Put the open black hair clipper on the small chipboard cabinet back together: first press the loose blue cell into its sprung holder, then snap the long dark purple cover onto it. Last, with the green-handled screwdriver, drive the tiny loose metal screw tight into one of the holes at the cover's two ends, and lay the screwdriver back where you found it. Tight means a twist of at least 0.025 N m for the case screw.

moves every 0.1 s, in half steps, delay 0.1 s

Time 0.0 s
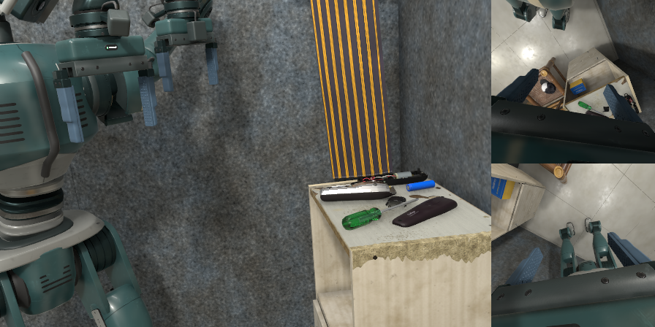C513 R451519407500600499432499427110e393468359 L472510476500600499568501573110e470463551

hold
R500504500 L500504500
R500516500e500516500 L500516500e500516500
R500534500e500534500 L500534500e500534500
R500548500e500546500 L500548500e502546500
R500554500e502548498 L500554500e504548500
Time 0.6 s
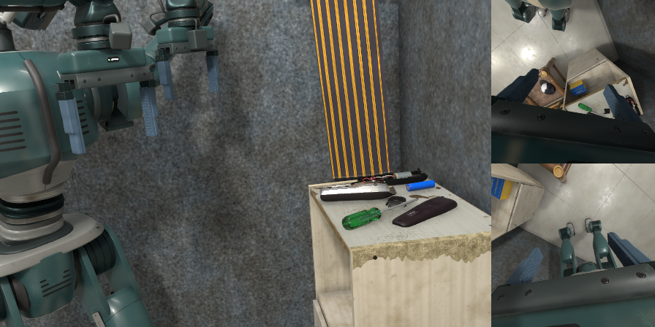C513 R451525407500600499432500427110e393472359 L472516476500600499568500573110e470467551

R500548500e500544498 L500548500e502544500
R500540500e500540500 L500540500e500540500
R500538500e500540500 L500538500e500540500
R500538500e500540500 L500538500e500540500
R500540500e500540500 L500540500e498540500
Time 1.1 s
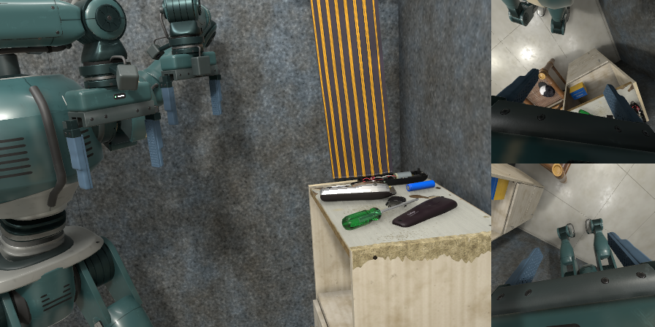C513 R451537407500600499432500427110e393483359 L472528476500600499568501573110e471479551

R500536500e500538502 L500536500e498538500
R500524500e498532504 L500524500e496532500
hold
hold
hold
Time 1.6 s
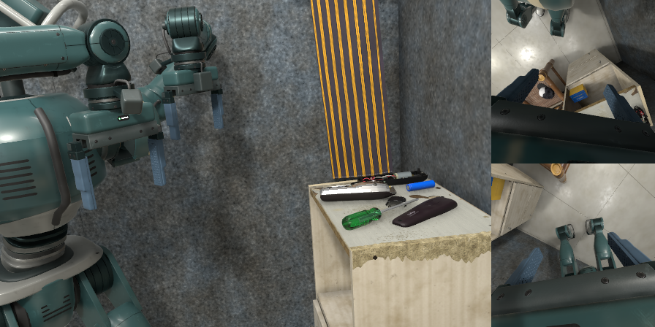C513 R451543407500600499432499427110e393492359 L472534476500600499568501573110e470487551

hold
hold
L516506502500484500460
L534510506502466500460
L559518509502440502460
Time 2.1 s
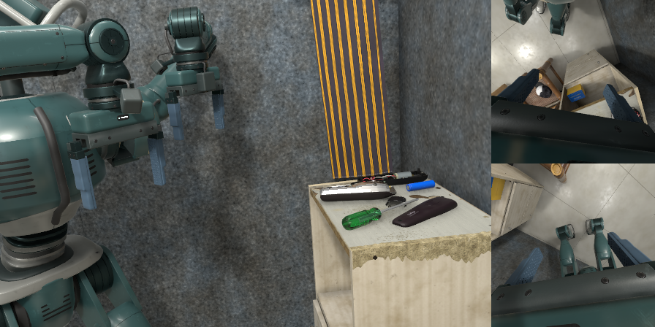C513 R451543407500600499432500427110e393492359 L475535476500600499562500578104e470487551

L581524512503418504460e498496500
L595528514502402504460e495486491
L601528514502396504460e498480486
L603530515502394504464e502480480
L601530512500396504500e507480473
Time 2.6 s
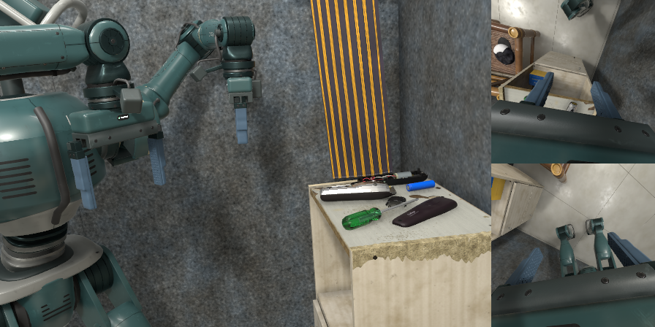C513 R451543407500600499432500427110e393492359 L497541479495600499486500599059e470485550

L603530513498394504500e514482469
L605528513498394504500e520484468
L607530513496392502500e525486463
L607530511496394500500e527490461
L605528511494396499500e531494457
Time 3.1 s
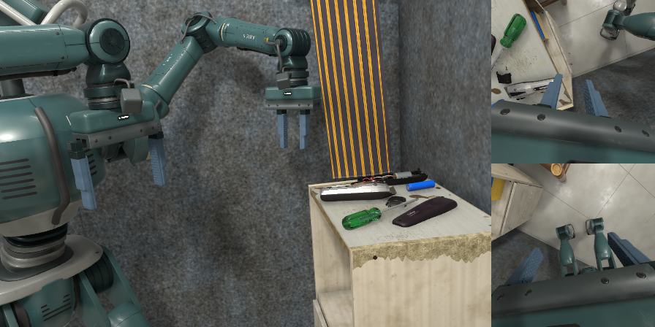C513 R451543407500600499432500427110e393492359 L525550483495600491410499544036e475481542

L607528511494396499500
L609528511494394497500
L609530513495394495500
L609528513495396495500
L611528514495394495500
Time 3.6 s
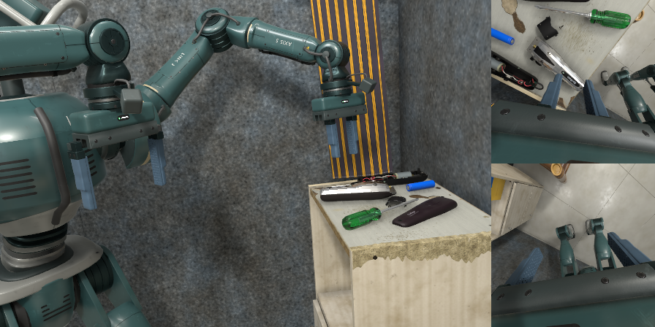C513 R451543407500600499432500427110e393492359 L553557487507599487412500452036e484481529

L611528514497394494500e550528436
L609528515499396492500e553538430
L605528515499398492500e555554430
L597526514499406492500e553568432
L575520511499426494500
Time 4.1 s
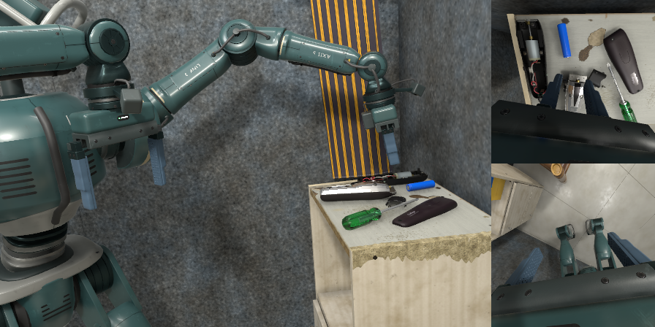C513 R451543407500600499432500427110e393492359 L581565492520598498488501401036e498490512

L550514504499452494500
L524506499500476496500
hold
L502500498
hold
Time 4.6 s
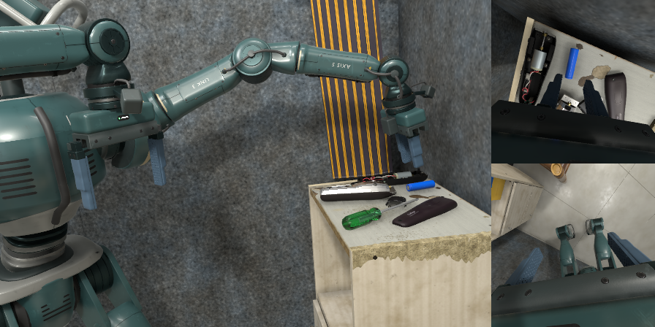C513 R451543407500600499432500427110e393492359 L590567493522597505518501402036e505501502

hold
L505512505500500498493
L511526507500500496500
L515540510501500494500
L517546508501500492497
L511546505
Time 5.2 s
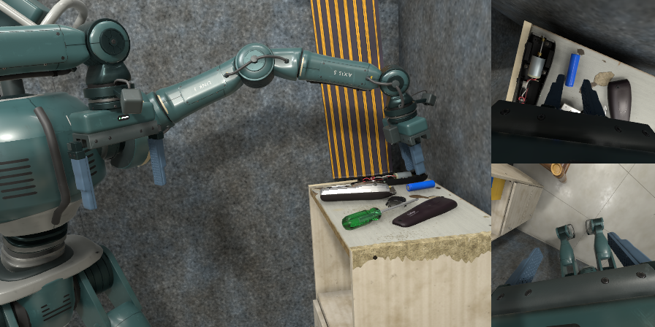C513 R451543407500600499432500427110e393492359 L593573495525597505518500402026e506504502

L506538503
L502526502
L500516500
L500508500
hold
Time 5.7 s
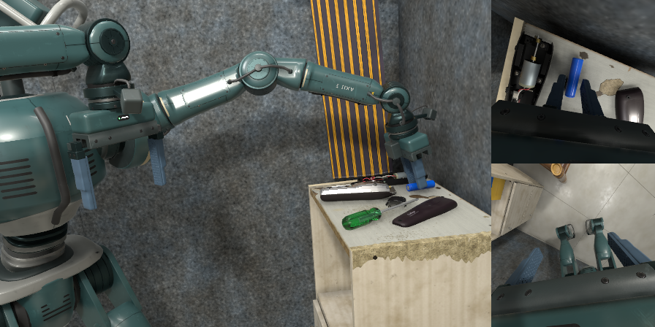C513 R451543407500600499432500427110e393492359 L594581495527596505518500402026e507508502

hold
L500500500500500500493
hold
L500500500500500500493
L500500500500500500493
hold
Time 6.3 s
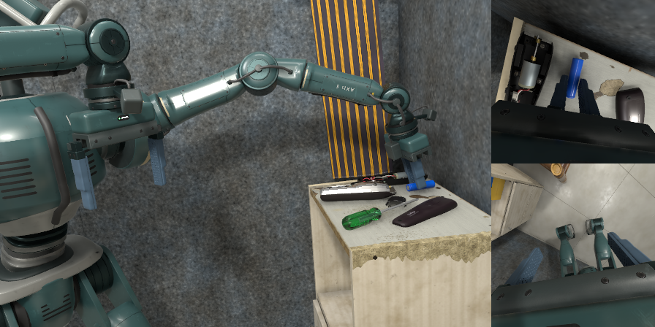C513 R451543407500600499432500427110e393492359 L594581495527596505519500402019e507509502

hold
L500500500500500500493
hold
L500500500500500500504
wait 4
L498480498
L496458498500502500500
L487438492500518500500
L477434487500540500500
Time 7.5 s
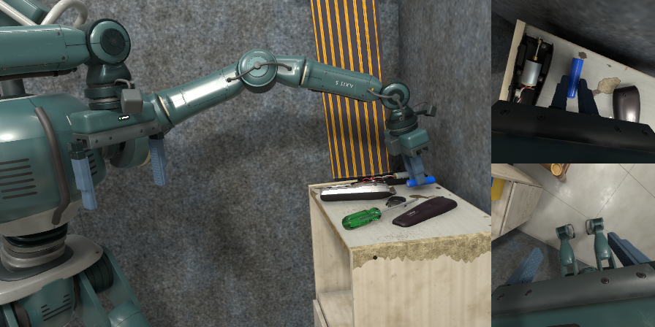C513 R451543407500600499432499427110e393492359 L594577495527596505518500402017e506506502

L464450480500568500500
L453474474500592500500
L445486469498606502500
L444488467498610502500
L442492467500612502500
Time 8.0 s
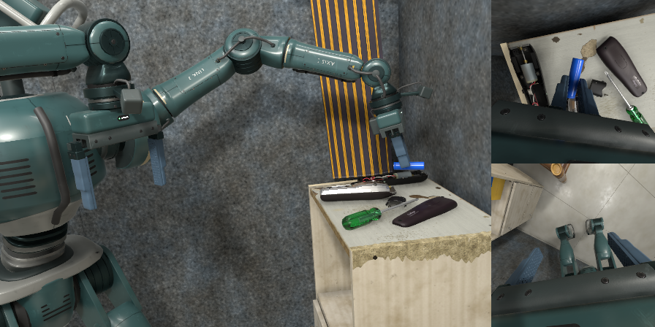C513 R451543407500600499432500427110e393492359 L584566489525596487454500411017e500495516

L441498469500610500500
L439508470500612500500
L437518472498612502500
L437524474500610502500
L438526476500610500500
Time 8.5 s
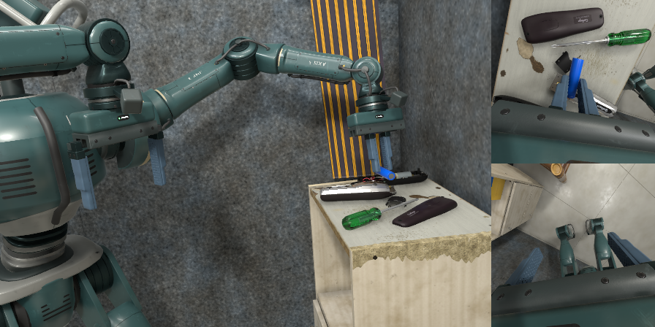C513 R451543407500600499432500427110e393492359 L568567481502596473400500493017e499500526

L442530479500604500500
L450536484498592502500
L463542487498568502500
L475544491500548500500
L487534494500526500500
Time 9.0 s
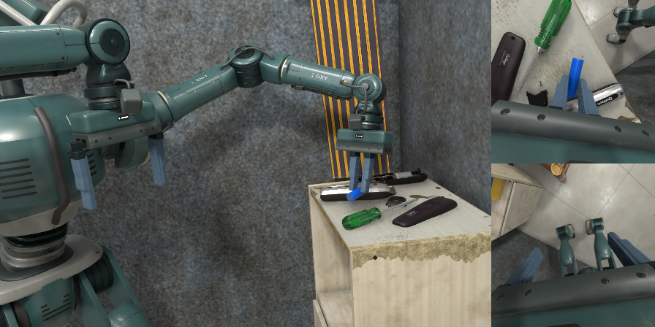C513 R451543407500600499432500427110e393492359 L554576476480596481430500571017e502505524

L494522497500510500500
L498512500
L500506500500500500500
hold
hold
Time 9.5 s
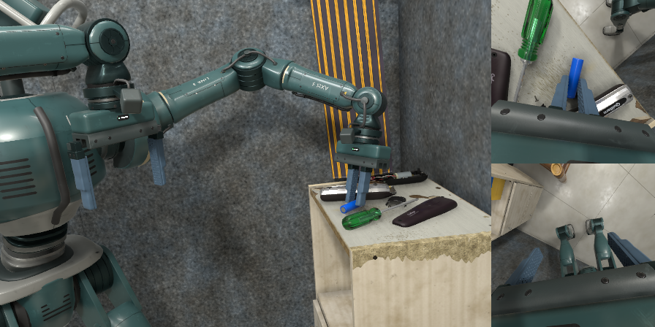C513 R451543407500600499432500427110e393492359 L552581475478596483439500580017e503506522

L500500500
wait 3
L502502500500500500510
L502502500500500500509
L500500500
hold
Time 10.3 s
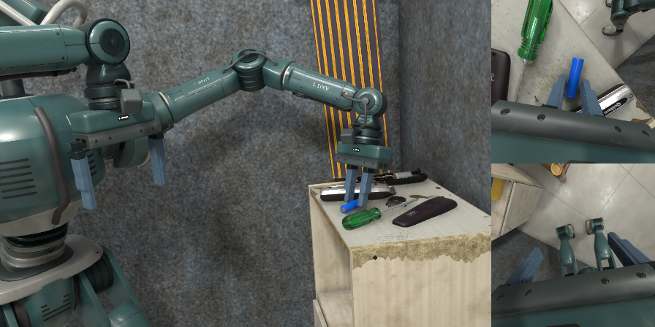C513 R451543407500600499432500427110e393492359 L552582475478596483439500579026e503506522

hold
L498502498505500493500
L494504497510500485500
L489502495519500476500
L489500493524500469500
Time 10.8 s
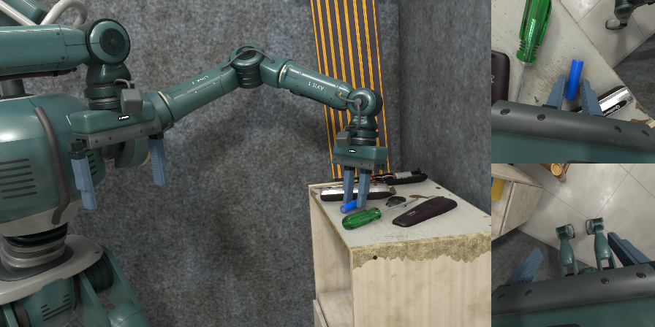C513 R451543407500600499432500427110e393492359 L551582475485598488439500579026e502505523

L489498491524500469500
L491498495519500476493
L496500498510500487500
L498500500502500496493
L500500500500500500493
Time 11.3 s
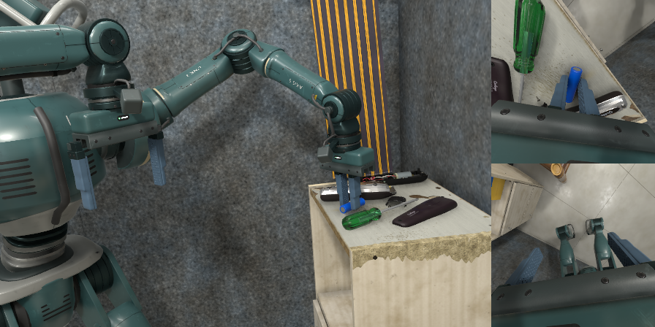C513 R451543407500600499432500427110e393492359 L549582473506600504439500579017e499495520

hold
L500500500
L500500500500500500493
L500500500500500500504
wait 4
L502484502
L505468507
L512450516500504502500
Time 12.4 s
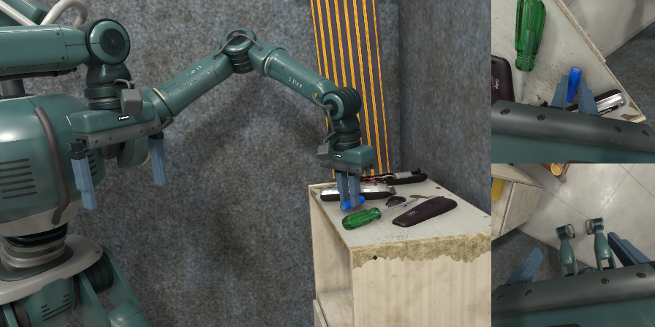C513 R451543407500600499432500427110e393492359 L549579473506600504439500579017e498495520

L521440529500512502500
L535448547497524506500
L547466564495534507500
L555486577495544511500
L562496584495548511500
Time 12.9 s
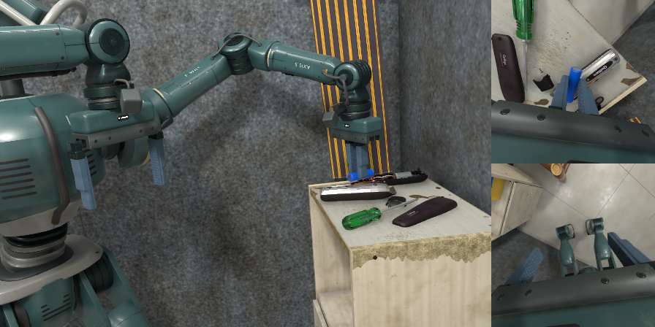C513 R451543407500600499432500427110e393492359 L558568485501600500456500590017e497496527

L562504586497548512500
L557508579499544510500
L549516564499532506500
L538520549500520504500
L524520531
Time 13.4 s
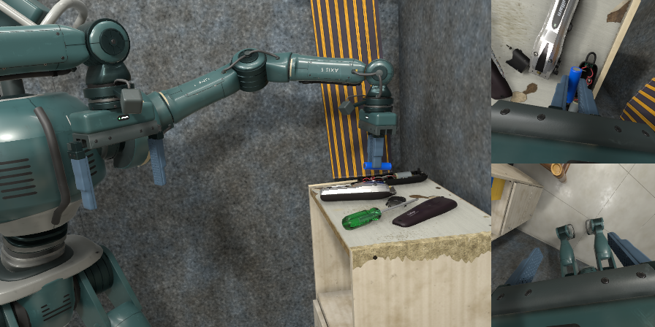C513 R451543407500600499432500427110e393492359 L572570506492600499491500600017e503507523

L512516516
L505508509
hold
hold
hold
L498510500500502500500
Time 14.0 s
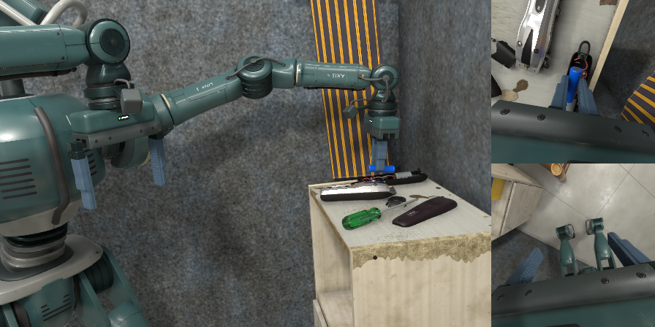C513 R451543407500600499432500427110e393492359 L574573509491600499493500600017e505511519

L496520502
L496522503
L500516502
L502510500
L504504498
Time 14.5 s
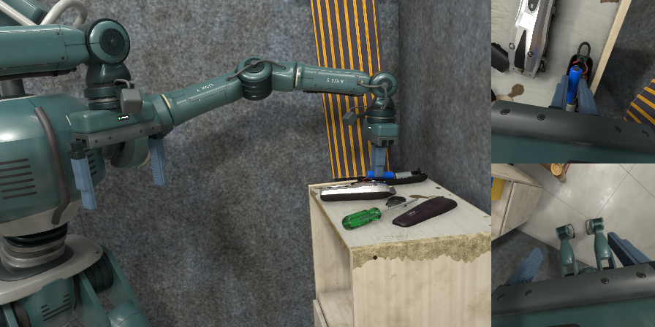C513 R451543407500600499432500427110e393492359 L574577510491600500494500600017e505512520

L504502498500500498500
L504502500501500494500
L504504502501500490500
L502506502500500486500
L500508500500500486500
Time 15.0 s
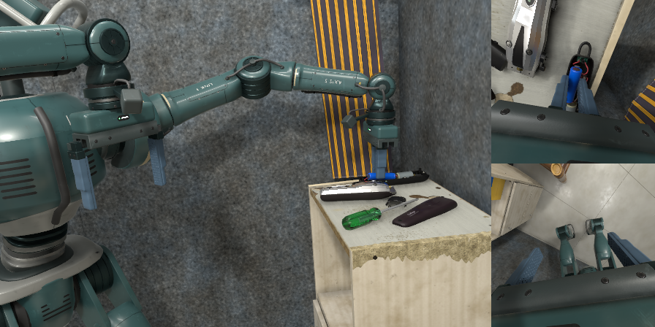C513 R451543407500600499432500427110e393492359 L575578510496600500494500600017e504511522

L498510500502500486500
L498512500502500486500
L498512500499500488500
hold
hold
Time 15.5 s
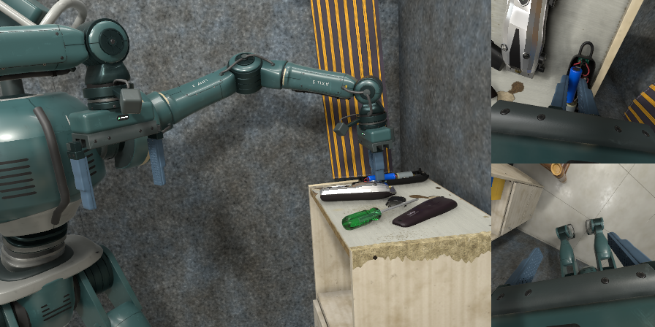C513 R451543407500600499432500427110e393492359 L575579509509600500494500600017e500509531

L500510500500500500500
hold
hold
L502502500
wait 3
L500500500
hold
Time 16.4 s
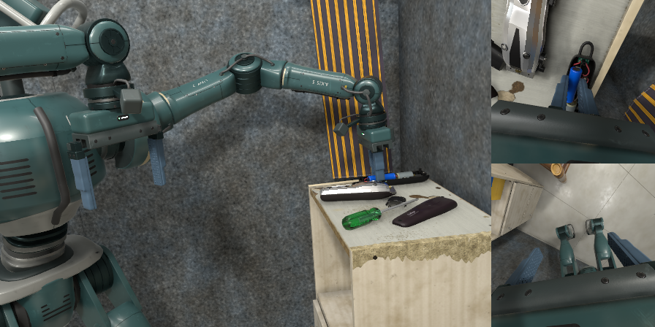C513 R451543407500600499432500427110e393492359 L575579509509600500494500600017e500509531

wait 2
L500500500500500500510
L500500500500500500507
hold
L500494500
L498484502
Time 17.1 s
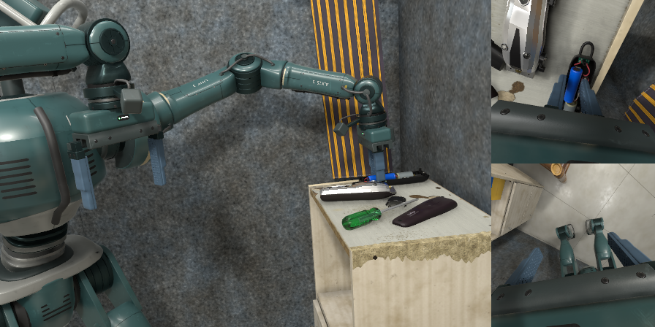C513 R451543407500600499432500427110e393492359 L575579509509600500494500600024e500509531

L500478502501500506500
L502480502500500516500
L504488498498500516500
L502496498499500508500
L500498500
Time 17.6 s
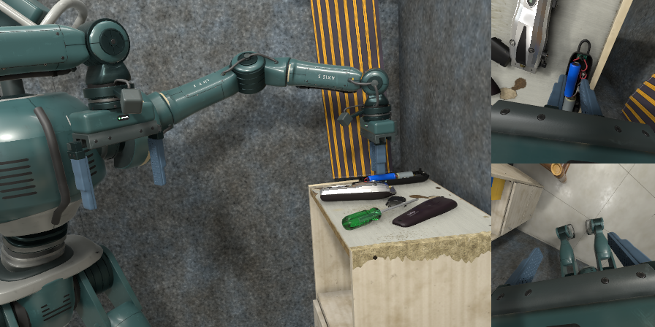C513 R451543407500600499432500427110e393492359 L575575510501600500494500600024e502508526

L500498500500500500476
hold
hold
hold
hold
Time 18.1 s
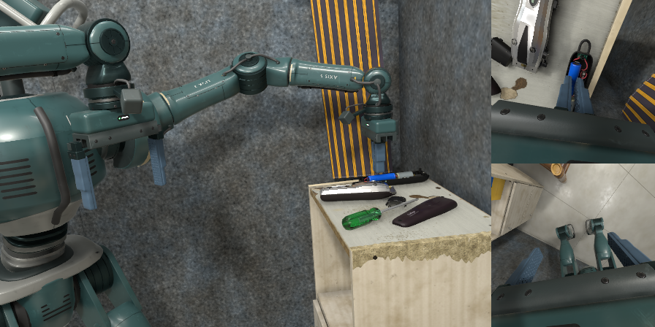C513 R451543407500600499432500427110e393492359 L575574510500600500494500600002e502509525

L500506500
L500516500
L500522500
L500522500
L500522500
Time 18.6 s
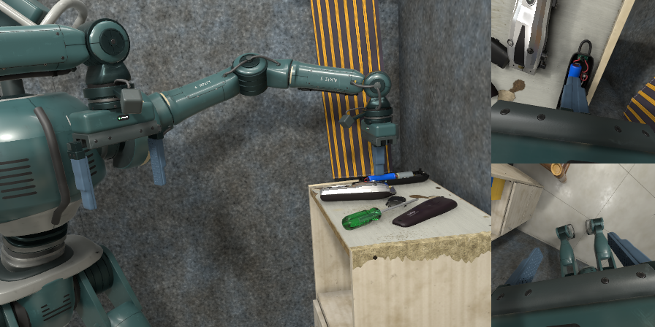C513 R451543407500600499432500427110e393492359 L575577509500600500494500600000e503509525

L500530502
L500526502
hold
hold
L500518504
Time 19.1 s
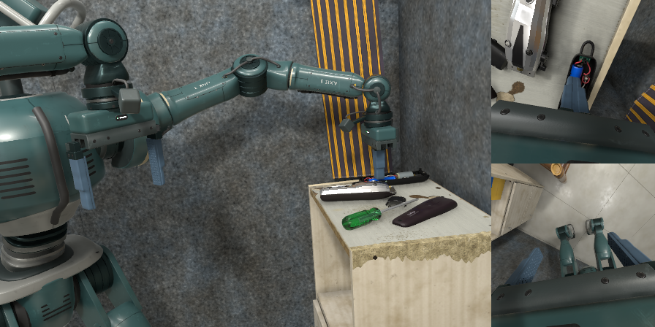C513 R450543407500600499432500427110e393492359 L575579509501600500494500600000e503510525

L498504504
L498484500502496502540
L499458490500480502540
L499438476500460502540
L501452462500432504540
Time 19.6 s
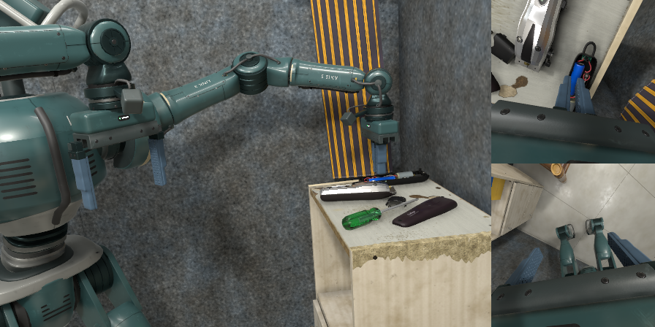C513 R451543407500600499432499427110e393492359 L575573508500600500484500599014e503508524

L502474452499406506539
L503488444497392506500
L501490440496386503500
L501492440496384503500
L503494442494384501500
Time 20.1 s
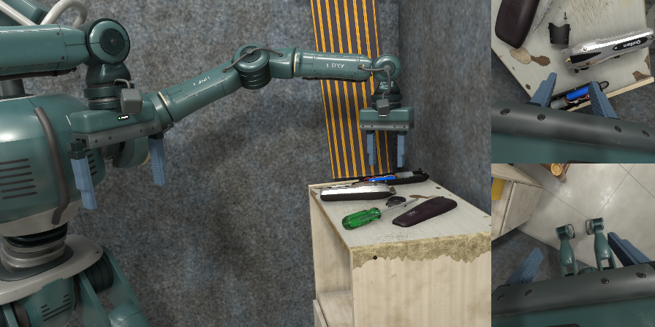C513 R451543407500600499432500427110e393492359 L576567494497600495413500549057e504505514

L505494440494384499500
L505492442494384499500
L505492442494384497500
L505492444495384495500
L507492444495384495500
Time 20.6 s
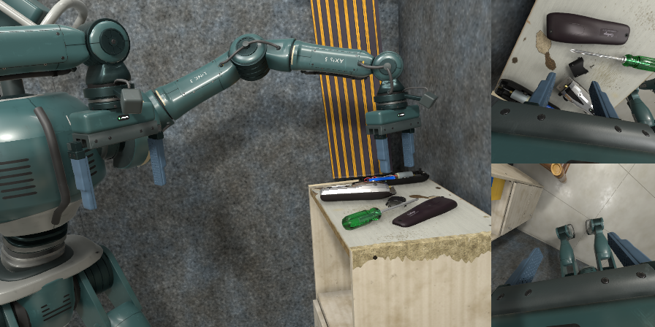C513 R451543407500600499432499427110e393492359 L577565478506599491415501447057e503499508

L507492446495384495500
L507492446497386494500
L504492450499390492500e495490443
L504494452501394494500e505516458
L504494454501398494500e514534469
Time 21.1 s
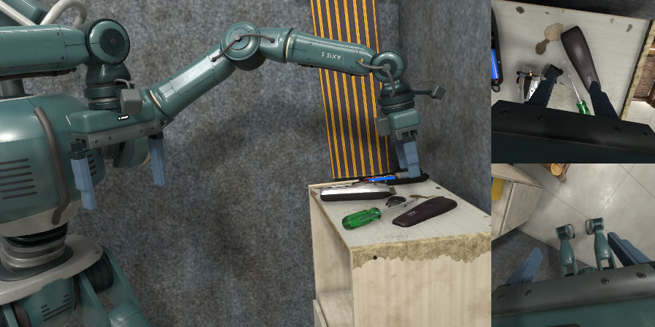C513 R451543407500600499432500427110e393492359 L578563464518598501501500400057e501493494

L502496464501418494500e515536478
L501496474500442496500e512534481
L499498488500468498500e509522489
L500500496e504510498
L500500500500498500500
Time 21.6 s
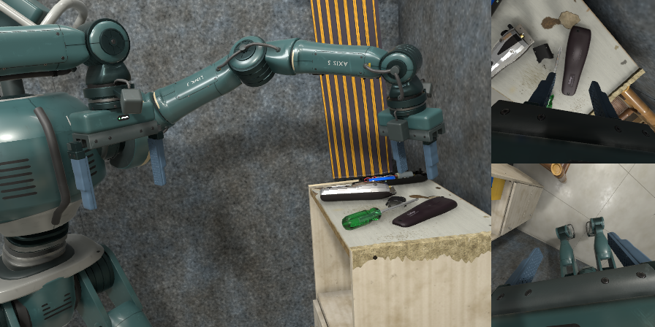C513 R451543407500600499432500427110e393492359 L579562457518598511554500416057e504501488

hold
hold
R500508500e500508500 L500508500e500506498
R500524500e500524500 L500524500e500522498
R500538500e500538500 L500538500e500536500
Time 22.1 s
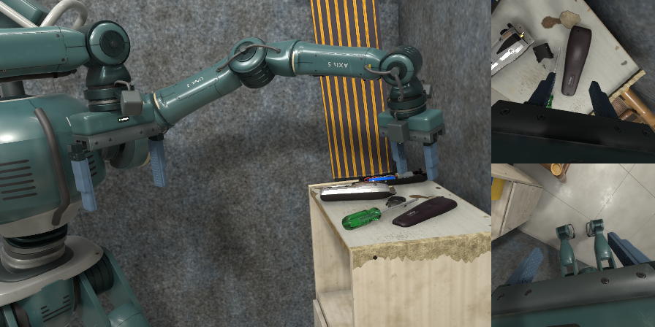C513 R451544407500600499432500427110e393492359 L579563457517598511554500416057e504502488

R500544500e500542500 L500544500e500542500
R500538500e500540500 L500536500e500540500
R500522500e500526500 L500522500e500526500
Re500508502
L500500500
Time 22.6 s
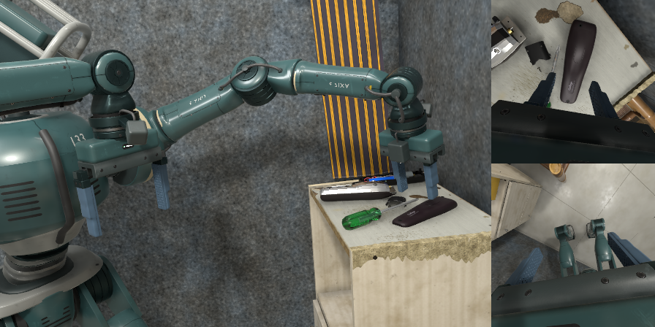C513 R451553407500600499432500427110e393502359 L579572457517598511554500416057e504511488

hold
hold
L502514498500500500497
L504526498
L504538497500498500497
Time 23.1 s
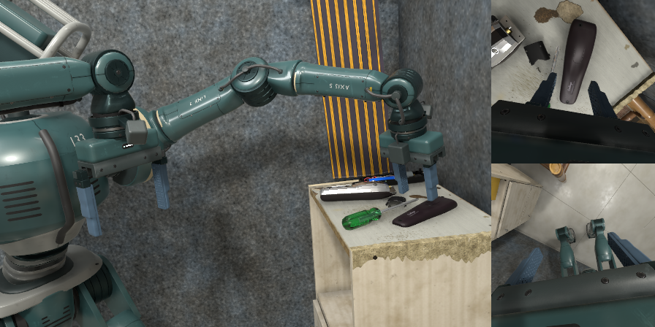C513 R451553407500600499432500427110e393502359 L579574457517598511554500416054e504512488

L502542496
L500538498
L500530500
L500518502
L500512502
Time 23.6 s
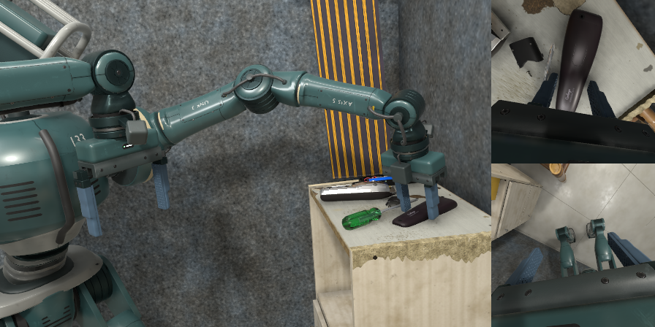C513 R451553407500600499432500427110e393502359 L579583456517598511555500416051e505516487

hold
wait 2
L500504500502500500497
hold
L500504500502500500497
L500504502500500500497
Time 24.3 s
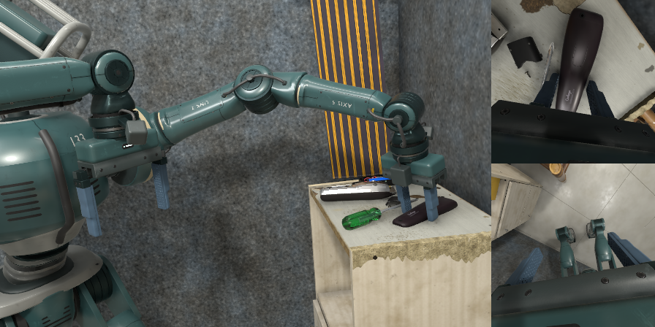C513 R451553407500600499432500427110e393502359 L579583456518598511555500416048e505516487

hold
L500504502502500502497
L500504502
L500504502500500500497
L500504502500500500500
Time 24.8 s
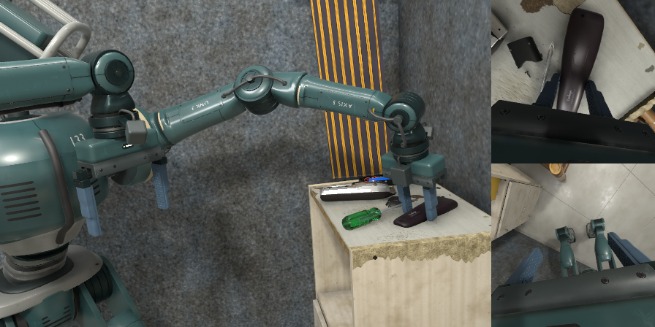C513 R451553407500600499432500427110e393502359 L579583456518598512555500416044e506516486

hold
hold
L500492502
L500480502
L500458500
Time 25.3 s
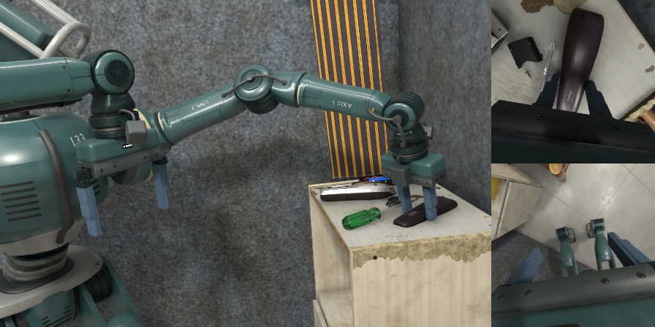C513 R451553407500600499432500427110e393502359 L579583456518598511555500416044e505516487

L500444504500502500500
L501446522500510500500
L503462545500518500500
L501480571500526500500
L501492589500532500500e495482594
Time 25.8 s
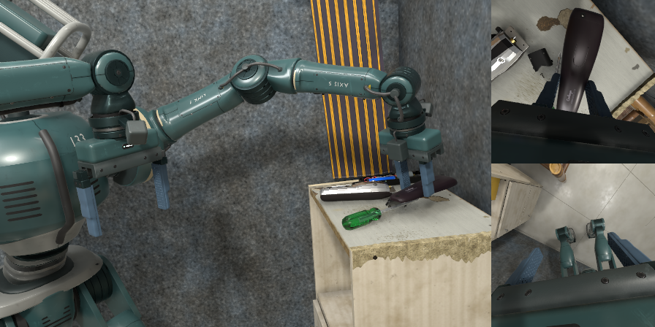C513 R451553407500600499432500427110e393502359 L580571461519598510549500413044e504510491

L502500597500536500500e494496600
L504504597500538500500
L503504595500536500500
L502502587500532502500
L502502567500526502500
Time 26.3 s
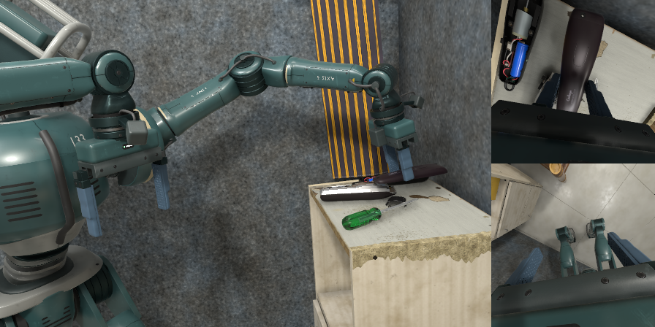C513 R451553407500600499432500427110e393502359 L580571486521598504519500402044e501509516

L503502543502516500500
L502500520502508500500
L499498506
hold
hold
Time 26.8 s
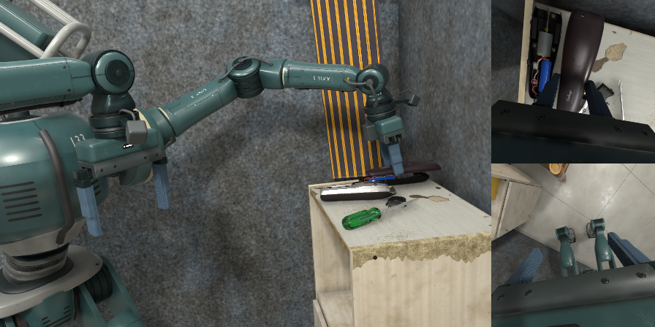C513 R451553407500600499432500427110e393502359 L581571496521598501505500400044e500511524

L501502512
L499502526
L499504544498500498500
L499506554
L499510556
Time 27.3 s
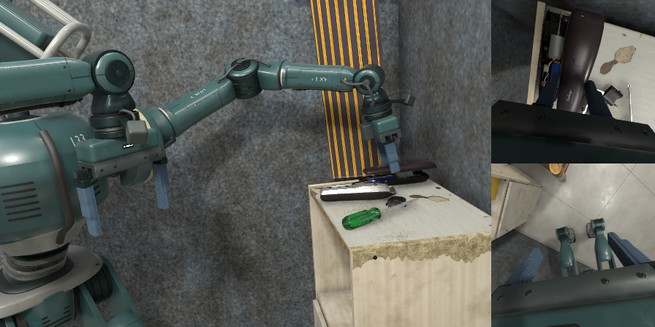C513 R451553407500600499432500427110e393502359 L580572503522598501505500400044e499511528

L500512546
L498518530
L500524514
L500522504
L500518500
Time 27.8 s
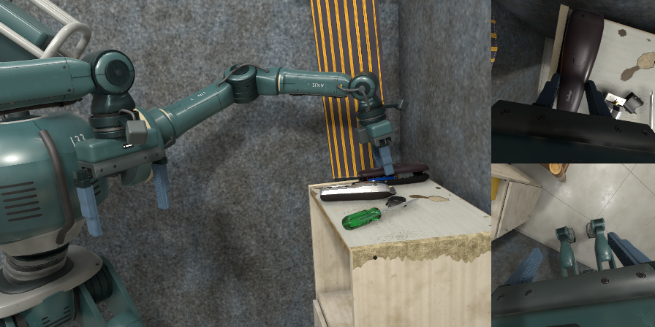C513 R451553407500600499432500427110e393502359 L580576512522598501505500400044e497515534

L500512500
L500508500
L500506500
hold
hold
L500504500500500500507
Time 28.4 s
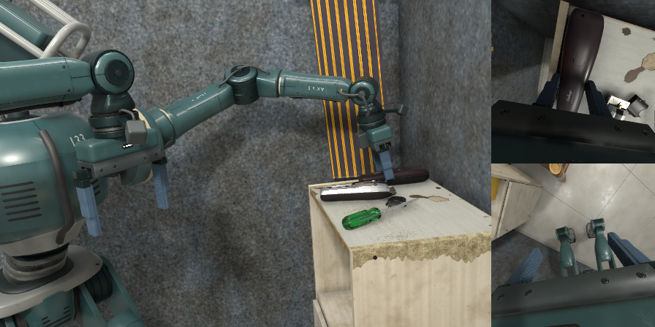C513 R451553407500600499432500427110e393502359 L580578512522598501505500400044e497516534

hold
hold
hold
L498500500
L486500498
L472500499500500502496
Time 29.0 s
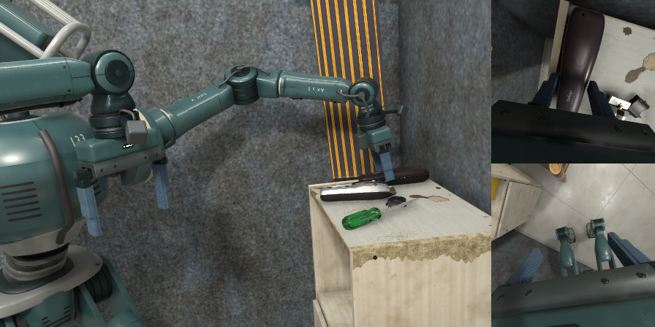C513 R451553407500600499432500427110e393502359 L580579512522598501505500400051e497516534

L462500499e479510540
L458506499500498500500
L468510496
L480510498
hold
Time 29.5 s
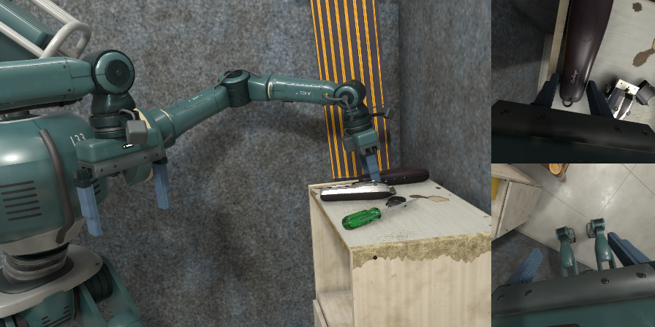C513 R451553407500600499432500427110e393502359 L571580511522598501506500400047e492518543

hold
hold
L500500498500500500489
hold
L500500500
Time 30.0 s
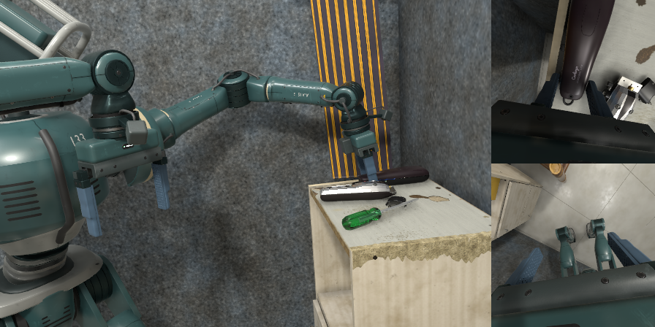C513 R451553407500600499432500427110e393502359 L570581511522598501506500400042e492519544

hold
L500500500500500500510
hold
hold
hold
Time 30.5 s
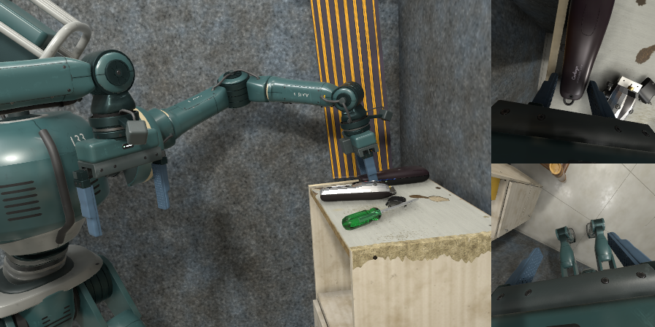C513 R451553407500600499432500427110e393502359 L570581511522598501506500400050e492519544

L504496500
L512492501
L528488503500500500509
L544490503500500498500
L560492503501500494500
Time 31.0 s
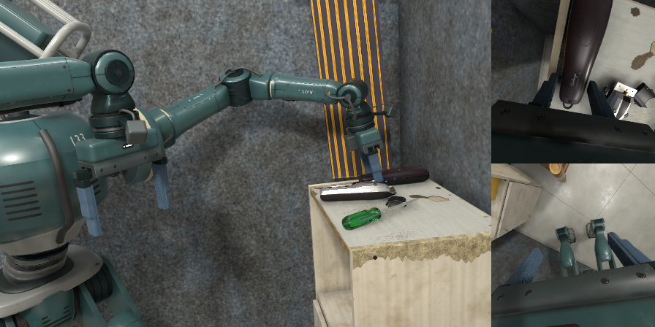C513 R451553407500600499432500427110e393502359 L575579511522598501506500400054e493517542

L570496503501500492500
L570500503501500492500
L562504502499500492500
L544508501
L528510501
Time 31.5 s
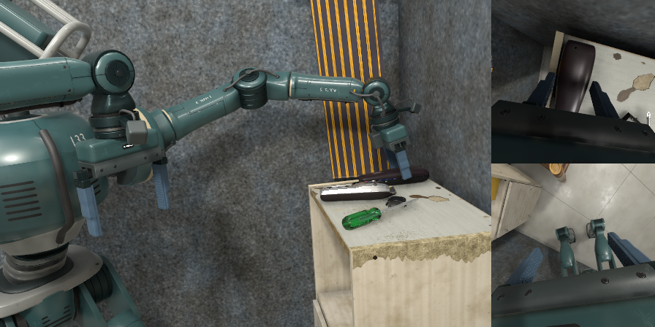C513 R451553407500600499432500427110e393502359 L591579512527596501506499400059e502518526

L514510500
L506504501
hold
hold
L500500500500502500488
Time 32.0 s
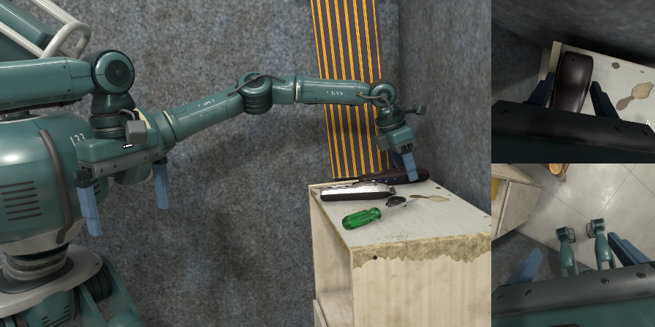C513 R451553407500600499432500427110e393502359 L594580512528596501506499400059e504521521

hold
hold
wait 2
L500500500500498500496
hold
hold
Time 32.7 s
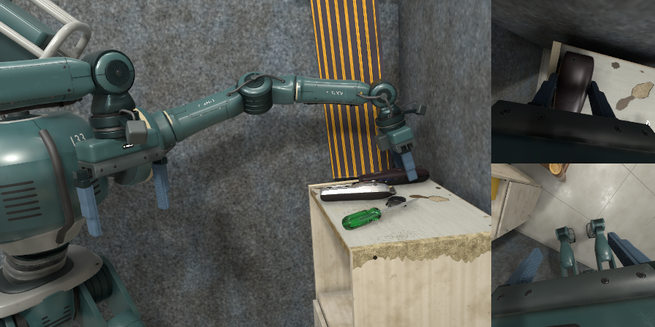C513 R451553407500600499432500427110e393502359 L594580512528596501506499400051e504521521

L500500500500500500510
L500500500500500500507
hold
hold
L500498500
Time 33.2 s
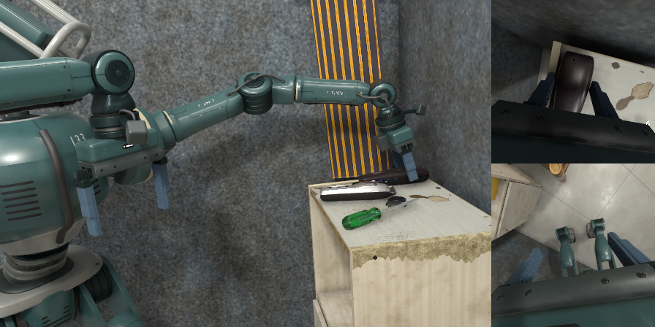C513 R451553407500600499432500427110e393502359 L594580512528596501506499400058e504521521

L498482500
L496466500
L488464499
L478472499502500500460
L470486500501500508460
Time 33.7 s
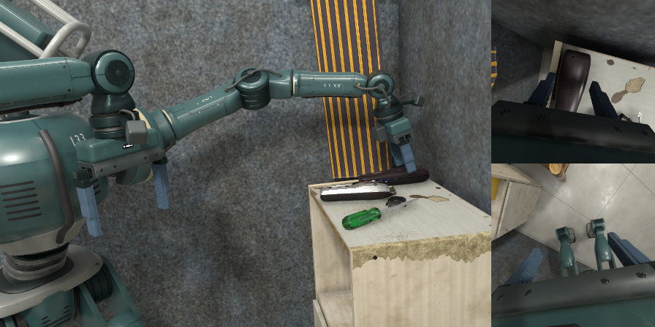C513 R451553407500600499432500427110e393502359 L592574512528596501506499400058e503518522

L468498500498500514460
L478502497499500512460
L490502499500500504462
L498508500
L500516500
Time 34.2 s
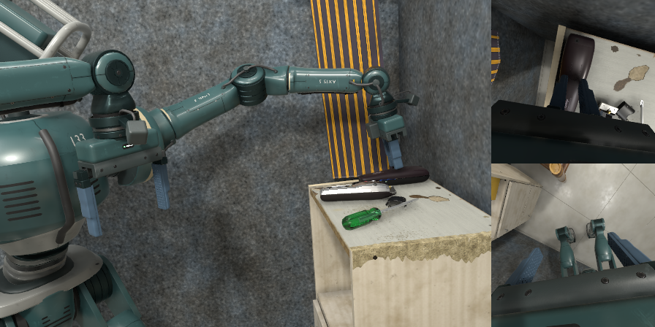C513 R451553407500600499432500427110e393502359 L587573512522598501506500400015e501516526

L502520500
L502518500
L500524500
L500532500
hold
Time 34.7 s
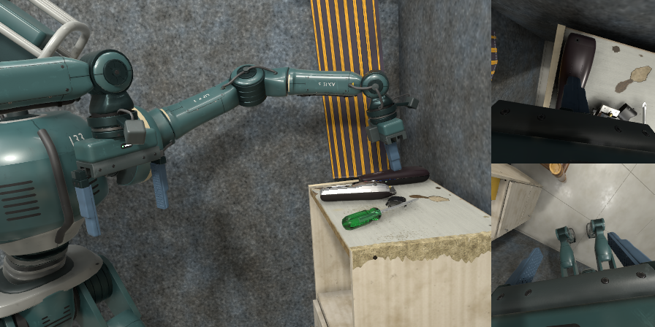C513 R450553407500600499432500427110e393502359 L587575512523597501506499400000e501516526

hold
L500530500
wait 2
L500516500
L498500496500498504514
L491482479499484506500
L479466457499468506500
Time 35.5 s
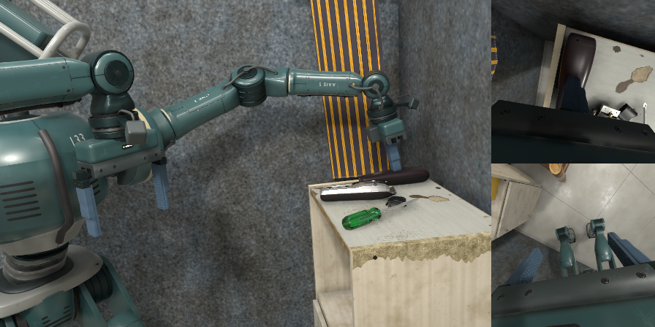C513 R451553407500600499432500427110e393502359 L587575512522598501507500400001e501516526

L465468425497444508500
L456486400495426511500e504472450
L451500385494416515500e506480434
L448504381492412513500e508484434
L450504383489414511500e503484442
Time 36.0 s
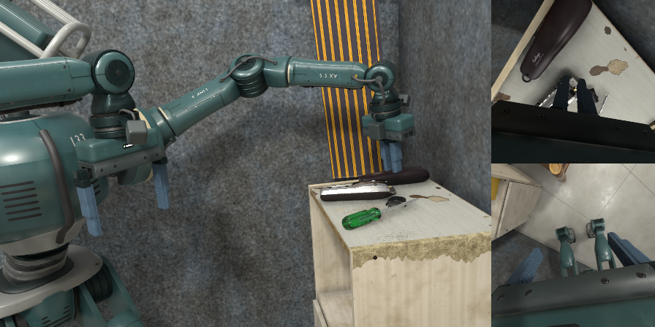C513 R451553407500600499432499427110e393502359 L578570491510599506556499417014e502509514

L457506394489422509500e500488448
L469510424491442505500
L480510451494462503500
L491506479496482502500
hold
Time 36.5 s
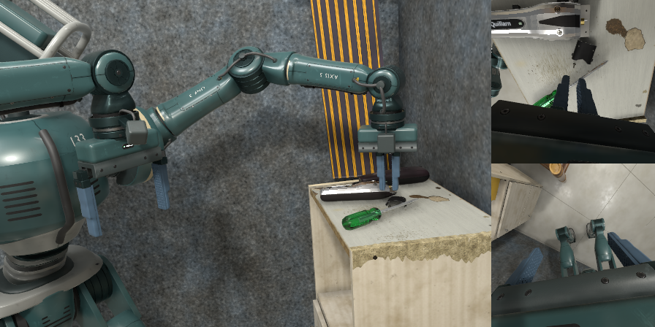C513 R451553407500600499432500427110e393502359 L568572467501600501593499464014e502506503

hold
hold
hold
L500500500
L500502500496500502500
L502504502485500504500
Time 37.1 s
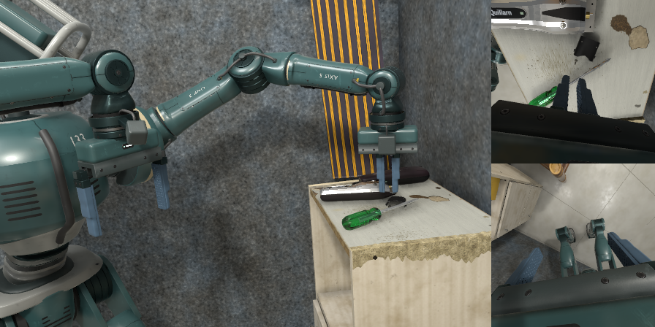C513 R451553407500600499432500427110e393502359 L567572466501600501594499466014e502506502

L503508506471500511500
L503510506456500517500
L503512508447500520500
L503510508443500521500
L505510509445500520500
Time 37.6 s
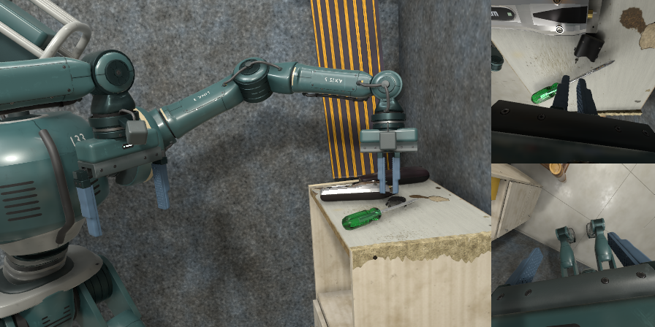C513 R451553407500600499432500427110e393502359 L568574467490595471594500467014e504514512

L505512511454500517500
L503518508466500512500
L501522506483500506500e509520491
L502522502e506504485
L502516502e501496488
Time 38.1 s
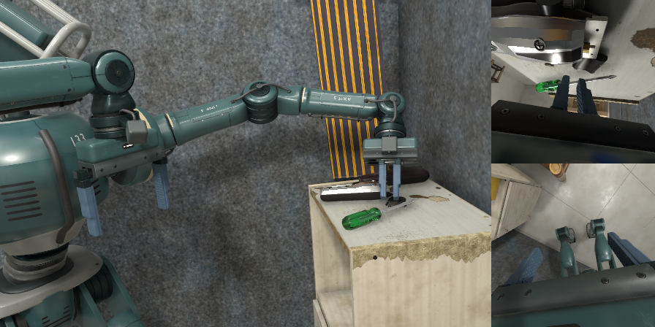C513 R451553407500600499432500427110e393502359 L569579470479577440594500467014e507526516

L500512502500500500500e503500494
Le502500496
L500502500
hold
hold
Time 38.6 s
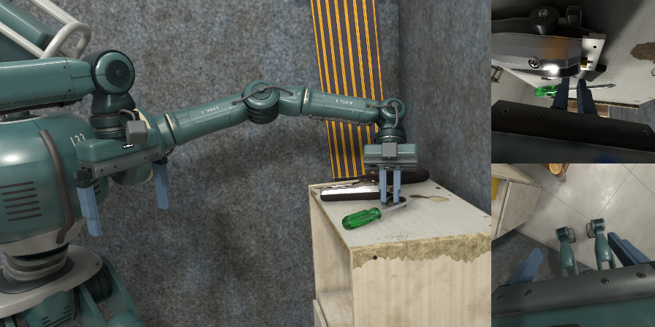C513 R451553407500600499432500427110e393502359 L569581470479577439594500467014e507526514

L500502500
L500504500
L500506500
L500506500
L500506500e501496492
L500506500e501494490
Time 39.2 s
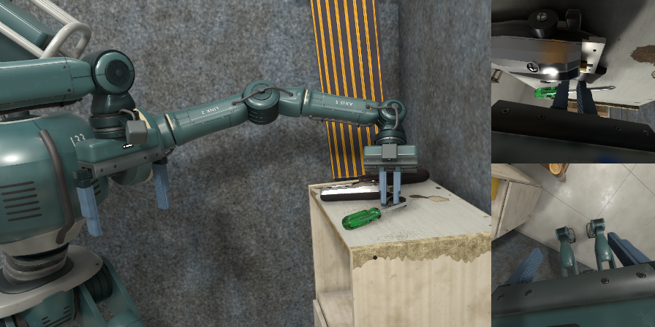C513 R451553407500600499432500427110e393502359 L569582470479577439594500467014e507526514

L500500500e500502502
Le499504506
hold
hold
hold
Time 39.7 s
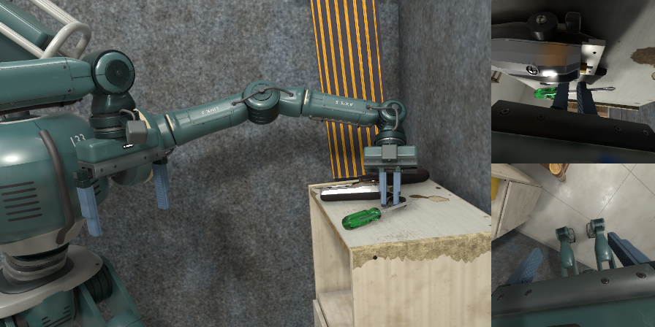C513 R451553407500600499432500427110e393502359 L569582470479577439594500467014e507526514

hold
L500500500500500500486
hold
hold
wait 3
L500494500
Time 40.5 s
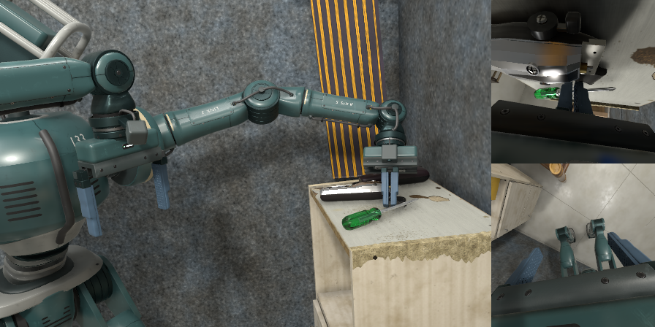C513 R451553407500600499432500427110e393502359 L569582470479577439594500467004e507526514

L500484502504500498500
L499468508519502494500
L498454516534504488500
L494452534549516480500
L490460553560532473500
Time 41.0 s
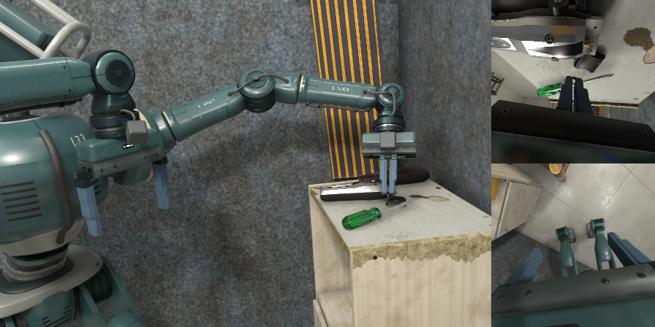C513 R451553407500600499432499427110e393502359 L568575472483587454593500464004e506519513

L486474569561548465500
L483488574555562462500
L484494579549568458500
L487494577544570453500
L489492573537570446500
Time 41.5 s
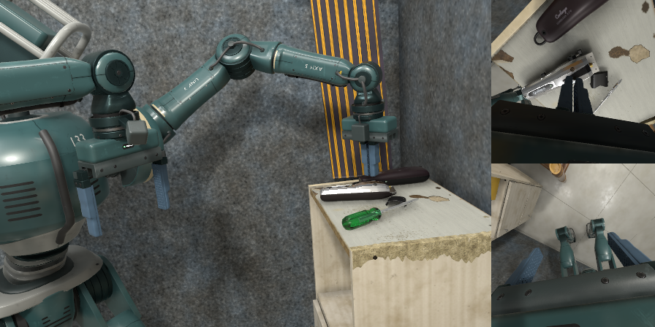C513 R451553407500600499432499427110e393502359 L565570491509599506564499423004e495498516

L490492567529568445500
L489496559520562448500e424472581
L490504551514554455500e434502593
L489518537506538468500e457514569
L491528527502520482500
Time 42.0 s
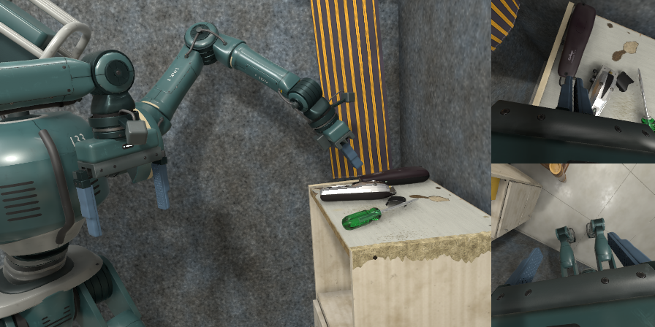C513 R451553407500600499432500427110e393502359 L562569507557582506511500401004e476488537

L494528517501508492500
L495522511
L497512506
hold
hold
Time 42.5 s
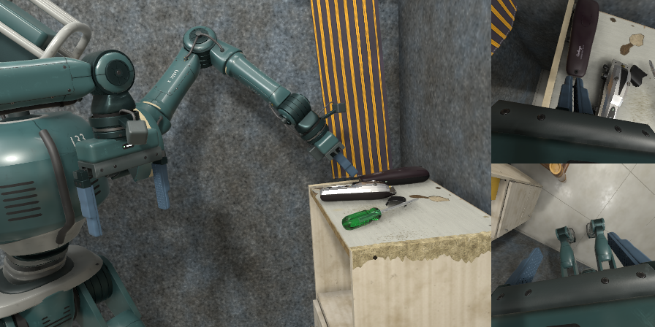C513 R451553407500600499432500427110e393502359 L561574510562578503506500400004e473490542

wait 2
L508500499
L514502500
L516504498
L514502498
L510502497502500500500
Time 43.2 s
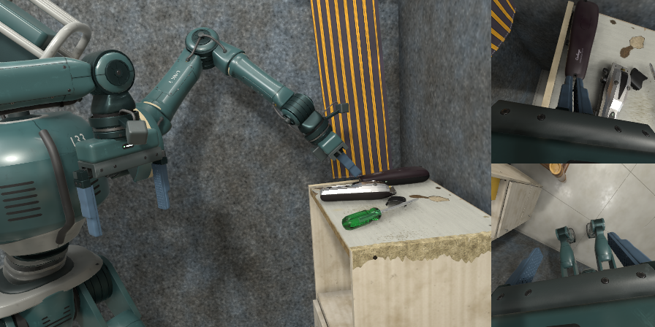C513 R451553407500600499432500427110e393502359 L563575510562579503506500400004e475491541

L506504499
L504504500
L502504500
L500506500
L500506500
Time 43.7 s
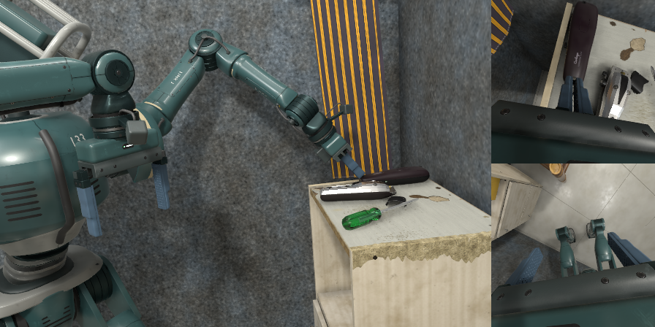C513 R451553407500600499432500427110e393502359 L565576510562579504506500400004e477492541

L500506500
L500506500
L500504500
hold
hold
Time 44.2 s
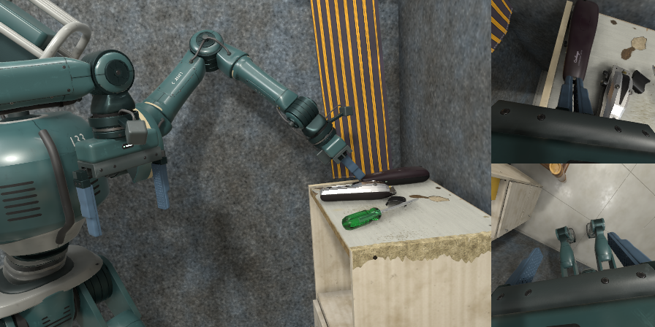C513 R451553407500600499432500427110e393502359 L565577510562578504506500400004e477493541

L500498500
L500494500
hold
L502496498
L502500498
L500504498
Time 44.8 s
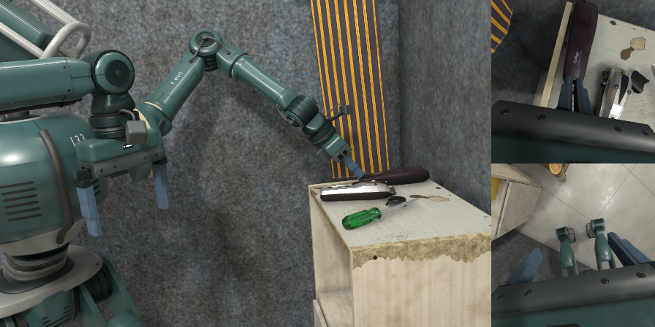C513 R451553407500600499432500427110e393502359 L565576509562579504506501400004e477492541

L498506500
L498508500
hold
hold
hold
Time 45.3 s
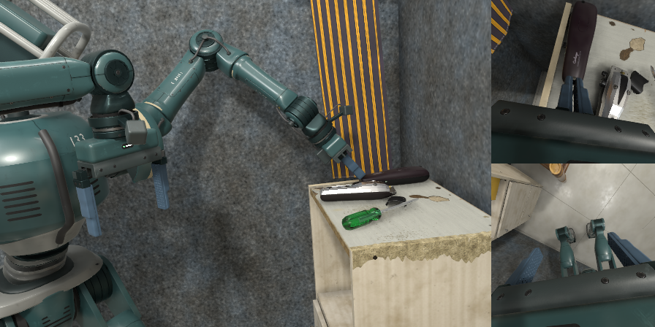C513 R451553407500600499432500427110e393502359 L565576509562578504506500400004e477492541

L500502500
L500498500
L500496502
hold
L500498504
L500500504
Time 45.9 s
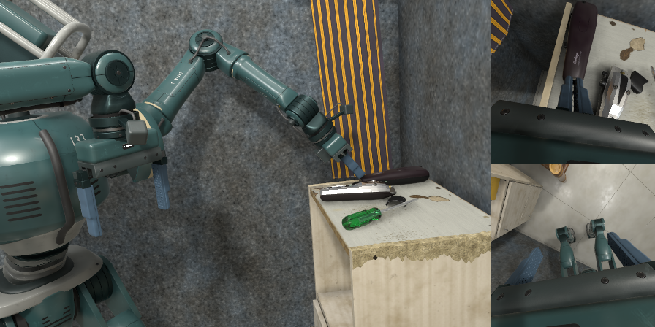C513 R451553407500600499432500427110e393502359 L565576510562579504506500400004e477492541

L500504502
L500506500
L500508500
L500508500
hold
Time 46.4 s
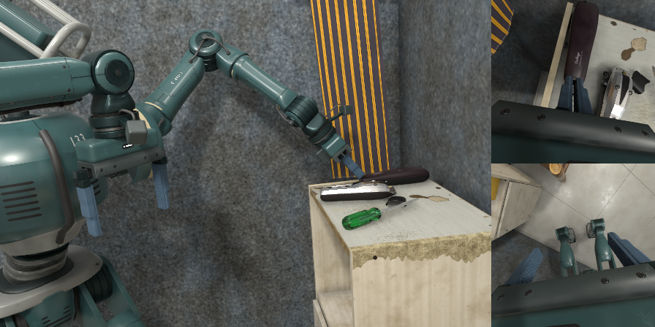C513 R451553407500600499432500427110e393502359 L565576510562578504506500400004e477492541

hold
hold
L500502500
L500498500
hold
L502496498
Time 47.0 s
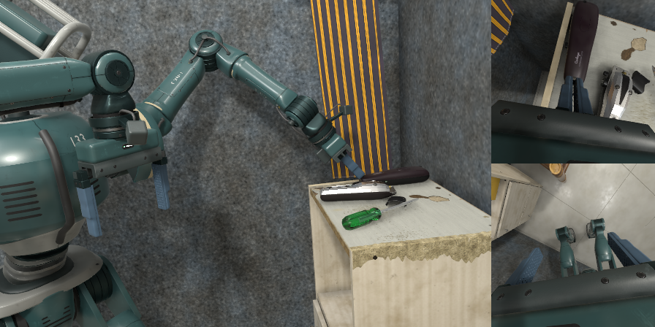C513 R451553407500600499432500427110e393502359 L565576510562579504506501400004e476492541

L502498498
L502502498
L500504500
L500506500
L500506500
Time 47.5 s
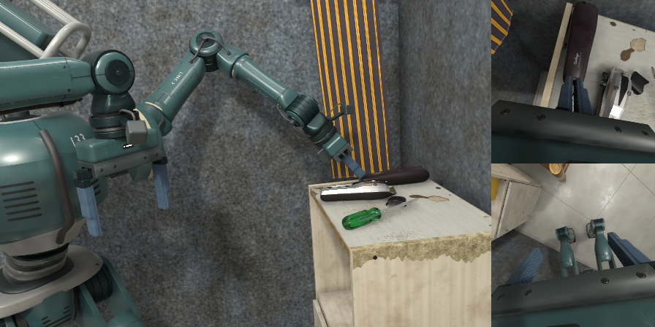C513 R451553407500600499432500427110e393502359 L565576510562579504506501400004e477493541

L500508500
hold
hold
hold
L500502500
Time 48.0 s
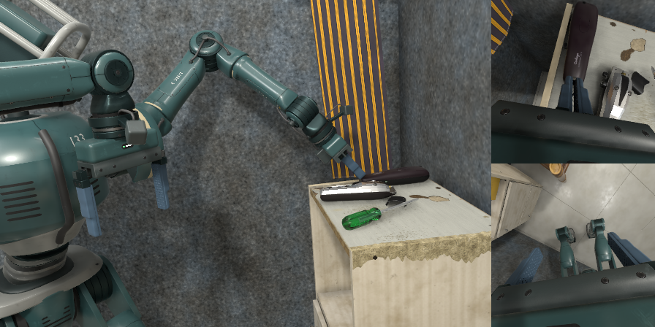C513 R451553407500600499432500427110e393502359 L565576510562578504506500400004e477493541

L500498500e497494496
L498496500e497492496
L496496500
L496498500
L498502500
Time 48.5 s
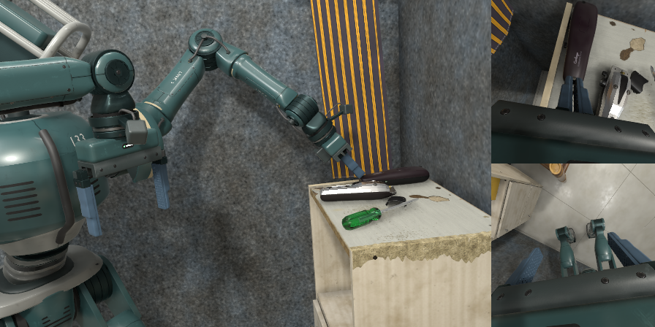C513 R451553407500600499432500427110e393502359 L565576510562579504506500400004e476492541

L498504500
L498506500
L500506500
L500508500
hold
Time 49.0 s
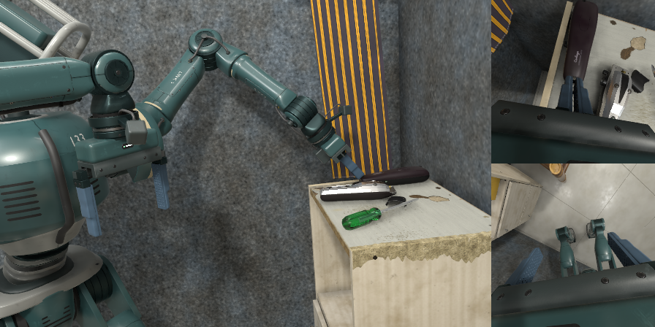C513 R451553407500600499432500427110e393502359 L564576510562578504506500400004e477492541

hold
hold
L500502500
L500498500
L502496500
hold
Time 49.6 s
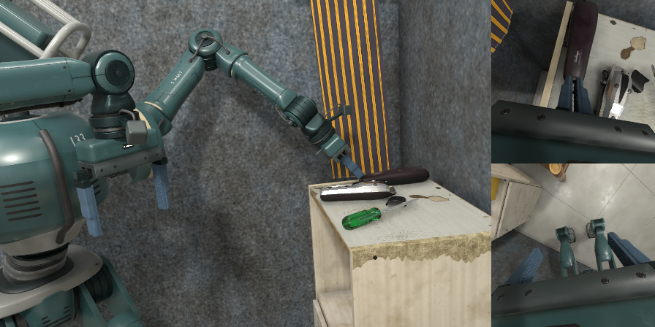C513 R451553407500600499432500427110e393502359 L564576510562579504506500400004e476492541

L502500500
L502504500
L500506500
L500506500
hold
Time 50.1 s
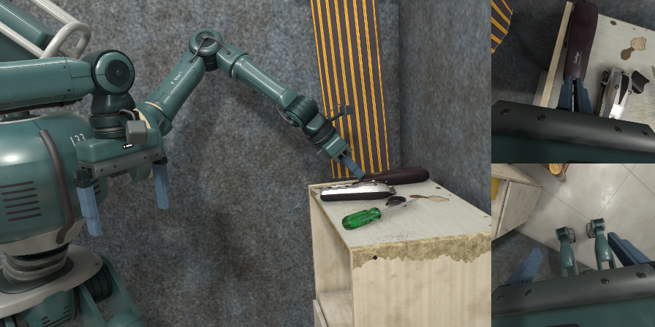C513 R451553407500600499432500427110e393502359 L565576510562579504506500400004e477492541

hold
L500502500
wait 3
L500500500
L500498500
hold
L500498500500500500511
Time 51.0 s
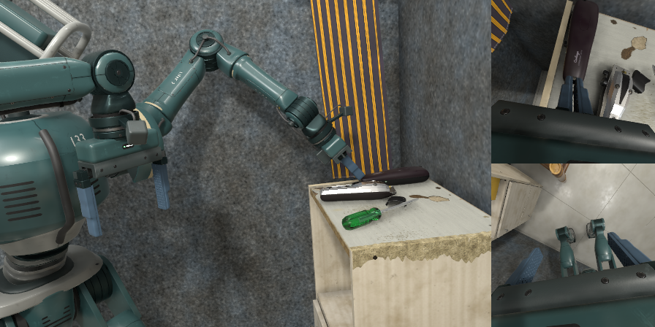C513 R451553407500600499432500427110e393502359 L565577510562579504506500400004e477492541

hold
hold
hold
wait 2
L498494500
L496484502500500502528
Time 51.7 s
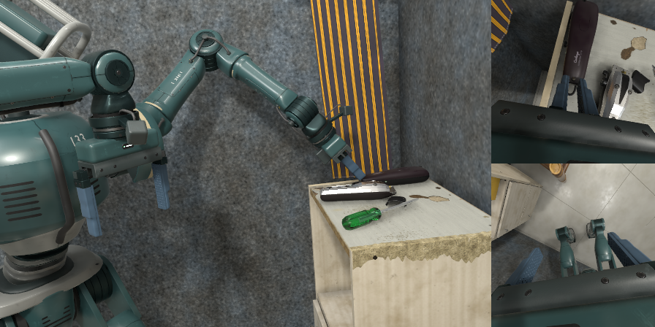C513 R451553407500600499432500427110e393502359 L565576510562579504506500400015e477492541

L496470500499498506500
L495458491499496512500
L488458470498492518500
L480462447498488520500
L469478422500484516500e521490462
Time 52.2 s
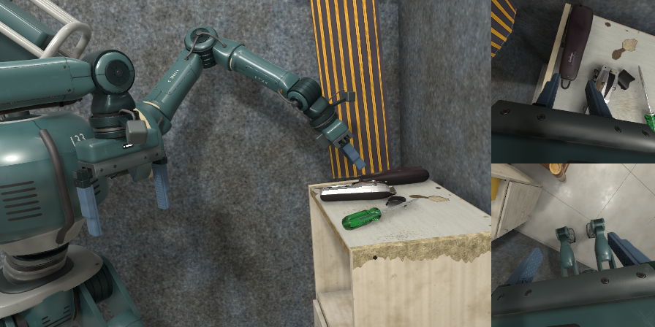C513 R451553407500600499432499427110e393502359 L562567506553584505510500401043e475490540

L463492403501482510500e531498457
L459500390499482508500e538504454
L459502388497480506500e546514455
L457502388497480506500e547516445
L459500390497482506500e548518439
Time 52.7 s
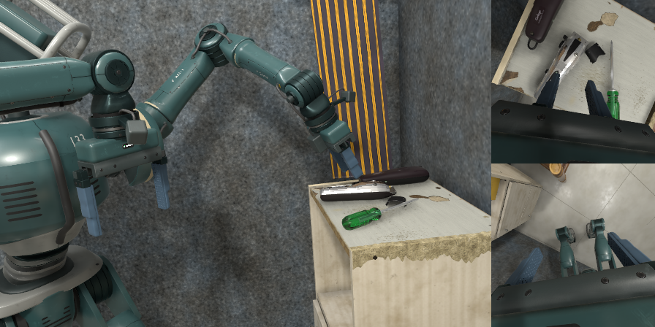C513 R451553407500600499432499427110e393502359 L552566479544589513527501404043e483490529

L459500388498482504500e548524433
L461502390498482502500e547530429
L465510405500482498500e539528428
L473516424503484494500e529522431
L486520452503490490500e518516448
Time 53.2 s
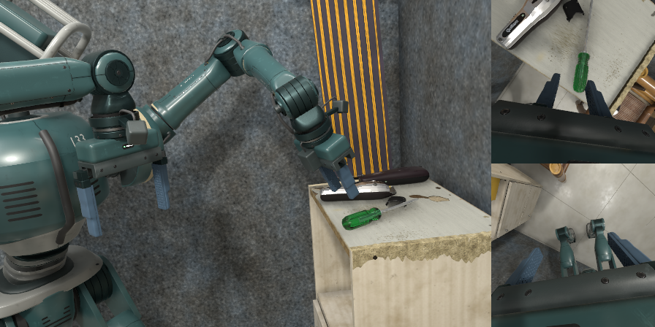C513 R451553407500600499432499427110e393502359 L542567452540590520544501410043e495496511

L495520477503494488500e512512469
L499512492
L500504498
L500500500
hold
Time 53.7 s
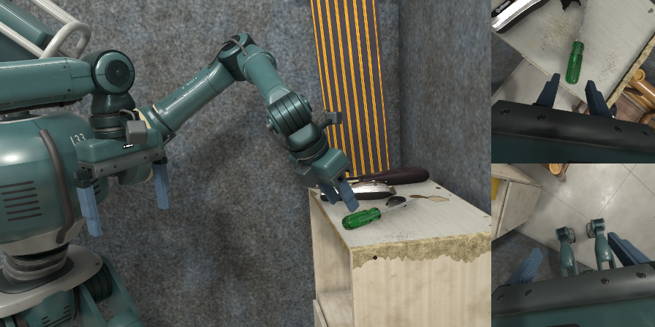C513 R451553407500600499432500427110e393502359 L540570447544587524547500412043e498498502

L500502500500500500496
L506510503e508516503
L511522505e517530506
L517534508e517530506
L519540510500498500500e512522499
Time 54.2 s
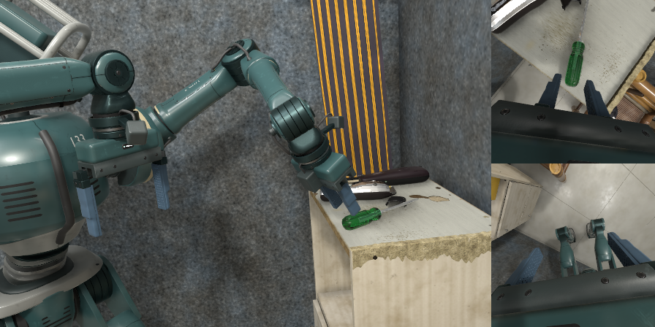C513 R451553407500600499432500427110e393502359 L542574448544587524548500412039e500502503

L517538510e508518499
L515530508
L511522505
L507516505
hold
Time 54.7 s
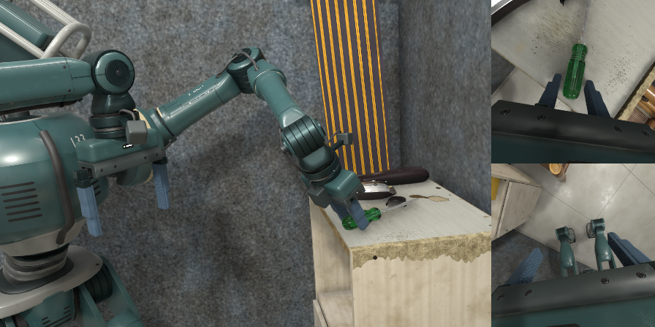C513 R451553407500600499432500427110e393502359 L546582450544587524548500412039e502506503

hold
L500500500500500500460
hold
hold
hold
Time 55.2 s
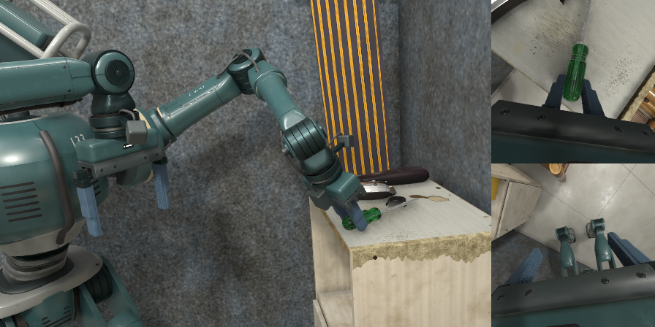C513 R451553407500600499432500427110e393502359 L546582450544587524548500412028e502506503

hold
hold
R500496500e500494500 L500494500e502496500
R500482500e500482500 L500482500e502482500
R500466500e500466500 L500464500e500466500
R500454500e500458500 L500452500e500456502
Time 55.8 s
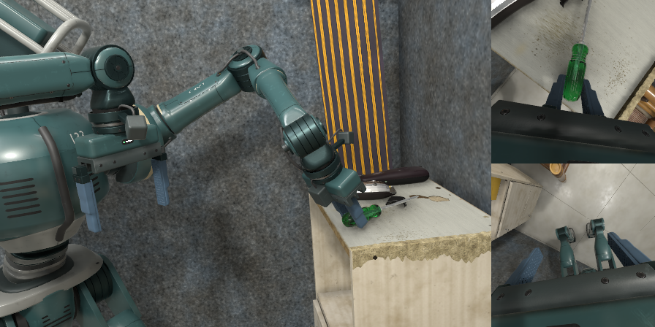C513 R451550407500600499432499427110e393500359 L546580450543587524548501412027e502505503

R500452500e500454500 L500450498e500454500
R500460500e500456500 L500460500e500456498
R500474500e500468500 L500474500e500468498
hold
hold
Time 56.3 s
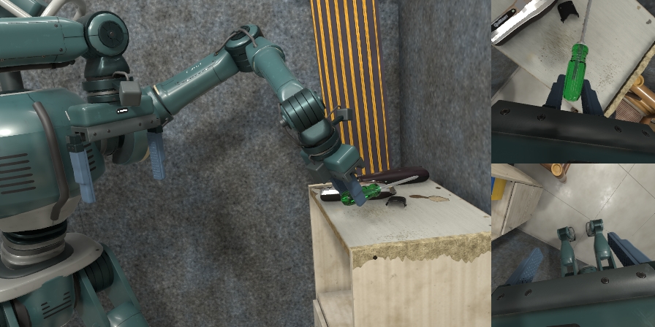C513 R451541407500600499432500427110e393489360 L546570450544587524548500412027e502494503

hold
hold
hold
R511500505495494493460 L500486500
R527500513490486487460 L498472500
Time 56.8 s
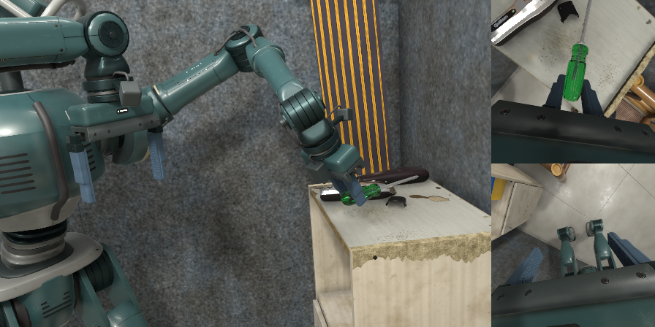C513 R451541407501600499432500427110e393489360 L546570450544587524548500412027e502494503

R549498526481474474460 L494448501495502505500
R568498535474466463460 L485430504492502513500
R580496542473460454460 L475412509487502525500
R585494547476458451500 L462406512482502536500e488494553
R589494549478456447500 L456408511476502545500
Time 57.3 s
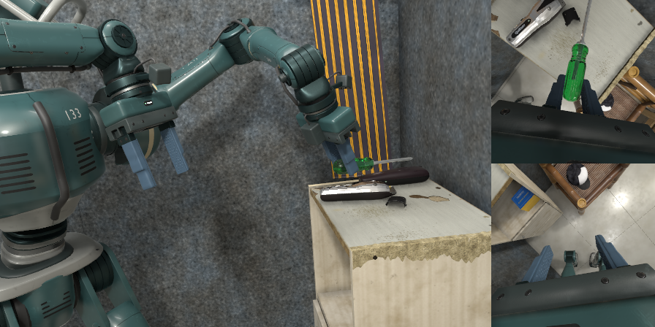C513 R467540415533593484455501410068e399486367 L542552451532593517547500412027e499490510

R590494551481456443500 L454416511474502549500
R588492553487456444500 L459434507474502551500
R588490557493456443500 L465450504473502553500
R586490559497456441500 L471466503473502555500
R583488561501456442500 L474474501473500555500e514530504
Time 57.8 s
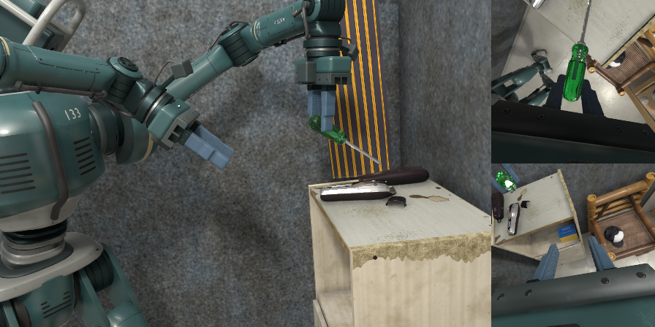C513 R491538430578562496495500400050e406488371 L532534453487599492545499411027e498491519

R581488560505456442500 L474472499473500555500
R574488557511458445500 L476472499475500553500e509516495
R553492545511466459500 L482478500481500540500e504508497
R532494532507478473500e520612486 L488486501487500525500
R523494525507484479500e515662490 L490488501490500517500e504510500
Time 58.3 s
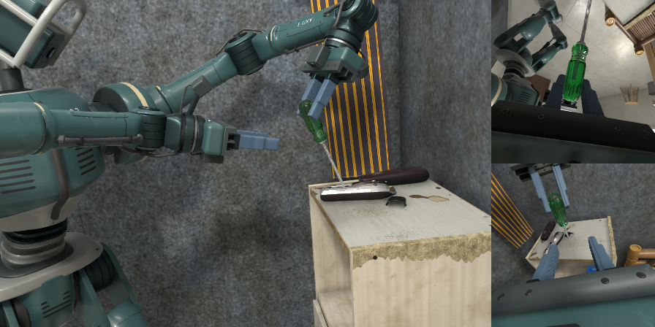C513 R509535444593522529530500405050e414509368 L526528454447580473545500411027e501497519

R524496517508486481500e509698507 L492488499492500517500e504506498
R527496511508486483500e501674528 L494490499492500517500e502502498
R525496513506488483500e497624540 L494490501492500517500e498500498
R524494517508488481500e499580538 L492488503492500517500e500500498
R516496514508490485500e499546526 L494490501494500513500
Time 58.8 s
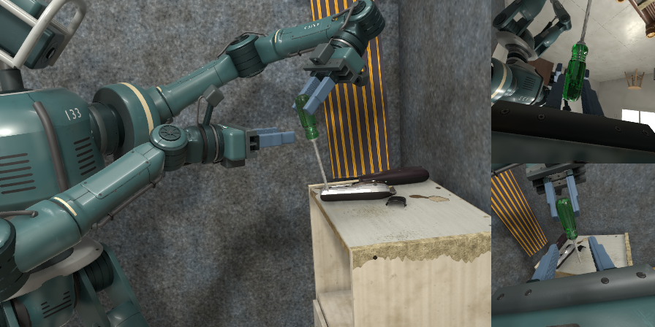C513 R515534449591505542542500409050e416549372 L524525454435568467545500411027e502498519

Re499522512
R502500502500498498500
L498500500500500500500
R500500500500500500490
R507500505e505502509
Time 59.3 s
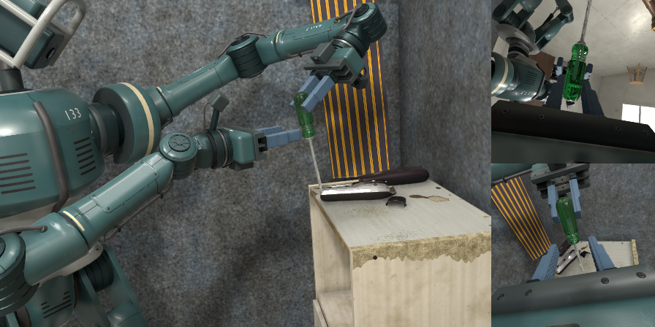C513 R517534451589500546546500411050e416554375 L523524454432564465545500411027e502499519

R519498510e511506524
R536496518e522500537
R551494526
R551496526
R540496523
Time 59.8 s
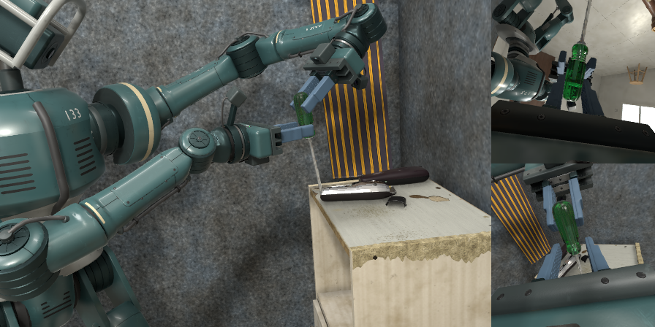C513 R526533455589500546546500411040e420554382 L523524454432564465545500411027e502499519

R523498513
R509500505
R502500500
R500498500500500500460
hold
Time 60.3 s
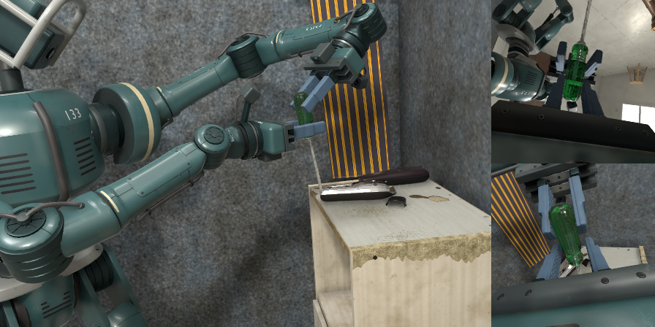C513 R530532458589500546546500411040e424551387 L523524454432564465545500411027e502499519

hold
hold
hold
hold
L500500500500500500511
hold
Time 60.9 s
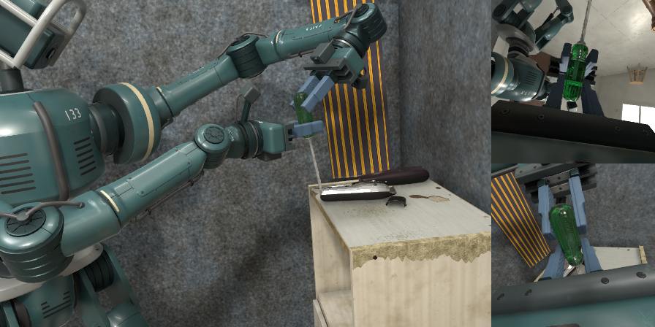C513 R530532458589500545545500411027e424550387 L523524454432564465545500411027e502499519

hold
hold
L500500500500500498500
L502502500505500489500
L502504500513500475500
L502504500521500456500
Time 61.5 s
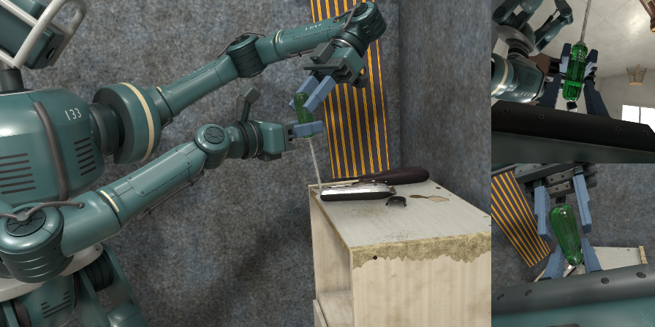C513 R530532458589500545545500411027e424550387 L523524454434567466545500411038e501498519

L502506502529500441500
L504504502535500432500
L506504503535500430500e469454506
L508504503535500432500
R500500500 L507502505532500439500
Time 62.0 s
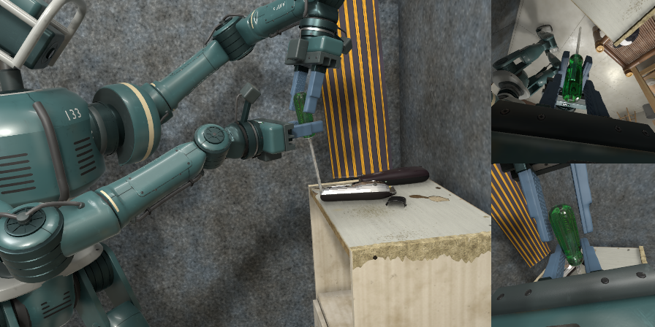C513 R530532458589500546546500411027e424550387 L524525454478597489545500411038e494487521

L505500505524500453500
L502500502516500470462
L502500500508500485500
hold
hold
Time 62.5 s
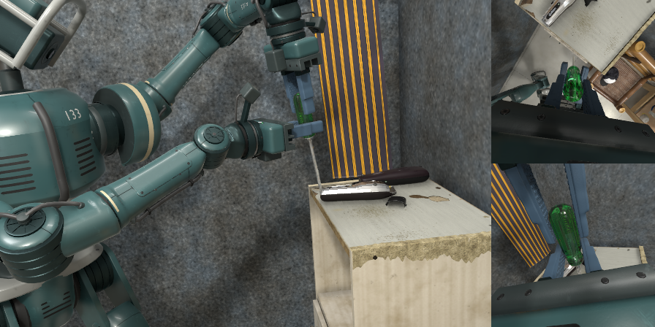C513 R530532458589500546546500411027e424551387 L525526455516598508545500411028e489479520

hold
hold
R500500500500500500523
hold
hold
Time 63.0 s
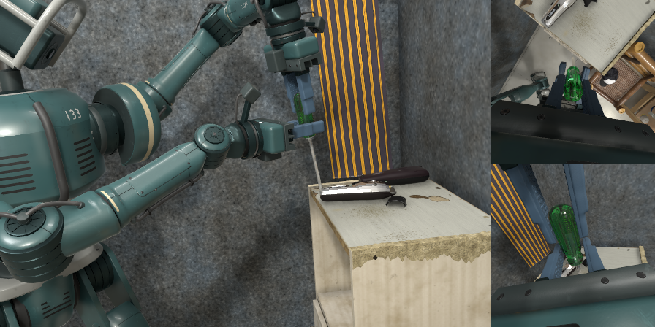C513 R530532458589500546546500411037e424550387 L525526455516598508545500411027e489479520

hold
hold
hold
R494500497
R479500489
R460500479 L502498504
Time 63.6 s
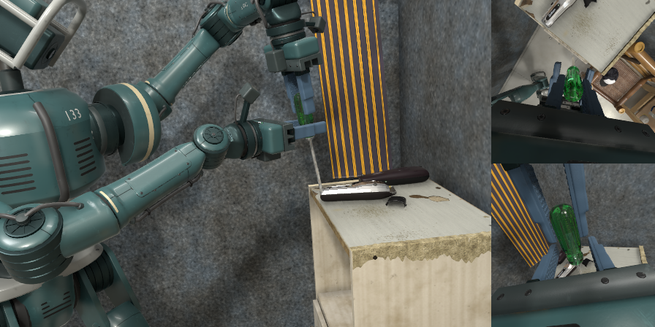C513 R529532457589500546546500411050e424551387 L525526455516598508545500411027e489479520

R432500462 L510494515
R410500445 L522490531500494500500
R400500429 L538486551498478502500e505516525
R399500419 L552486569498458504500e505518525
R403502416 L557490577498432504500e504514519
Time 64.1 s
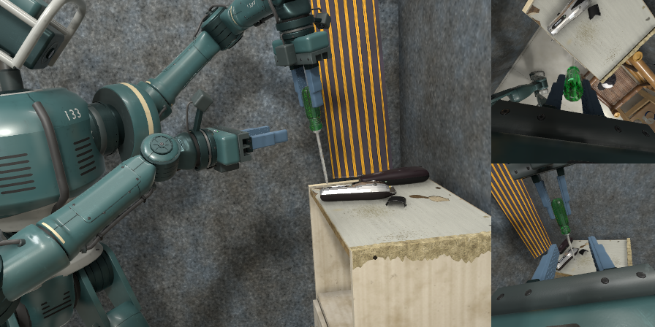C513 R508532443589500545545500411050e412557371 L531523463514599508554499416027e489481523

R406502410 L557494577496410503500
R410500410 L555498575494398503500
R419500420 L555500575492396503500
R439498438 L559500578492394501500
R462498461 L560498574492394499500e508512501
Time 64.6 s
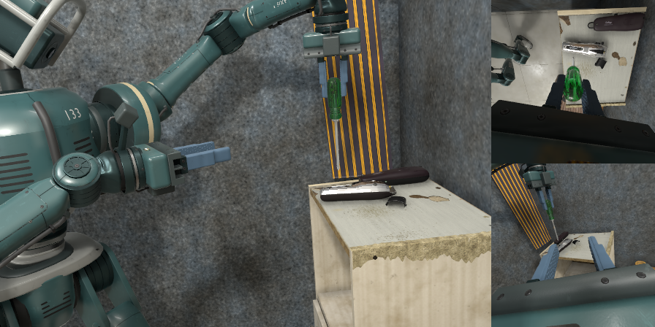C513 R485533421589500545545500411050e385556349 L547523484501600508599500487027e490483527

R482500480 L561500574492392497500e512514497
L560502574492396497500e513514494
R500500500 L554506567495410495500e513514492
L551514561497428496500
L542526549498456496500
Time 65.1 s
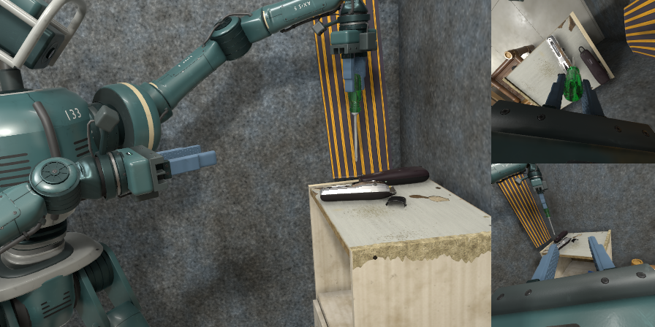C513 R481533418589500545545500411050e378554345 L562524503499600500571501571027e493487526

L533532540500478498500
L521526527500492498500
L512518516
L505508507
hold
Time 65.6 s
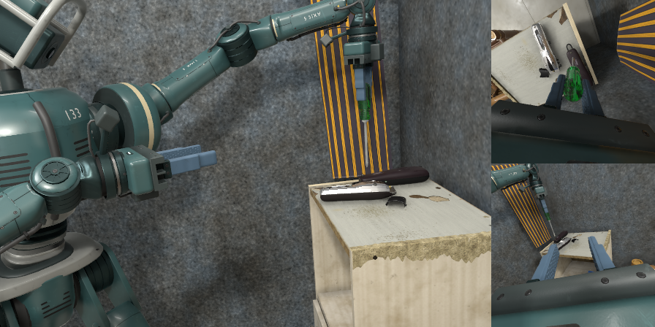C513 R481533418589500546546500411050e378554345 L568530511500600500559500581027e496491525

hold
hold
hold
L492502497
L487504494500500502500
L484506496
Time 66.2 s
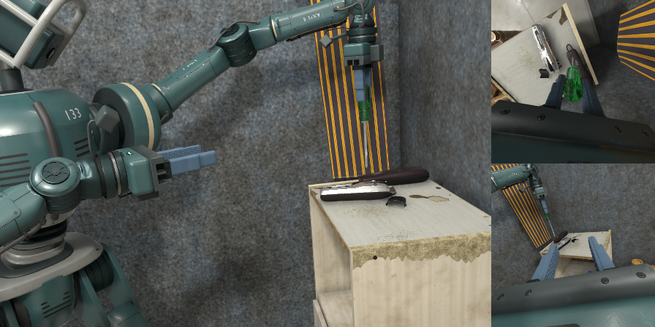C513 R482533418589500546546500411050e378554345 L568531511500600500559500581027e496491526

L486506496
L492508497
L496508500
L500508500
L500508500
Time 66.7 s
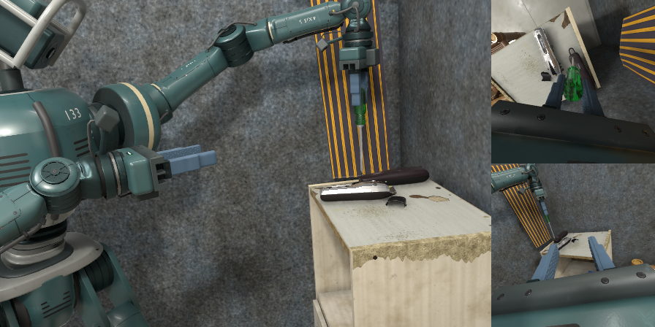C513 R481533418589500546546500411050e378554345 L565533510500600500559500581027e494491529

L500510500
L500508500
L500504500
hold
hold
L500506500500546500500
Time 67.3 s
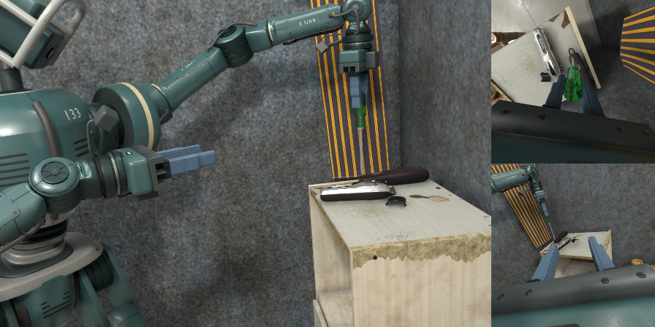C513 R481532418589500546546500411050e378554345 L565534510500600500559500581027e494492530

L500510500500592500500
L500510502498612500500
L502510502498614502500
L502510500498614502500e505516507
L502510498498614502500e505518507
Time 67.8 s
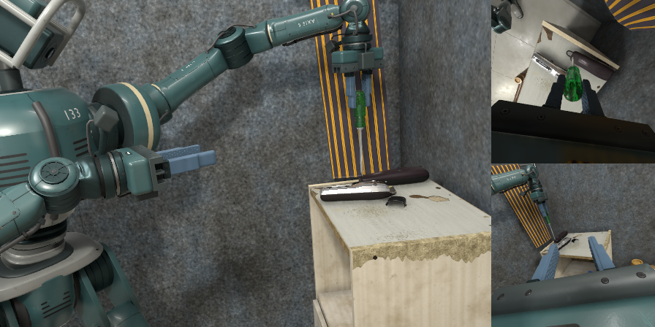C513 R481532418589500546546500411050e378554345 L565534510500600500598500521027e494493531

L502510500498616502500e505516507
L502510500498614502500
L502510500498614502500
L500510498498614502500
L500510498498614504500
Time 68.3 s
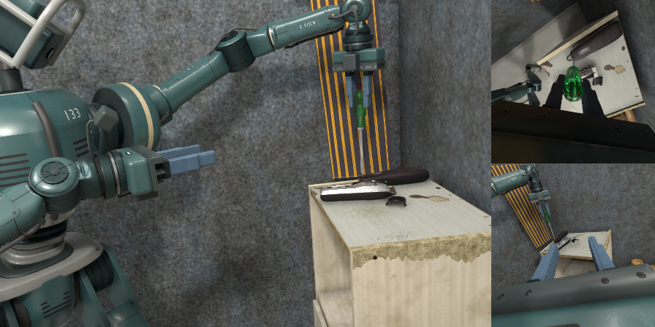C513 R481532418589500546546500411050e378554345 L565534510500600501568500427027e495495531

L500510500496616503500
L500510500498614504500
L500510500498614504500e505516505
L500510500498614504500
L500510500498614504500
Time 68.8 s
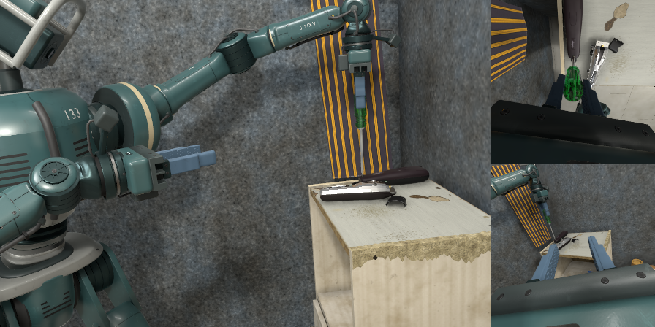C513 R481532418589500546546500411050e378554345 L566534510501600501472501404027e496497532

L500510500498612504500
L500510500498616504500
L498510500498614504500
L498510500498616504500
L498510500498616504500
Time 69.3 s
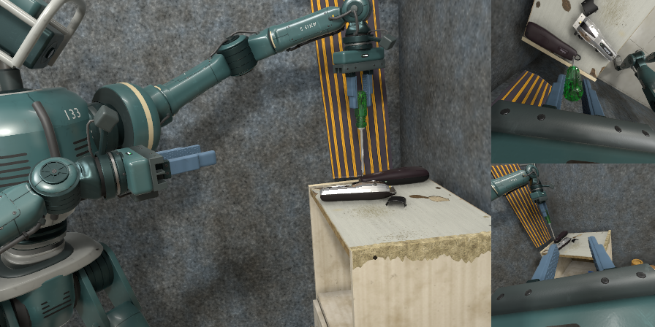C513 R481532418589500546546500411050e378554345 L566534510501600501403501475027e496498532

L500510500500614504500e506514501
L500510500500614504500
L500510502498614504500
L498510502498612504500
L498510502500606504500
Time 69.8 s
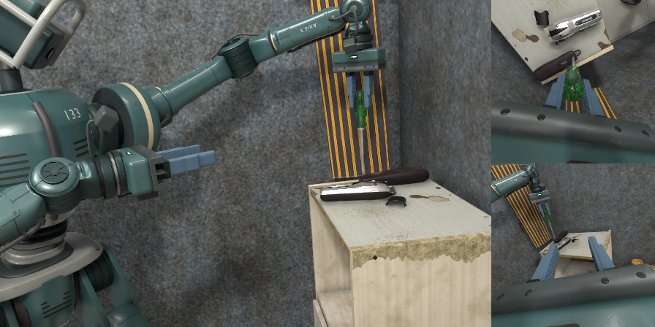C513 R481532418589500546546500411050e378554345 L566534510501600500429501571027e496499533

L500510500500568504500
L500510500500526502500
L500510502500506502500
L500510502
hold
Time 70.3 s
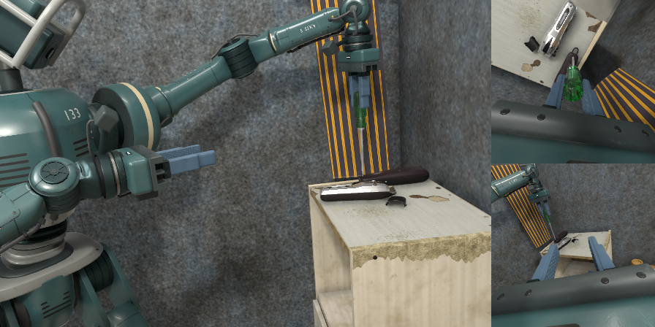C513 R481532418589500546546500411050e378554345 L565534510501600500473500596027e496499533

hold
L500502502
L500494502
L500490500500494502500
L500490498500482500500
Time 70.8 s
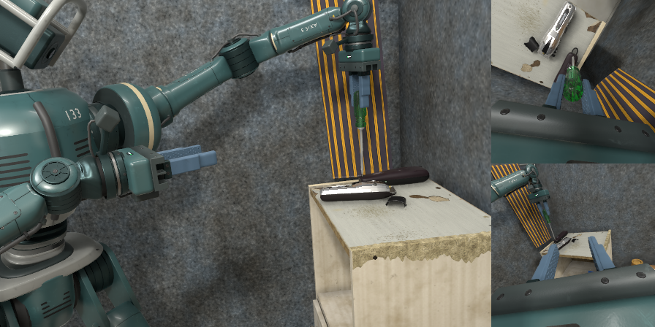C513 R482533418589500546546500411050e378554345 L566534510500600500472500596027e496499532

L500496500500446500500
L500500502500410500500e500500502
L500500500502392500500
L500500500502388500500
L500500500500386498500
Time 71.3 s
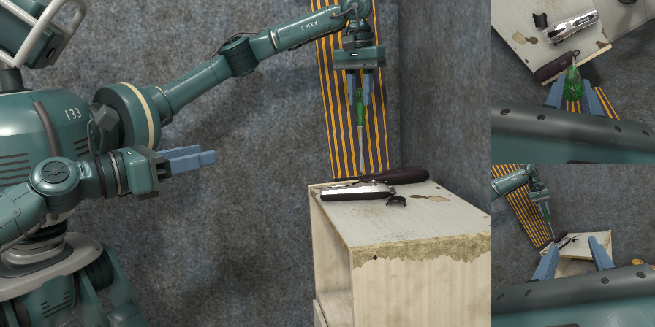C513 R481532418589500546546500411050e378554345 L565533510499600500418499558027e496498531

L500498500500386498500e500502502
L500498500500386500500
L500500500500388500500
L500500500500388500500
L500500500502388500500
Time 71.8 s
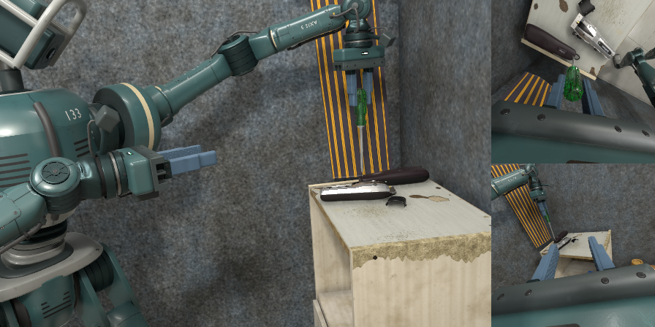C513 R482533418589500546546500411050e378554345 L566533510500600500409500460027e496497531

L500500500502386500500
L500498500500388500500e500500502
L500498500500388498500
L500500502502386500500
L500500500502388500500
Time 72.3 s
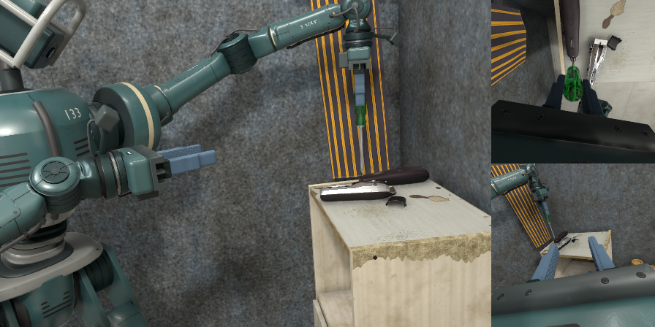C513 R481532418589500546546500411050e378554345 L566533510500600500488500401027e496496531

L500500500500388500500
L500500500500388500500
L498500500500388500500e498498502
L498498500502388500500
L500500500502386500500
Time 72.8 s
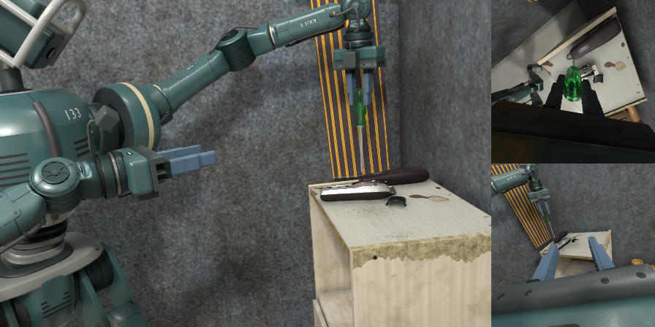C513 R481533418589500546546500411050e378554345 L565533510500600500579500439027e495494530

L500498500502386500500
L500500500500388500500e498498502
L500500500500390498500
L500500500502388500500
L498498500502386500500
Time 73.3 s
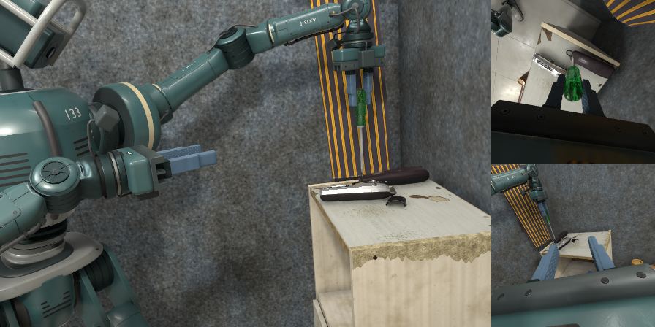C513 R481532418589500546546500411050e378554345 L566533510500600500593500537027e495493530

L498498500500396500500
L500500500500434500500
L500500500500474500500
hold
hold
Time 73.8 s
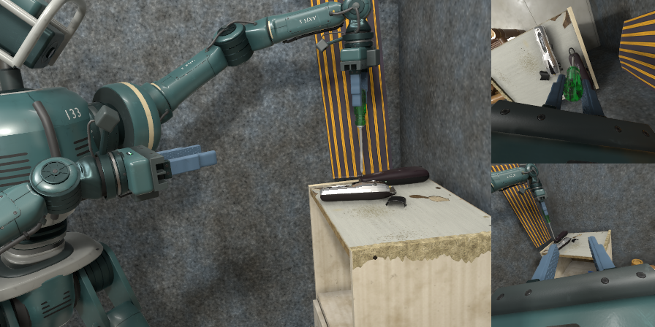C513 R482533418589500546546500411050e378554345 L565533510500600500555500583027e494491529

L500504500500500500500
L502508500
L502510500
L500510502500508500500
L498508500500546500500e501514510
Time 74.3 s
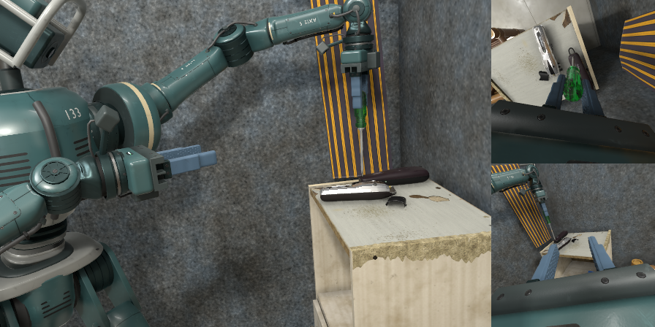C513 R481533418589500546546500411050e378554345 L566534510500600500555500583027e494491529

L498508502500586500500
L500508502500608502500
L502508502500614502500
L502508500500616502500
L500508500500614502500
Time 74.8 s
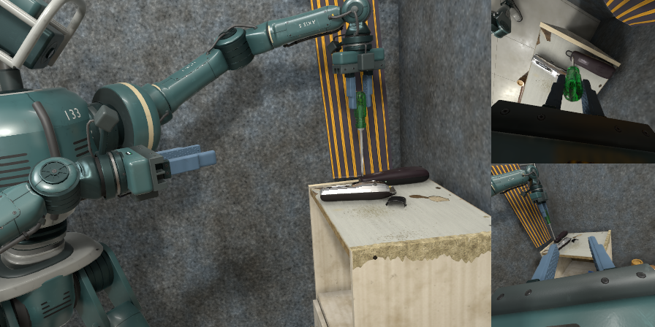C513 R481532418589500546546500411050e378554345 L565534510501600500599499515027e494493531

L500508502498614502500
L500508502498612502500e505516509
L500508500500614502500
L500508500500614502500
L500508500498614502500
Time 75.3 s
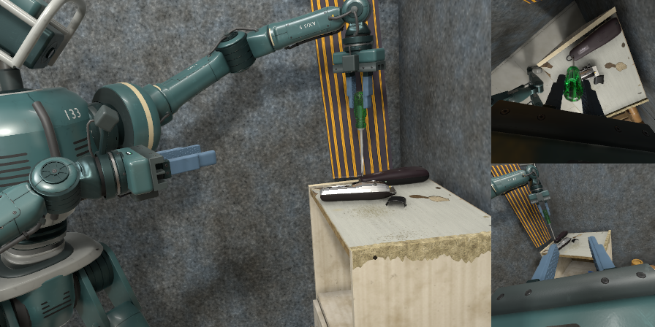C513 R481532418589500546546500411050e378554345 L566534510501600500564500423027e495495532

L502508502498614502500
L502508500500614502500
L500508500500614502500
L500508500500614502500e503514504
L500508502498614502500e503516506
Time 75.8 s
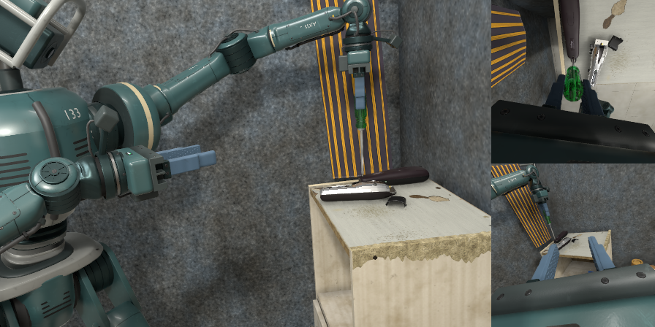C513 R481533418589500546546500411050e378554345 L566535510501600500467501406027e495496532

L500508502498614502500e503512504
L500508500500614502500e504508502
L500508500500616502500
L500508500500612502500
L500508502500612502500
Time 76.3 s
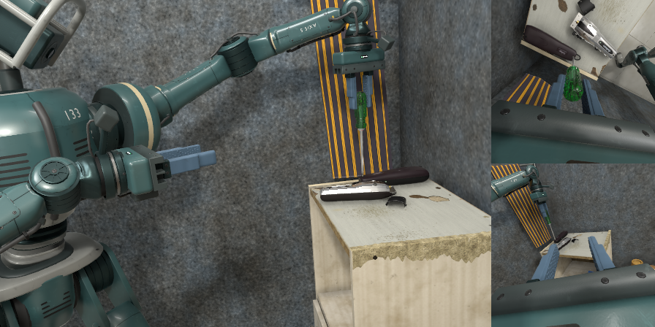C513 R481532418589500546546500411050e378554345 L566535510501600500402501481027e496498532

L502508502500614502500
L502508502500616502500
L500508500500614502500
L500508500500612502500e502512504
L500508500500606502500e503514504
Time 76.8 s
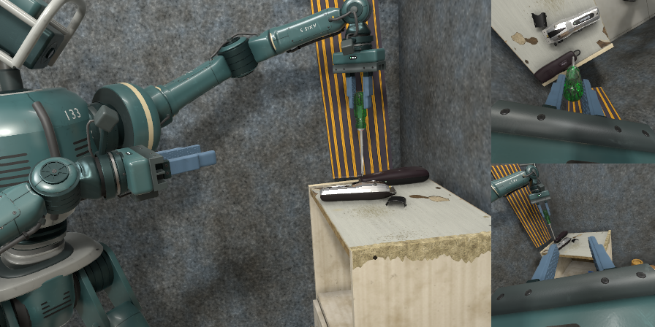C513 R481532418589500546546500411050e378554345 L565535510501600500433500574027e496499533

L502508502500568502500
L502508502498528502500
hold
L500508500
hold
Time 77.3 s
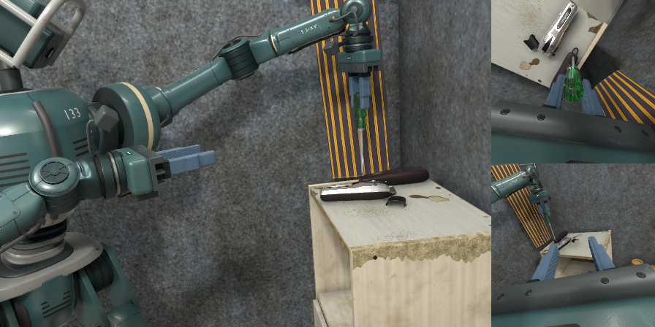C513 R481532418589500546546500411050e378554345 L566535510500600500468500595027e497500533

L500506500
L500500500
L500494500
L500492500500494500500
L500492500500482500500
L500496500500446500500
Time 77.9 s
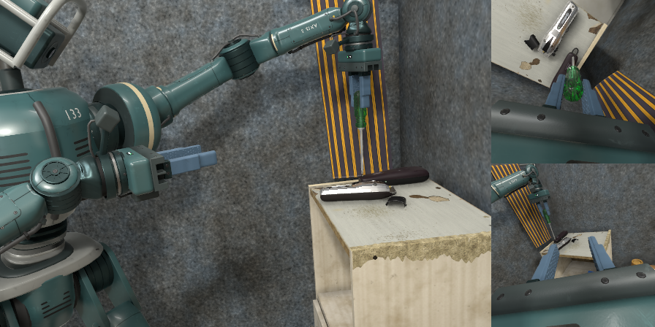C513 R481533418589500546546500411050e378554345 L566534510500600500466500594027e497500532

L500498500500410500500
L500498500500394500500
L500500500500390500500
L500500500502388500500e500500498
L500500500502388500500
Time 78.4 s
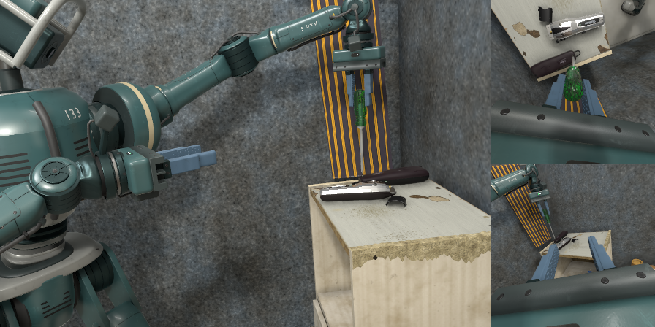C513 R481532418589500546546500411050e378554345 L566533510500600499411500545027e496498532

L500500500500390500500
L500498500500388498500
L500498500500388498500
L500500500500390500500
L500500500500388500500e500500498
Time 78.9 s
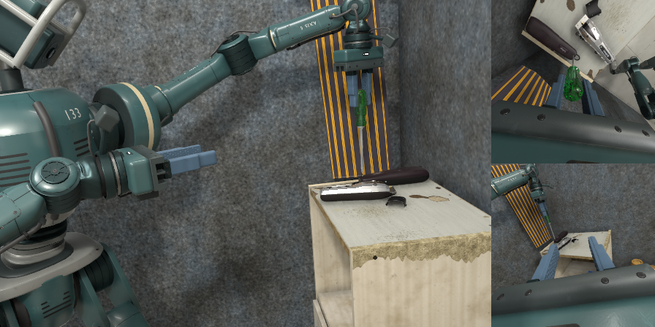C513 R481532418589500546546500411050e378554345 L566533510500600500415500447027e496497532

L500500500500388500500
L500500502500388500500
L500498502500390500500
L500500500500390500500
L500500500502388500500e500498498
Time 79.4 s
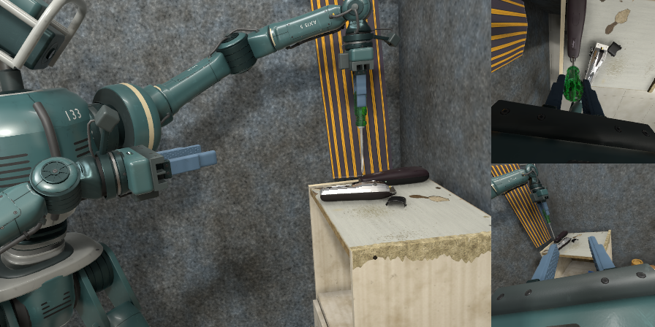C513 R481532418589500546546500411050e378554345 L566533510500600499501499400027e495496531

L500500500502388500500
L500500500500390500500
L500498500500388500500
L498498500500388500500
L498500500500388500500
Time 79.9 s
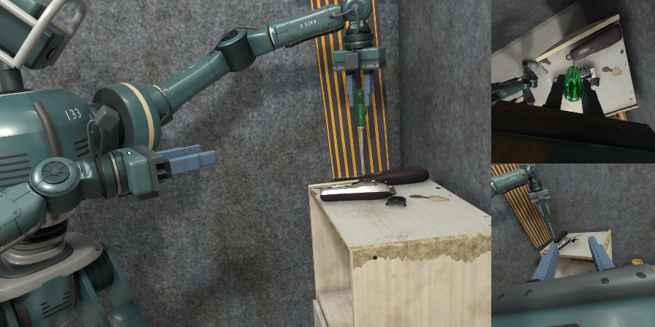C513 R481533418589500546546500411050e378554345 L566533510500600500586500449027e495494530

L500500500500388500500e500498500
L500500500500388500500
L500500500502388500500
L498500500502388500500
L498498500500396500500
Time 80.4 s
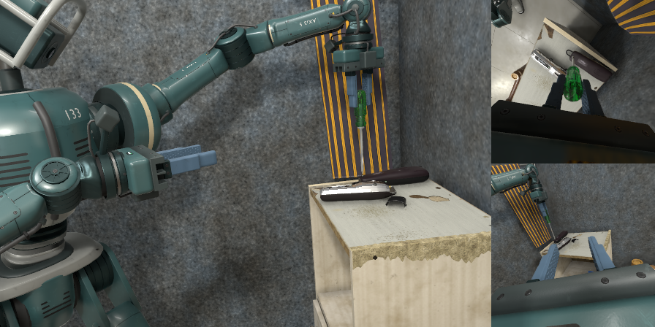C513 R481533418589500546546500411050e378554345 L566534510500600500588500547027e494492530

L500498500500434500500
L500500500500476500500
hold
L500500500
hold
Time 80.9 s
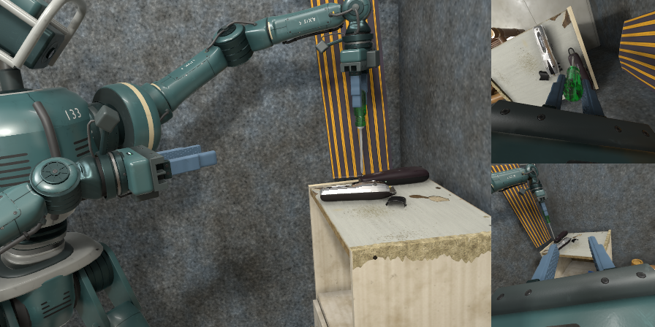C513 R481533418589500546546500411050e378554345 L565533510500600500555500584027e494491529

L500502500
L500506500
L500510500
L500512500498506500500
L498510500500546500500e503514510
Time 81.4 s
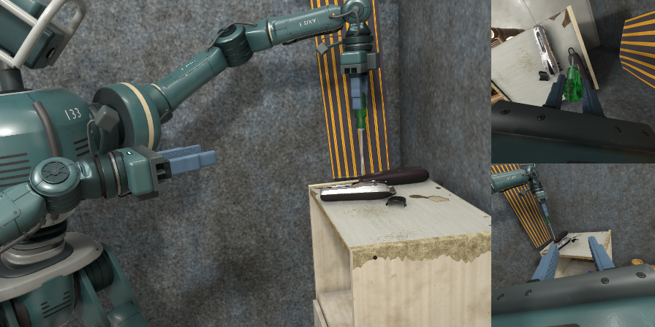C513 R481533418589500546546500411050e378554345 L566535510500600500556500583027e494491530

L500510500500588502500
L502510500498608502500
L500510502498614502500
L500510500498616502500
L500510500498616502500
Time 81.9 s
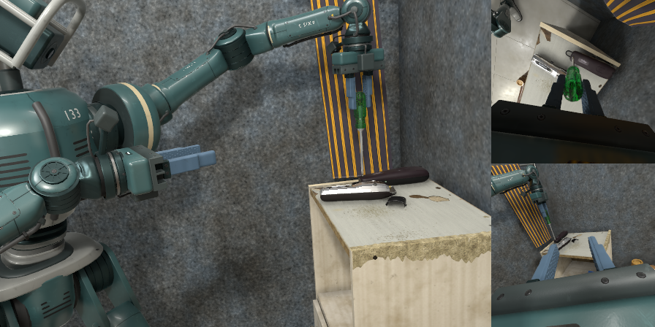C513 R481532418589500546546500411050e378554345 L565535510501600500599499515027e494493531

L500510500500614502500
L500510500498614502500e505516509
L502510500498612502500e505518509
L502510500498614502500
L500510500498614502500
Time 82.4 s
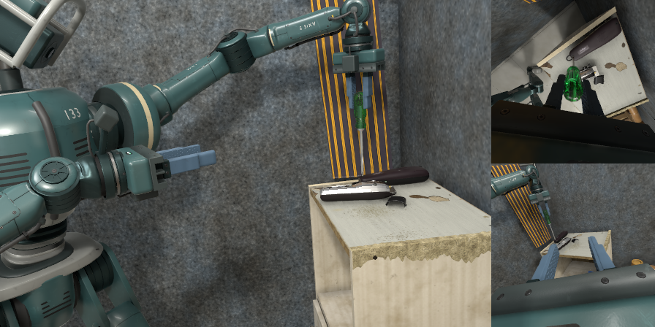C513 R481532418589500546546500411050e378554345 L565535510501600500564500423027e495496532

L500510500498614502500
L500510500498614502500
L500510500498616502500
L500510500498614502500
L502510500500612502500e506516503
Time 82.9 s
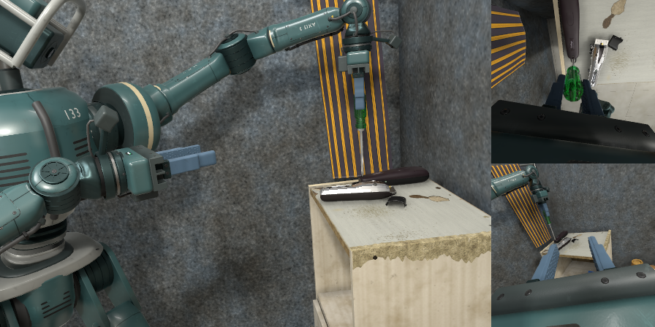C513 R481533418589500546546500411050e378554345 L565535510501600500466500406027e495496532

L502510500500614502500
L502510500498612502500
L500510502498612502500
L500510500498614502500
L500510500500614502500
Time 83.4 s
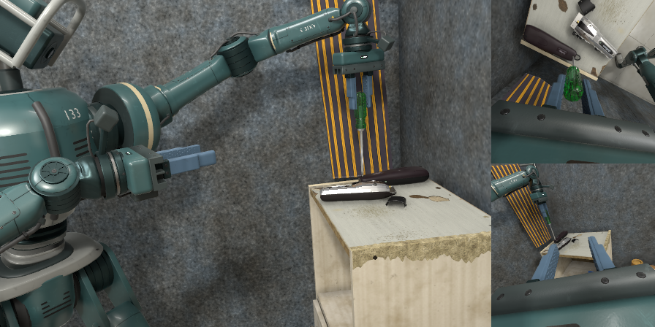C513 R481532418589500546546500411050e378554345 L565535510501600500402501480027e496498533

L500510500500614502500
L500510500498614502500
L502510500498614502500e503514504
L502512500500616502500
L500512500498606502500
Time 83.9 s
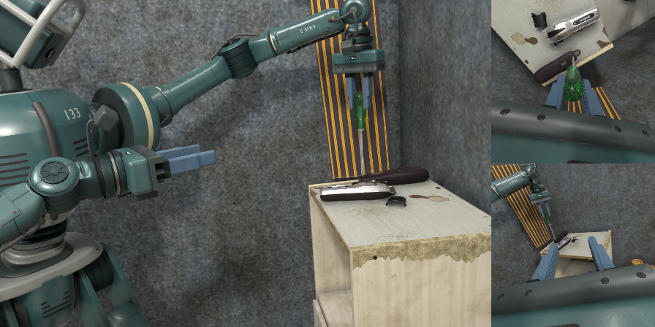C513 R481532418589500546546500411050e378554345 L565535510501600500433500574027e496499533

L500510500498570502500
hold
L502510500
hold
hold
L500502500
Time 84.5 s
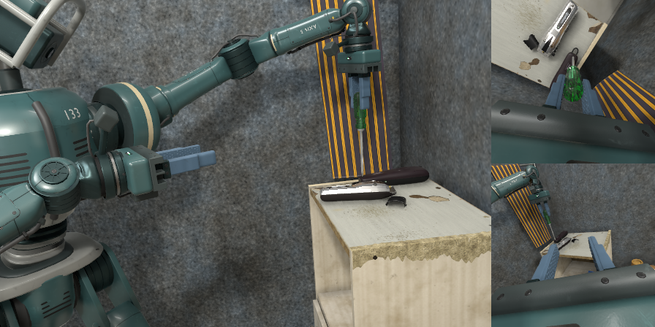C513 R481532418589500546546500411050e378554345 L565535510500600500468500595027e497500533

L500494500
L500492500498494500500
L500492500500482500500
L500496500500448500500
L500498500500412500500
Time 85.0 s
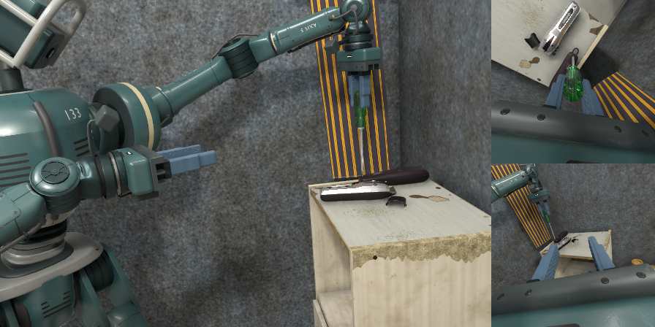C513 R481532418589500546546500411050e378554345 L565534510500600499462501593027e496499532

L500498500500394500500e500500500
L500498500500388500500
L500502500500388500500
L500500500500390500500
L500498500500390500500
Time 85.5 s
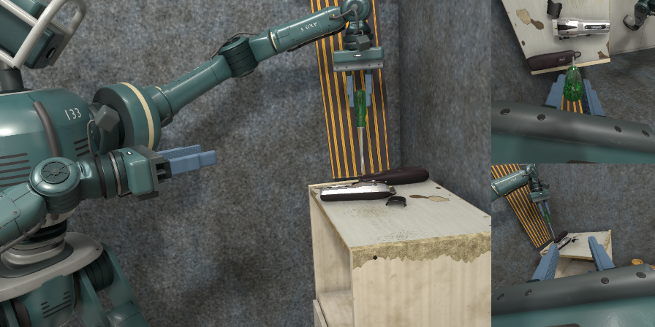C513 R482533418589500546546500411050e378554345 L566534510500600499403500525027e496498532

L500500500500388500500e500500500
L500500500500388500500
L500500500500388500500
L500498500502388500500
L500500500502390500500
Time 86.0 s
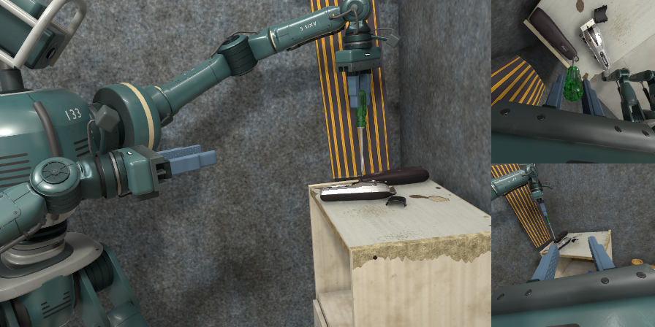C513 R481533418589500546546500411050e378554345 L566534510500600499428500431027e496497532

L500500500500390500500e500498500
L500500500500388500500
L500500502500386500500
L500498500500390500500
L498500500500388500500
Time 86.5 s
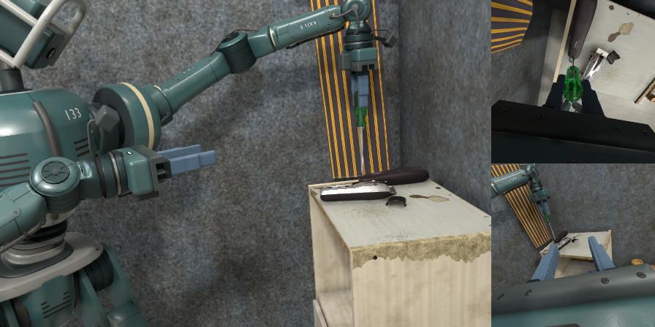C513 R481533418589500546546500411050e378554345 L566534510500600500521500402027e495495531

L498500500500388500500e500498500
L500500500500388500500
L500500502500388500500
L500498500500388500500
L498498500500388500500
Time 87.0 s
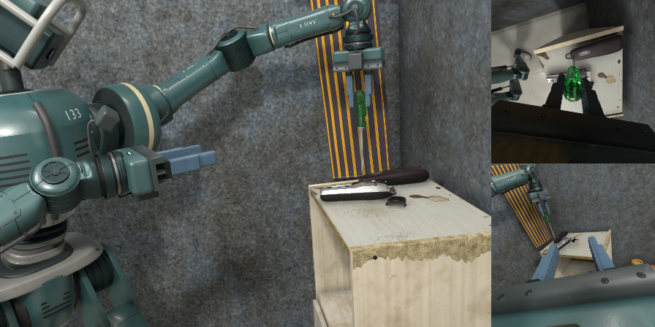C513 R482533418589500546546500411050e378554345 L566534510500600499595499468027e495494531

L500500500500388500500e500496498
L500500500500388502500
L500500500500390502500
L500498500502396500500
L498498500500434500500
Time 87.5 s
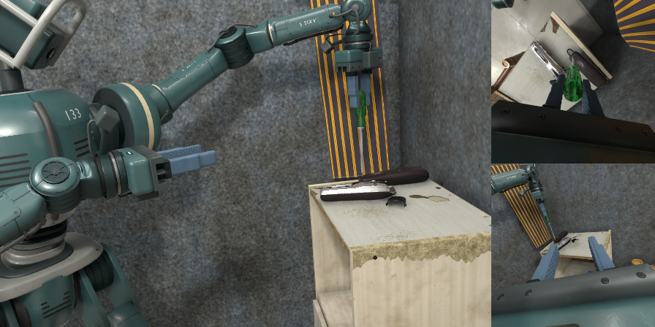C513 R482533418589500546546500411050e378554345 L566534510500600499577501564027e494492530

hold
L500500500500496500500
hold
L500500500
hold
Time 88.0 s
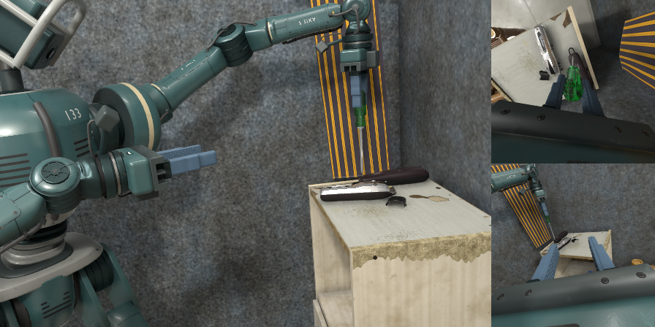C513 R481533418589500546546500411050e378554345 L565534510500600500555500584027e494491529

L500504500
L500508498
L500510500
L500510500500508500500
L500512502500546500500e503512510
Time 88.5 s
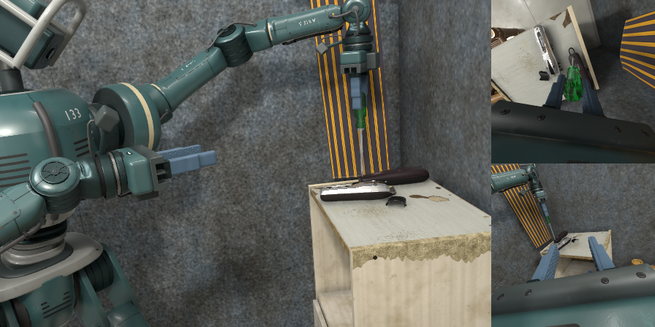C513 R481532418589500546546500411050e378554345 L565534510500600500555500583027e494491530

L502512502500588502500e505518509
L502512502500608502500
L502514502500614502500
L502514502500614500500
L502514502500616502500
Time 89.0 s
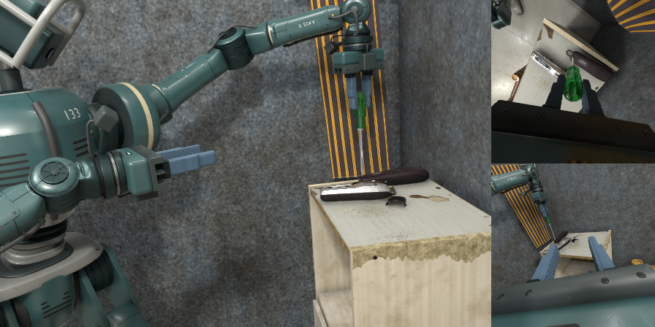C513 R481532418589500546546500411050e378554345 L565535510500600500597500526027e494493531

L502514502500614502500
L502514502498614502500
L502514502498614502500e505518509
L502514500500616502500e505518507
L502514500500614502500
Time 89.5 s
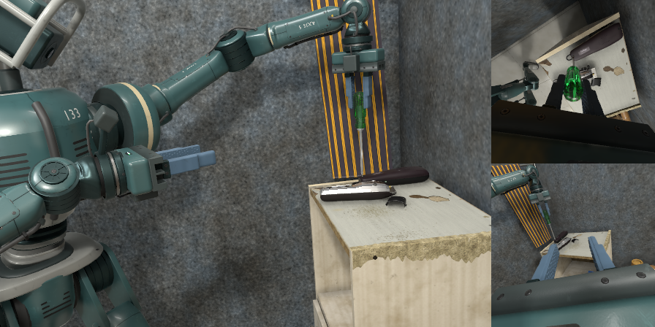C513 R481532418589500546546500411050e378554345 L565535510501600500571500430027e495495532

L502514502498614502500
L502514502498614502500
L502514500498614502500
L502514500498612502500
L502514500498614504500
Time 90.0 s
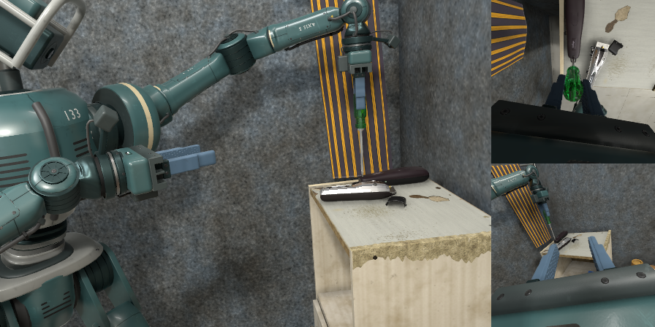C513 R481532418589500546546500411050e378554345 L565535510501600501477501403027e495497532

L502514500498616504500e505516505
L502514500500616502500
L500514500498612502500
L502514502498614504500
L502514500500616504500
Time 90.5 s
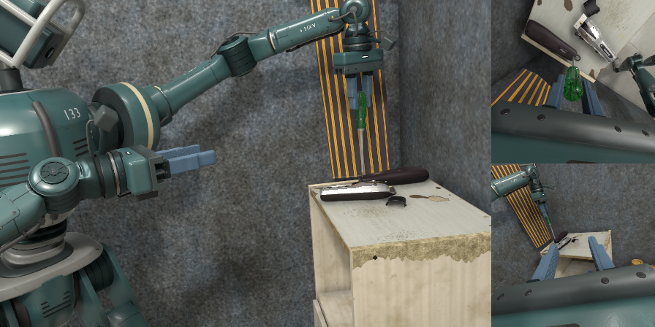C513 R481532418589500546546500411050e378554345 L565535510501600501405501470027e496498533

L500514500500614502500
L500514502500614502500
L502514502498616504500e503516504
L502514502500614504500
L500514502500606502500
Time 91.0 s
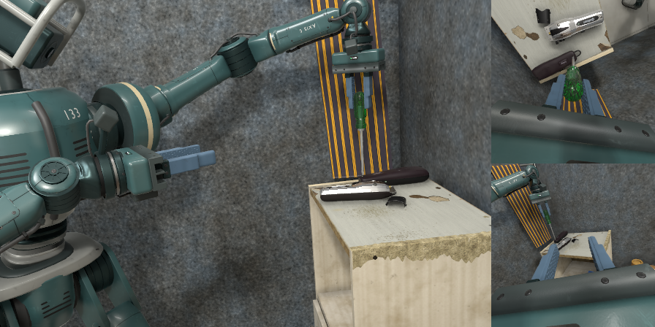C513 R481532418589500546546500411050e378554345 L565535510501600500426501567027e496499533

L500514502500568502500
L502514502500526502500
hold
hold
L502504502
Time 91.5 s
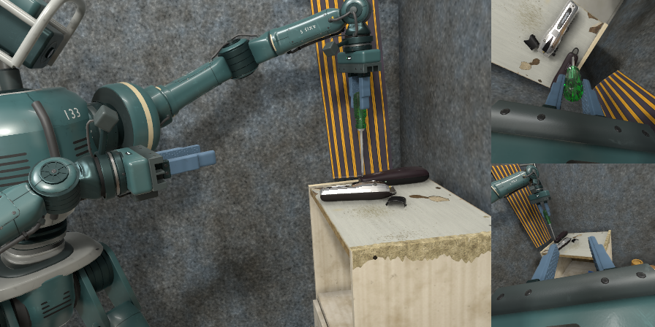C513 R481532418589500546546500411050e378554345 L565535510501600500468500595027e496500533

L502496502
L500494502500494502500
L500492500500482500500
L500496500500448500500
L500500500500412500500
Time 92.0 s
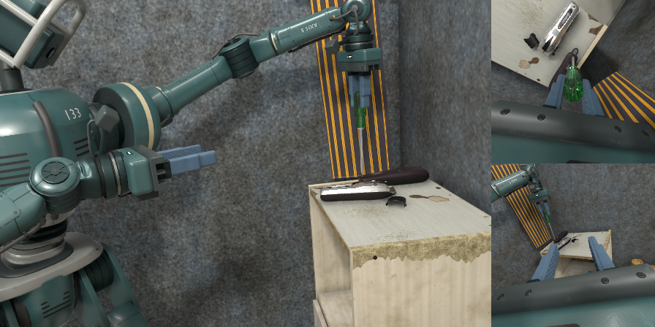C513 R481532418589500546546500411050e378554345 L566534510500600500462500593027e497499532

L500500500500392500500e500502500
L500498500500390498500
L500500500500388500500
L500500500500388500500
L500500500502388500500
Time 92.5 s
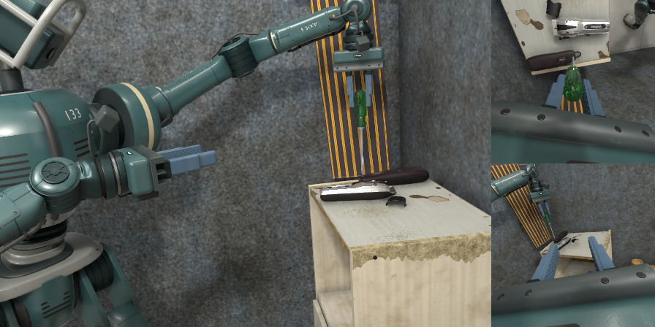C513 R481533418589500546546500411050e378554345 L566534510500600500404500526027e496498532

L500500500502388500500
L500498500500388498500e500500502
L500498500500388498500
L500500502500386500500
L500500500500386500500
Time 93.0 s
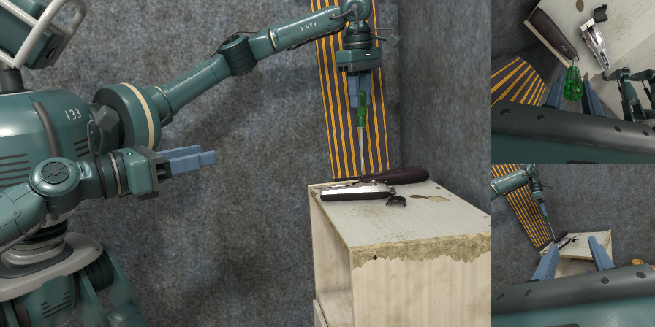C513 R481533418589500546546500411050e378554345 L566534510500600500427500432027e496497532

L500500500500388500500
L500500500500388500500e500498500
L500500500502388500500
L500500500502390500500
L500500500500390500500
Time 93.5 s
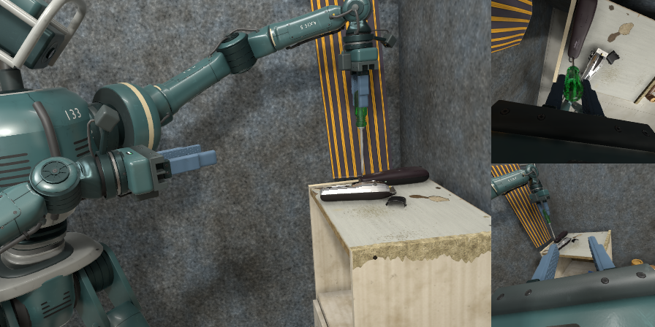C513 R481532418589500546546500411050e378554345 L566534510500600500521500402027e495496531

L500498500500388498500
L500498502500388500500e498498502
L498498500500388500500
L498502500500388500500
L498500500502388500500
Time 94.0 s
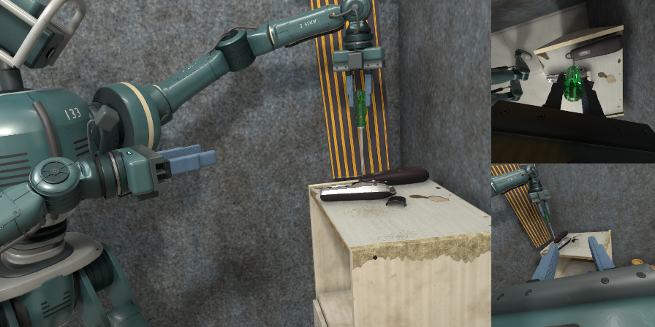C513 R481532418589500546546500411050e378554345 L566534510500600500594500467027e495494531

L500500500500388500500
L500498500500386500500e498496496
L500498500500388500500
L500500500500396500500
L500500500500434500500
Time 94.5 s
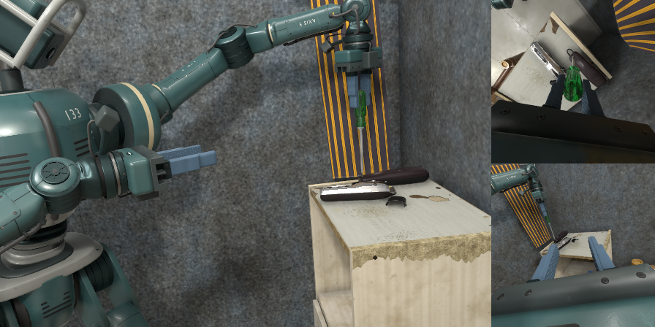C513 R481533418589500546546500411050e378554345 L566534510500600500577500564027e494492530

L500500500500476500500
L500500500
hold
L500500500500500500500
L498504502
L498508502500498500500
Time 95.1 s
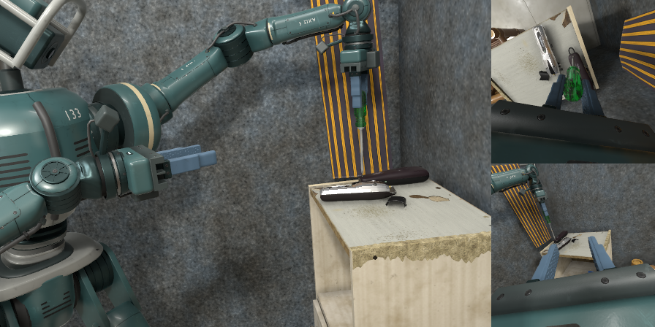C513 R481533418589500546546500411050e378554345 L566534510500600500555500583027e494491530

L498510502
L500510500500508500500
L500512500500550502500
L502512502500594502500
L502514502500616502500
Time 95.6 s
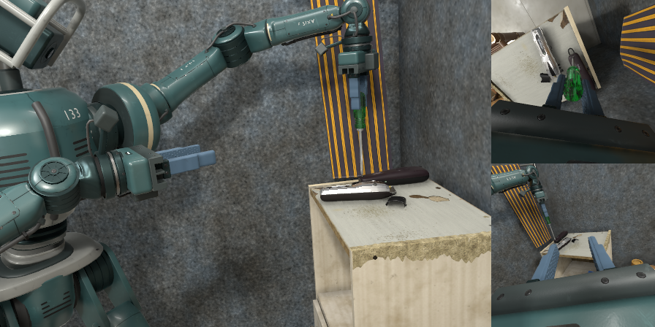C513 R481532418589500546546500411050e378554345 L565535510501600500566499575027e494492531

L502514502500620502500e505518509
L502514500500622502500e505520509
L502514502500624502500e505516509
L502514502500622502500e503514508
L502514502500622504500
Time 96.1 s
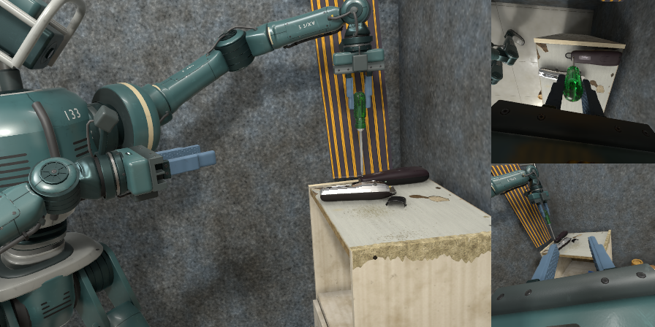C513 R481532418589500546546500411050e378554345 L565535510501600501597499477027e494495532

L502514500500622504500
L500514500500622504500
L500514502500622504500
L500514502500624504500
L500514502500622504500
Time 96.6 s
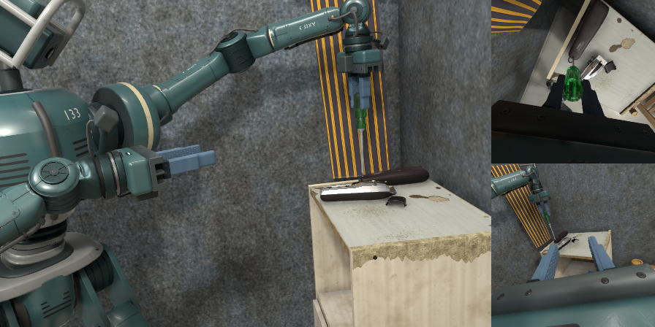C513 R481532418589500546546500411050e378554345 L566535510501600501523500403027e495496532

L500514502500622504500e505516505
L500514502500624504500e503518506
L500514502500612504500e503514504
L500514502500572504500
L500514502500530504500
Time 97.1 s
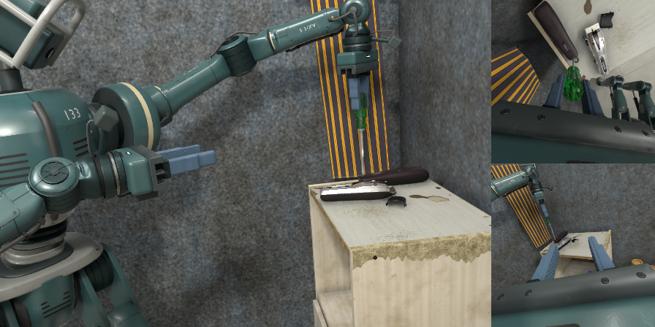C513 R481532418589500546546500411050e378554345 L566535510501600500425501434027e496498533

hold
hold
L500504502
L500496502
L498494502
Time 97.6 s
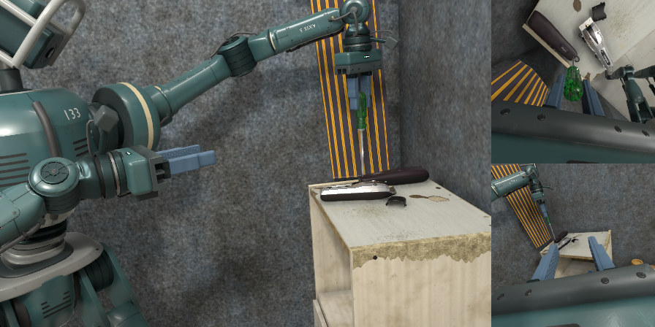C513 R481533418589500546546500411050e378554345 L566535510501600500417500444027e496498533

L498492500
hold
hold
hold
L502500500
L504500500
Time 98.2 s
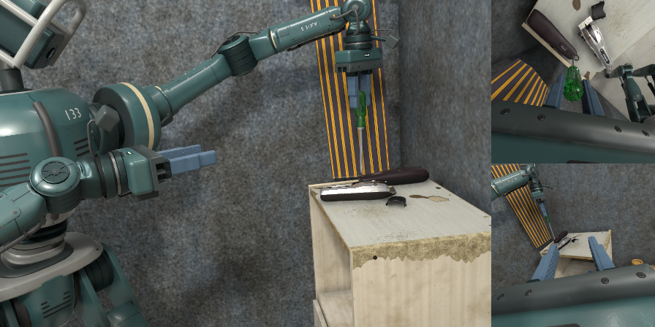C513 R481532418589500546546500411050e378554345 L565534510499600500417499445027e496497532

L504502498
L500502498
hold
L500500502
hold
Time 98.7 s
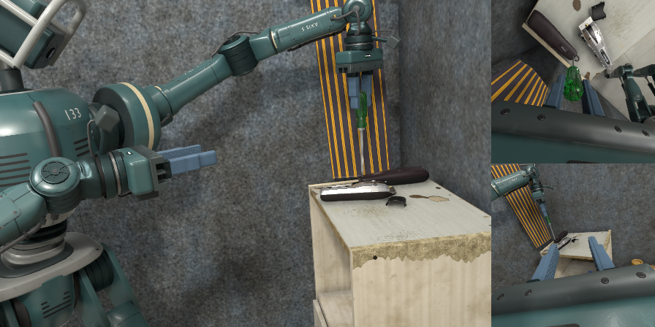C513 R481533418589500546546500411050e378554345 L566534510499600500417499445027e496497531

hold
L500502500
L500504500
L500506500
L500506500
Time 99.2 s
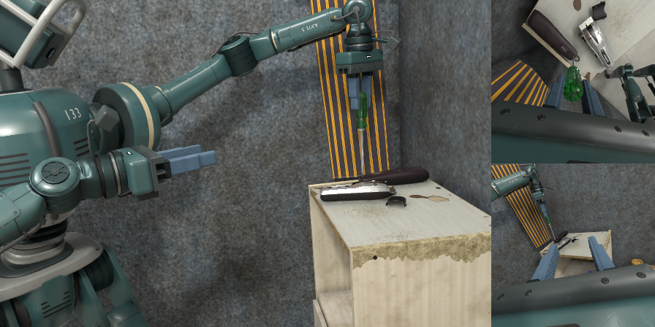C513 R481533418589500546546500411050e378554345 L566535511499600500417499445027e496498532

L500506500
L500510500
hold
L502510500500500500500
hold
hold
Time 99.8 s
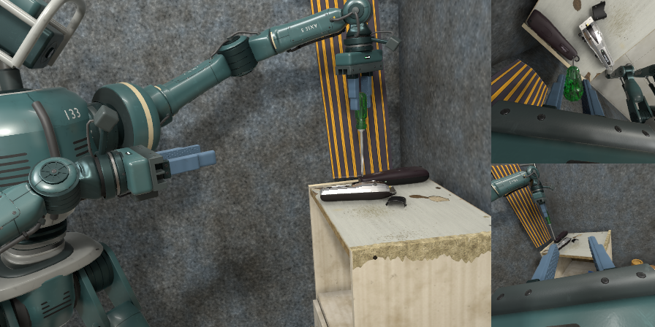C513 R481532418589500546546500411050e378554345 L566535510500600500417500445027e496498532

L502510502500518500500
L502510502500538500500
L502510502500548500500
L502510502500546500500
L502510502500534500500
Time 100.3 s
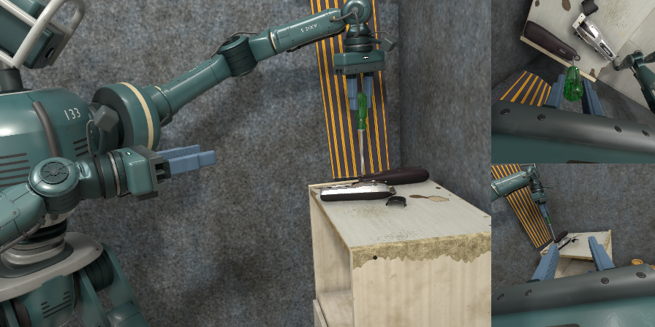C513 R481532418589500546546500411050e378554345 L566535510500600500405500468027e496498532

L502510502500524500500
L502510502500518500500
L502510502500516500500
L502510500500516502500
L502510500500516502500
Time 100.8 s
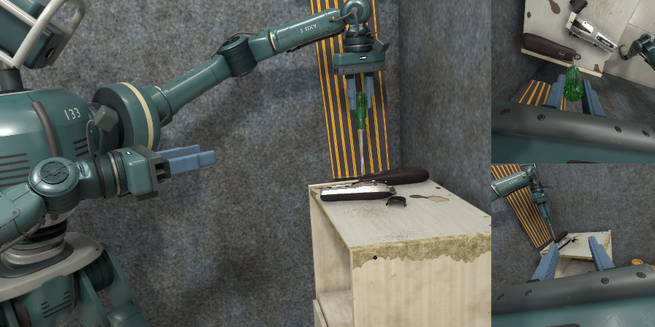C513 R481532418589500546546500411050e378554345 L566535510500600500401500487027e496498532

L502510500500520500500
L502510502498524500500
L502502500500500500500
hold
hold
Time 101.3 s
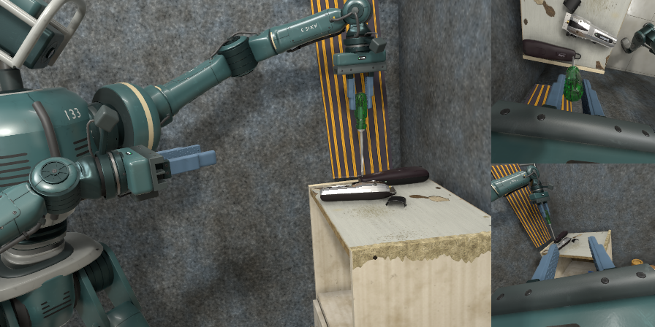C513 R481533418589500546546500411050e378554345 L566535510500600501400500496027e496498532

hold
hold
hold
L502506502
L502510502498502500500
L502512502498508500500
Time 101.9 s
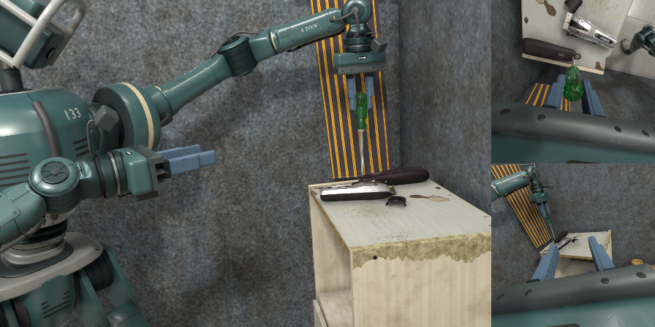C513 R481532418589500546546500411050e378554345 L566535510500600501400500496027e496498532

L502512502498514500500
L502512502498518500500
L504512502498520502500
L504512500500520502500
L502512500500518500500
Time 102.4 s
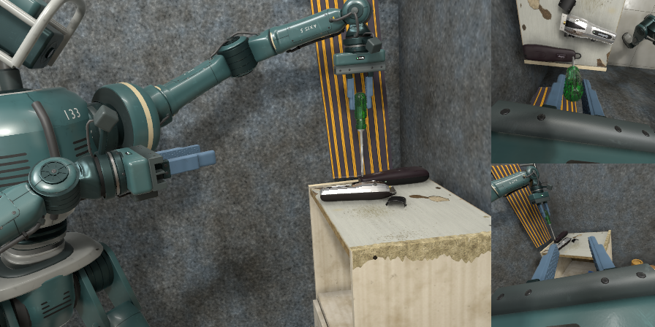C513 R481532418589500546546500411050e378554345 L566535510500600500400500510027e496498532

hold
hold
hold
L502504500
L500498502
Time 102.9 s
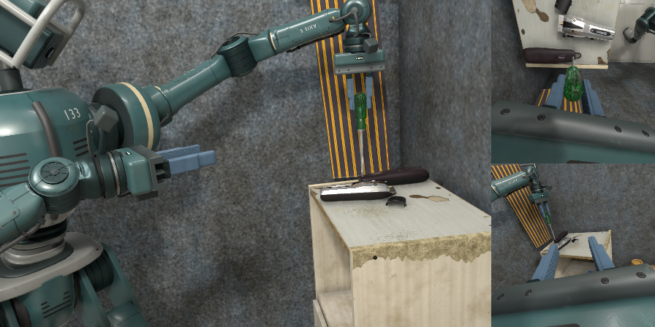C513 R481532418589500546546500411050e378554345 L566535510500600500401500516027e496498532

L500488502
L500478500
L500474496500496500500
L503476492500488500500
L508476483500466500500
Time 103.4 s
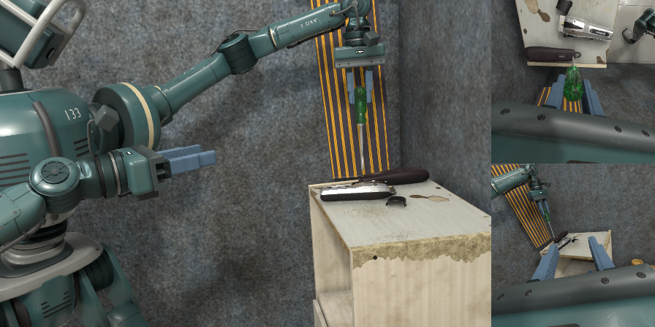C513 R481532418589500546546500411050e378554345 L566531510500600500401500514027e496496531

L514474471500442500500
L519478460502420500500
L522486452502406498500
L519494446503400492500
L511498443501400488500e500492482
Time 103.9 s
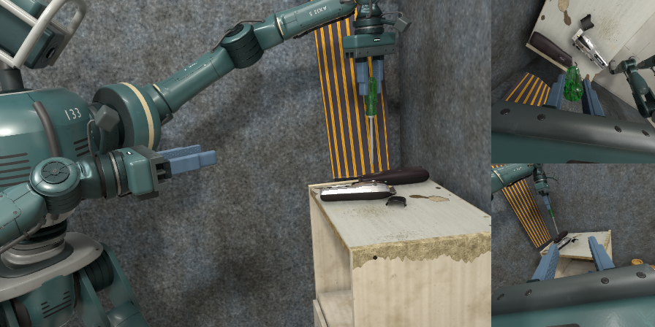C513 R482533418589500545545500411050e378554345 L570526501501600501413501450027e499492518

L501502442502400482500
L495506439503402476500
L488510434502406470500
L486514432498412466500
L483522427497416461500e484476496
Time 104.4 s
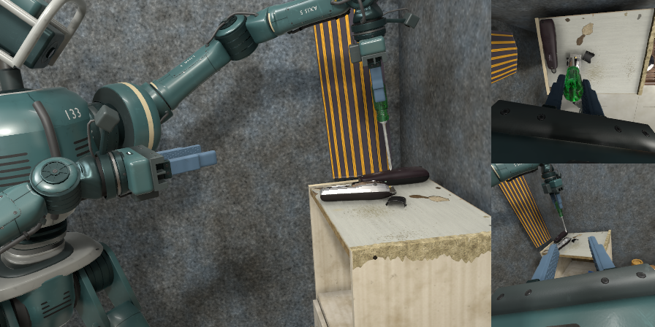C513 R481533418589500546546500411050e378554345 L569528484518598510485513402027e496487516

L479530425495422455500
L475540424498436451500e491478475
L472548428500452452500e504496468
L473560436503470456500e518518468
L474564448509484463500e526530471
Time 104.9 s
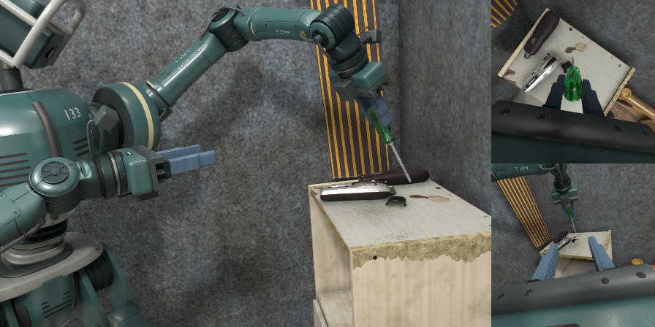C513 R481533418589500546546500411050e378554345 L563538464548584526544503410027e494482512

L478558465509494473500e525532475
L483550478506498481500e517522478
L489536489505500491500
L495520495503500494500
L498508500
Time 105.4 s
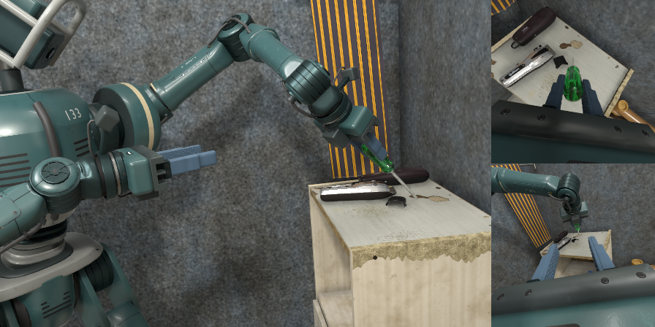C513 R481533418589500546546500411050e378554345 L559551457561571534548500412027e499488505

hold
hold
hold
L500502500500500500509
L500506500
L498512500
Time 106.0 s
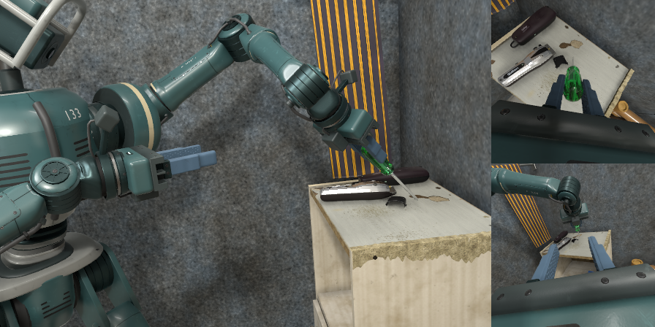C513 R481533418589500546546500411050e378554345 L559552457562571534548499413027e499488504

L496516498
L489522495
L481528490
L477534487
L477538487
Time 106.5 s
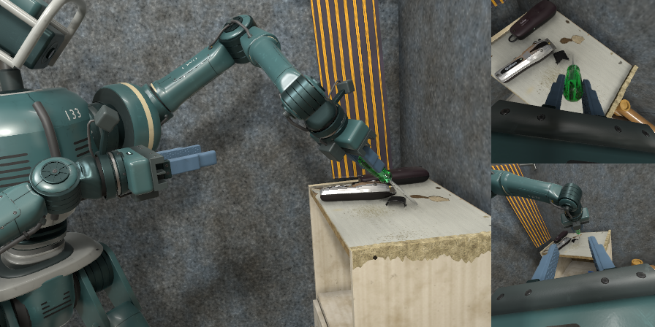C513 R481533418589500546546500411050e378554345 L556557455562571534548499413028e500489503

L479540487
L479540489
L481542490
L483542490
L485542492e510520483
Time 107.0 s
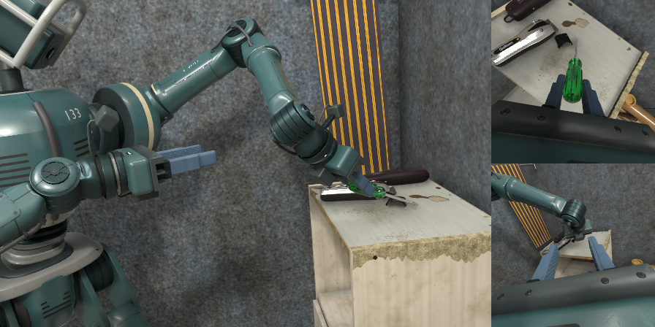C513 R481533418589500546546500411050e378554345 L551567452562571534549499413028e501492497

L487542494e515530492
L491538495e516536498
L495534495e513530495
L497530496
L496526498
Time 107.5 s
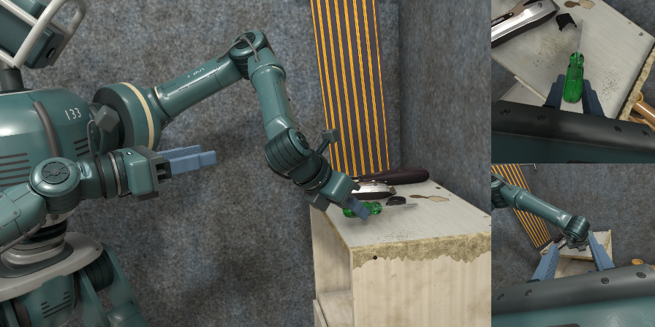C513 R481533418589500546546500411050e378554345 L548578451562571534549500413028e505499495

L496518500
L498510500
L500506500
L500504500
hold
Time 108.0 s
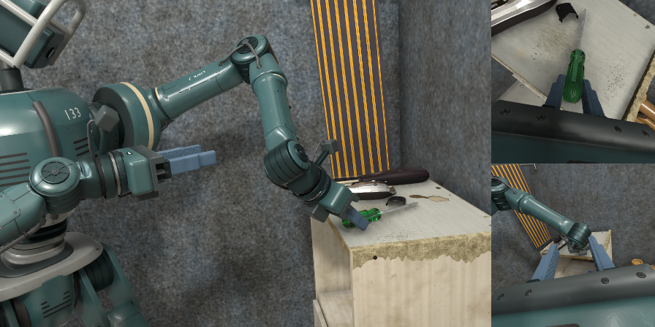C513 R481533418589500546546500411050e378554345 L547582450562571534548499413028e505500493

hold
L500502500502500500514
hold
hold
L502502498
L500498498
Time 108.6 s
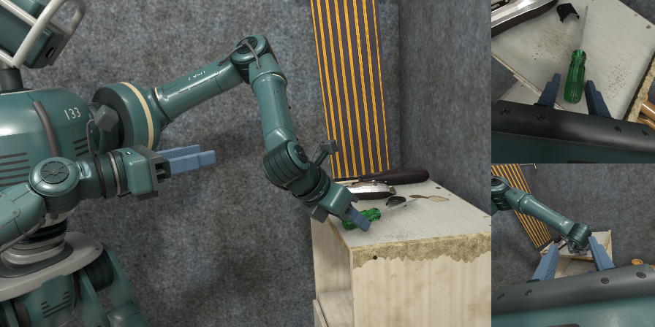C513 R481532418589500546546500411050e378554345 L547582450562570535549500413041e505500492

L498490498
L493474495498500502500
L487458492498500504500
L481440490495500507500
L475424487492500513500
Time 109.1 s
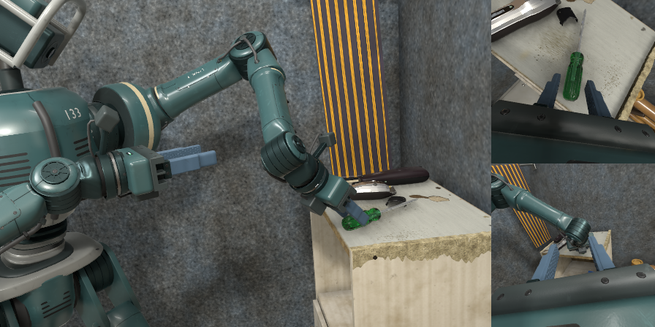C513 R481533418589500546546500411050e378554345 L545577449561572534549500413042e504498494

L473414487489500521500e485470538
L476412485487500525500e487476541
L481428488487500523500
L485448492492500517500
L491470495495500509500
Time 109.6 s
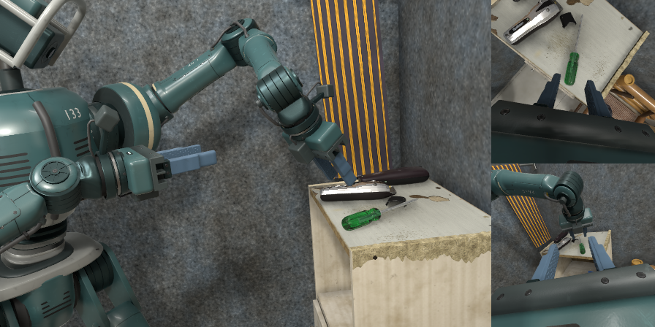C513 R481532418589500546546500411050e378554345 L539556446548584526548499412042e501490503

hold
L500498500
hold
hold
hold
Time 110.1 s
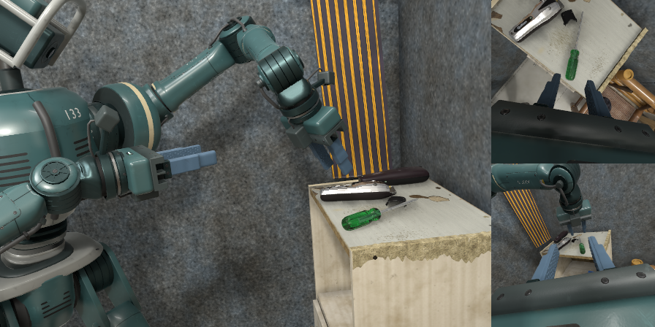C513 R481533418589500546546500411050e378554345 L538552445544587524548499412042e500489505

hold
hold
hold
hold
hold
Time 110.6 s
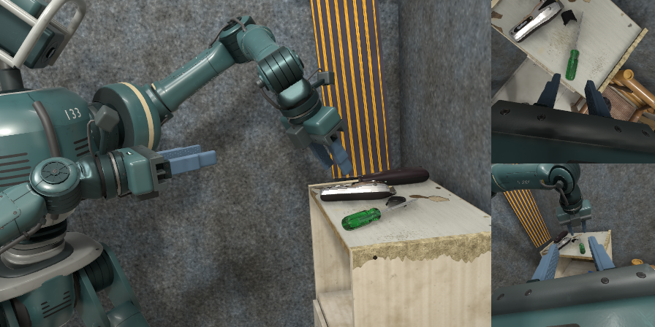C513 R481533418589500546546500411050e378554345 L538552445544587524548499412042e500489504

done
